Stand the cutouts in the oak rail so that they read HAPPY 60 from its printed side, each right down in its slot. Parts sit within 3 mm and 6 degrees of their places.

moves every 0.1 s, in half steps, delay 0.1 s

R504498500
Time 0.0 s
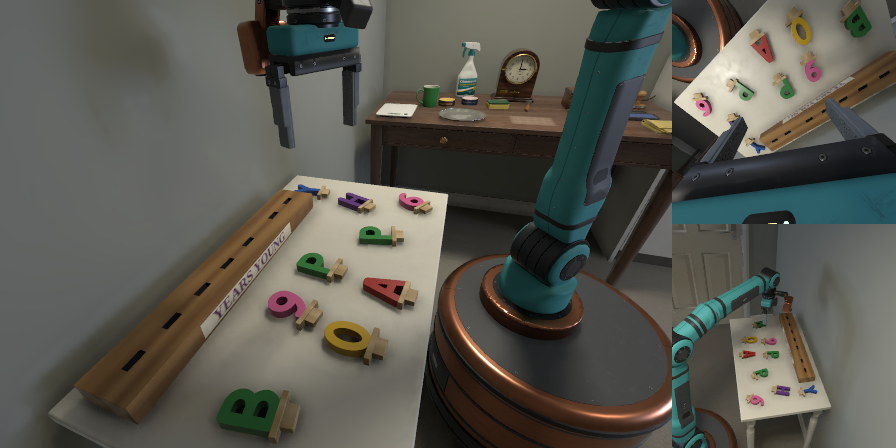C534 R495535359500600500430500429110

R510504497498498498500
R519512494496496496500
R535538487493492491500
R550570480491486487500
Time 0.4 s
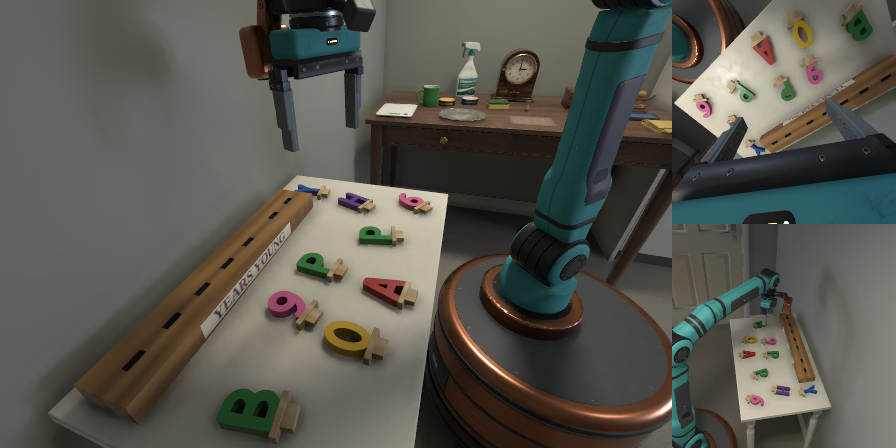C534 R497537358502600498431500427110

R564600475487482483500
R570618474488480481462
R572628474486482481500
R572632474486482481500
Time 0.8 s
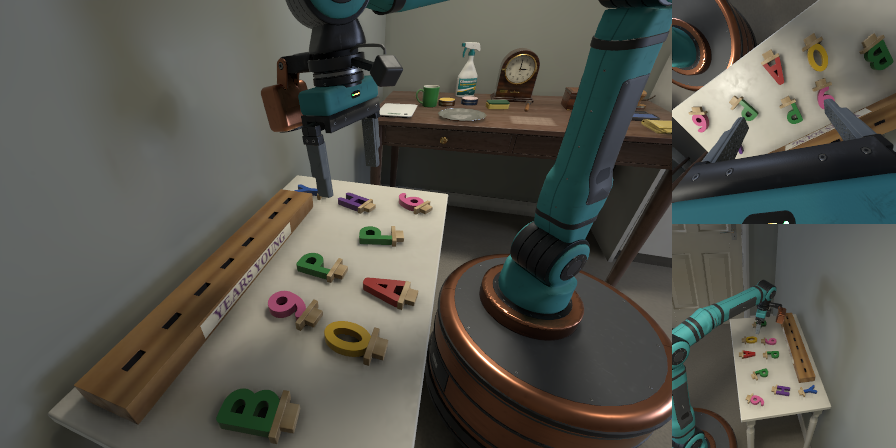C534 R507553355512599493439502421095

R570634474486482481500
R570634474486480481500
R566628476486480481500
R560618479486482481500
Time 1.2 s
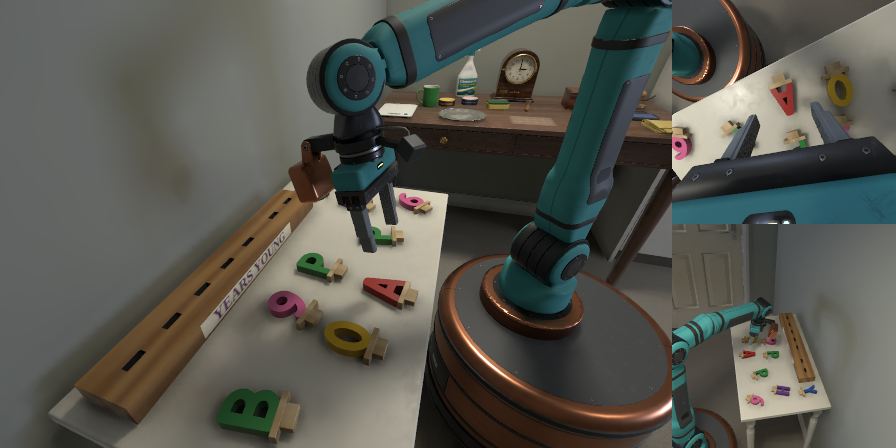C534 R518577350525596487448502414072

R546594484487486485500
R531570489491490489500
R517540493
R508520497498496498500
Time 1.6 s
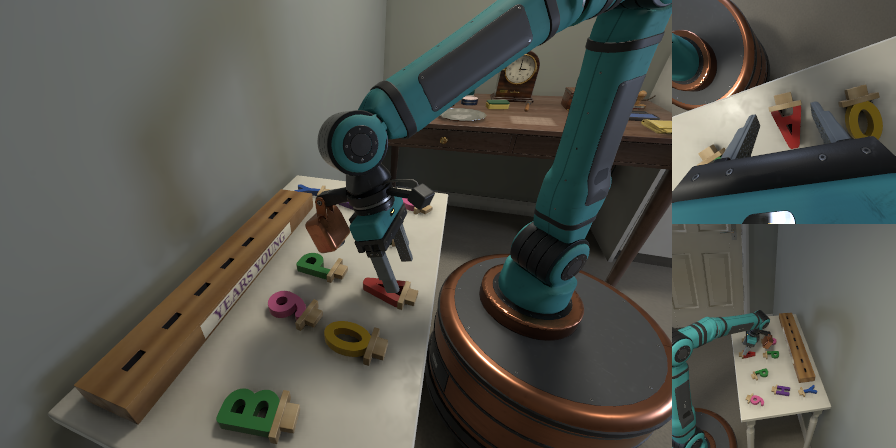C534 R526594347535592483456500410072

R504504500
hold
hold
hold
hold
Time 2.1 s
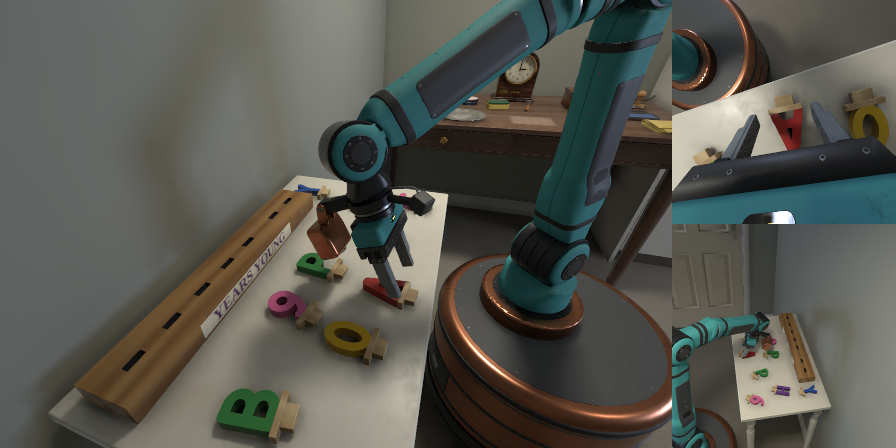C534 R526594347535592483457500410072

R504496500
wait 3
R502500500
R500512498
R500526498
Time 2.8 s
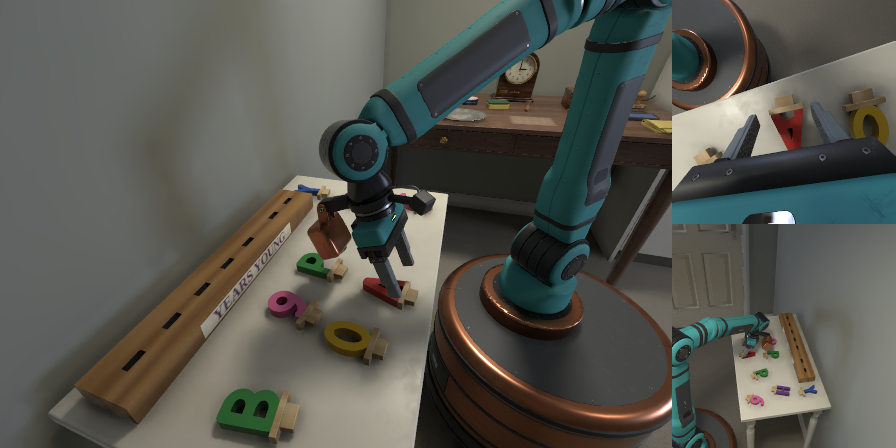C534 R526594348535592483457500410072

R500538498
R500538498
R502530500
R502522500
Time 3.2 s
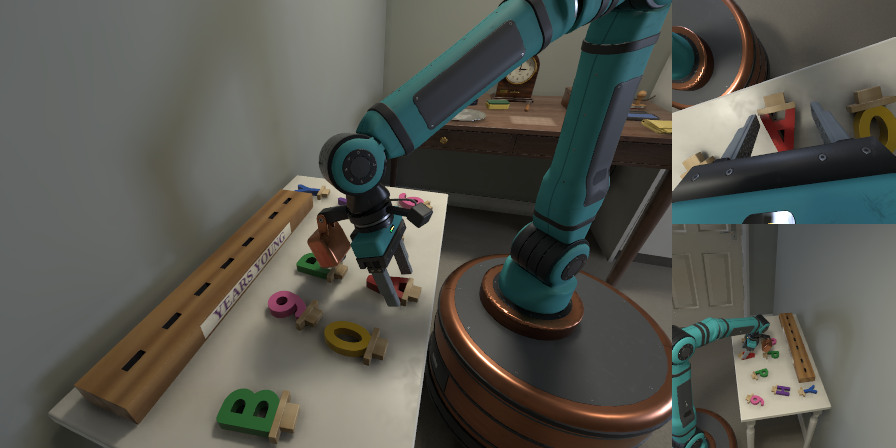C534 R526600347535592483457500410072

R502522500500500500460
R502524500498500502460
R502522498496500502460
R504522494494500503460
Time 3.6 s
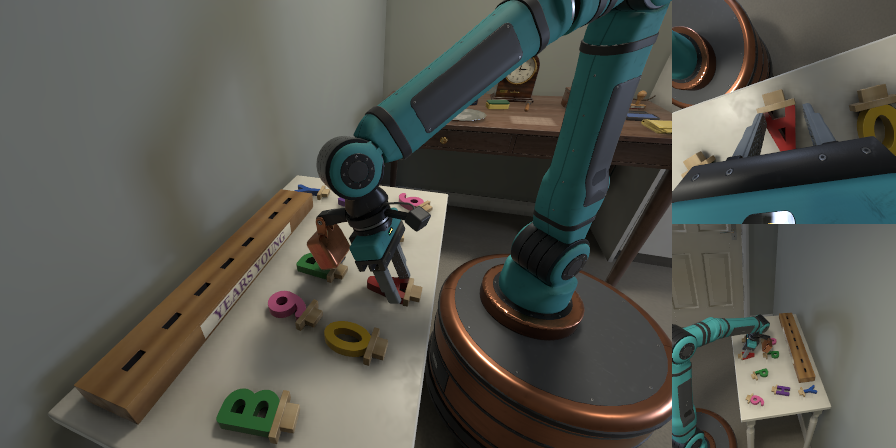C534 R526600348536592485457503410041

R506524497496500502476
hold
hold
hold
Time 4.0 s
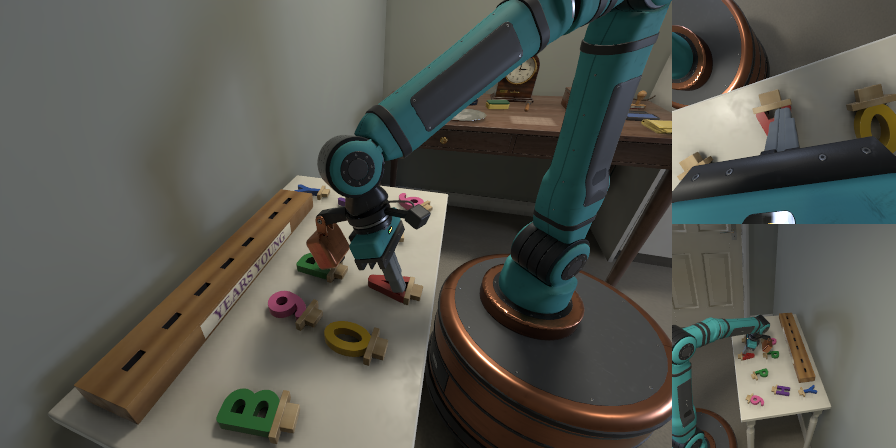C534 R525600347535592483457500410000

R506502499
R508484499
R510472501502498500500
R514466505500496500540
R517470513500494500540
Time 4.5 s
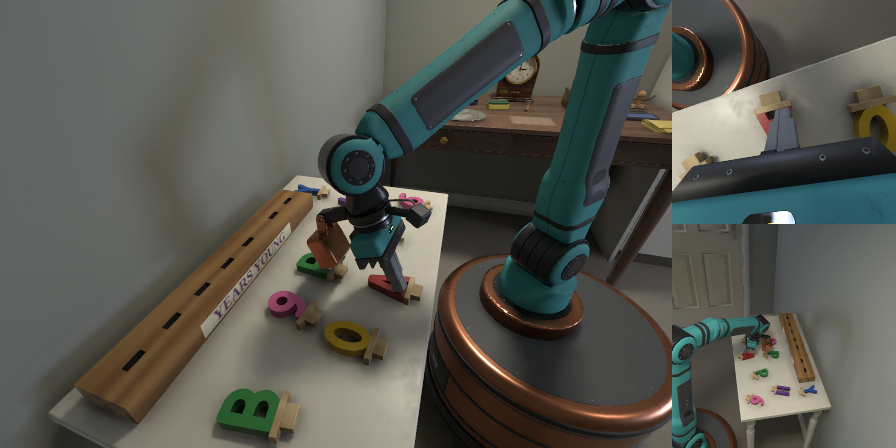C534 R526598347535592483457500410000

R519480516500492500540
R515486513500494500540
R509492507500496500526
R506496502
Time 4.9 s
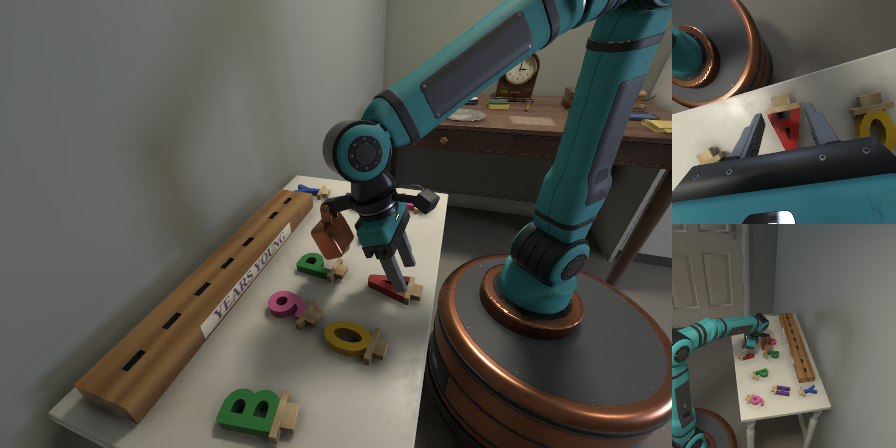C534 R528595349536592484460500408067

hold
hold
hold
R502512500
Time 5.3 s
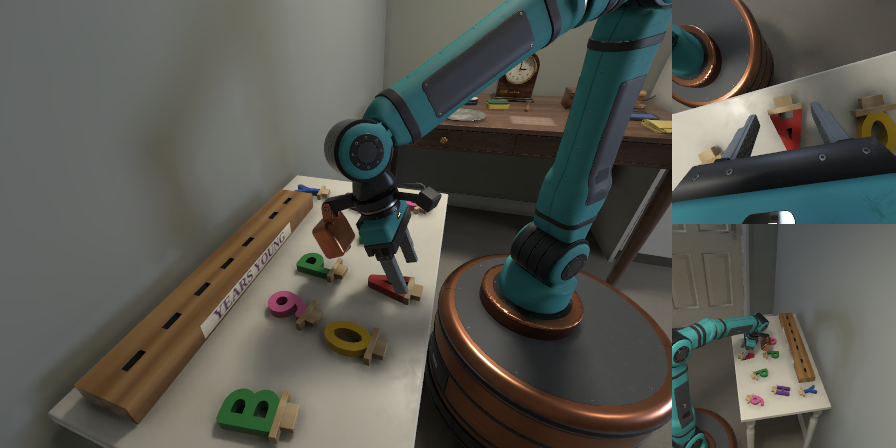C534 R529594350536592485461500408072

R502526500
R502538500
R502538500
R500530500500500502500
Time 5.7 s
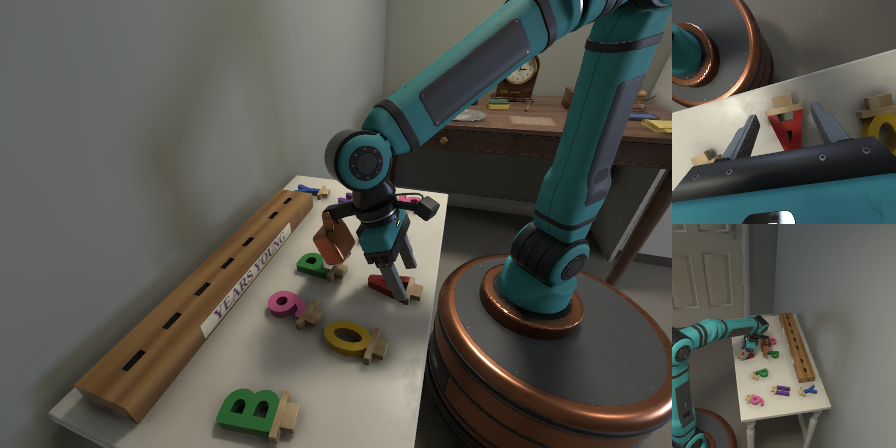C534 R529599350536592485461500408072

R502520500
R502510500
R502504500
hold
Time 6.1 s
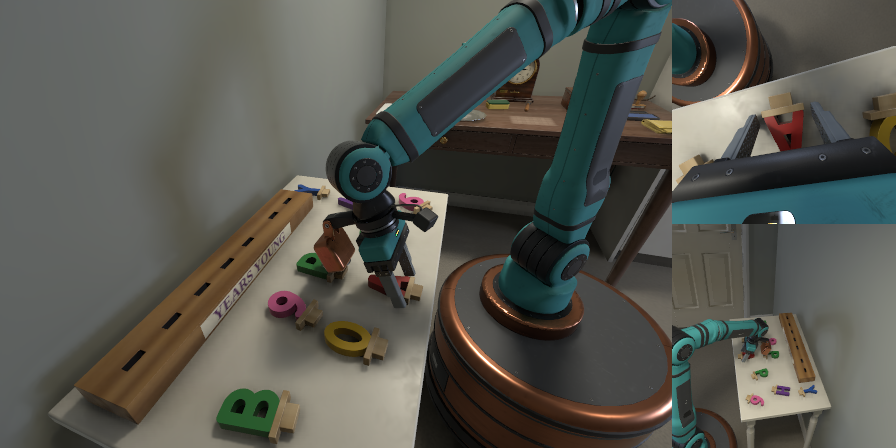C534 R528603350536592485461500408072

hold
R502498500500500500460
R502498500500500500460
R502498500500500500460
R502498500500500500460
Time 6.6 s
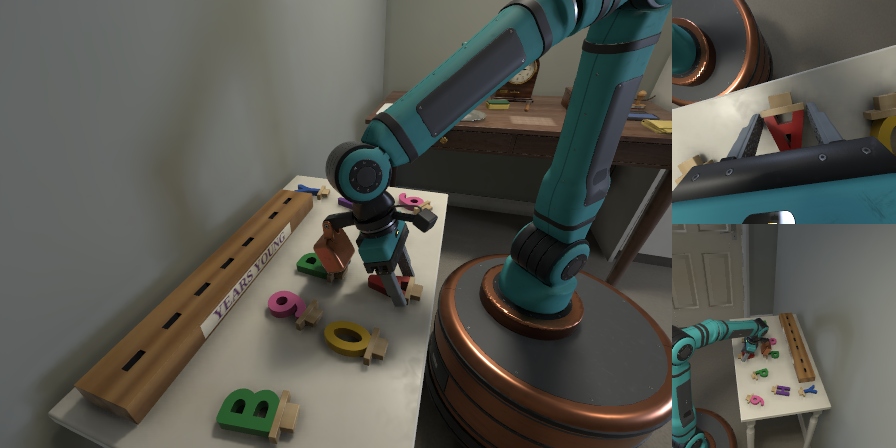C534 R528603350536592485461500408055

R502498500500500500490
R502498500500500500490
R502498500500500500490
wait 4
R500492500503500508500
R492486497508500519500
R475476492513498533500
R453470486518498544500
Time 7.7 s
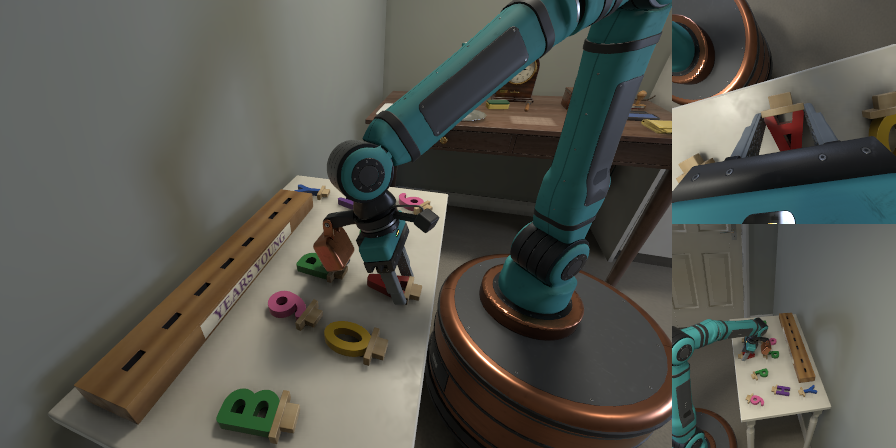C534 R528603350533594486461500408055

R424464475522498552500
R398458467523500558500
R375452459523498562500
R361450454523498564500
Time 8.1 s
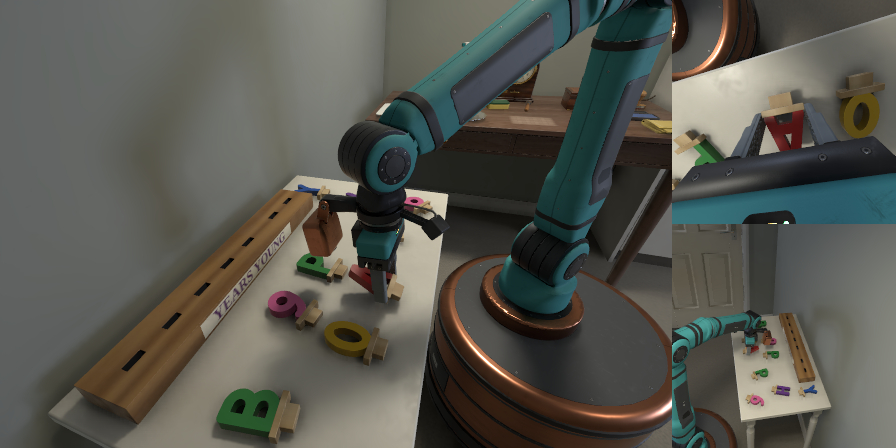C534 R517597346506600498462500408055

R354450451523498562500
R350454449523498562500
R346456451523498560500
R345460453523498560500
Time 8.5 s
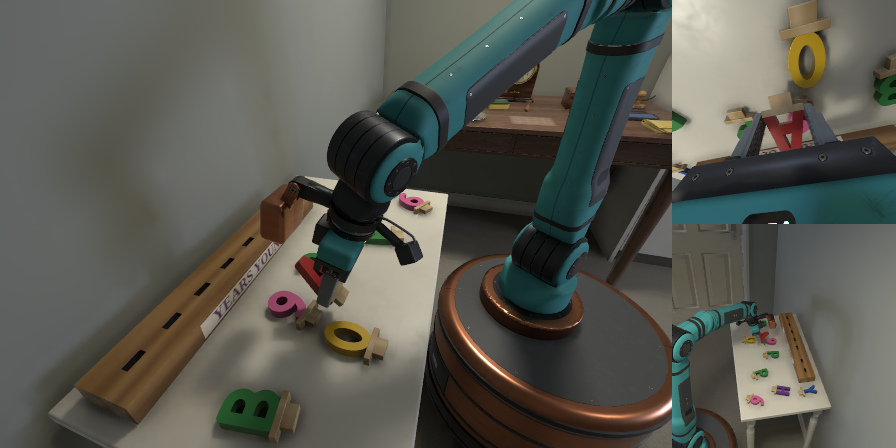C534 R493590339471595511463500407055

R343464459523498560500
R343470463523498562500
R342480471525498562500
R347490477525498562500
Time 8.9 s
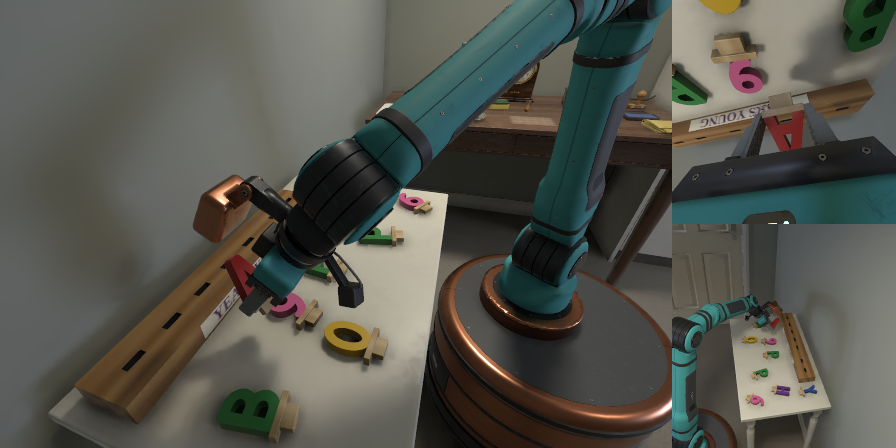C534 R463583331438575524464500407055

R364502491523498560500
R386510500520498554500
R417514507515498541500
R445516509510498527500
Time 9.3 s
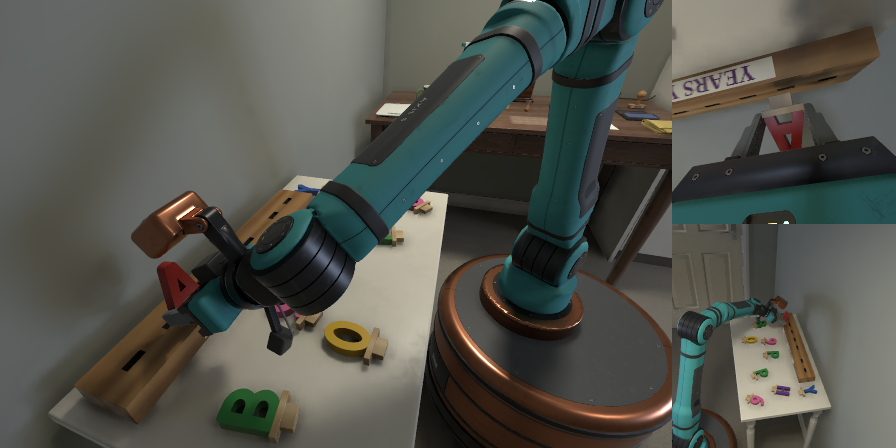C534 R442584329419550531465500406055

R471512508507498515500
hold
hold
R502498502500500502500
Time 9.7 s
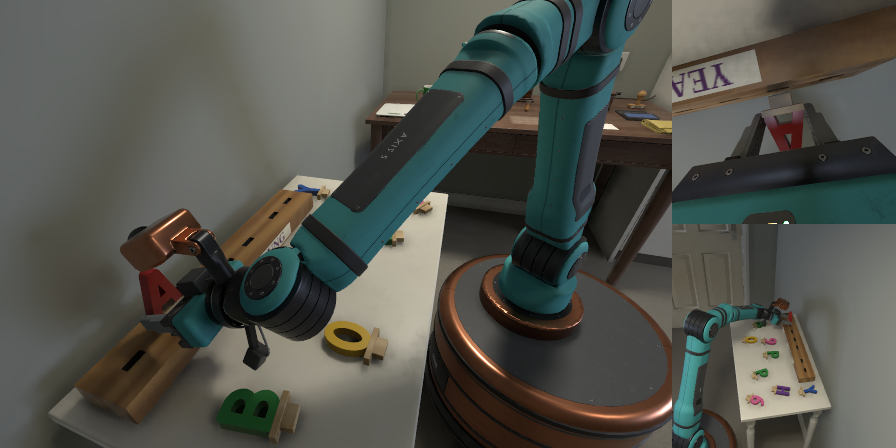C534 R435586330413539532466500406055

hold
hold
hold
hold
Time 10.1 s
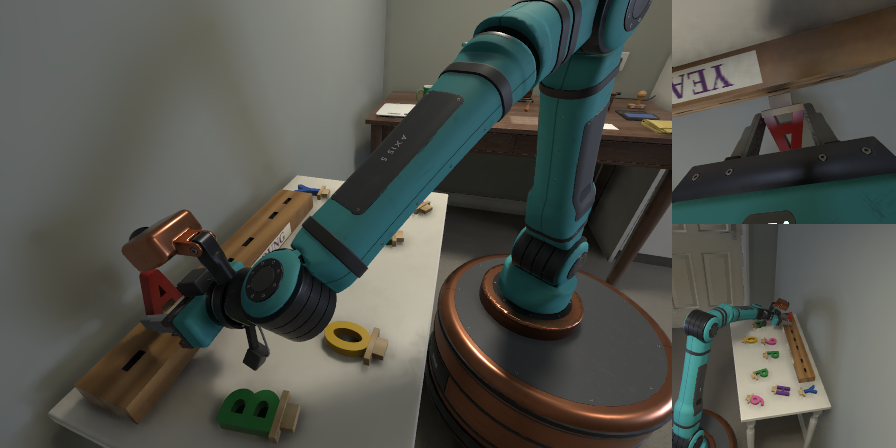C534 R434586330413538532466500406055

R500500500
R500504500
R500506502
R502506500
R502504500
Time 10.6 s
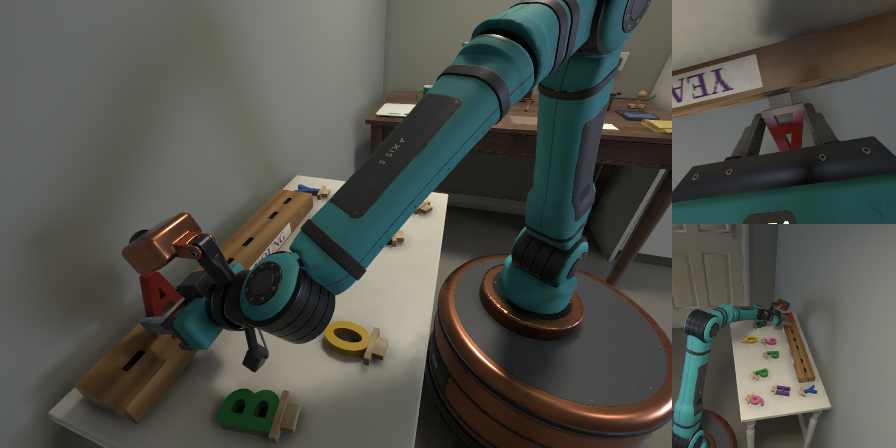C534 R434588330413538532466500406055

R504504500
R502506500
R502508500
R502510500
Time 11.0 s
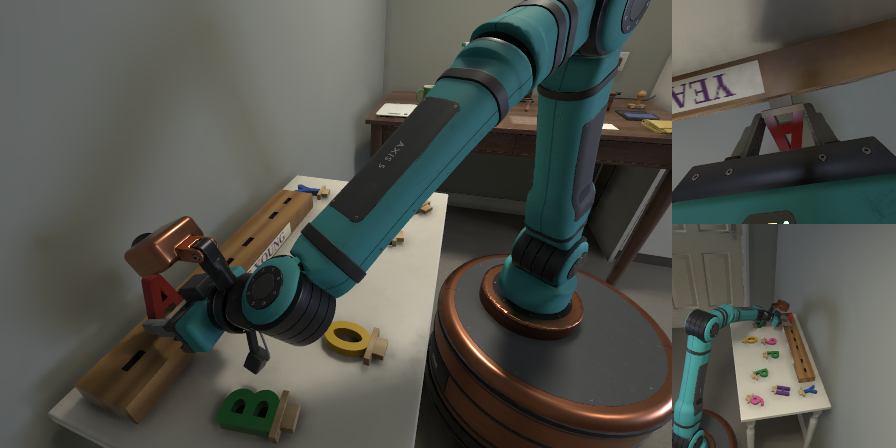C534 R434589330413538532466500406055

R504512500
R504512500
R502510500
R502504500
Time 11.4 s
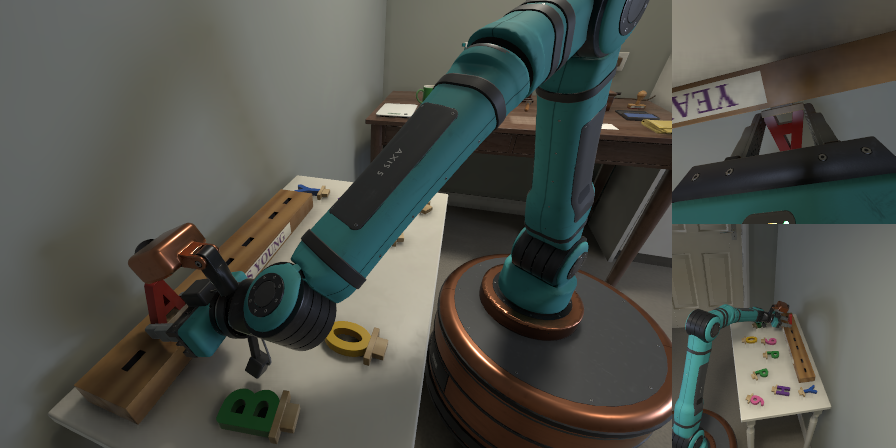C534 R434592330413538532466500406055

hold
hold
R502496500500500500510
R502496500500500500506
hold
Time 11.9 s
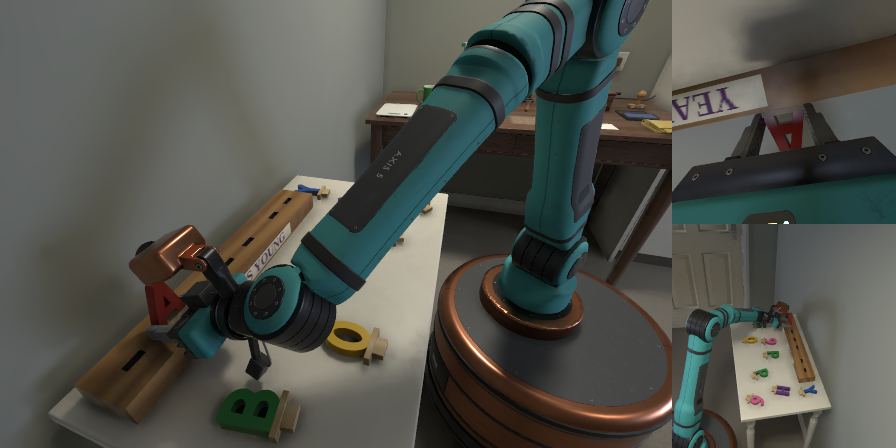C534 R434592330413538532466500406065

hold
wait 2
R506490499497500492500
R512484499493500483500
R528480498487502469500
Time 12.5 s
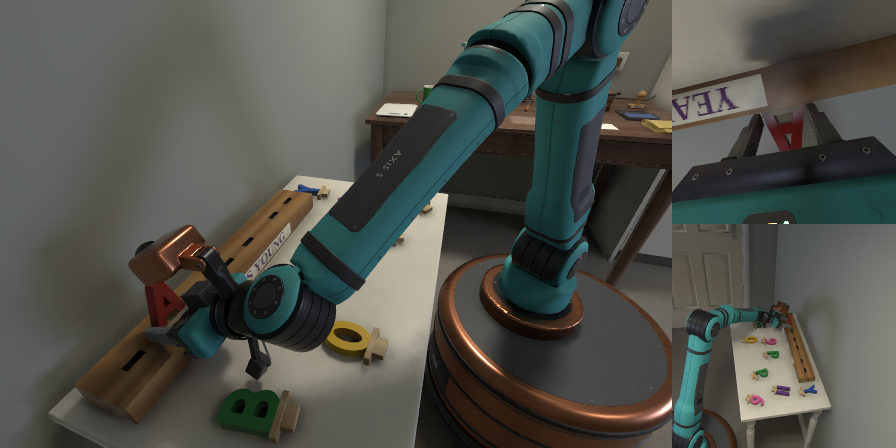C534 R434592330414539532466500406061

R548482498482502456500
R577486494478502446500
R603490493475502440500
R625492489473500438500
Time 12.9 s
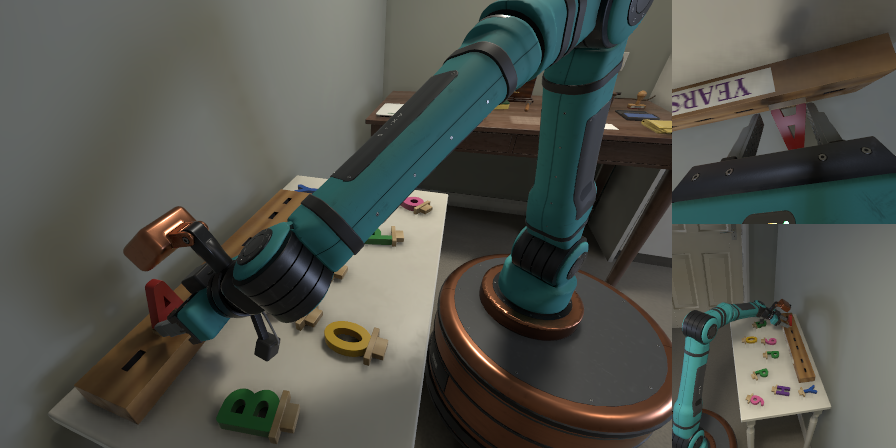C534 R441590330425560528464500407061

R640494486473500436509
R650500485474500434500
R654502485474502434500
R654506487474502434500
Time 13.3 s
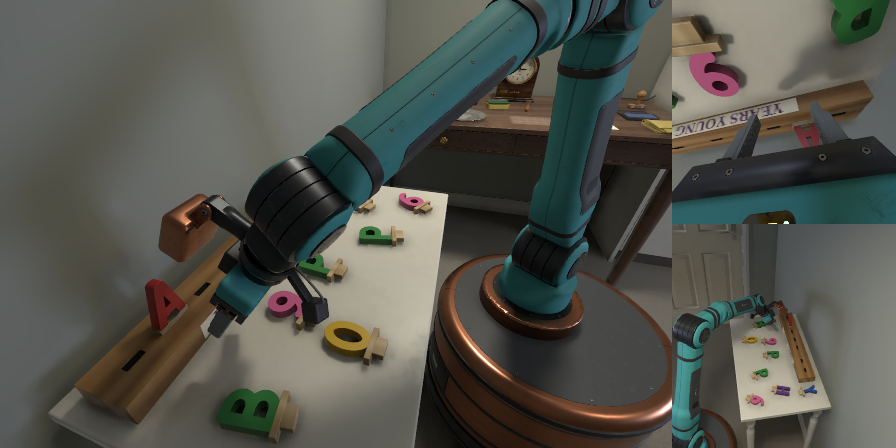C534 R463589328452586518464499407070

R648508488474502434500
R635510491476502434500
R619512492476502434500
R593514494477502438500
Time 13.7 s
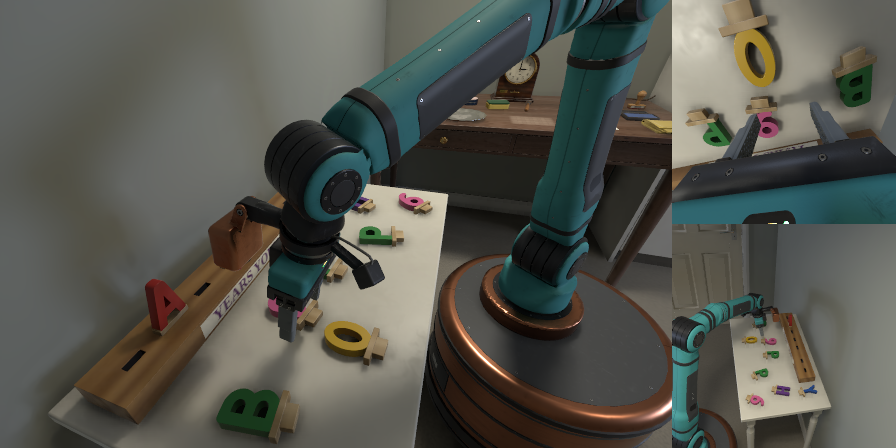C534 R487591326488599504462499407070

R569514496478500446500
R540512497483500458500
R522510500489500469500
R510506501
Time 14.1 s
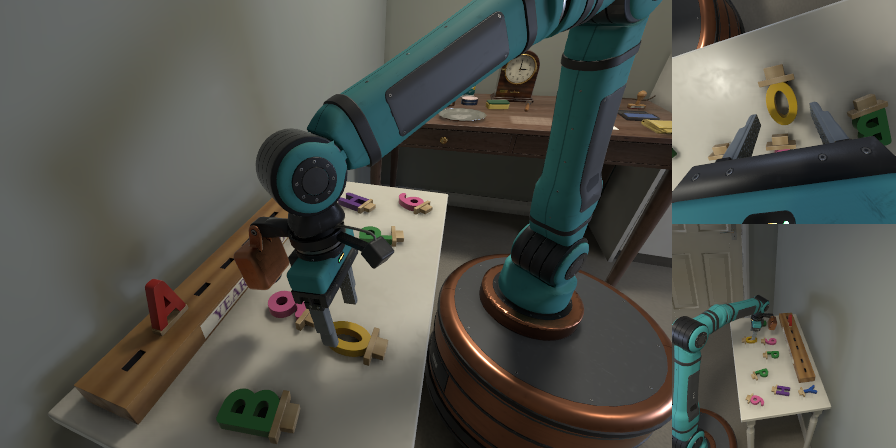C534 R500593325519598491462499408070

hold
hold
hold
hold
hold
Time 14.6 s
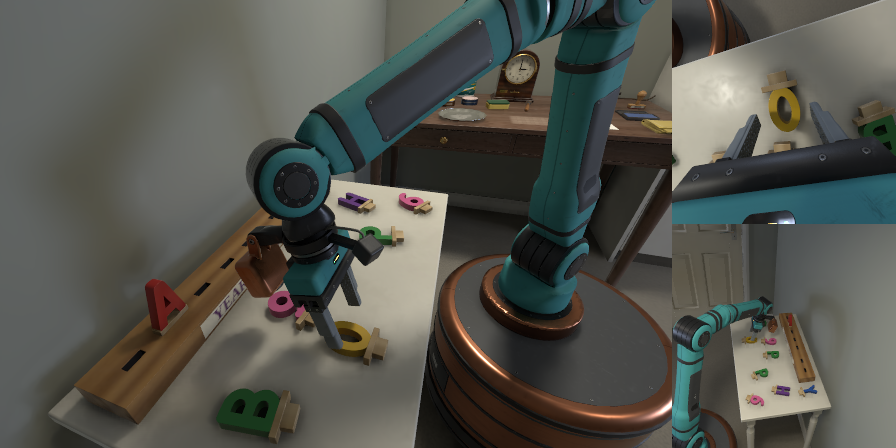C534 R501594325527596489462500408070

R502516502
R502532502
R502544502
R502540500
R502530500500500500500
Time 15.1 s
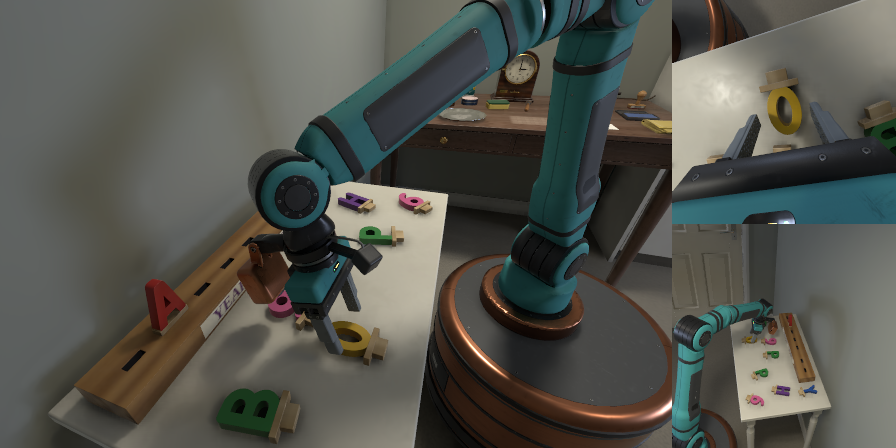C534 R501599326527596489462500408070

R502520500
R502510500
hold
hold
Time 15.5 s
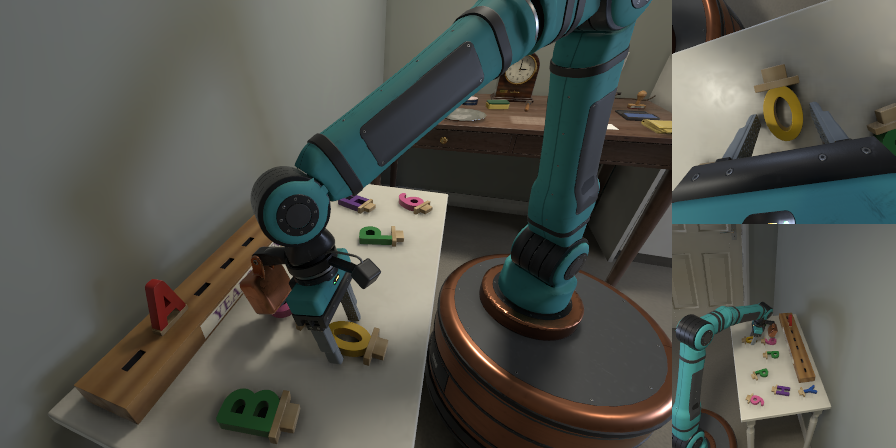C534 R501603326527596489462500408070

R502498500500500500460
R502498500500500500460
R502498500500500500460
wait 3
R502498500500500500460
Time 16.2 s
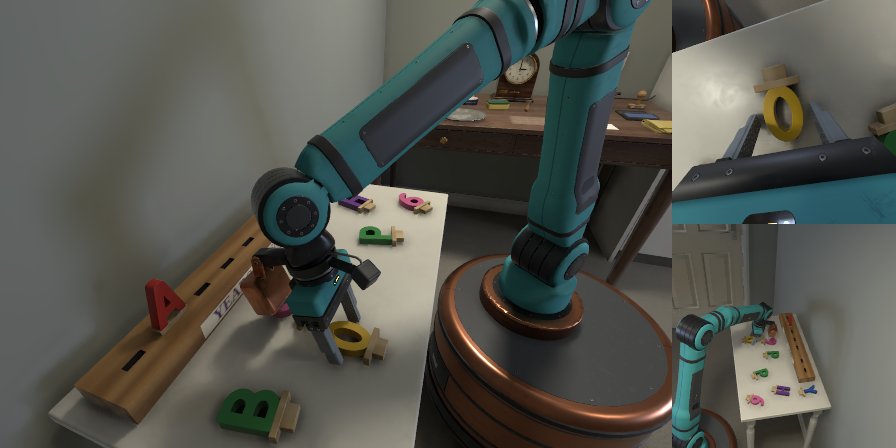C534 R501604326527596489462500408062

R502498500500500500490
R502498500500500500490
R502498500500500500490
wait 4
R502478502502500504500
R502456504505500510500
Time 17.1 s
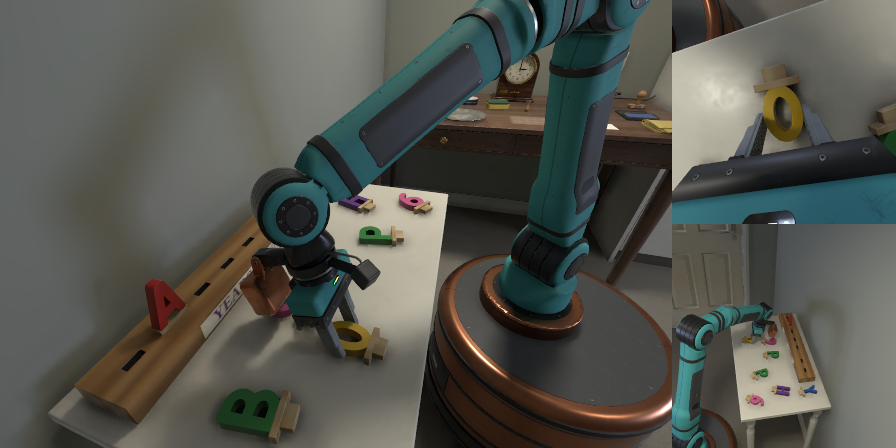C534 R501604326528595489462500408049

R498422518510500525500
R495400538515498537500
R486392569518498548500
R482396597522498554500
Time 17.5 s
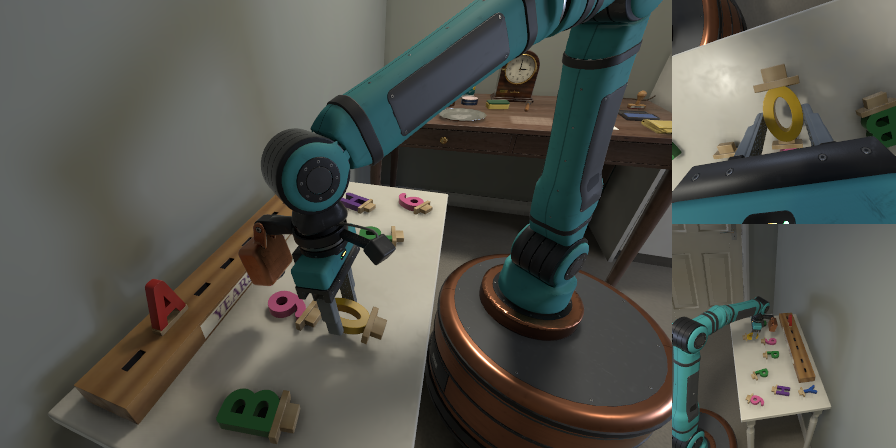C534 R500591330513599495462500407049

R478412621523500558500
R476426636523500558500
R474444646523500556500
R473456652524498554500
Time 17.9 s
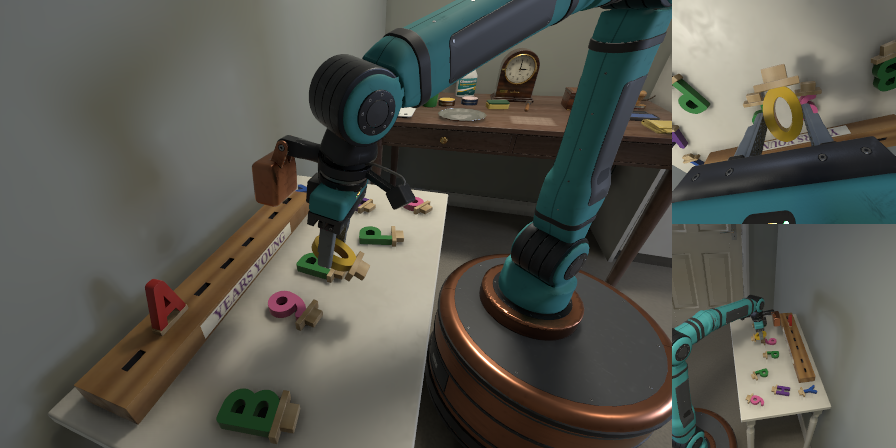C534 R496577350481598507463499407049

R471470654524498554500
R471478656522498554500
R467486656522500554500
R465492654522500552500
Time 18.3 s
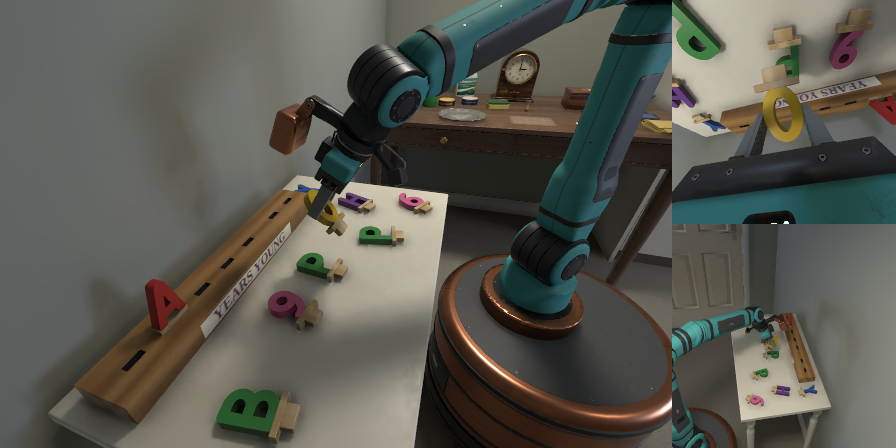C534 R490572379449584519464499407049

R459498647522500552500
R458504639522500550500
R458506621520500548500
R461508599519500542500
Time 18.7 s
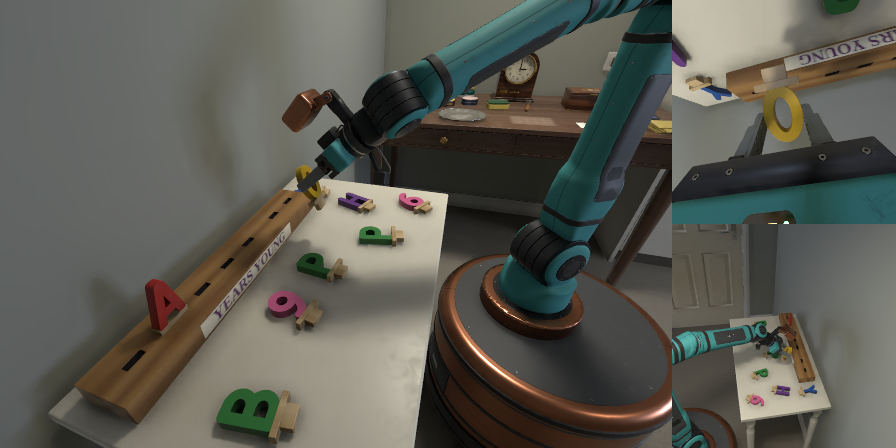C534 R482572403427563528464499407049

R463510579515498537500
R462512565513498533500
R461512557513500531500
R460514547513500531500
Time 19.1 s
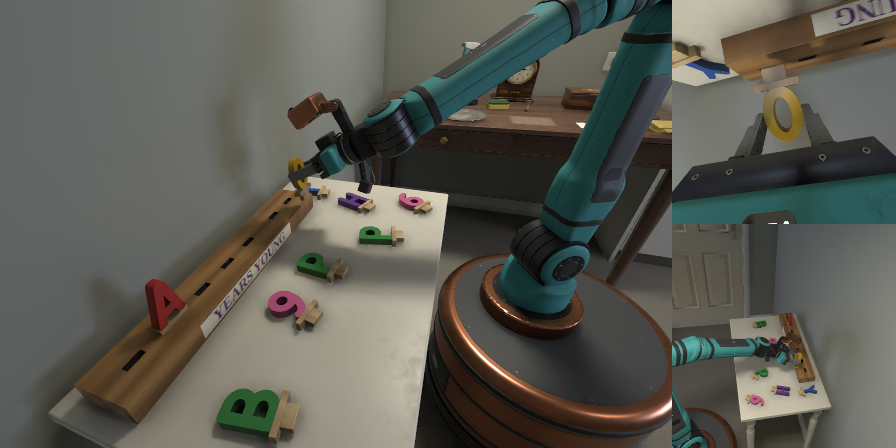C534 R476574414417546531465500406049

R461516537512500527500
R464516525508498523500
R471512516505498514500
R483508507503500508500
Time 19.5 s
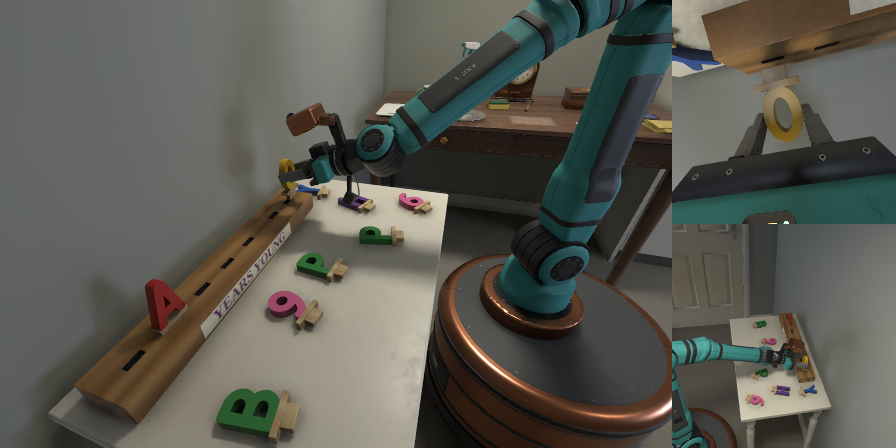C534 R469577420411531533465500406049

hold
hold
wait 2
R502500500
R502504500
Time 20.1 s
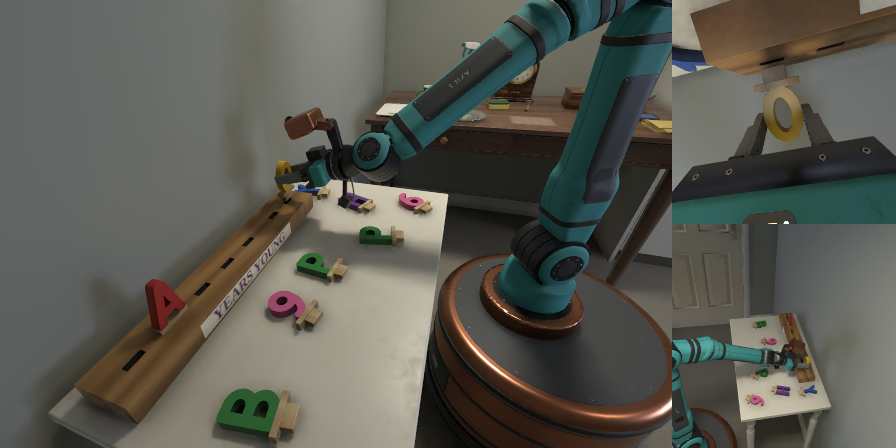C534 R467578421410529534465500406049

R502508500
R504508500
R504506500
R504506500
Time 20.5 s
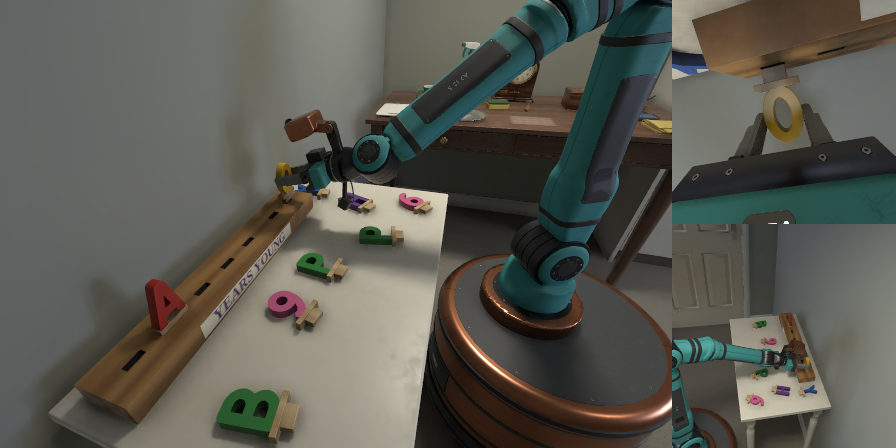C534 R467579421410529534465500406049

R502506500
R502512500
R502512500
R502512500
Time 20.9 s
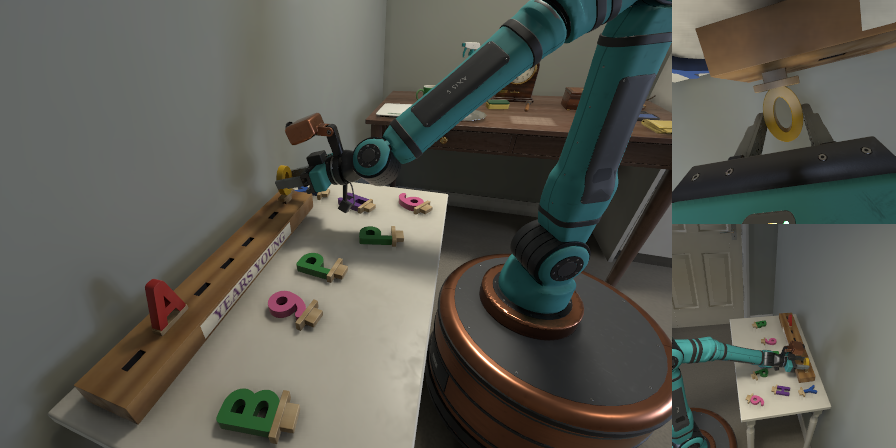C534 R467581421410529534465500406049

R502510498
R502510498
hold
hold
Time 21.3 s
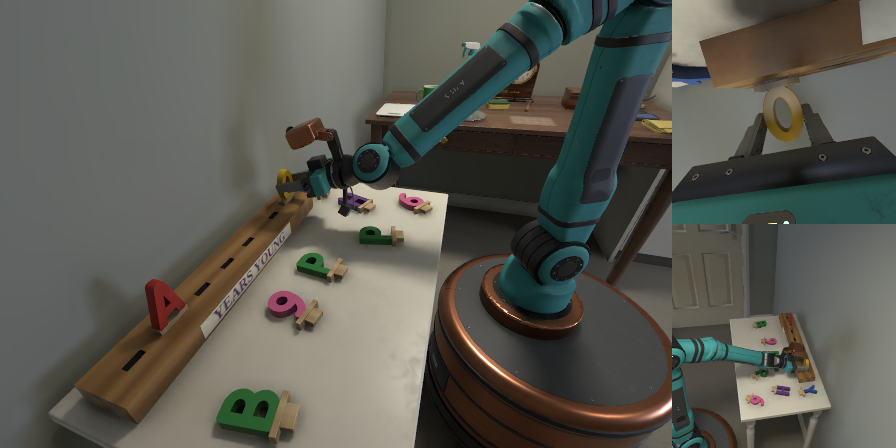C534 R467583421410529534465500406049

hold
R502498500498500500510
R502496500
hold
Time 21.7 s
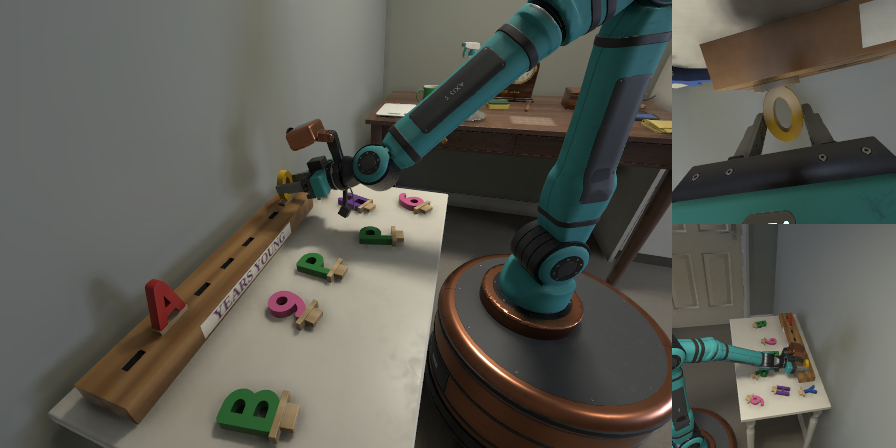C534 R467584421410529534465500406058

hold
hold
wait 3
R518492496498500496500
R537488489495502492500
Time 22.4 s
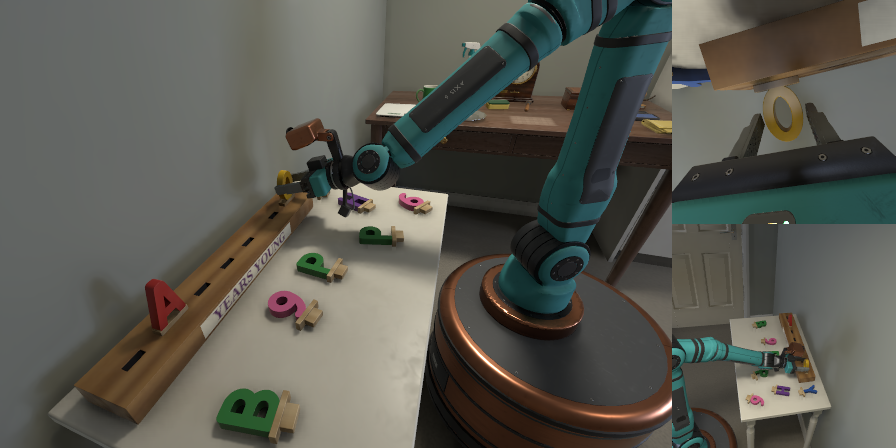C534 R467583421410529533465499406059

R557482485489506485500
R568482484484508479500
R571486488480508472500
R573488492478508470500
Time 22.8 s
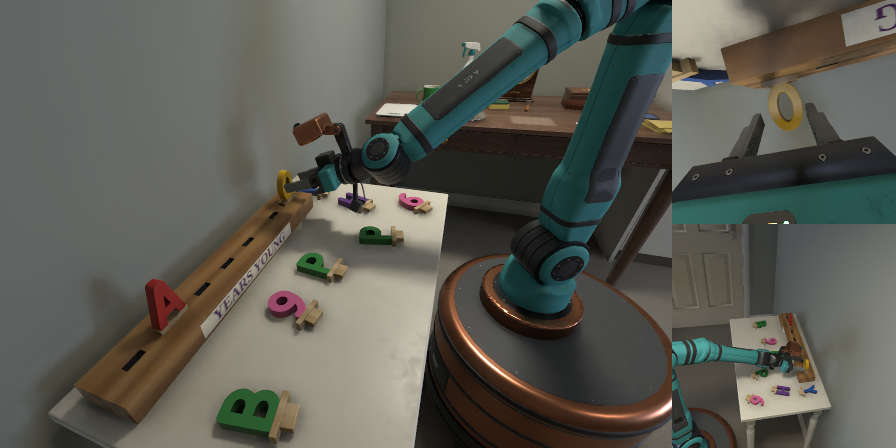C534 R475582419414537534462498407059

R573492494478508470500
R575494496476510470500
R578498501477510468511
R586502503475512466500
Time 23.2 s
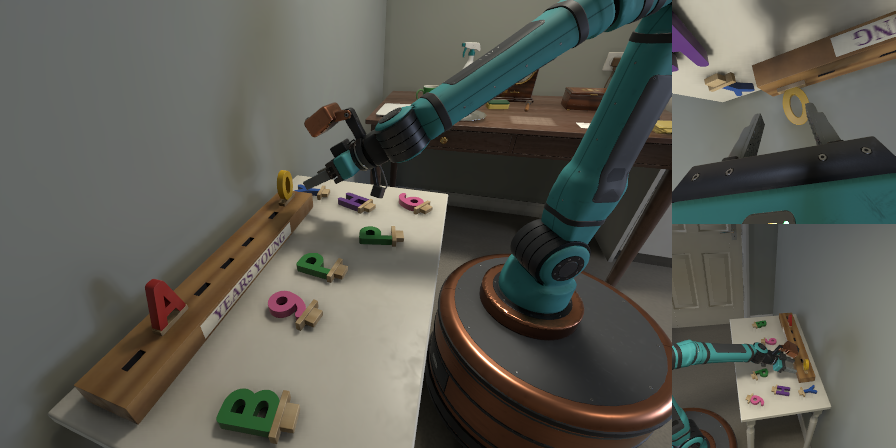C534 R487580418424555533457493410059

R596508506473512462500
R610512509469514457500
R623518512466514451500
R633524515462516447500
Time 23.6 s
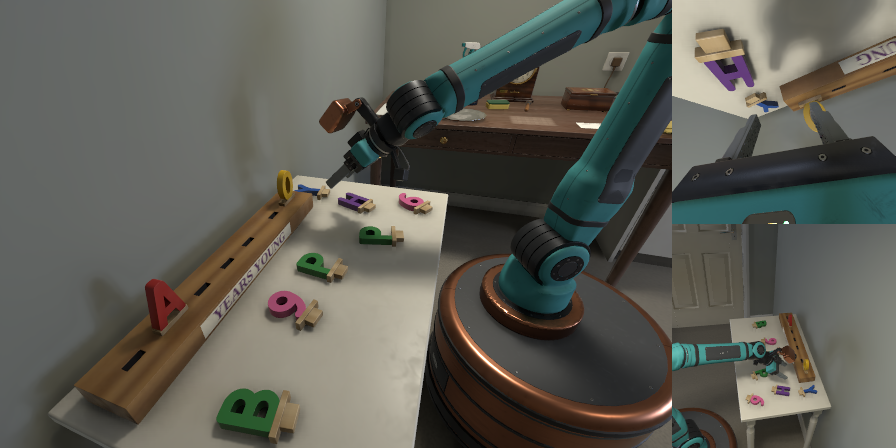C534 R502581419439575528449490415070

R637526516461516444500
R633528517459516444500
R629530517459516442500
R617532516461518442500
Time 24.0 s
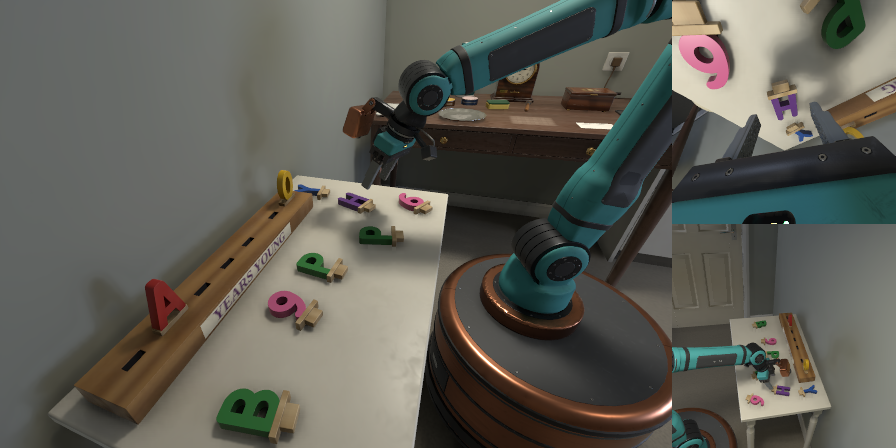C534 R527586423471595510437489423070

R607532513461518442500
R585528511464518447500
R566524508466516451500
R542520504473512460500
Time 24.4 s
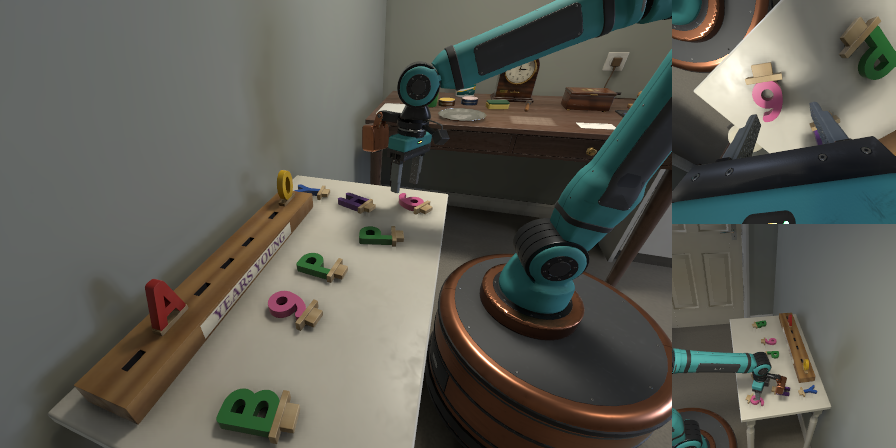C534 R543591425499600492428493431070

R524514502481508468500
R512510501
R506504501497502490500
hold
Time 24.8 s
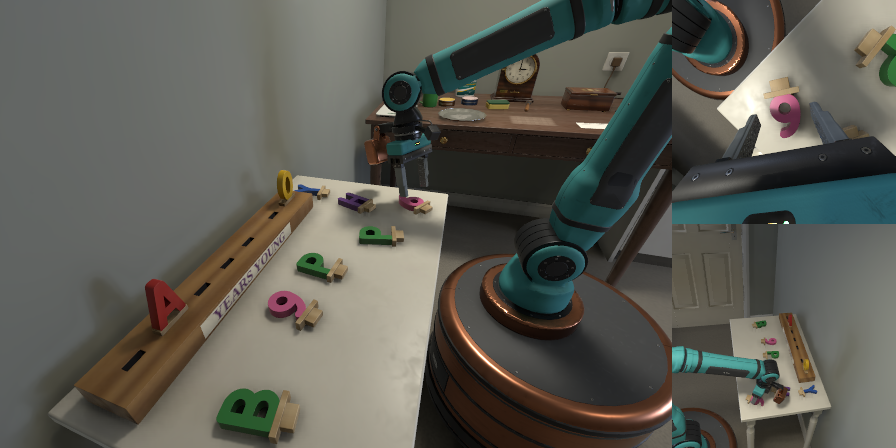C534 R548594425517596478423499436070

R502498500
hold
hold
hold
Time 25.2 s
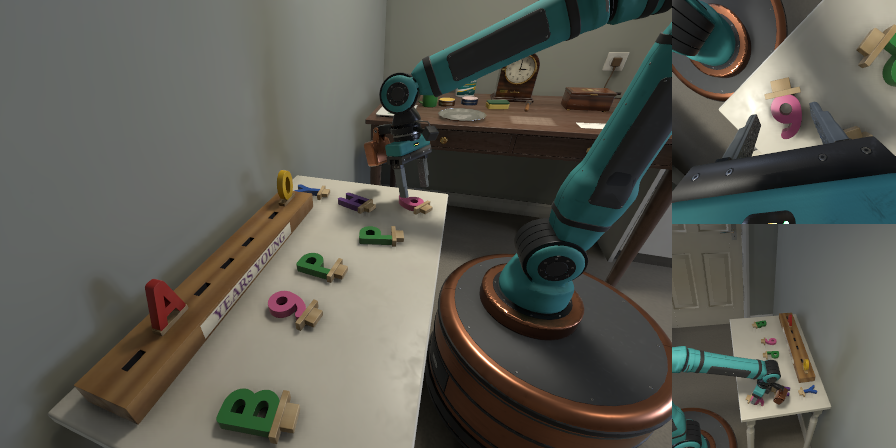C534 R548594425519596478423500436070

hold
R502500500
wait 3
R500514496498500500500
R501528494
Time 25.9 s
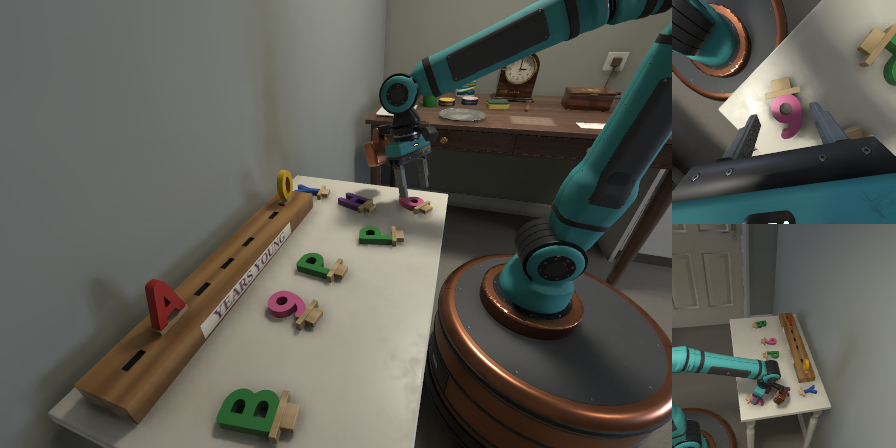C534 R548595425519596478423500436070

R500538496
R500538498
R502530498
R502522498
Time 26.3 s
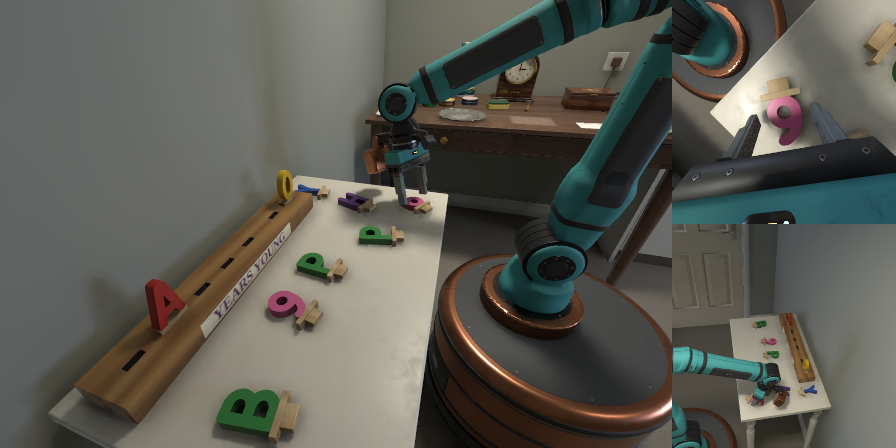C534 R548600425519596477423500436070

hold
R500504500
hold
R502500500500500500460
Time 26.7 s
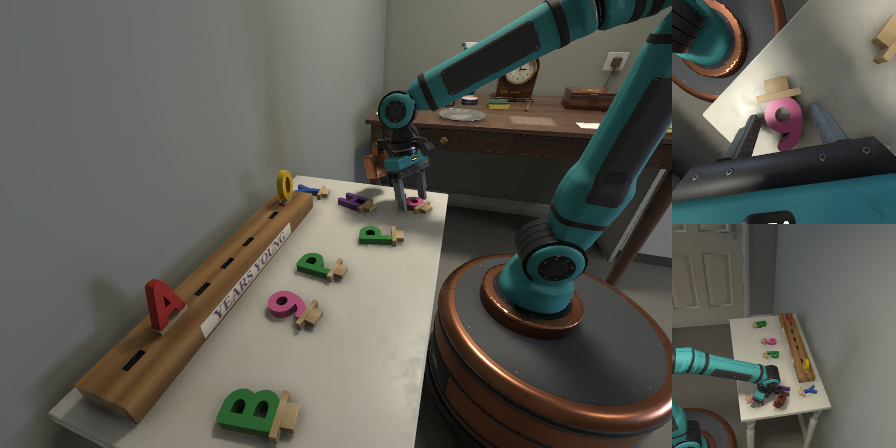C534 R548603425519596477423500436070

R502498500500500500460
R502498500500500500460
R502498500500500500490
R502498498500500500490
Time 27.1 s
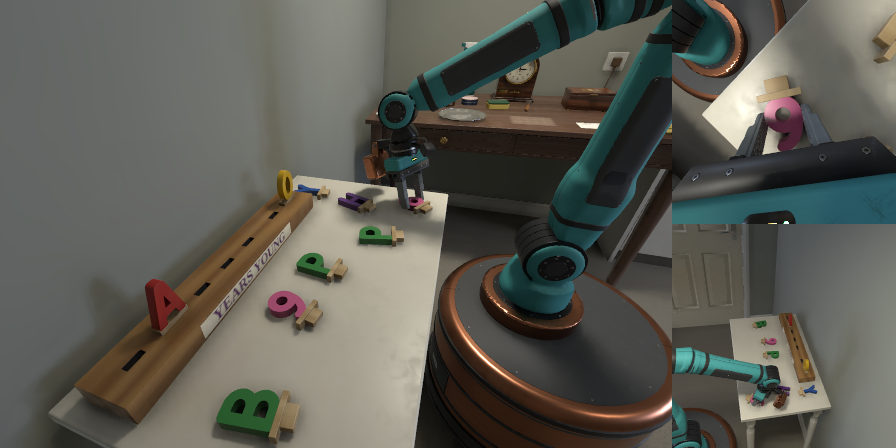C534 R548604425519595477423500436047

R502498498500500500490
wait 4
R498492500505498508500
R494486498511496515500
R481476492518492528500
R465468485525490536500
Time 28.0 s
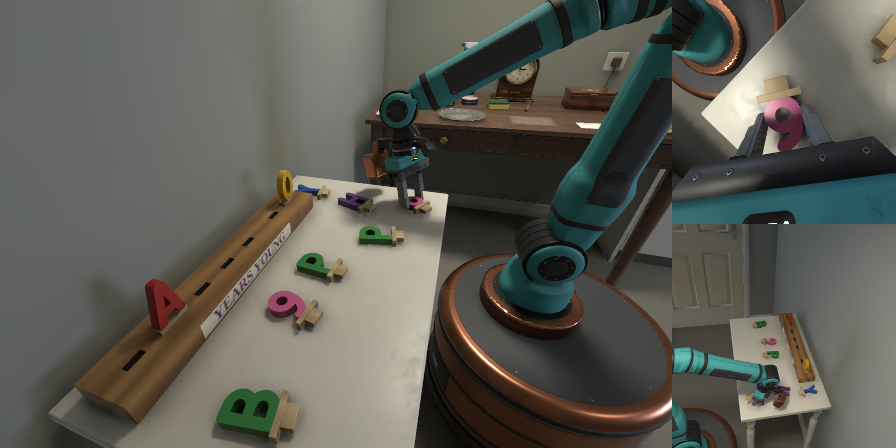C534 R547603425516597480424499435047

R444458477531488543500
R426448468534486549500
R409440456536484551500
R400436449538484553500
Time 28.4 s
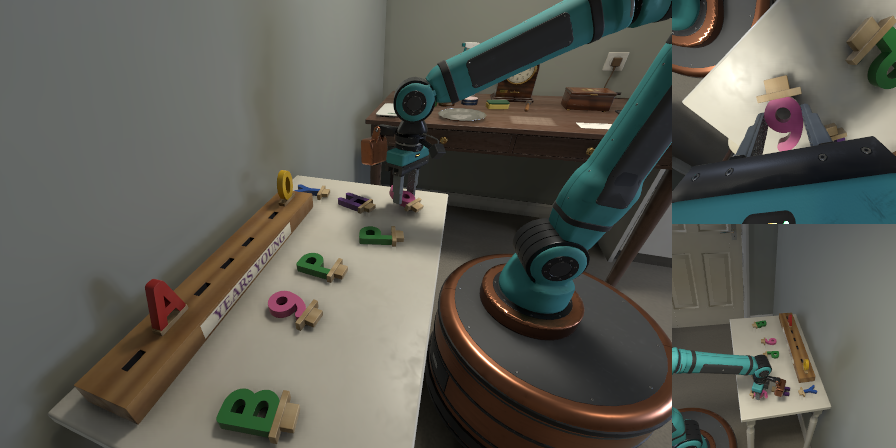C534 R539597422495600496429494430047

R390434447538484553500
R382434444536484553500
R374436443536482553500
R370438443536482553500
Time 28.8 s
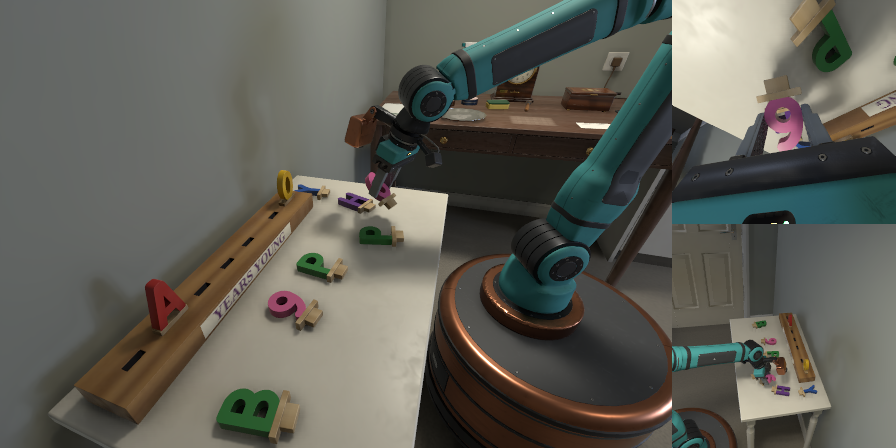C534 R521586413465592516439490422047

R368446449536482553500
R365454454536484553500
R369466465534484551500
R374478473530484547500
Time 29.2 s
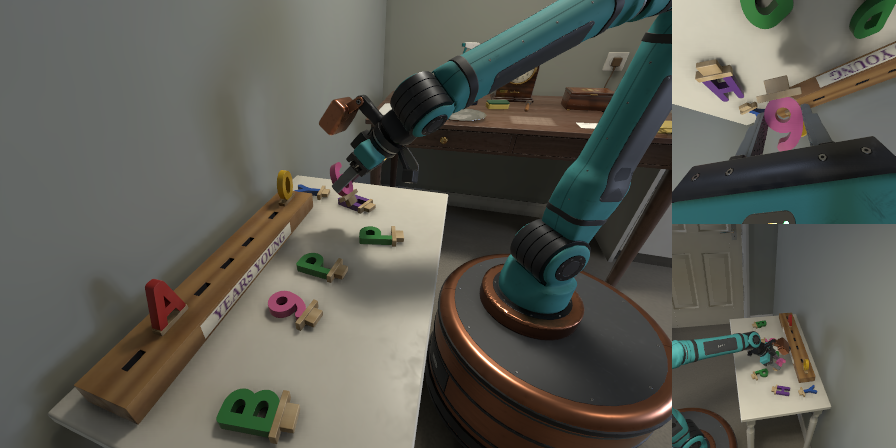C534 R499577405438573529450491414047

R381492484529486543500
R386504494529486541500
R395514503527488538500
R405524512523488534500
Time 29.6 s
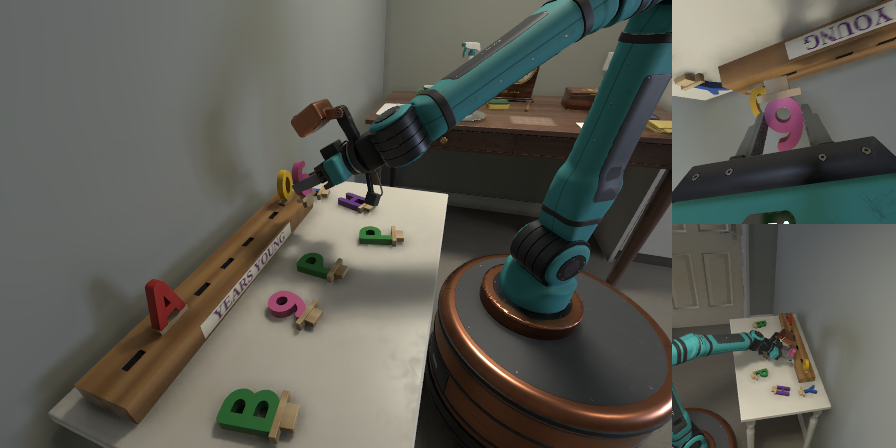C534 R478575402420549534458495409047

R423526514518490528500
R441526515512494519500
R463518511
R483508507
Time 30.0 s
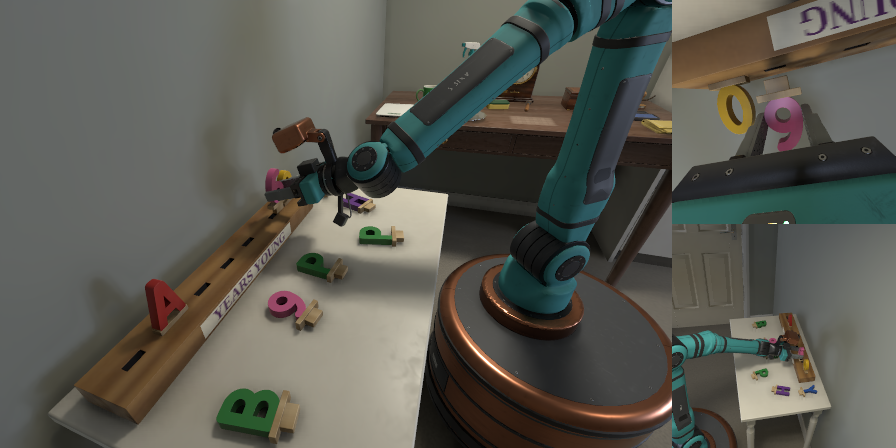C534 R464579404411531534464499407047

hold
hold
hold
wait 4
R502496500
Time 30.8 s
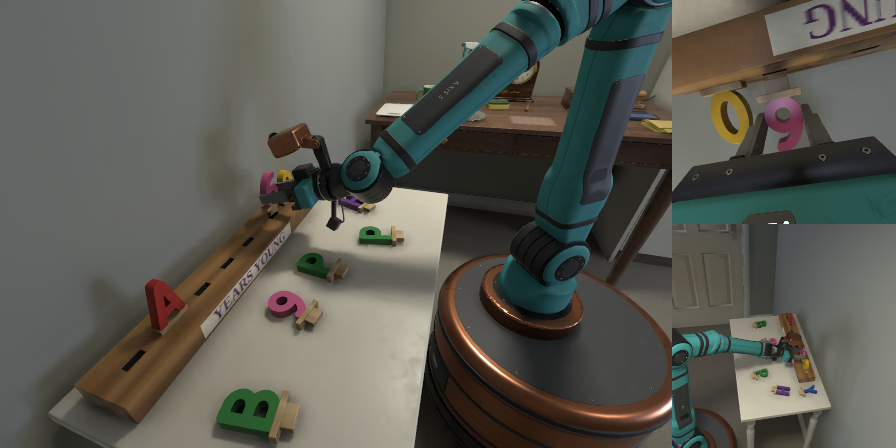C534 R461581405410529534464500407047

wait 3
R504502500
R504506498
R504508498
R502508498
R502506500
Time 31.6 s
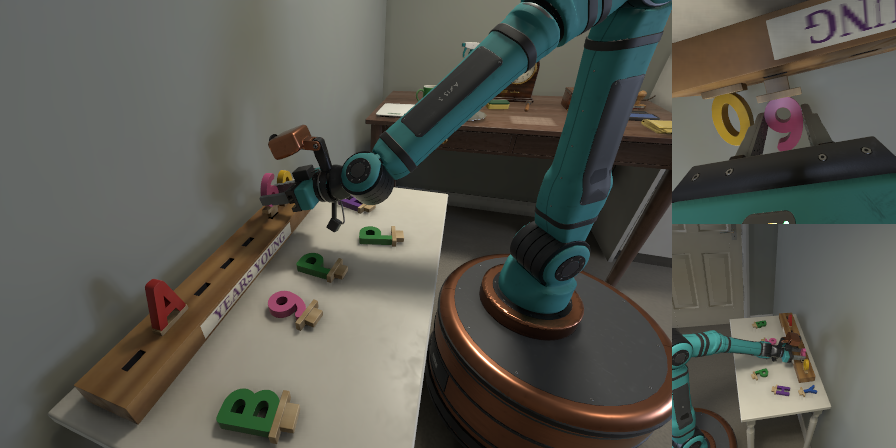C534 R461582404410529534464500407047

R502506500
R504508500
R504510500
R502512500
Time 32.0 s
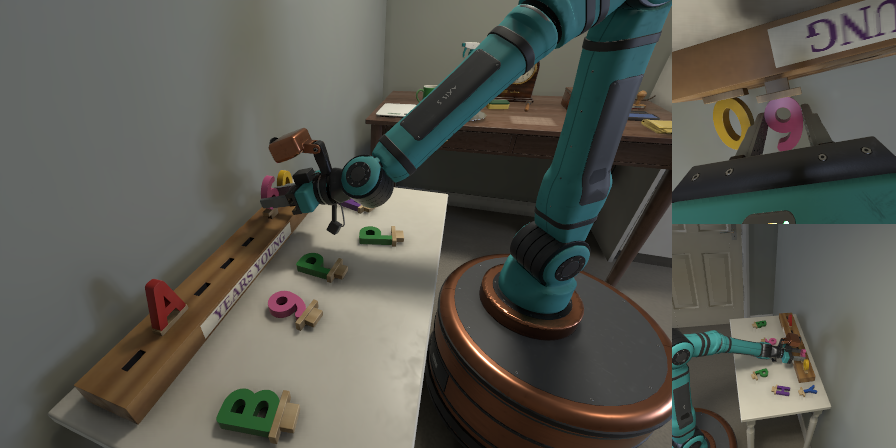C534 R461584404410529534464500407047

R502512500
R502512500
R504508500
hold
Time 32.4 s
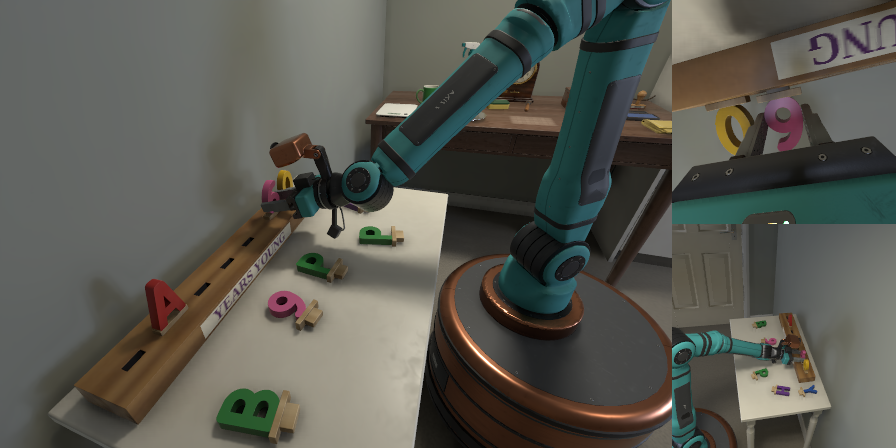C534 R461586404410529534464500407047

hold
R502498500
hold
hold
R502496500500498500512
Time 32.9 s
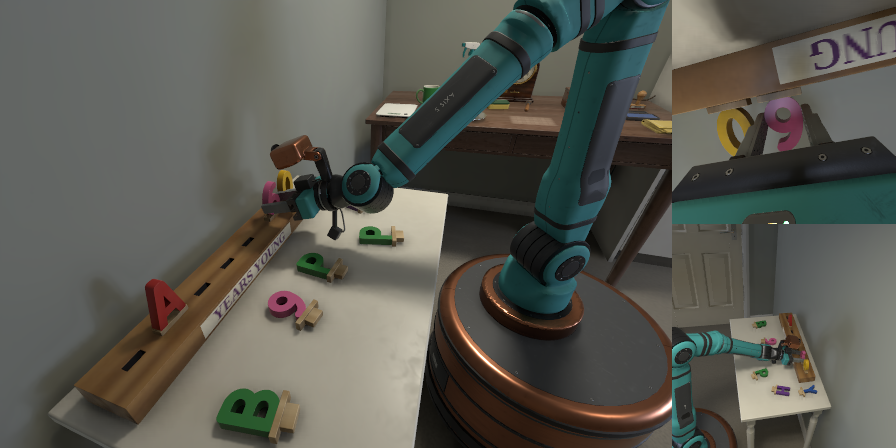C534 R461587404410529534464500407047

hold
hold
hold
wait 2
R517492493496502496500
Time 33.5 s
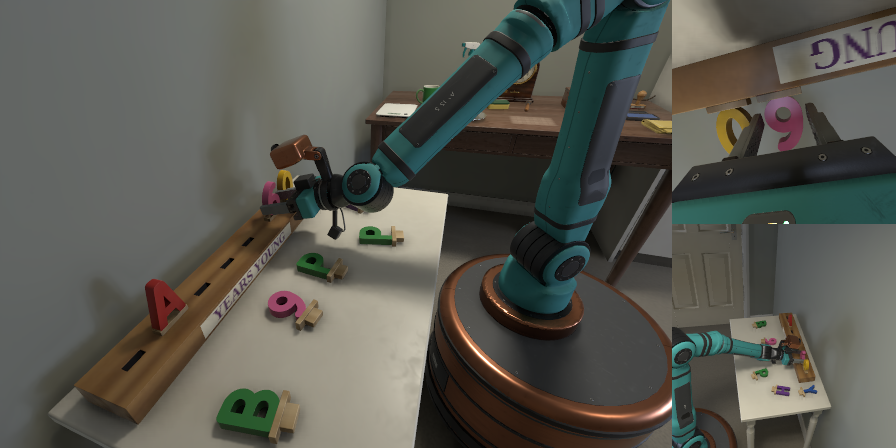C534 R461587404410529533465500406059

R533488489493504489500
R547484488488506479500
R551484490483506468500
R549484494477506464500
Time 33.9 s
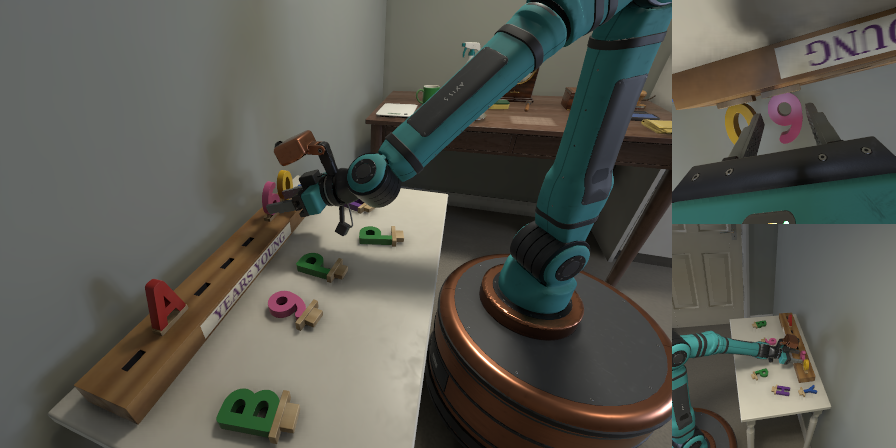C534 R467585403414537534463499407059

R546488498475506462500
R542490502475506462500
R542492506477506462500
R542492508477508460500
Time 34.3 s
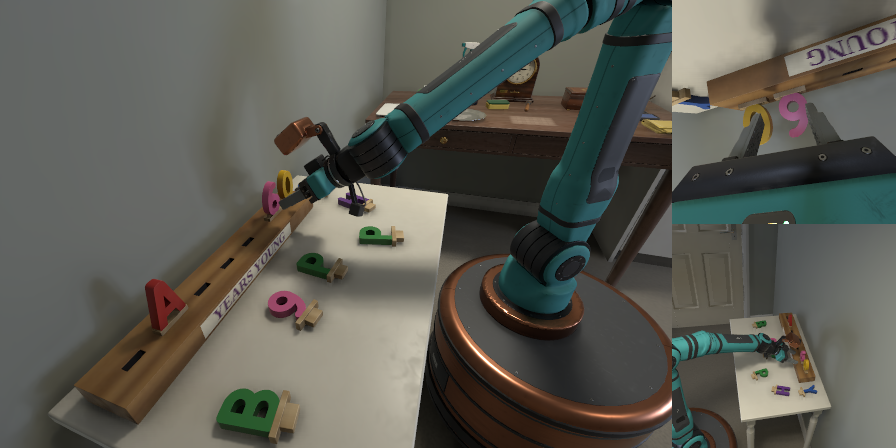C534 R474584403426559531459495409059

R545496514476508456500
R547496516472508453500
R552500522468508449500
R556502529465510443500
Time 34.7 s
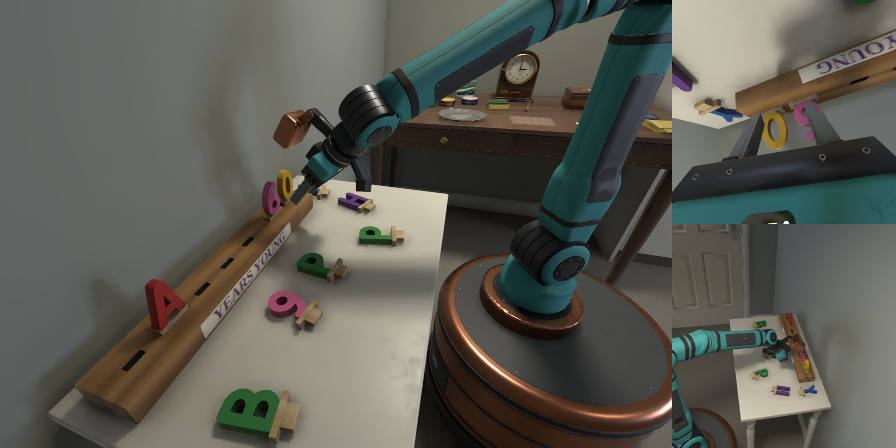C534 R481583406445580524453493412059

R557506535463510441500
R559508539463510439511
R561510543463510439500
R562514549463512437500
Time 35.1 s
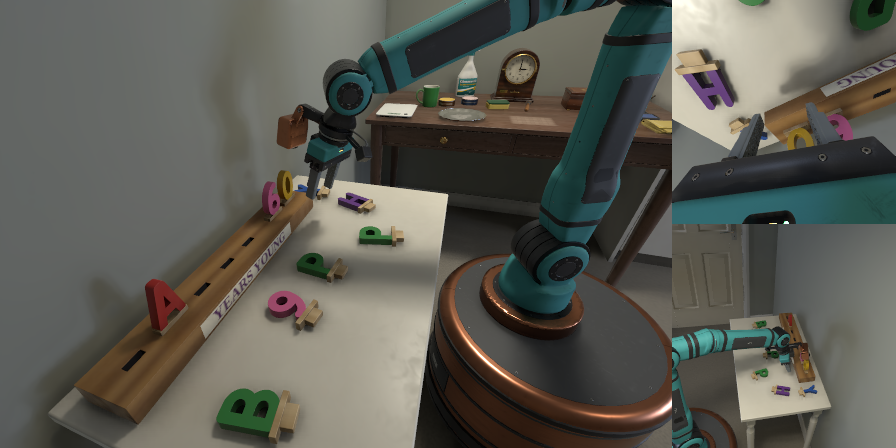C534 R492585413481598504444493417070

R562518553465512437500
R563522558465512439500
R567526560470510447500
R569528560475508458500
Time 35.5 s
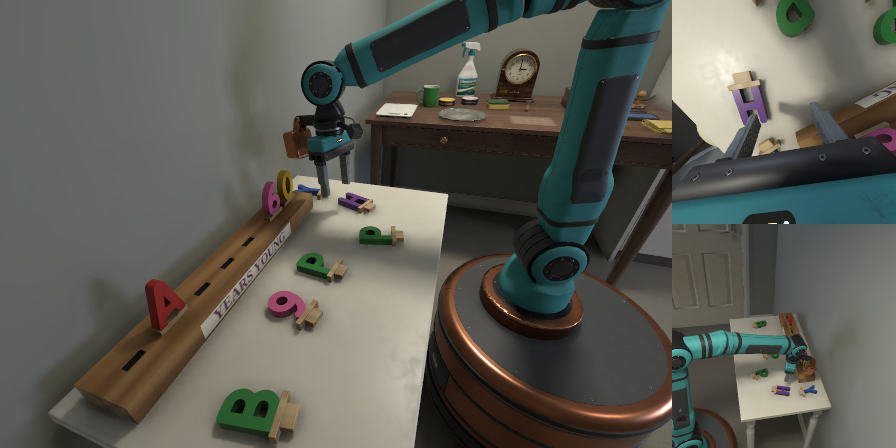C534 R500588421511598486438496422070

R562532551486504473500
R547532538
R528524522
R515514509
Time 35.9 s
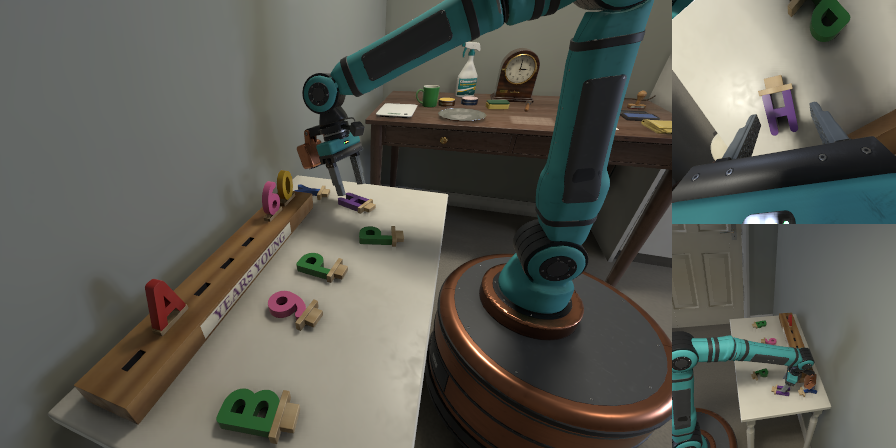C534 R509593429525594477436499423070

hold
hold
hold
R502512502500500498500
R502524502
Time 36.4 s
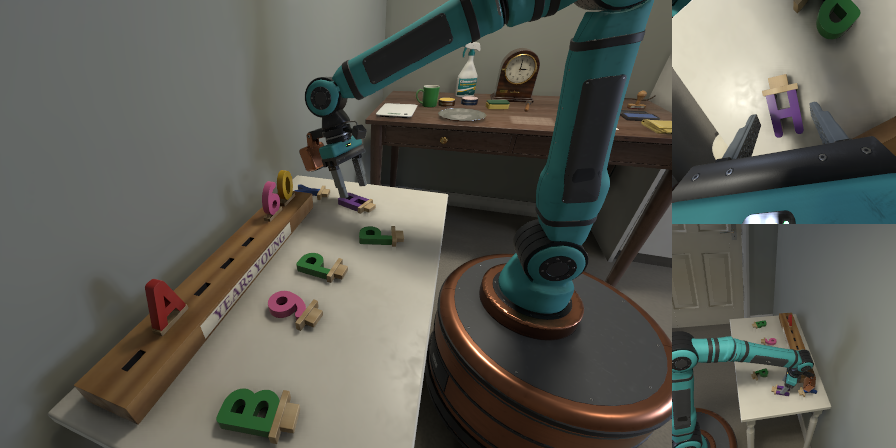C534 R510595429525594478436499423070

R502536502
R502538502
R504530500
R504520500
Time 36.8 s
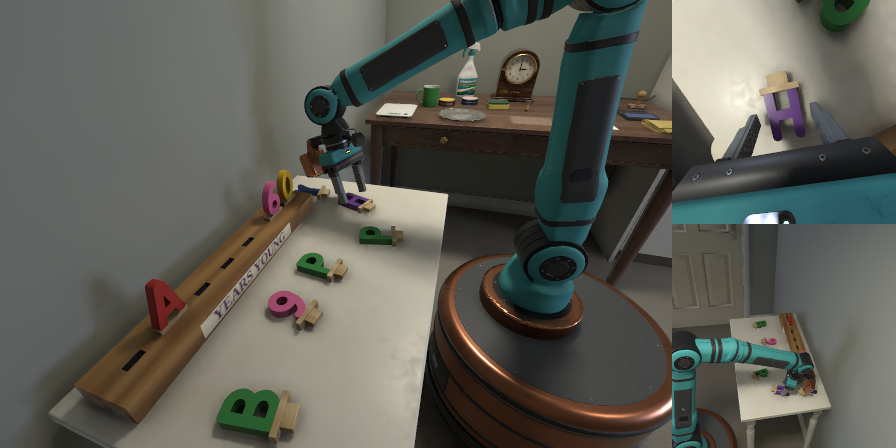C534 R510600430526594478436500423070

R502510500
R502504500
hold
hold
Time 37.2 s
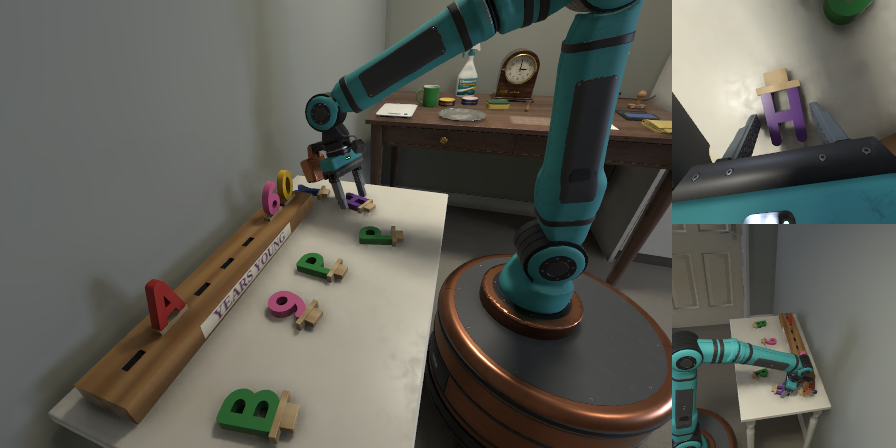C534 R510603430526594478436500423070

R502498500500500500460
R502498500500500500460
R502498500500500500460
R502498500500500500460
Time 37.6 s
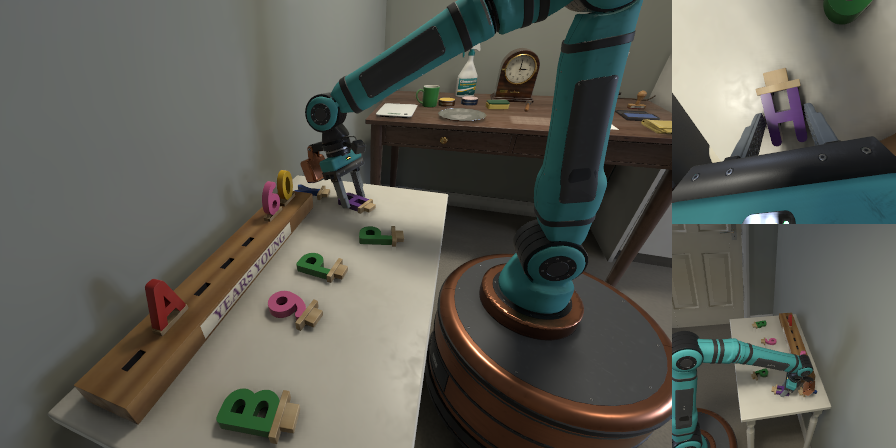C534 R510603430527594478436500423048

R502498500500500500490
R502498500500500500490
R502498500500500500490
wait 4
R500478498504500504500
R497456490507498513500
R487428467514496525500
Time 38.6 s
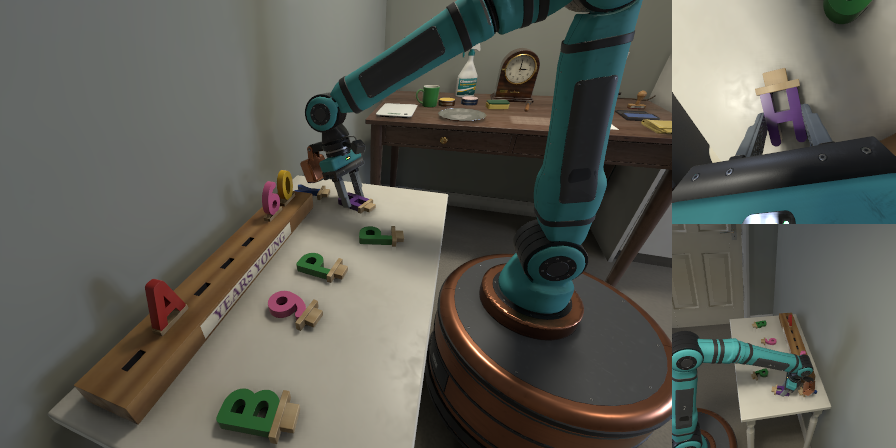C534 R510603430526594478436500423047

R475416440521492538500
R462416408526492544500
R453422386526492544500
R451434369525492542500
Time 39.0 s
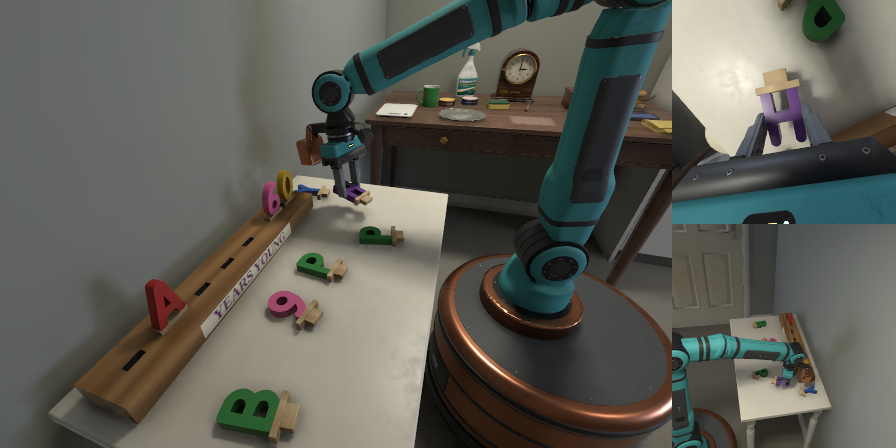C534 R505589419506599492439497421047

R450442359521492540500
R450448355519492538500
R450452353517492536500
R448458351517494534500
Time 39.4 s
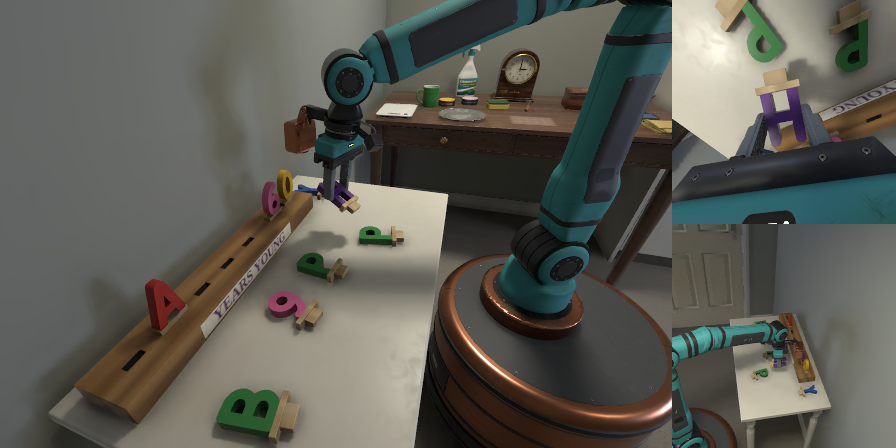C534 R498580399486599504443495418047

R447462349517494534500
R445466349517494534500
R442468351517492534500
R440470350517492534500
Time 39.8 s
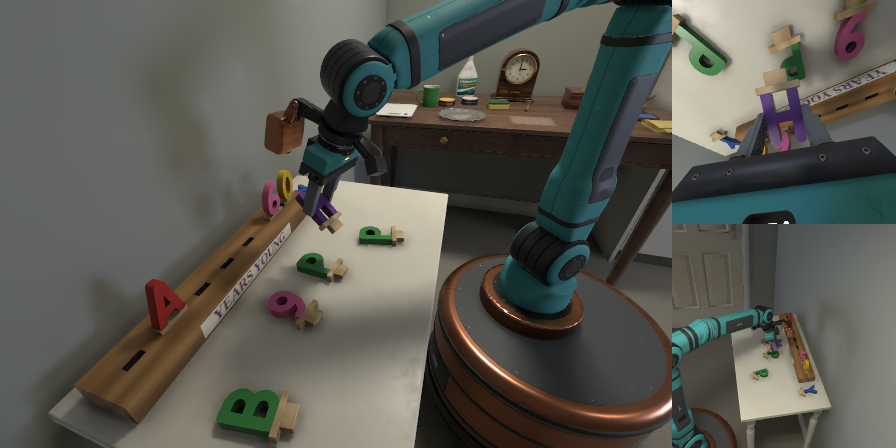C534 R489574373467593514448494415047

R436474352517492534500
R432478354519494534500
R426482355519494534500
R418486359521492536500
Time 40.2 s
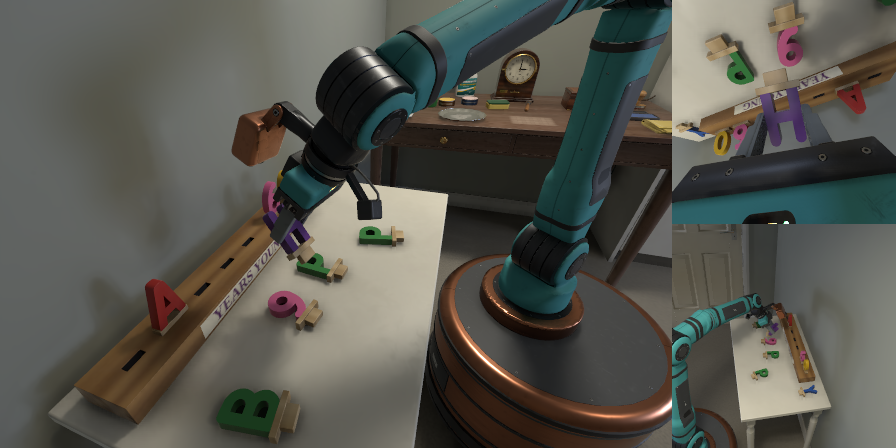C534 R476569346447582523453494412047

R409492364521492538500
R398500373523492540500
R387508384523492542500
R373520407524490544500
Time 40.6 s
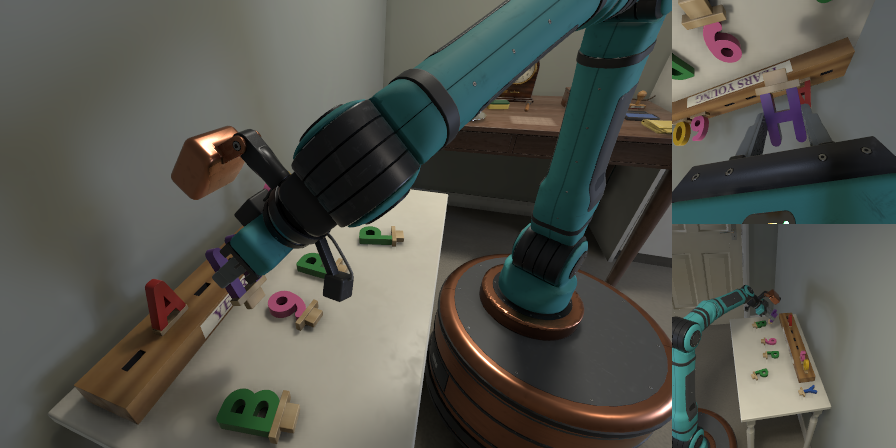C534 R463567325432568529457495410047

R365532434524490544500
R368544469523490540500
R382548496519492534500
R411542512514494523500
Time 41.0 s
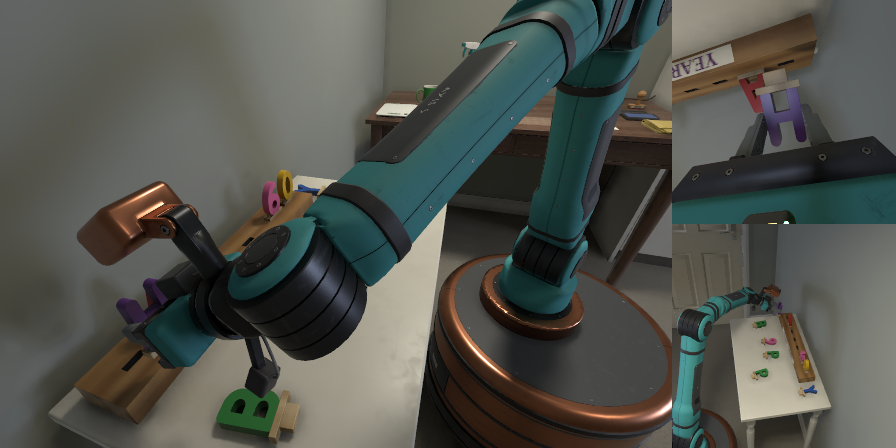C534 R441572312417545533462498407047

R440530517509498515500
R469516513
R487508509
hold
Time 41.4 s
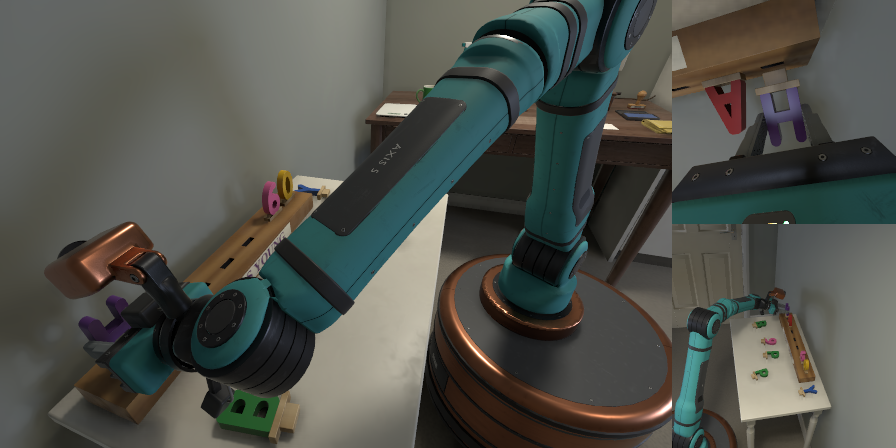C534 R429579313412534533465500406047

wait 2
R502498500
R502500500
R502504500
R504506500
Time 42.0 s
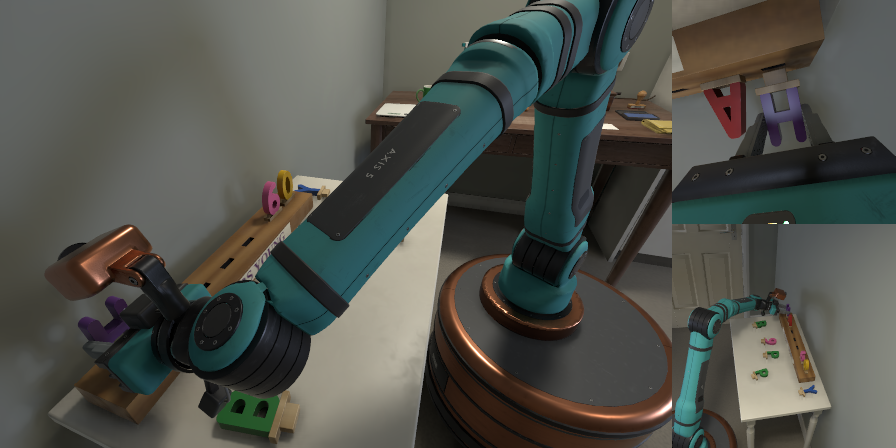C534 R428579314412534534465500407047

R504506500
R504504500
R502506500
R502508500
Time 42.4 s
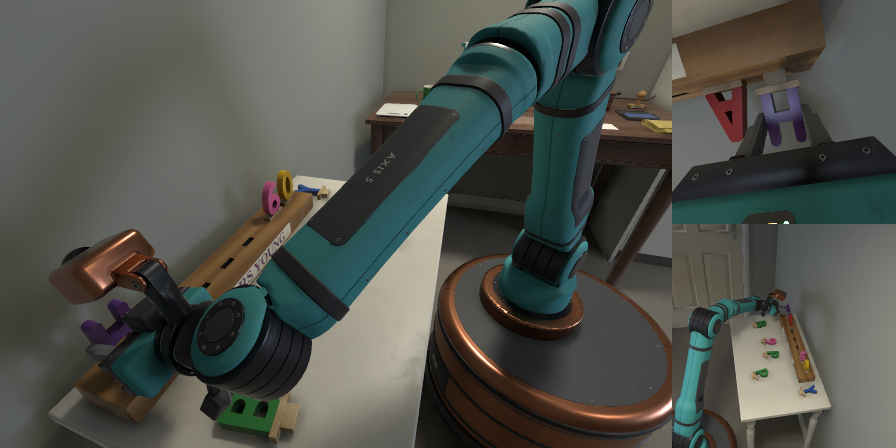C534 R428581314412534534465500407047

R502512500
R502510500
R502512500
R502512500
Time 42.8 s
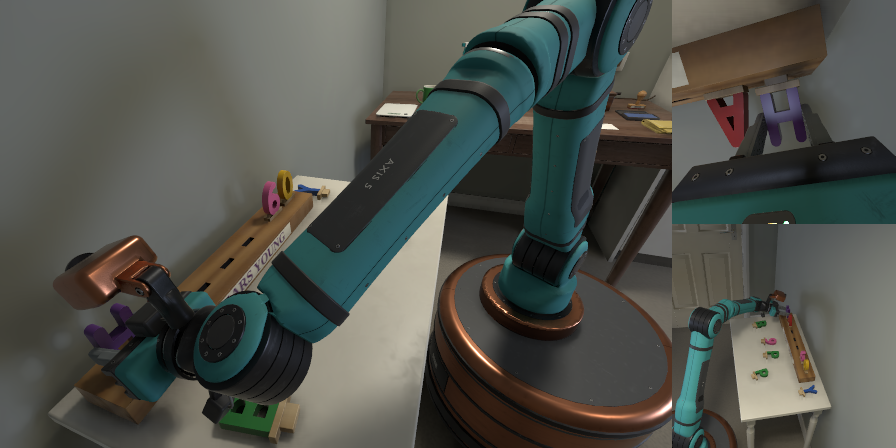C534 R428583314412534534465500407047

R502508500
hold
hold
R502498500500500500512
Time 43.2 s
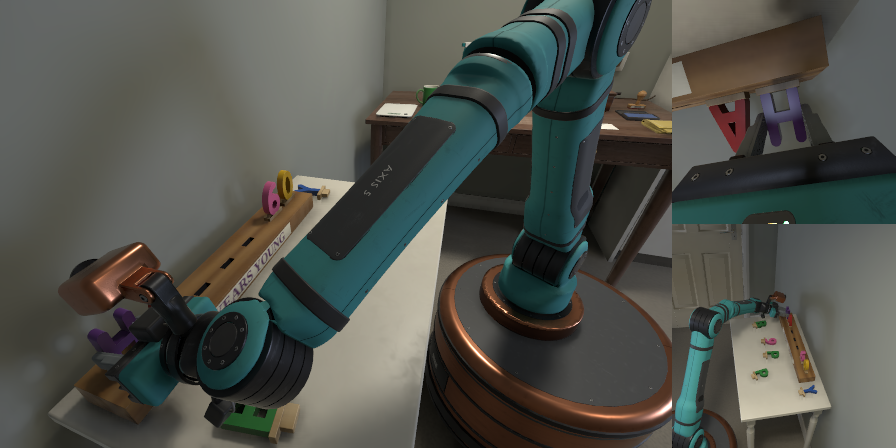C534 R428585314412534533465500407047

R502496500
hold
hold
hold
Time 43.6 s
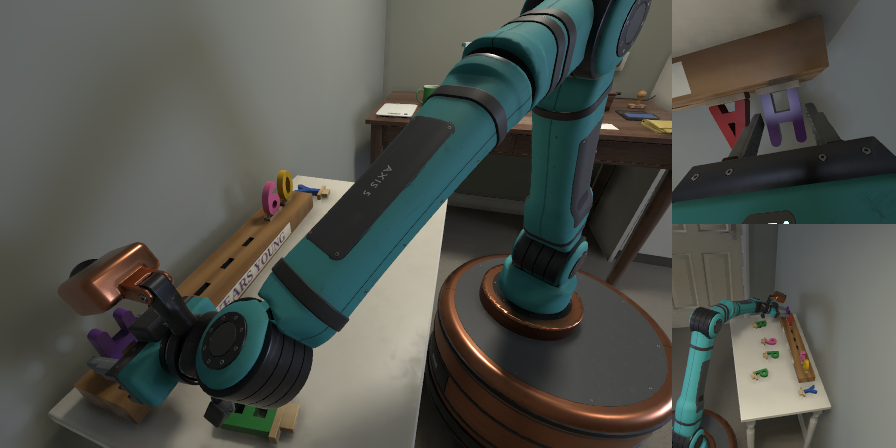C534 R428585314412534533465500407059

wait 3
R516484495
R531468491
R549436492
R560410497498500496500
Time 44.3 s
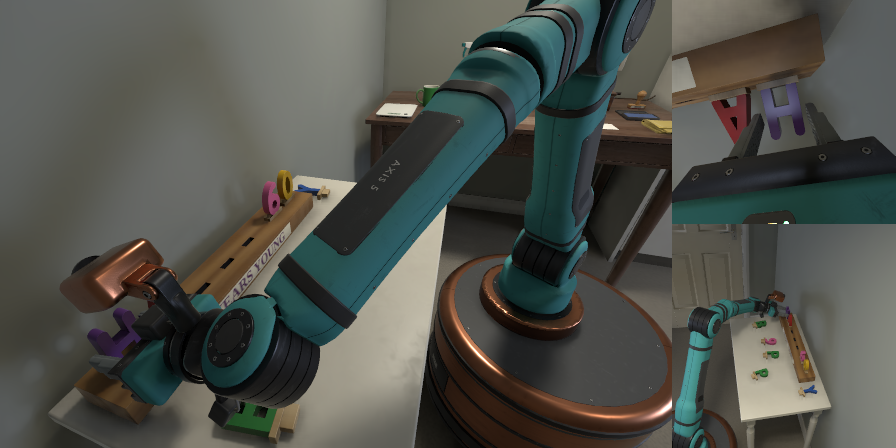C534 R431582313412534533465500406059

R571394514493500485500
R578392529488502471511
R584406553481502458500
R588428572478502448500
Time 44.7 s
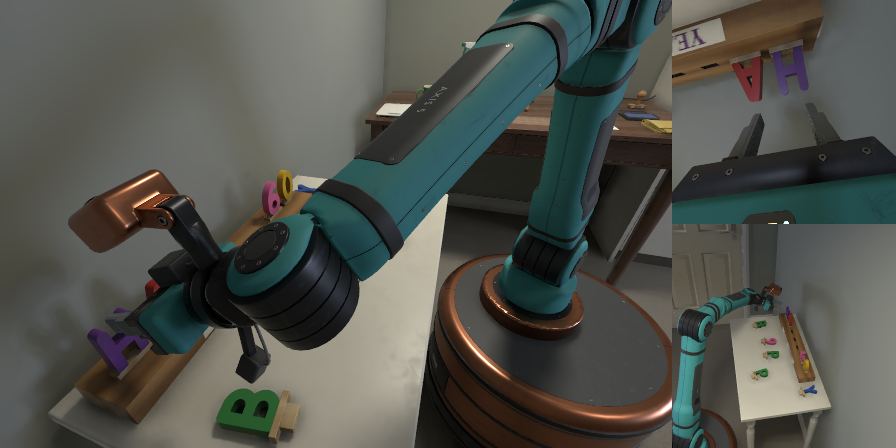C534 R444563317418547532464500407070

R591462588475502444500
R588490596475502440500
R584520599473504440500
R582540603473504440500
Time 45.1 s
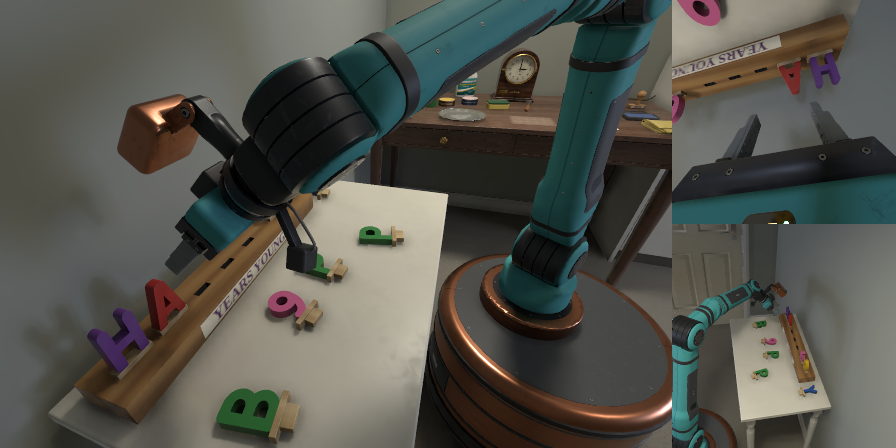C534 R458560333439575524463499407070

R579560607473504440500
R577570607475502440500
R573580605475502440500
R572584600475504440500
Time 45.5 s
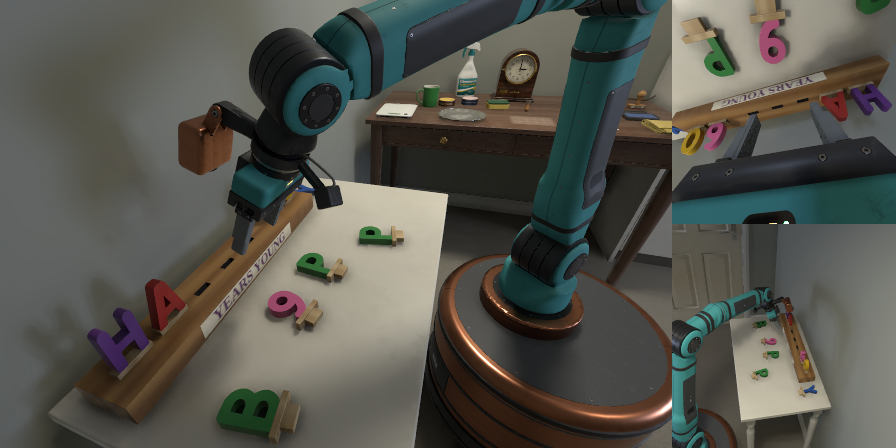C534 R471571351469594511461498408070

R568586594475504438500
R563584586475504438500
R552578571477502444500
R542568554480502450500
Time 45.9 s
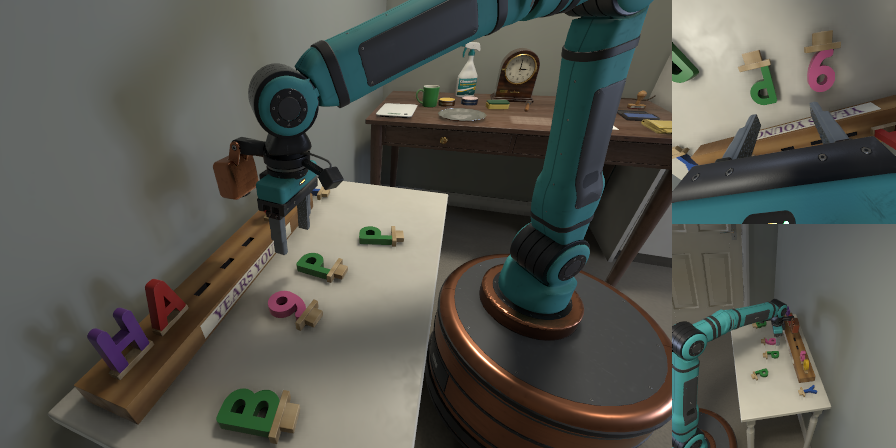C534 R481584364500600499459499409070

R529556537487502465500
R518546522
R511528511
hold
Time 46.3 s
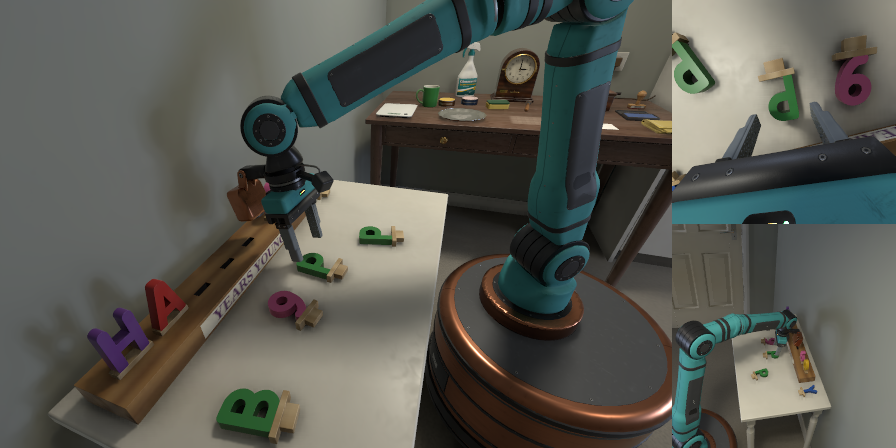C534 R485594370519598491458499409070

hold
R502500500
hold
hold
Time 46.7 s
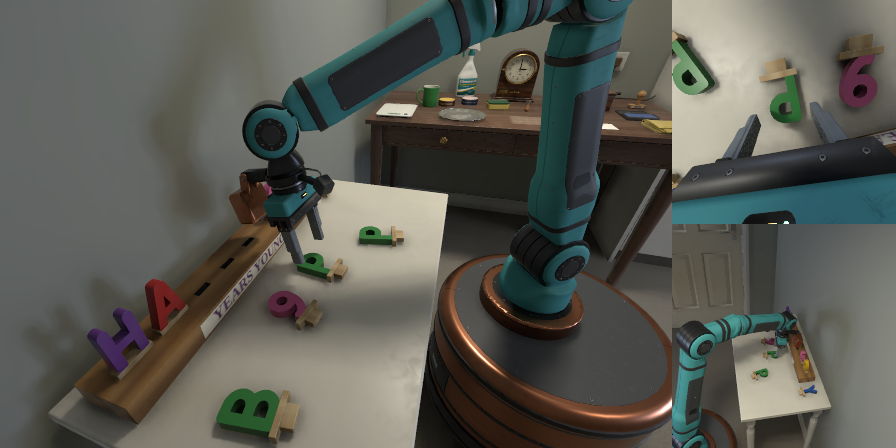C534 R485595370519598491458500409070

hold
R502512500
R502528500
R502540500
R502538500
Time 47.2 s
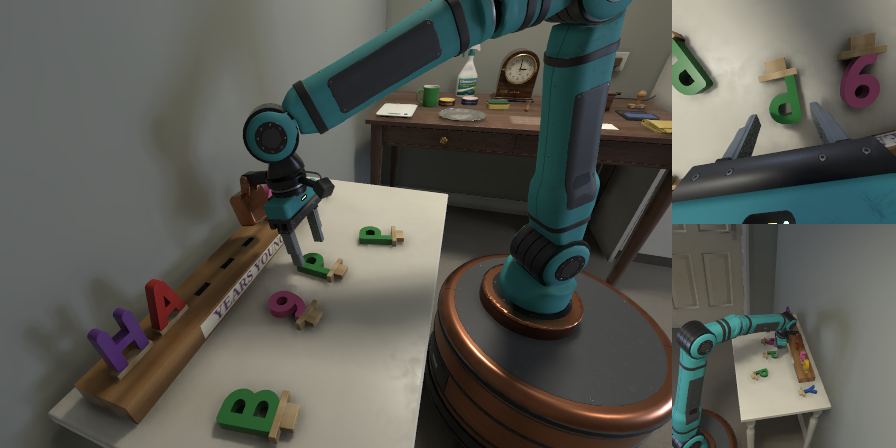C534 R485597370519598491458500409070

R502528500
R502518500
R502510500
R502504500
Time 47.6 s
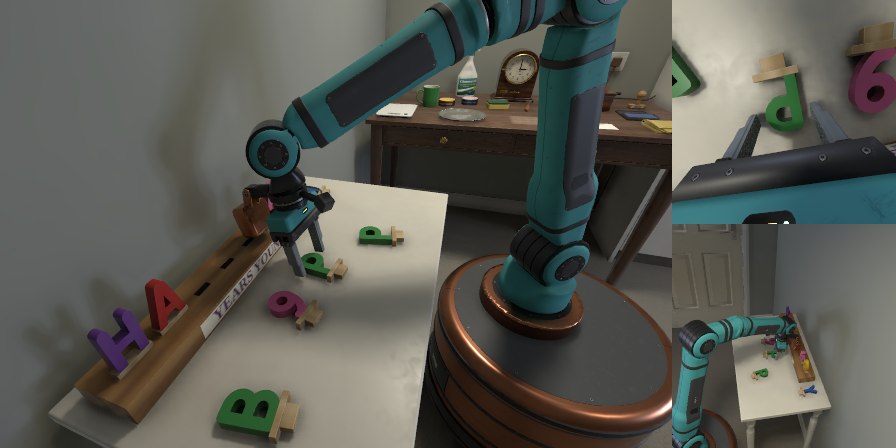C534 R485603370519598491458500409070

hold
hold
R502498500500502500460
R502498500500502500460
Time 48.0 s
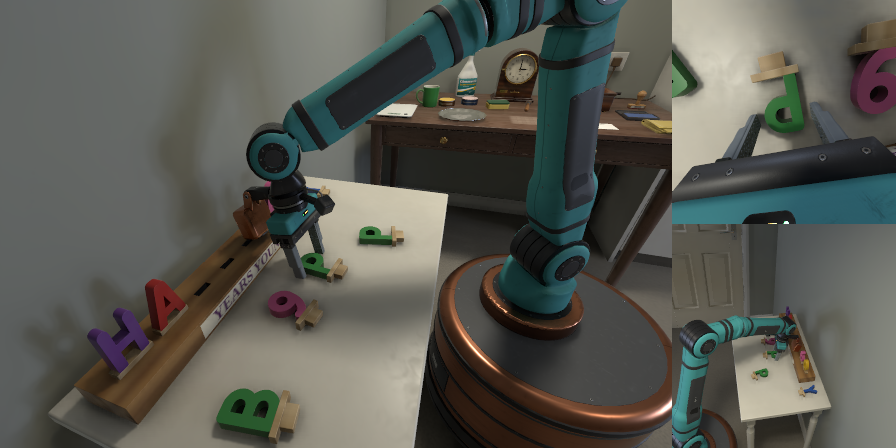C534 R485604370519598491458500409070

R502498500500500500460
R502498500500500500460
R502498500500500500490
R502498500500500500490
R502498500500500500490
hold
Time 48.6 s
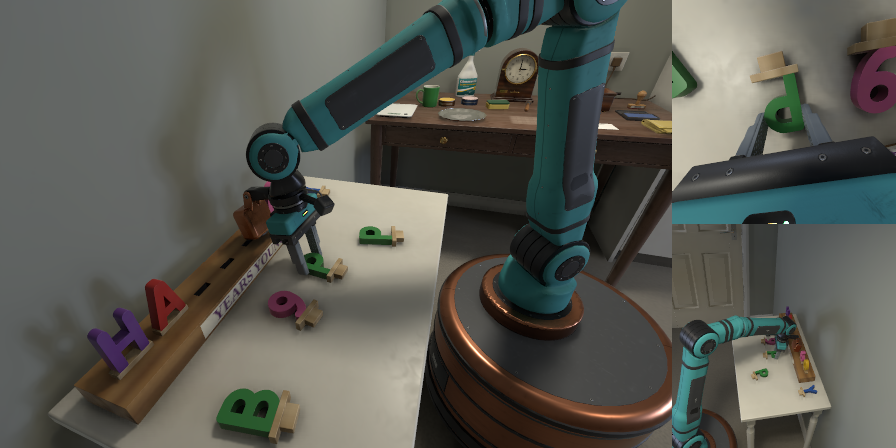C534 R485604370519598491457500410047

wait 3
R502490500503500508500
R498484498509498517500
R490472497513498531500
R480462496519498542500
R466452495522498552500
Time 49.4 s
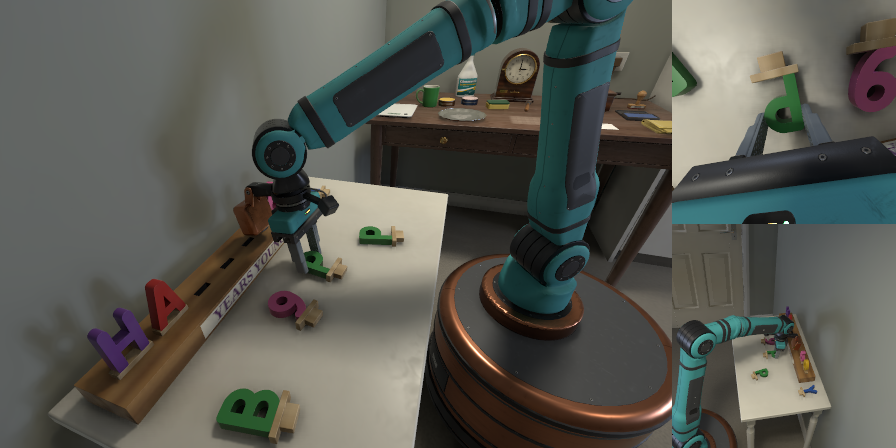C534 R484602370511599495458500409047

R455442492523498556500
R443434489525496560500
R433428488525496560500
R427424488525496562500
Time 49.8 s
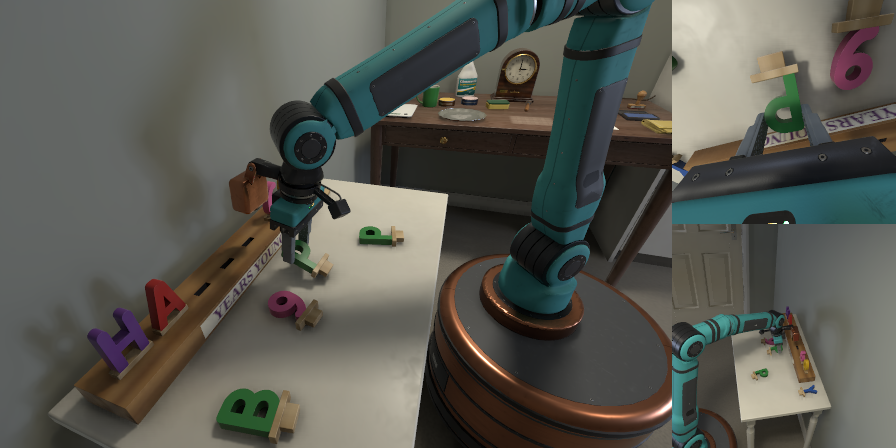C534 R476592369477597510460499409047

R425424486525498562500
R423426485525498562500
R425430486525498560500
R427438486525496560500
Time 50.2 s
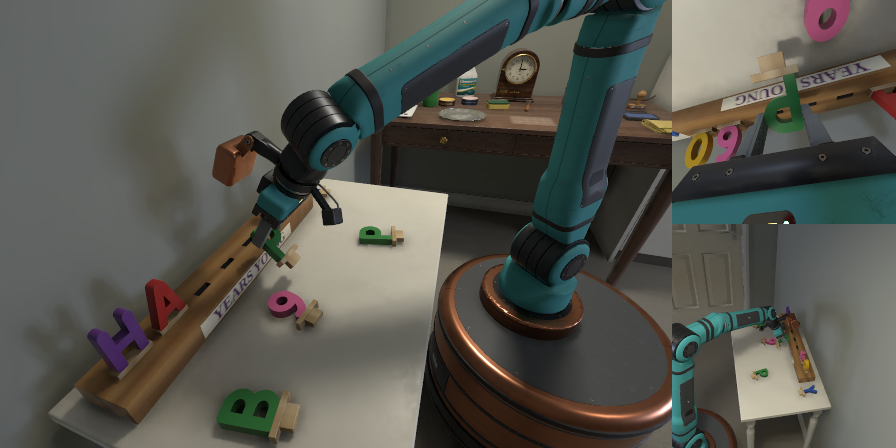C534 R465581367448583521461499408047

R431446486525496562500
R439460487527496562500
R447474487525496560500
R459490490523496556500
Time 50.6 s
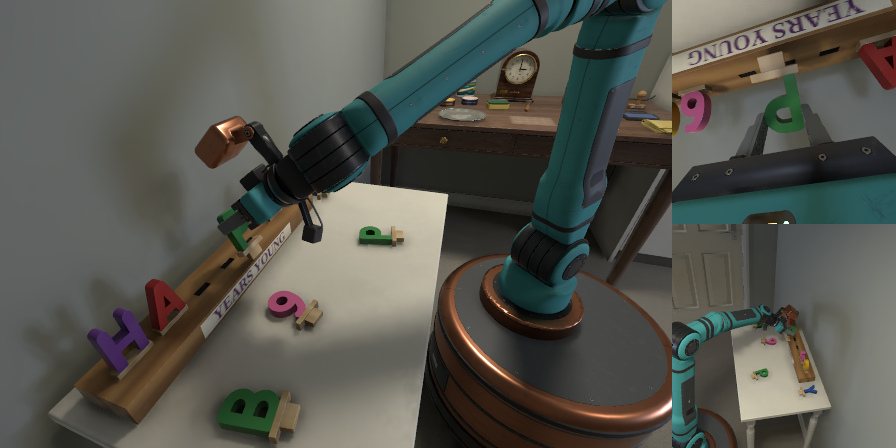C534 R451572365421553531463499407047

R472504494520496550500
R484514495517498540500
R494518498512498529500
hold
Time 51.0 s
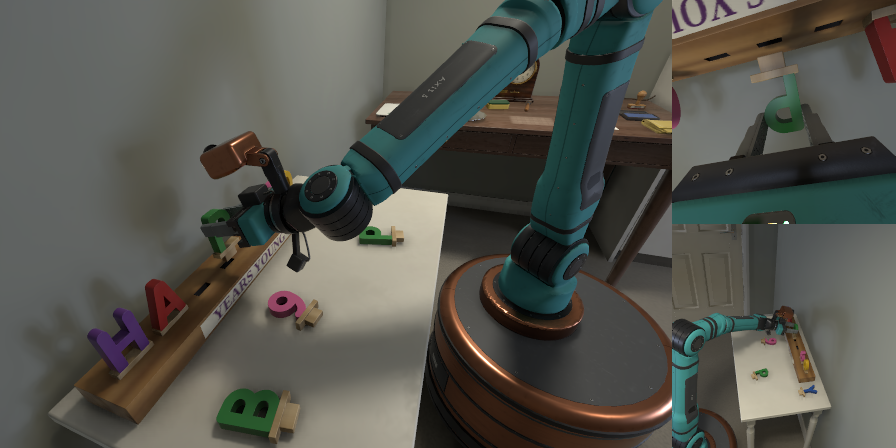C534 R446572363410528534465500406047

R502508500
hold
hold
hold
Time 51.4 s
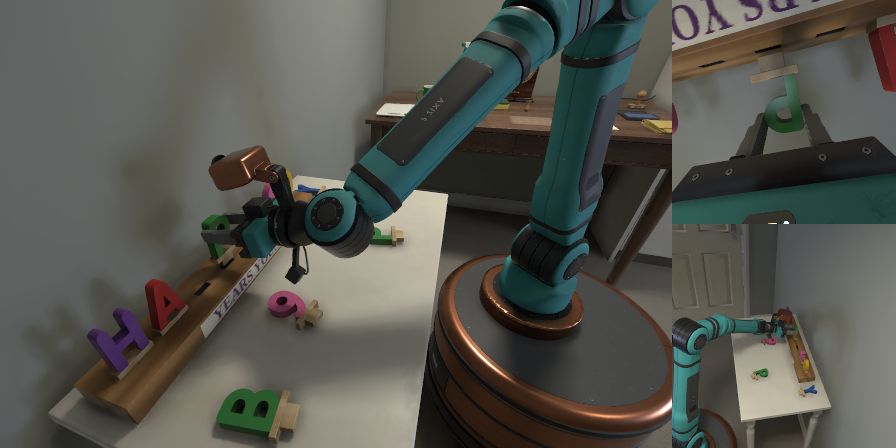C534 R446575363408521534466500406047

hold
R502498502
R502502502
R502504502
R502506502
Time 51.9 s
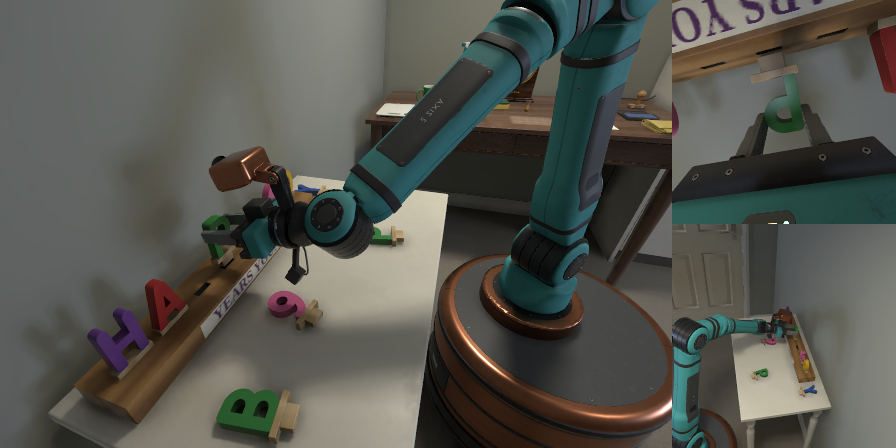C534 R446575363408521534465500406047

R502506500
R502506500
R502506500
R504508500
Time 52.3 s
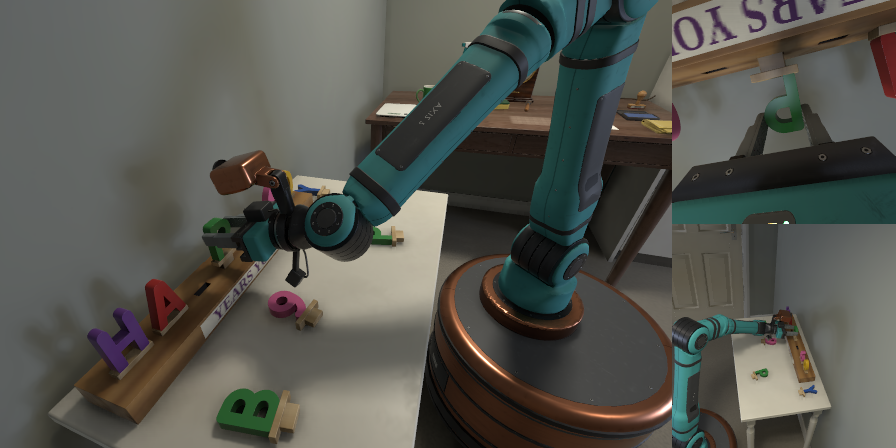C534 R446577363408521534465500406047

R504510500
R504512500
R502512500
R502512500
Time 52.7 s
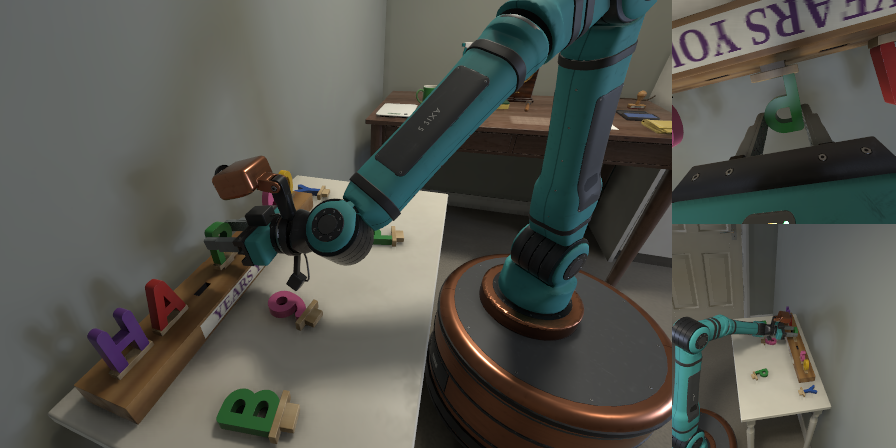C534 R446579363408521534466500406047

hold
hold
hold
R502496500500500500512
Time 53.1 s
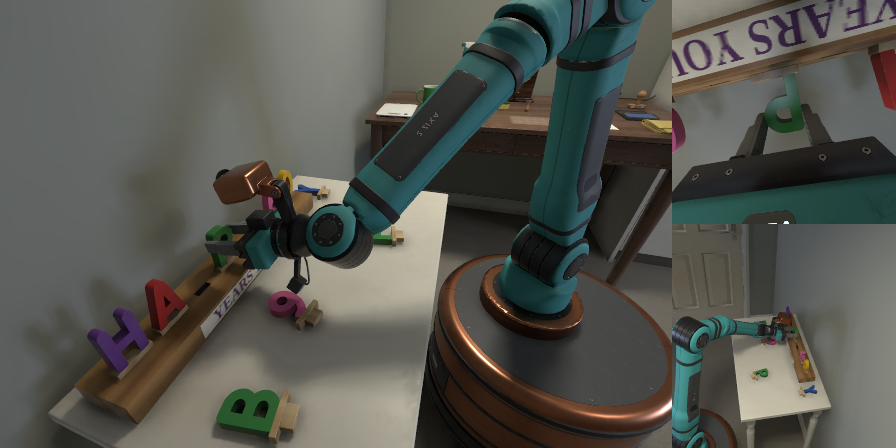C534 R446580363408521534465500406047

hold
R502494500
hold
hold
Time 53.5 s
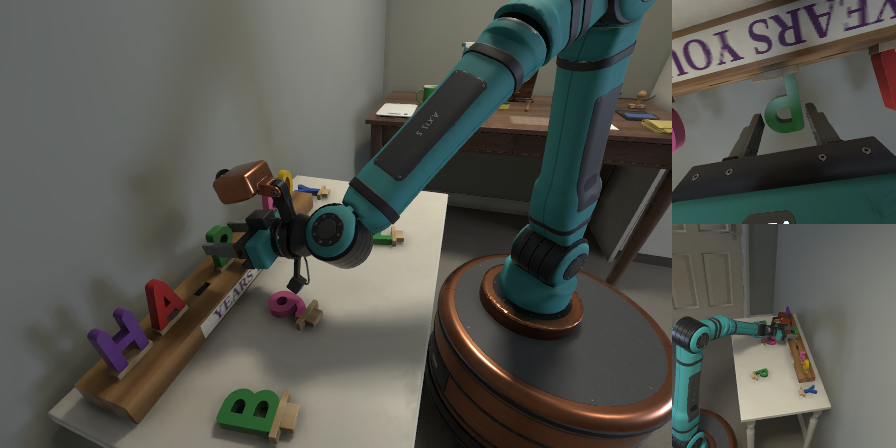C534 R446580364408521534465500406059

hold
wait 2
R520488496
R539478491
R569458492500500498500
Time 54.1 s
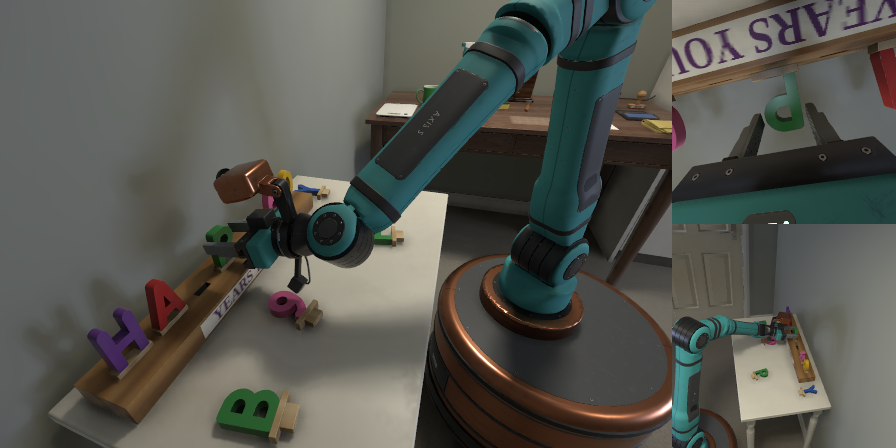C534 R447579363408521534465500406059

R588442499499500494500
R604432523494498481500
R608434549489498469513
R606452579486498457500
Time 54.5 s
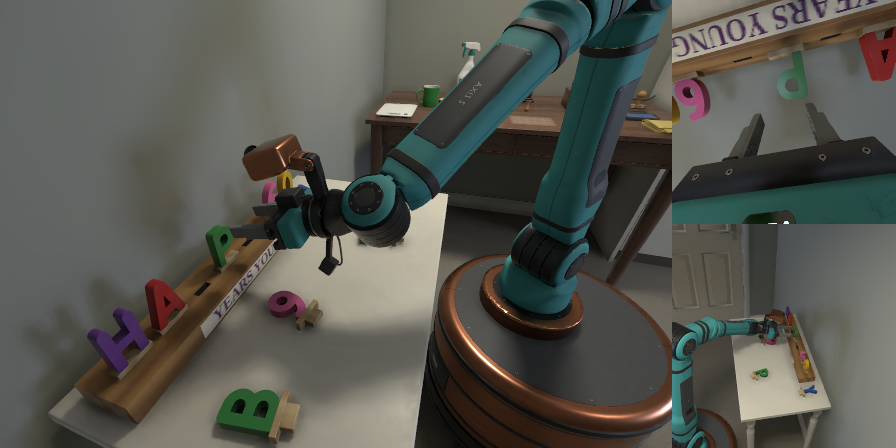C534 R462571364409527533466501406060

R598470601484496450500
R587492616484496448500
R576506627482496448500
R563520632482496450500
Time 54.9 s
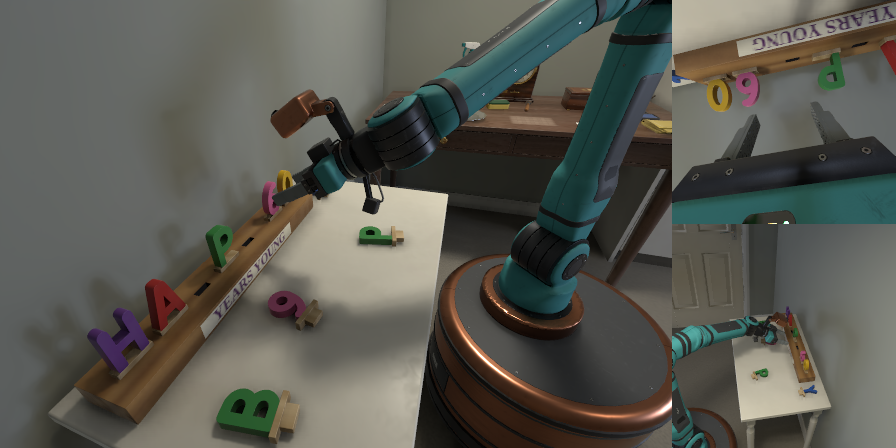C534 R478566382420553528468502405072

R555530635484496450500
R547540634484496450500
R541548636484498450500
R533554635484498450500
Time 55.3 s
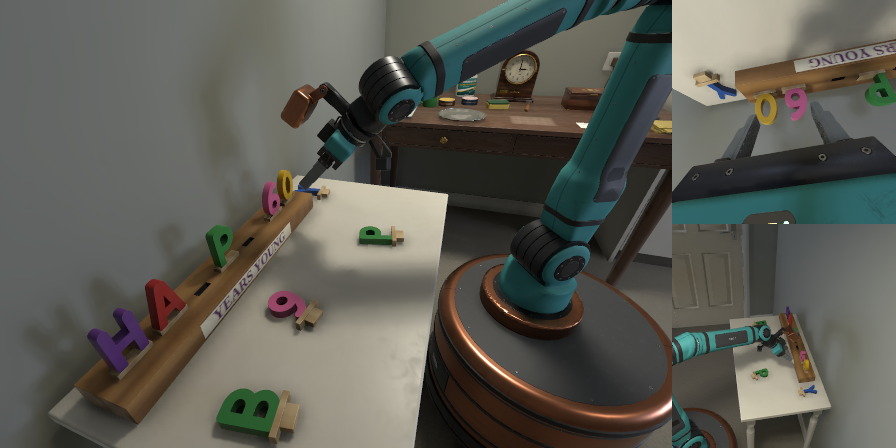C534 R486572405439577520471501404072

R527556635484496448500
R519562632484496446500
R511566629485496445500
R502566615484496446500
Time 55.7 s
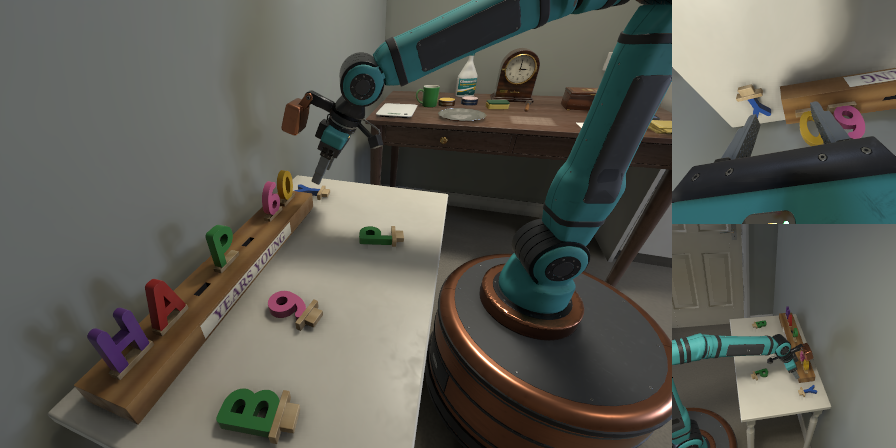C534 R490582428464593511473500404072

R496562594486498451500
R493554564491498467500
R493544538496500482500
R497526516
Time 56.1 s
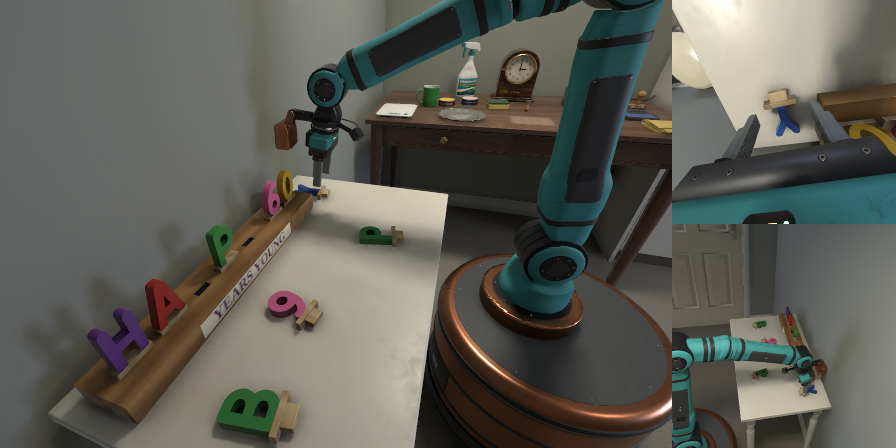C534 R489593443488599502475499403072

hold
hold
hold
R500514500
R500528500502498500500
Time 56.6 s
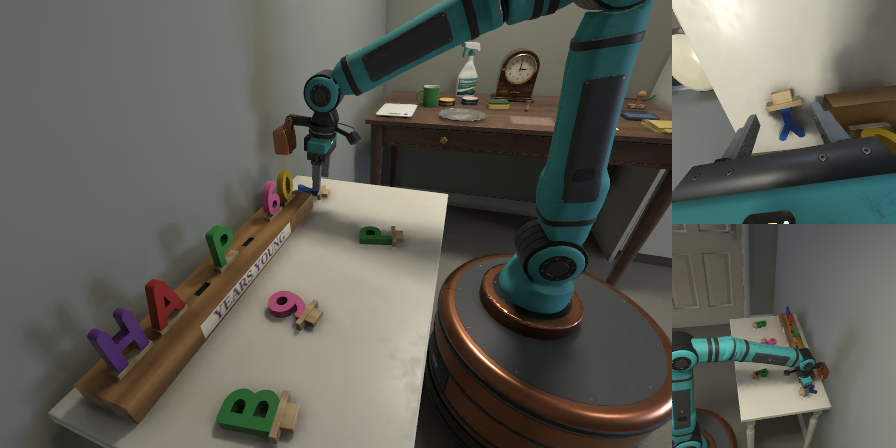C534 R488595444490599502474500403072

R502540500
R502538500
R502530500500500500500
R502520500
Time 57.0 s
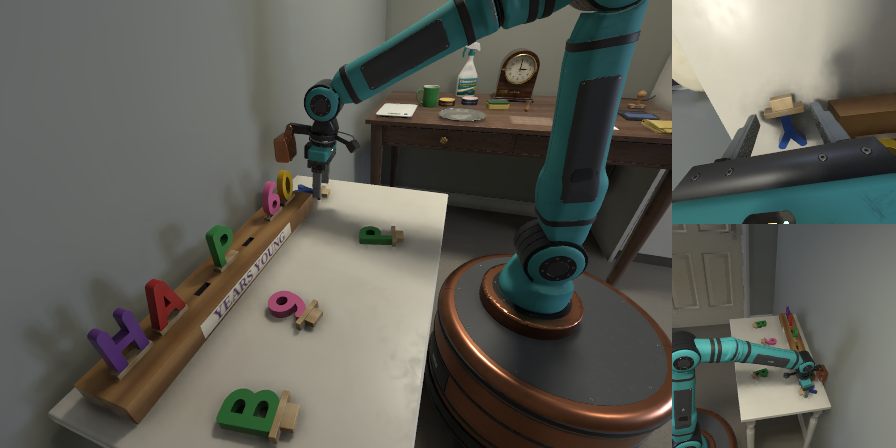C534 R488601444490599503475500403072

R502510500
hold
hold
R502498500500500500460
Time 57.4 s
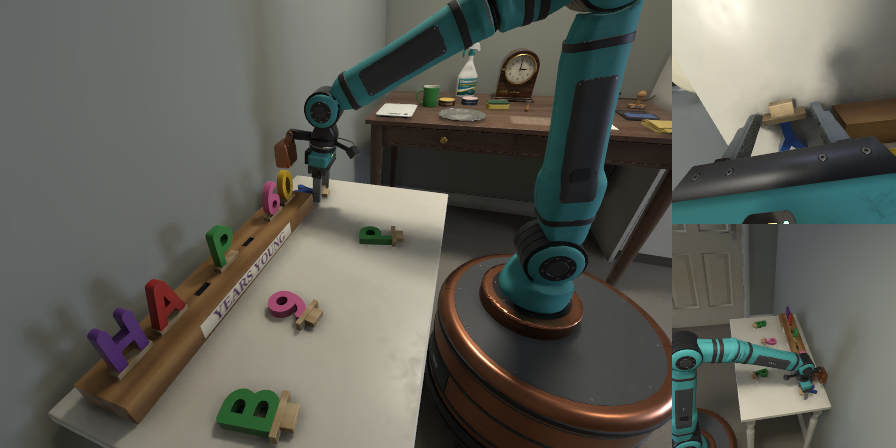C534 R488604444490599503475500403072

R502498500500500500460
R502498500500500500460
R502498500500500500490
R502498500500500500490
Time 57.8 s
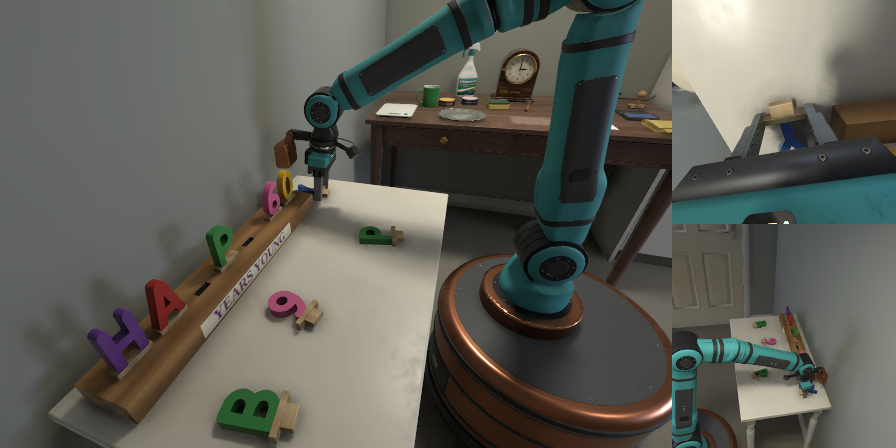C534 R488604444490599503475500403055

R502498500500500500490
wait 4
R513488493500502500500
R525480484
R547474466500506500500
R564476451500506500500
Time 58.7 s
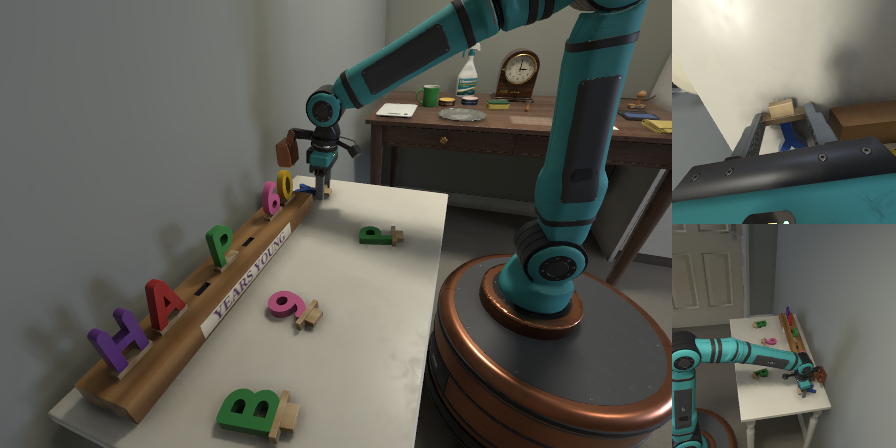C534 R490602443490599503474500403055

R578484434500508500500
R583492425500508500500
R569504426500510500500
R549514438500510500500
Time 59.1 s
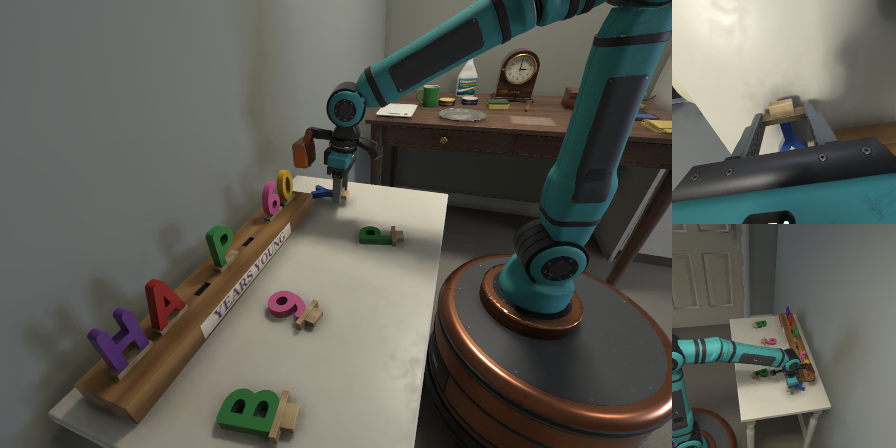C534 R503600432490599504470501405055

R525520460498508500500
R510518481498506500500
R501510494
R500504500
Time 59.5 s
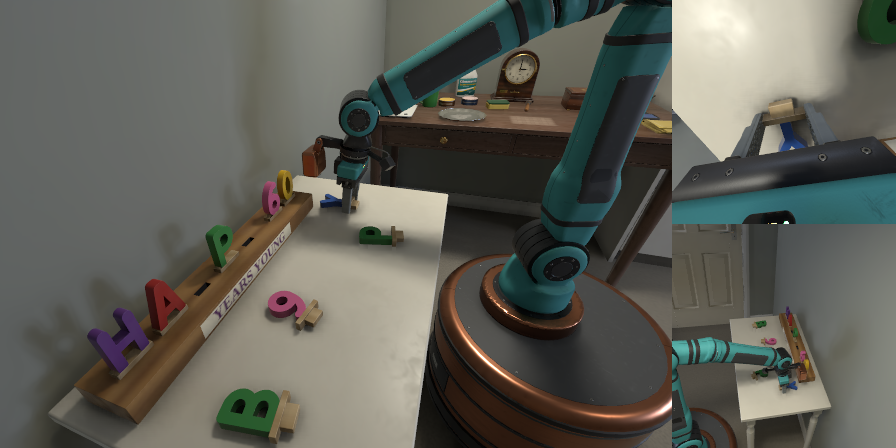C534 R507604425491599504465500406055

R502500500
hold
hold
R502498500500500500515
hold
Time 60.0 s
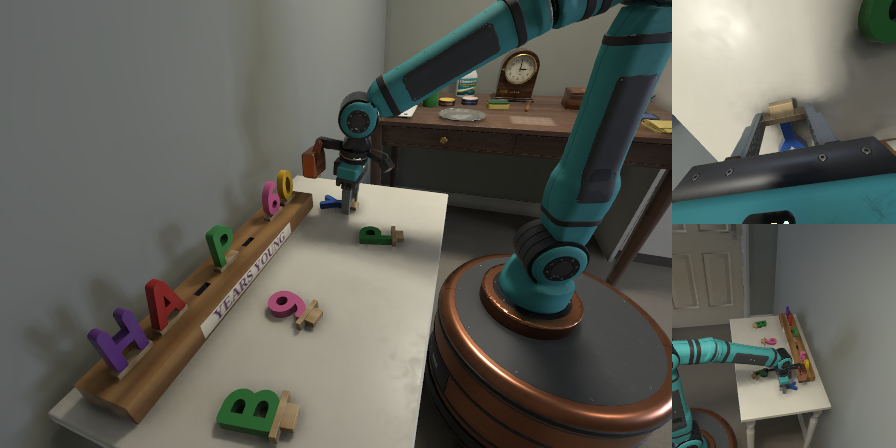C534 R507604425491599504465500406055

hold
hold
R488496505498500496500
R463494515495500488500
R436492525492500481500
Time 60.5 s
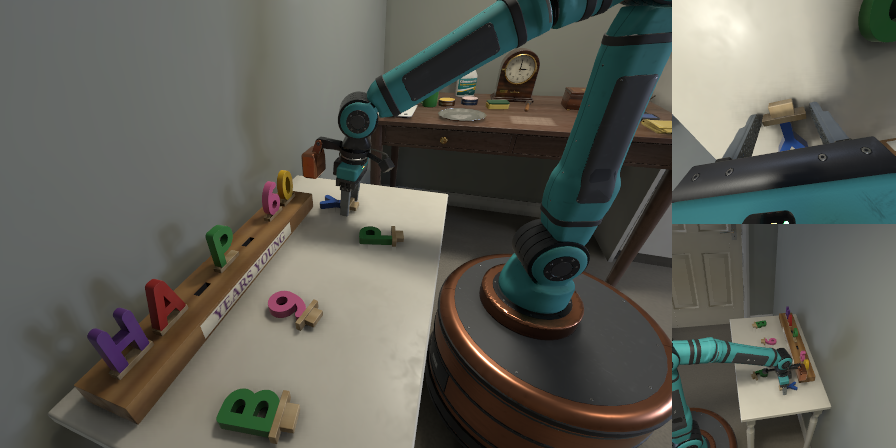C534 R506604426492600503465500406070

R421494529490500475500
R429496528492500477500
R448502520493500483500
R471502512497500490500
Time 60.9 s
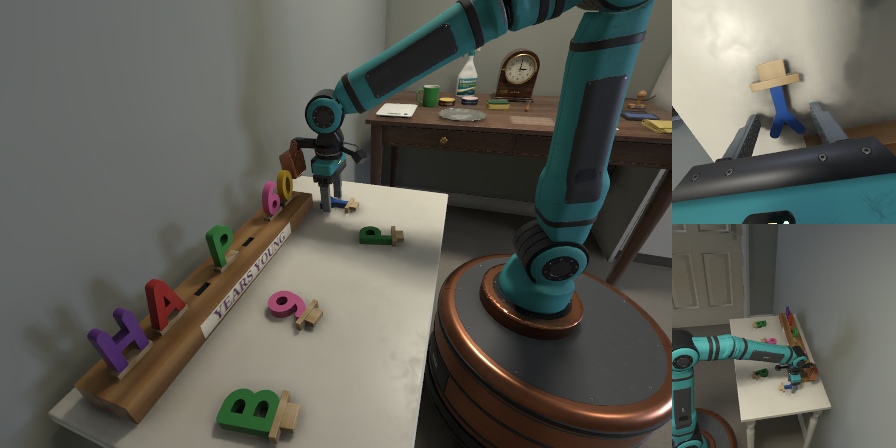C534 R495603430504600499465500406070

hold
R498498502500500498460
R502498500500500500460
R502498500500500502460
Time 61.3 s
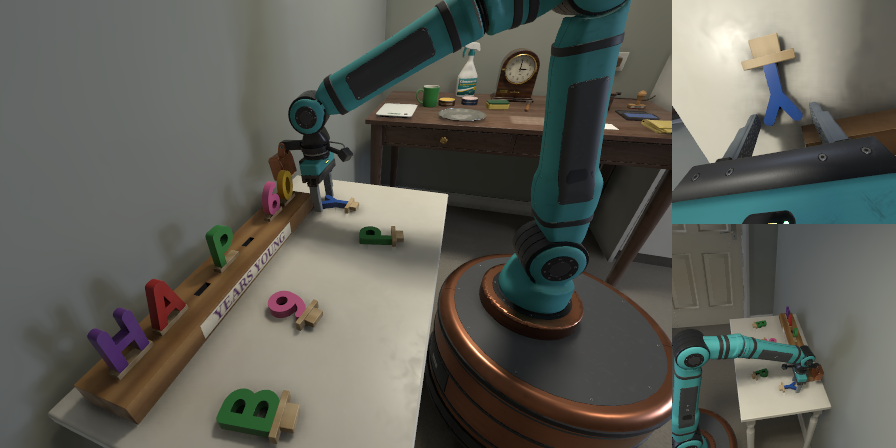C534 R491604431509600497465500406059

R502498500500500502490
R502498500500500500490
R502498500500500500490
hold
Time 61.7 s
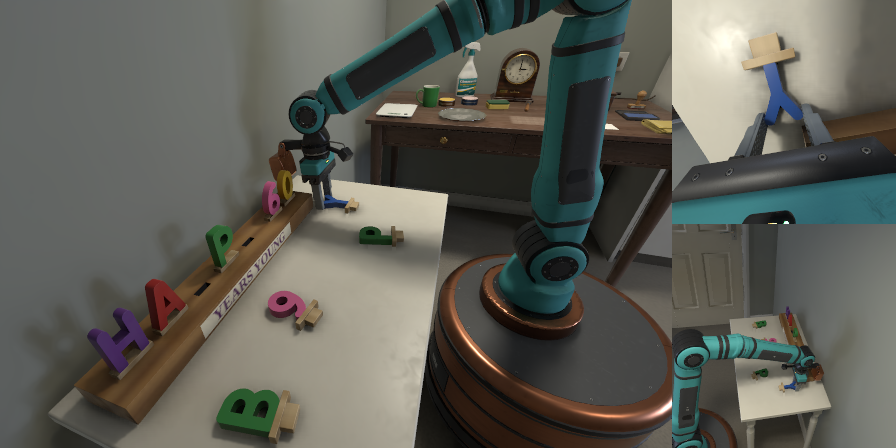C534 R491604431509600497465500406048

R502498500
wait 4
R502478500
R502454500
R500418498
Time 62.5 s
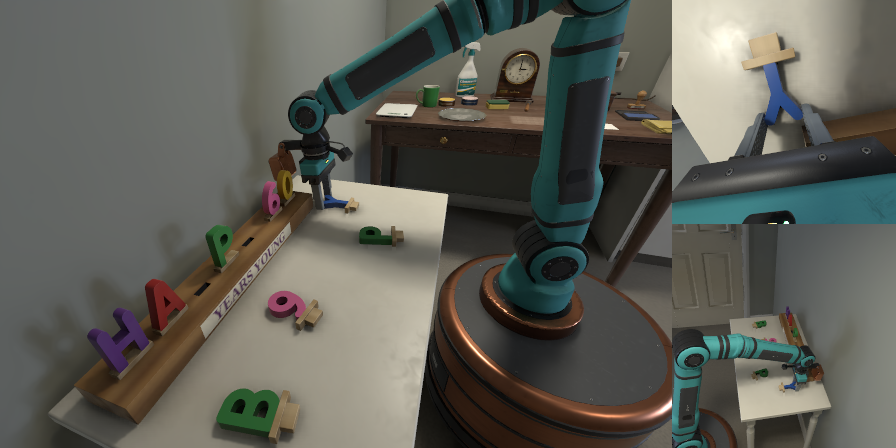C534 R491604431509600497465500406048

R499390494
R495368490502500504500
R491356485503500508500
R486350477507500517500
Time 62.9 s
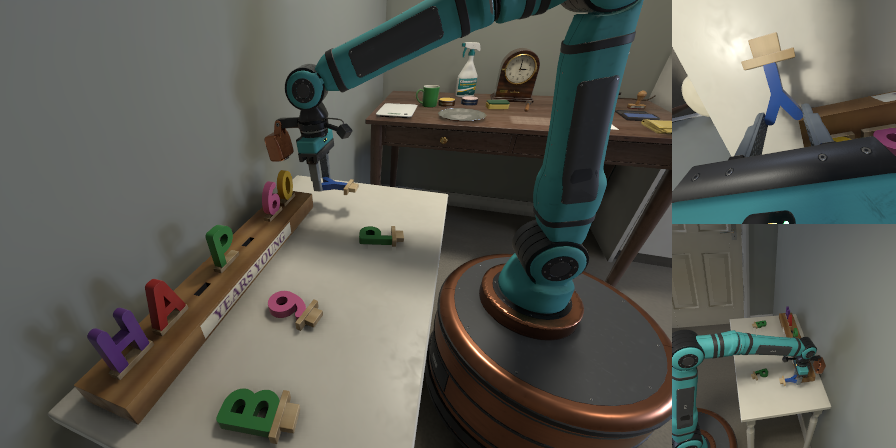C534 R490588431508600497465500406048

R481352468510500527500
R472358455513500537500
R463368445516500548500
R451394434520500554500
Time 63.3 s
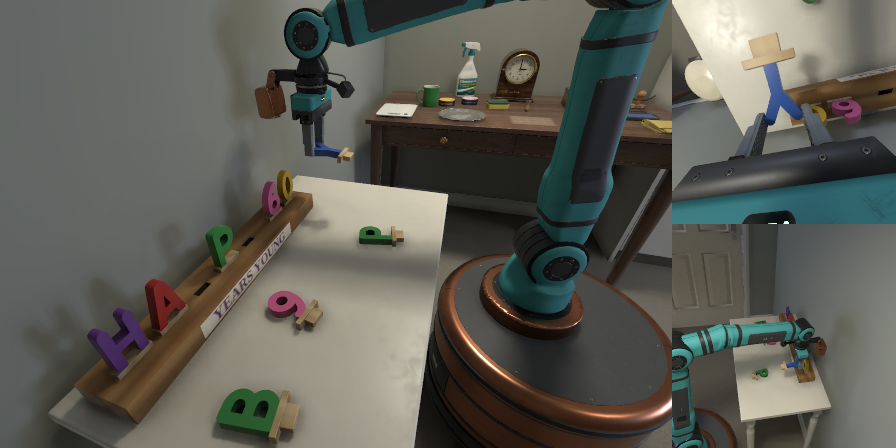C534 R487563426494600503465500406048

R444424425523500560500
R439462419523500562500
R437490414523500564500
R437518414522500566500
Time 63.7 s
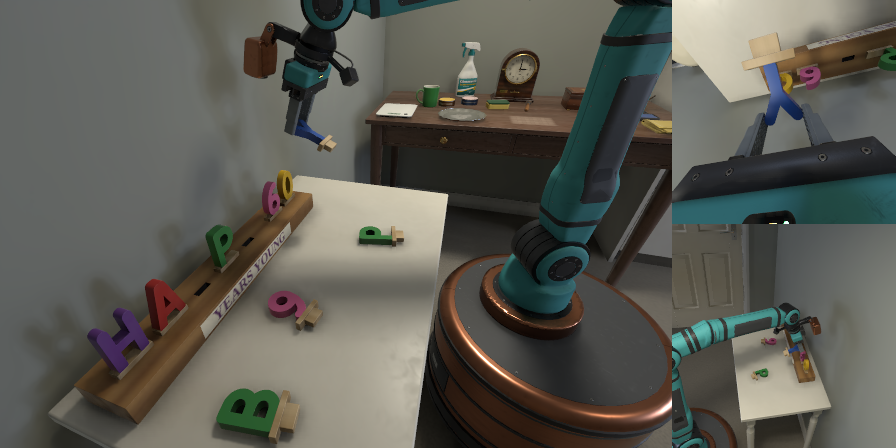C534 R477548414463592515464501407048

R437536414523500564500
R444546421521498558500
R452548428518498552500
R459548438516498548500
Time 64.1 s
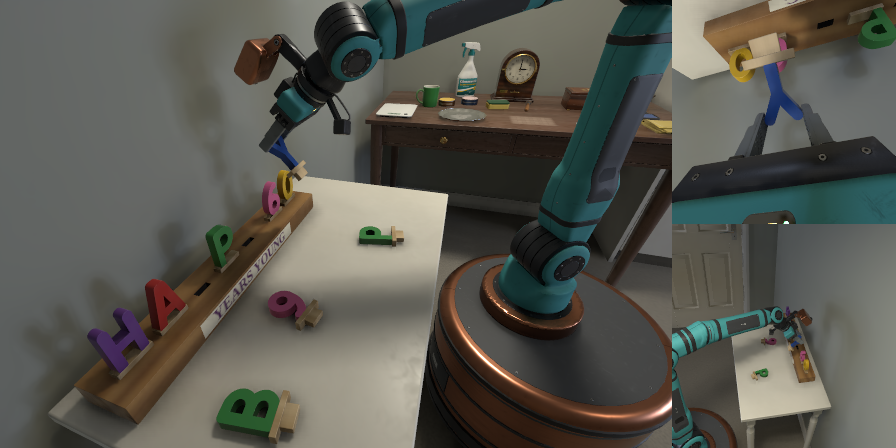C534 R467553400433570527463501407048

R463548443516498544500
R464546447516498544500
R466542449516498544500
R466540451516498546500
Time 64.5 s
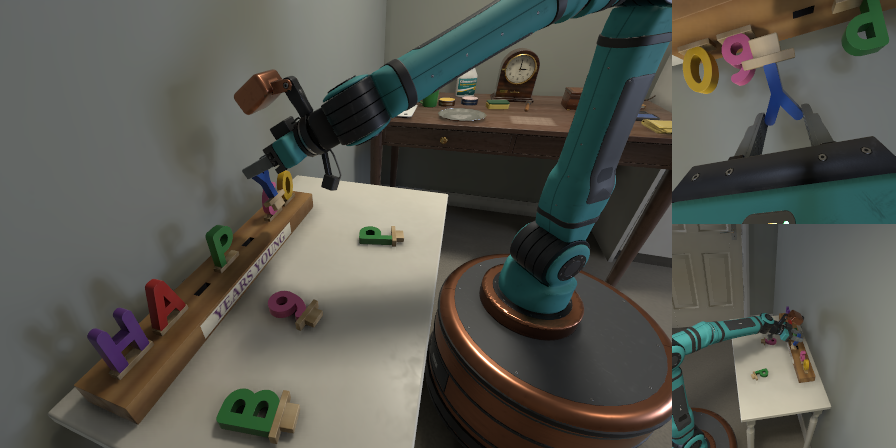C534 R459561390418547532464500407048

R470534455516498548500
R473530460516498548500
R481522468513498537500
R488516479510500527500
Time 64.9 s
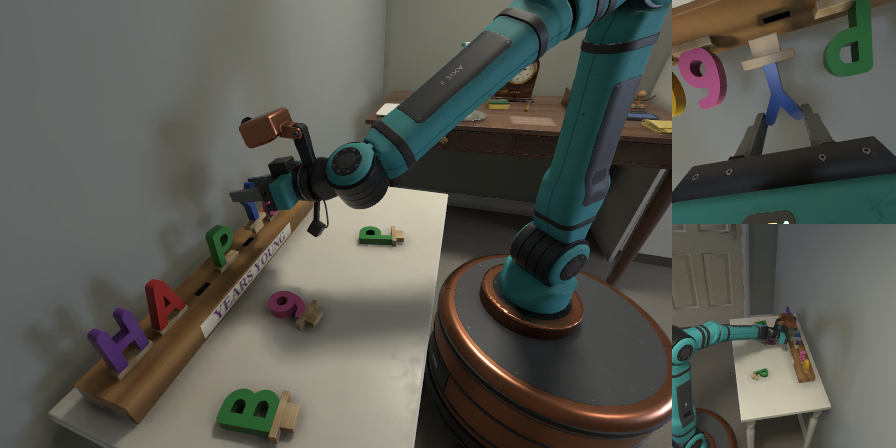C534 R454568382408520535464499407048

R495510492
hold
hold
hold
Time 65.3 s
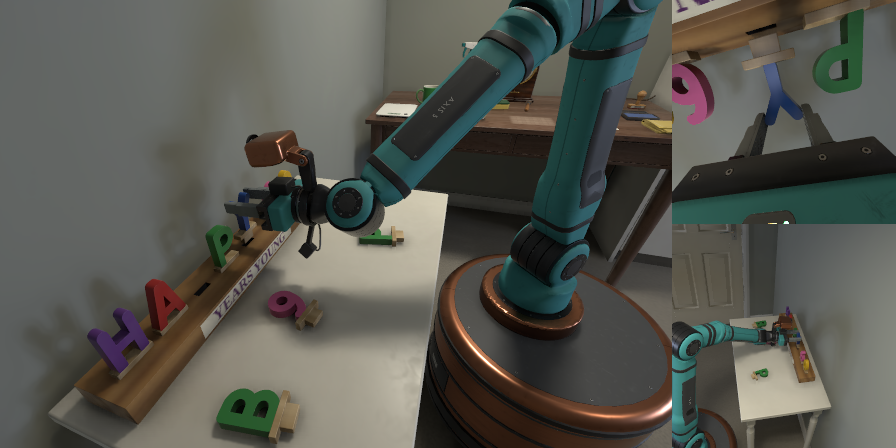C534 R452571380407508535465499406048

R502498500
R502502498
R502504498
R504506498
R504506500
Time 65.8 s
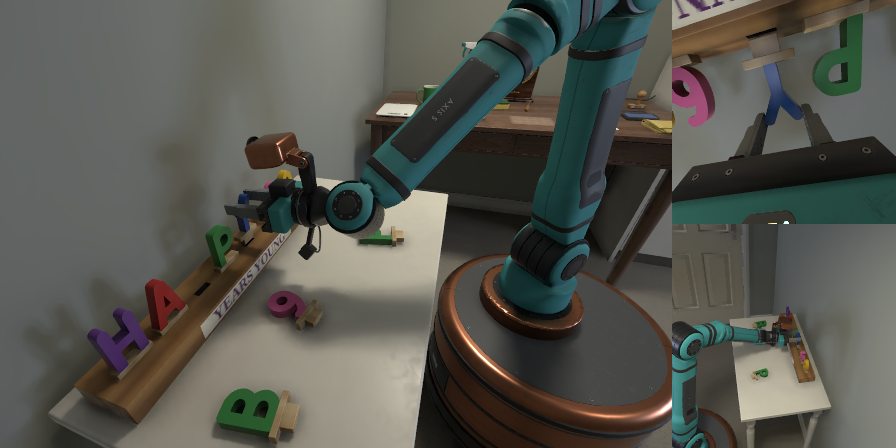C534 R452571380407508535465499406048

R504506500
R502506500
R502508500
R502510498
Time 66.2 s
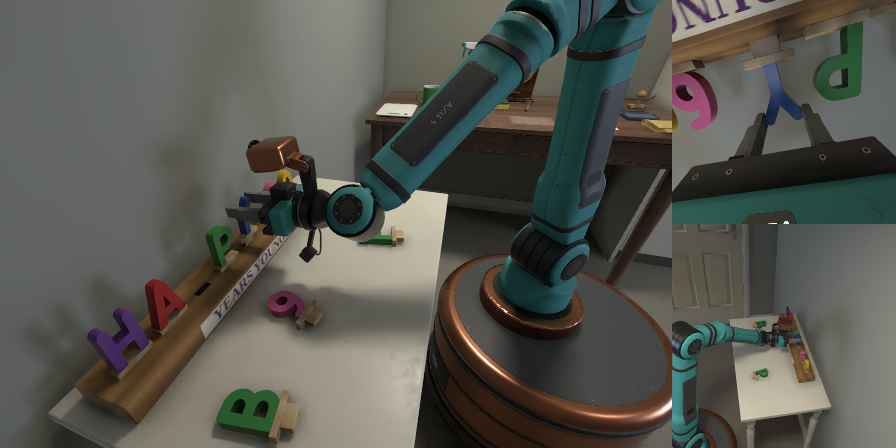C534 R452573380407508535465499406048

R502510500
R502512500
R502512500
R502508500
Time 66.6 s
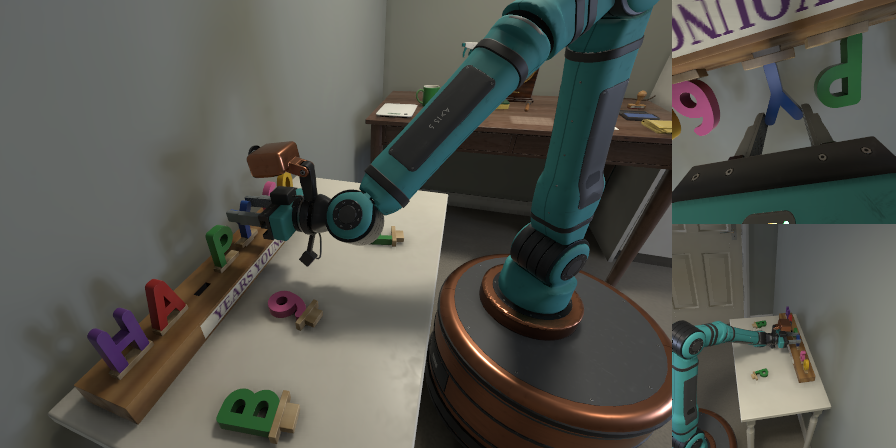C534 R452576380407508535465499406048

hold
R504500500
hold
hold
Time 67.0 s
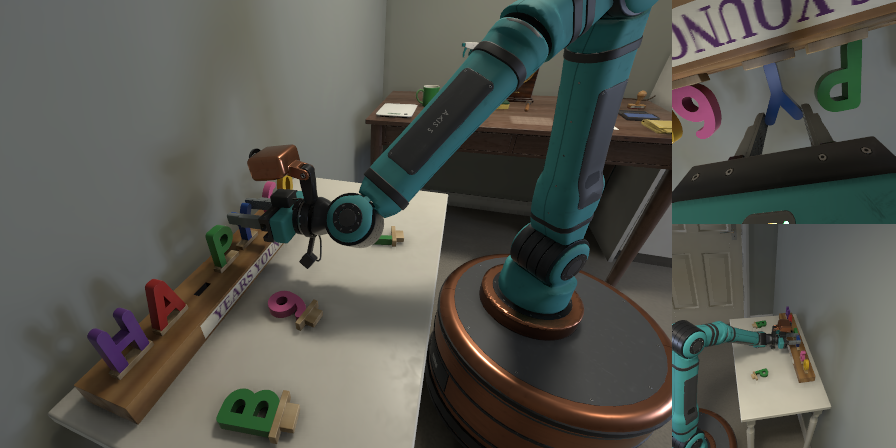C534 R452576380407508535465499406048

R502498500500500500510
R502496500
hold
hold
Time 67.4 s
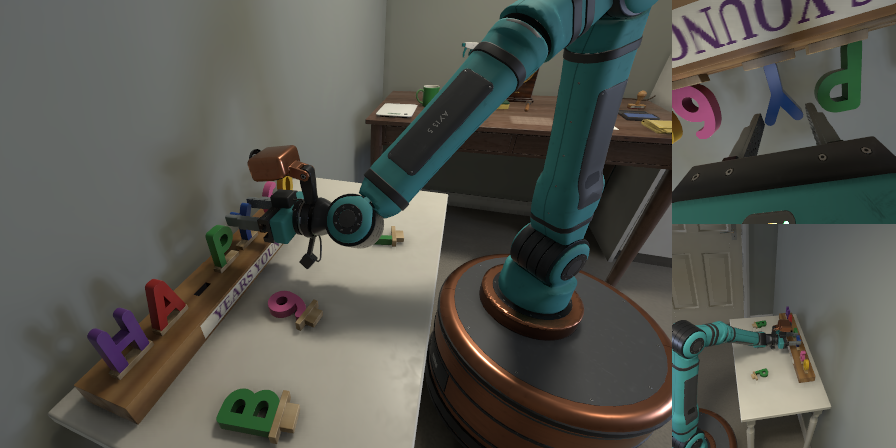C534 R452576380407508535465499406058

hold
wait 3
R516496495499498494500
R529496492495498484500
R549498492493496469500
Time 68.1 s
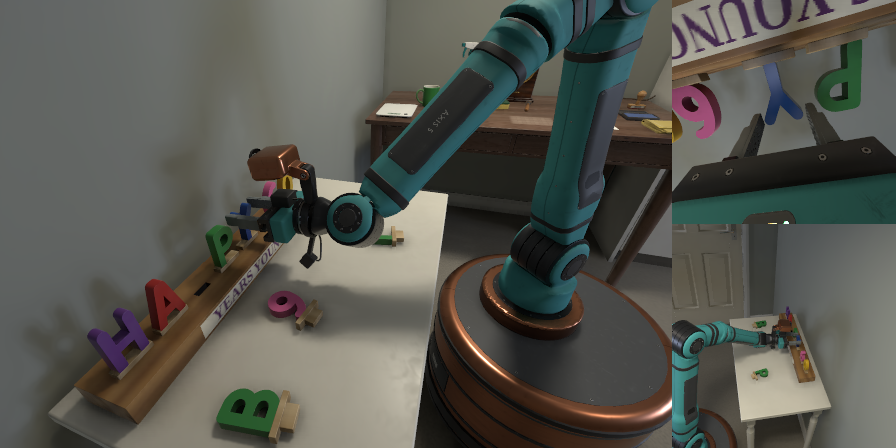C534 R452576379407508535465499406058

R561502495490496457500
R574506500486494447500
R580510505485494443500
R584512509485494443500
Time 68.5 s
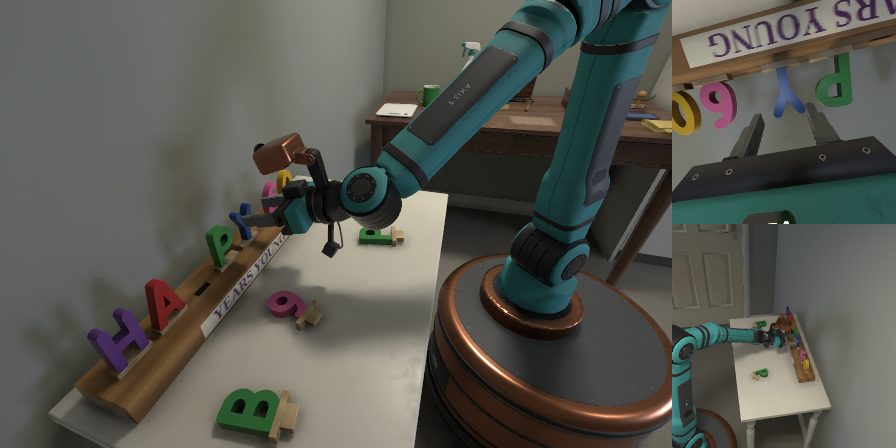C534 R461577379410530532467502406058

R585514511487494445500
R587516513486494447500
R587518517486494447500
R590520522485494445512
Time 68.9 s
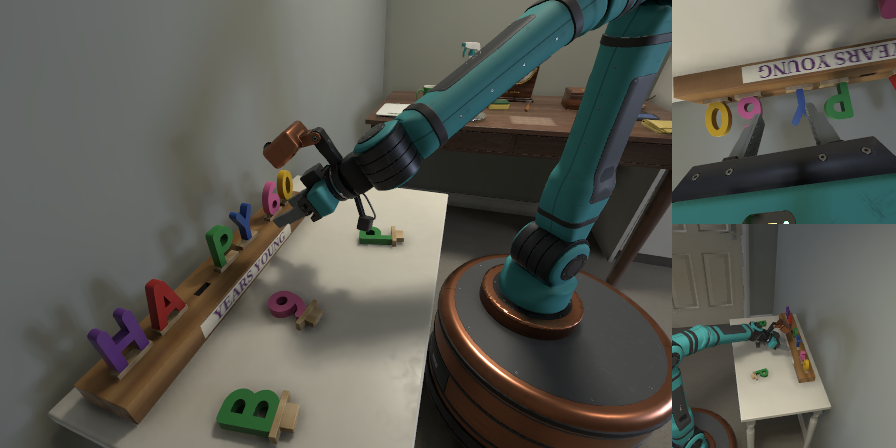C534 R475580381424560526471505404058

R594524524485494439500
R600524525483492436500
R600526527483492434500
R600528527484492432500
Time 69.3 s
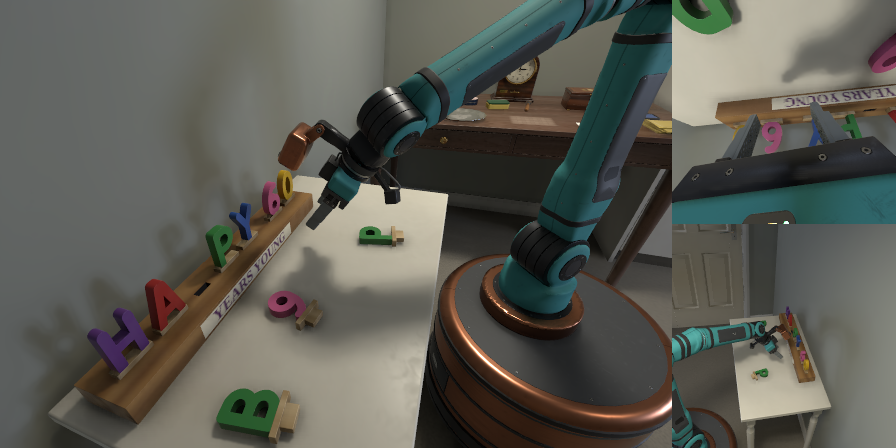C534 R490584385448583518476506403070

R594528526484492432500
R588528524484494432500
R578528523484494432500
R567526518485494435500
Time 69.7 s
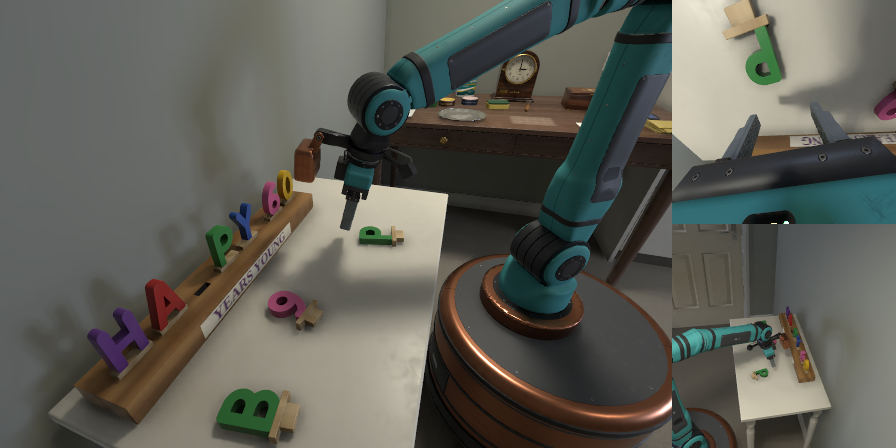C534 R506589389482598507483504401070

R551524514487494439500
R535518509488494447500
R522514506491496459500
R512510505494498473500
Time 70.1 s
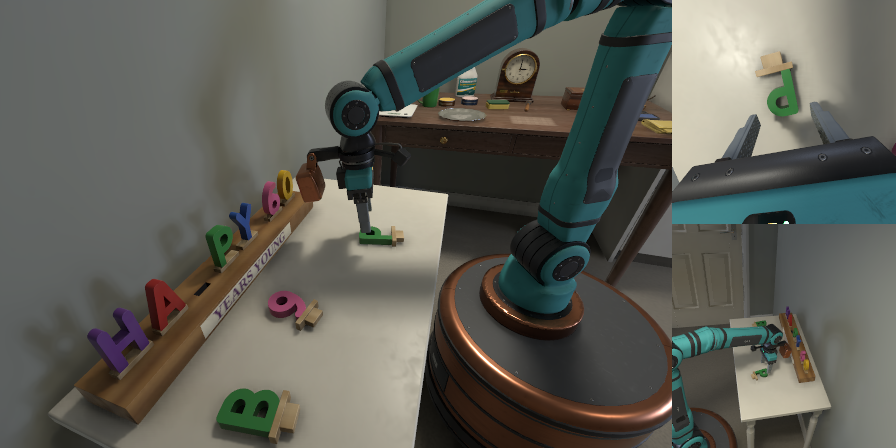C534 R515593392517599499488501401070

hold
R506502502501500494500
R504498500
hold
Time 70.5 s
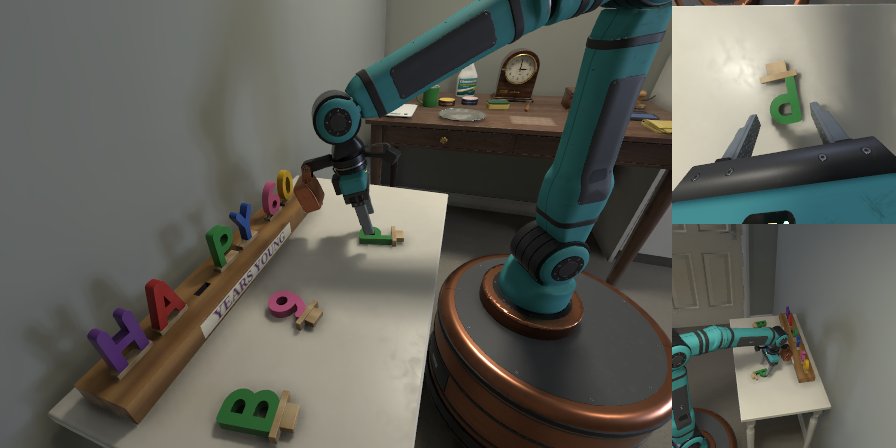C534 R517595392528596496489499401070

R502498500
hold
hold
R502512500
R502526498
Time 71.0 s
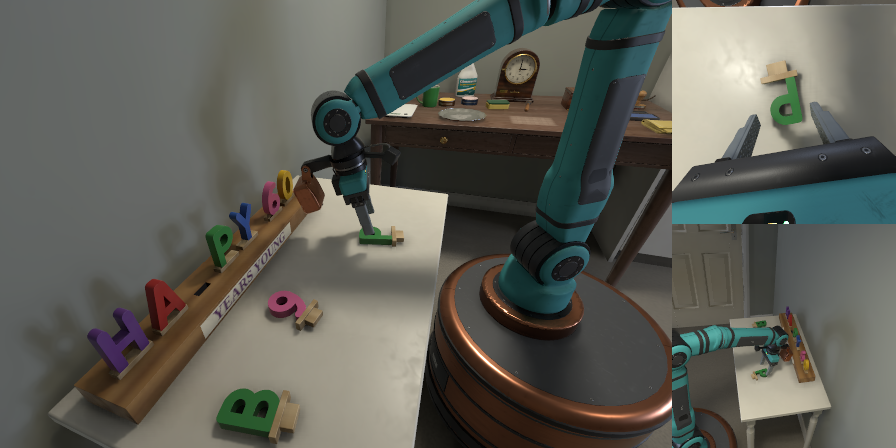C534 R517595392529596497489500401070

R502538498500500498500
R502538498
R502530500
R502520500
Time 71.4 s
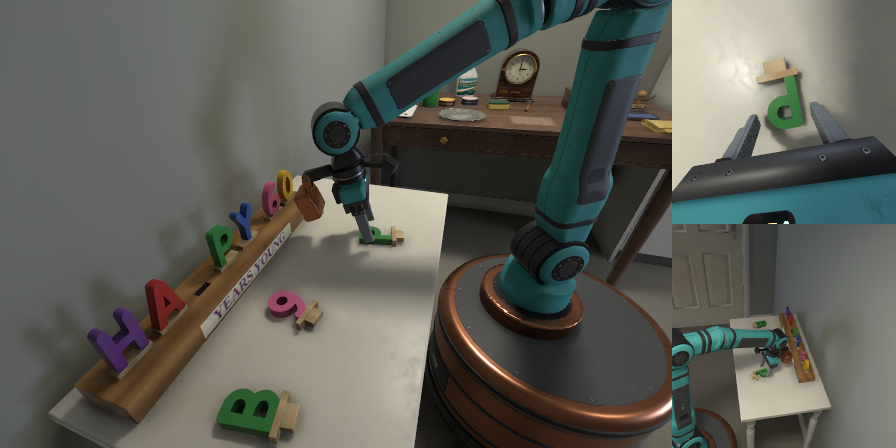C534 R517600392530595497489500401070

R504510500
R502504500
hold
hold
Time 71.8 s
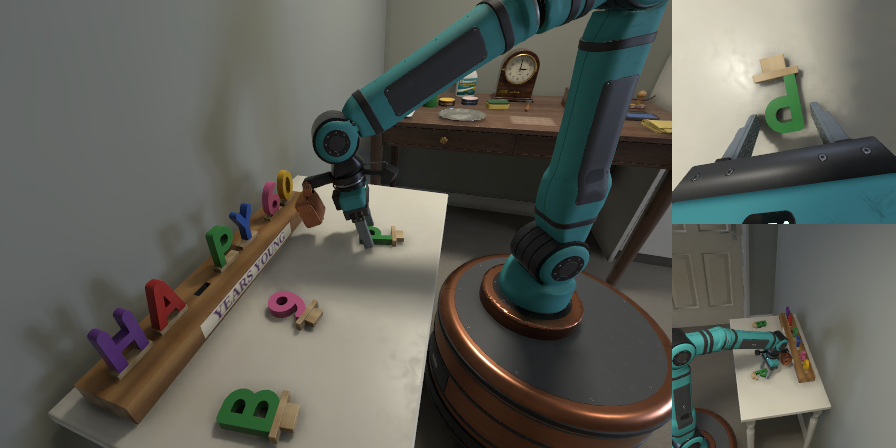C534 R517603392530595497489500401070

R502498500500500502460
R502498500500500502460
R502498500500500500460
R502498500500500500460
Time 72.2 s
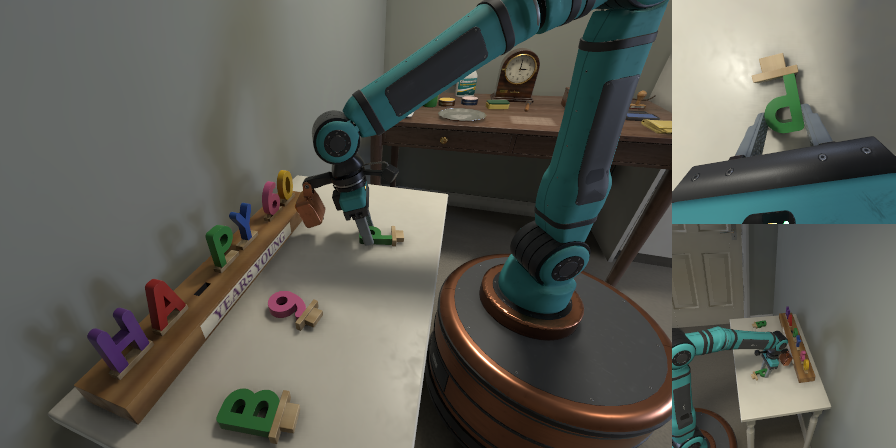C534 R517603392529596497489500401047

R502498500500500500490
R502498500500500500490
R502498500500500500490
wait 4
R500484498501502508500
R496470496503502516500
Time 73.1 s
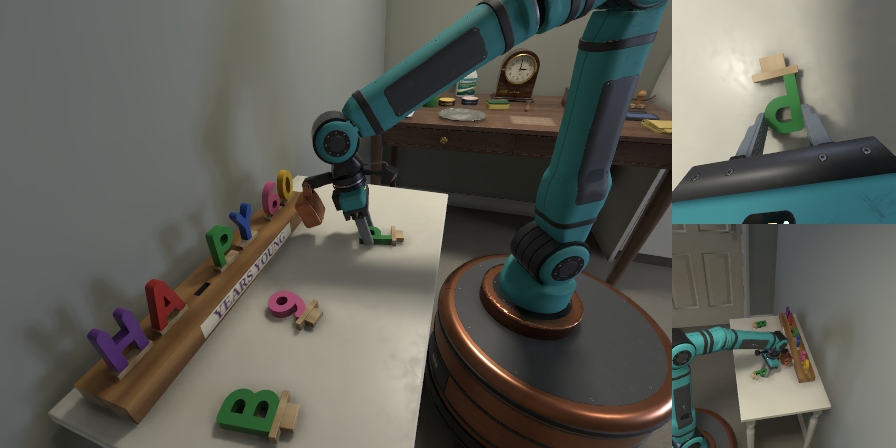C534 R517603392529596497489500401047

R485452485507504533500
R468440471510504545500
R448430449513506557500
R432424430515508563500
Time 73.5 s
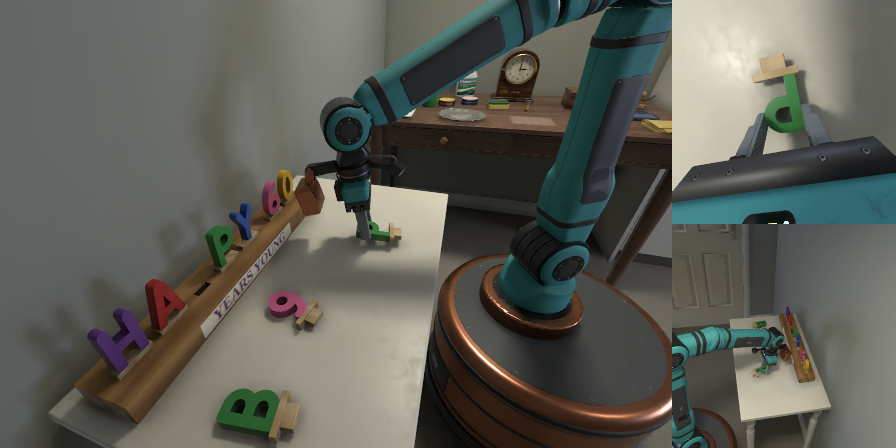C534 R514597390515599500487502401047

R417422413517508566500
R408420400517508566500
R401424393515508565500
R397428391513508565500
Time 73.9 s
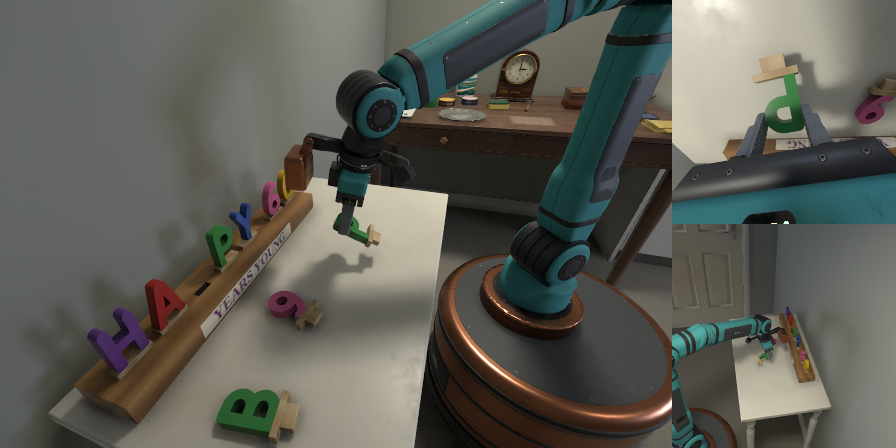C534 R501585377479597510481506402047

R391434392513508565500
R382440396515506565500
R374450403516506568500
R367460412516506568500
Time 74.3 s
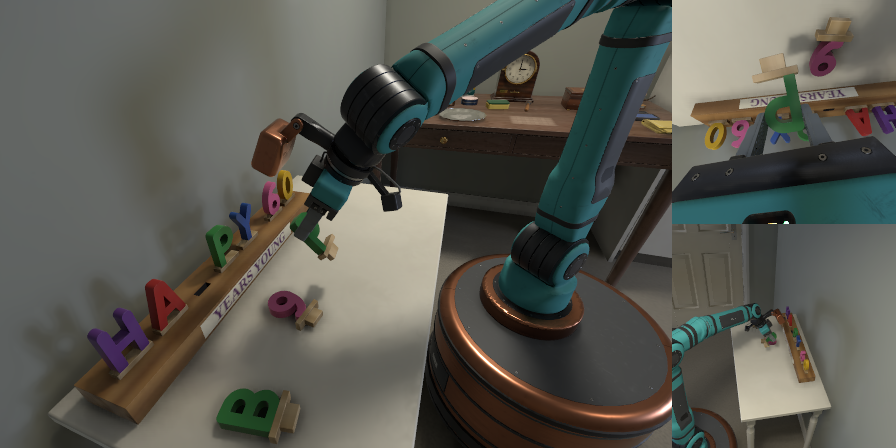C534 R483574359446582519474505404047

R359476430516506570500
R356492450514506567500
R364512474515506561500
R382526496512506553500
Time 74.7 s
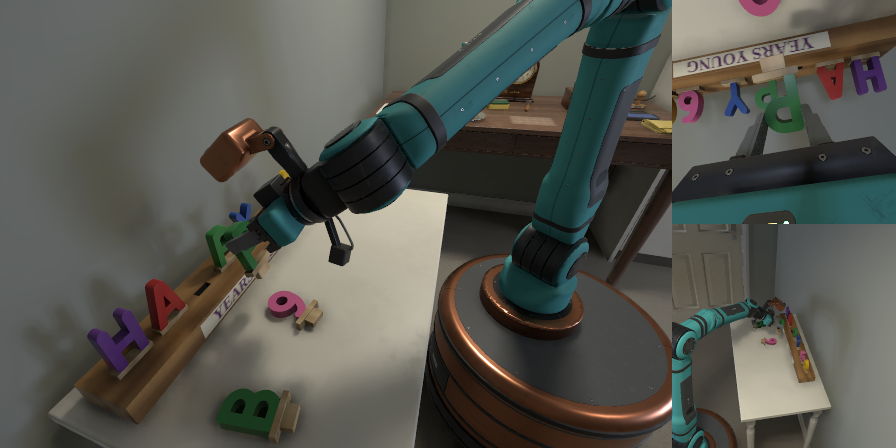C534 R459569346420553529468503405047

R411528511509504537500
R441524515506502525500
R469514511
hold
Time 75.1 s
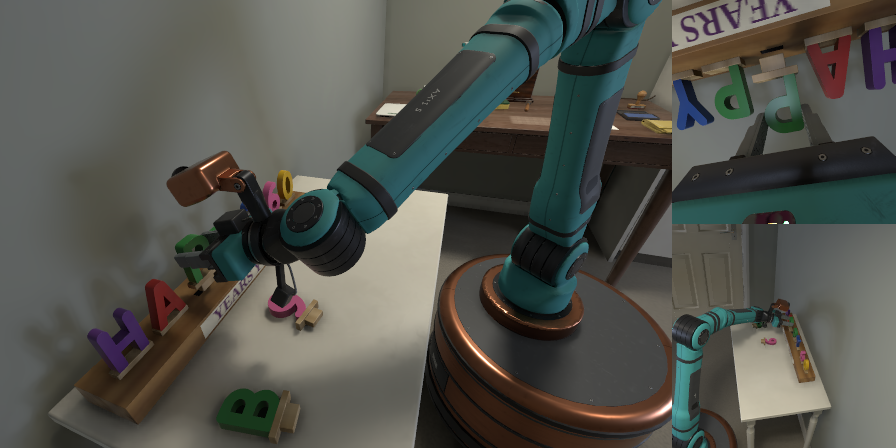C534 R442573346411531533465500406047

R498500502
hold
hold
hold
hold
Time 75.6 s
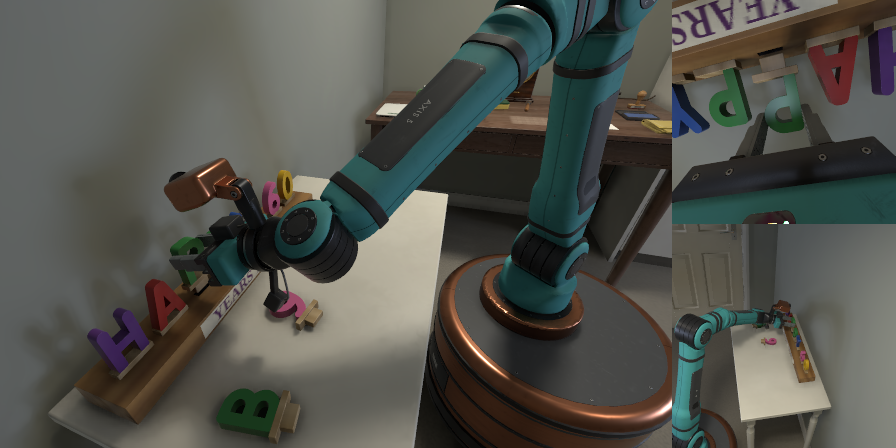C534 R440575347410529533465500406047

R504500500
R504504498
R504508498
R502508498
R502506500
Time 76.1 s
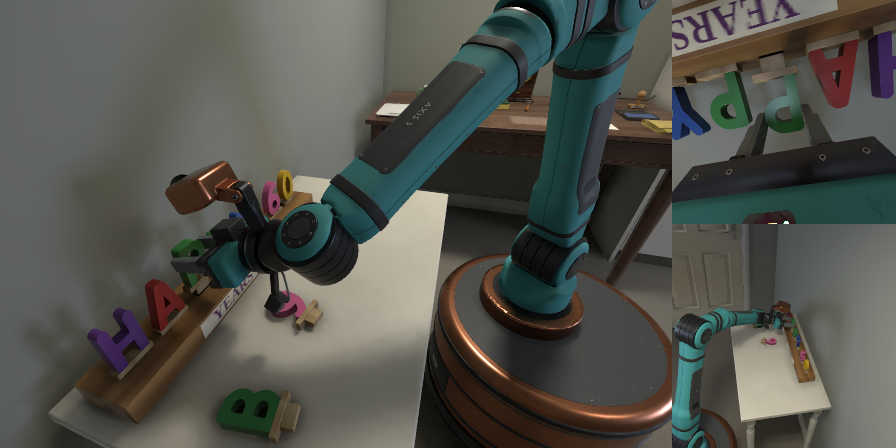C534 R440576347410529533465500406047

R502506500
R502508500
R502510500
R502510500
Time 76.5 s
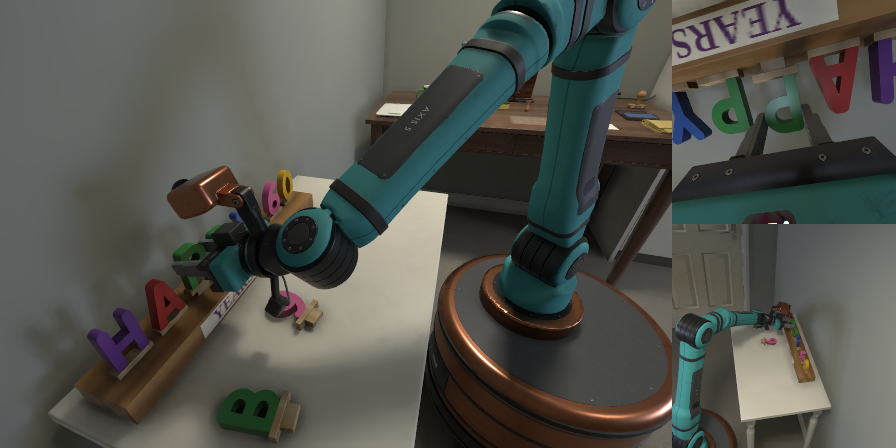C534 R440578347410529533465500406047

R504510500
R504510500
R504508500
R502504500
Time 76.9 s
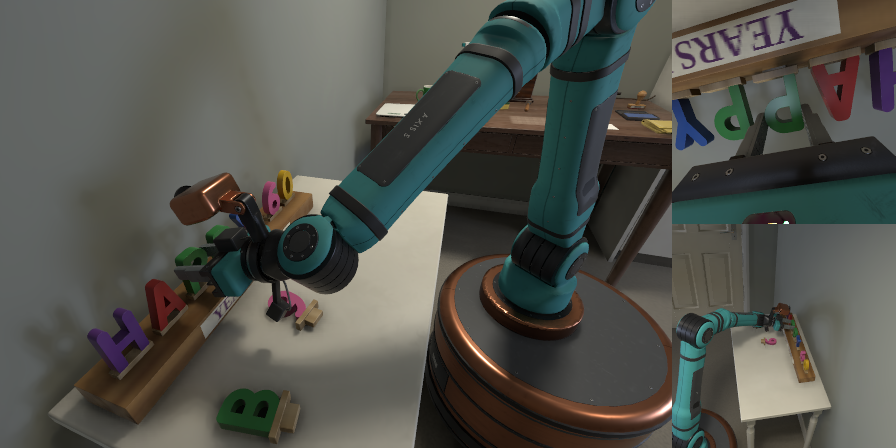C534 R440580347410529533465500406047

hold
hold
R502498500500500500512
R502496500
hold
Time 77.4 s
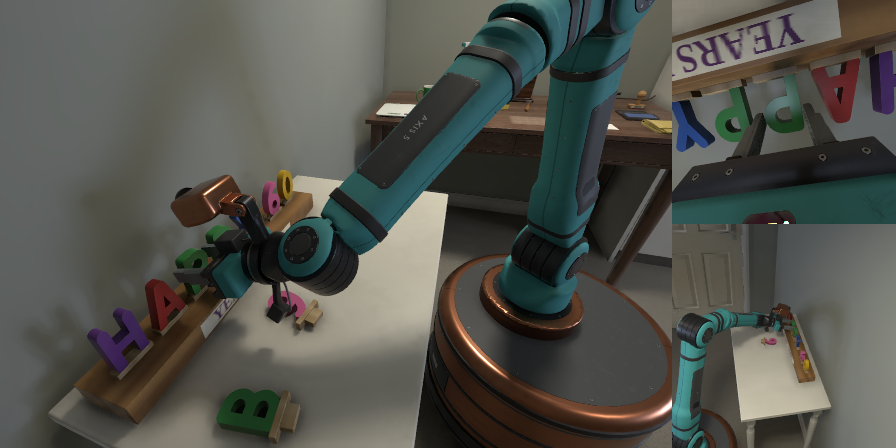C534 R440581347410529534465500406059

R506492499
R519488494
R535480487
R554458480
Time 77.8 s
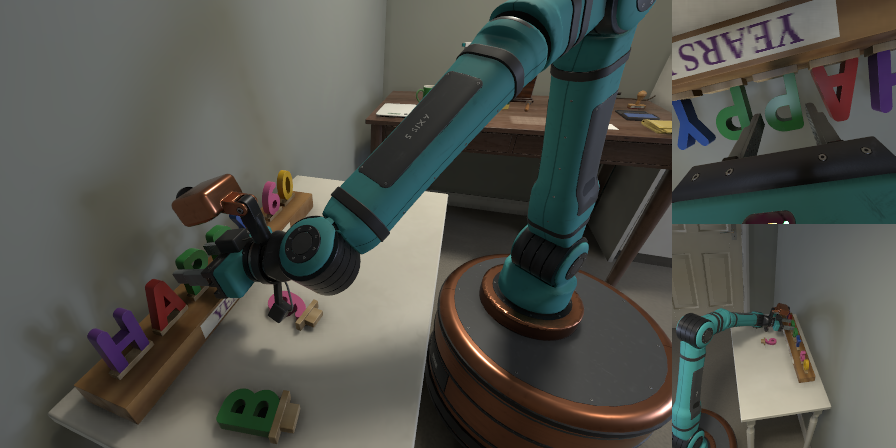C534 R442580346410529534465500406059

R564436475
R566416478
R560410479
R546422484
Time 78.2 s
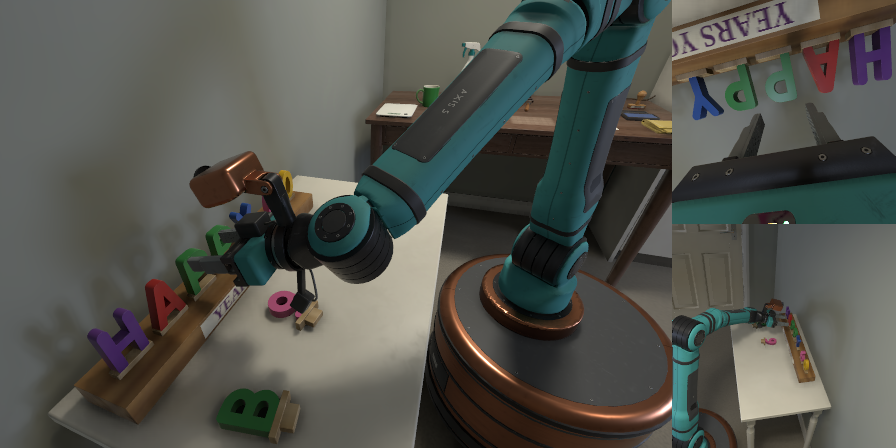C534 R452569343410528533465500406059

R531440489
R517466493
R508482499
hold
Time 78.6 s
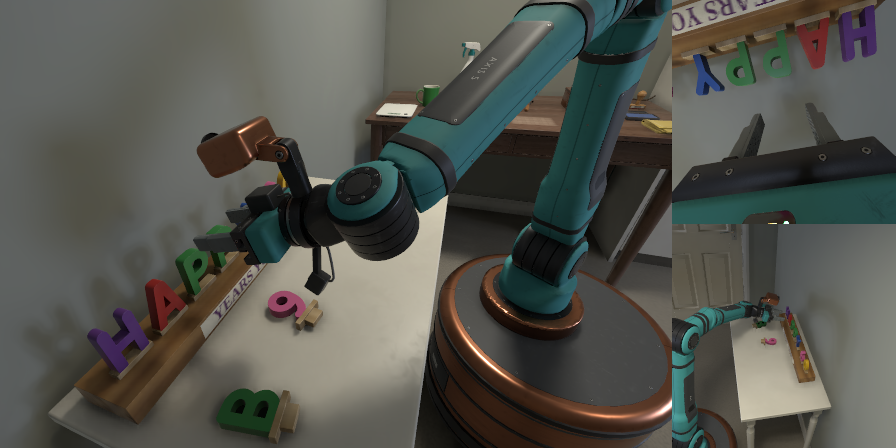C534 R457560341410529533465500406059

hold
hold
hold
hold
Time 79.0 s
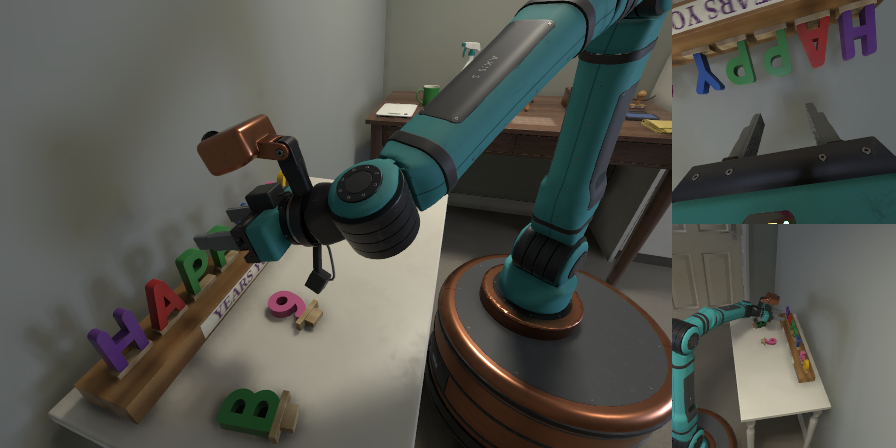C534 R457560341410529533465500406059

hold
hold
hold
hold
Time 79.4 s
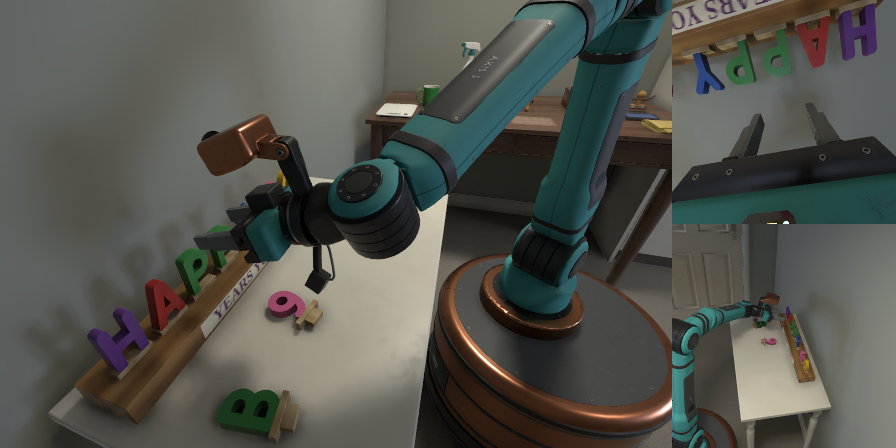C534 R457560341410529534465500406059

done
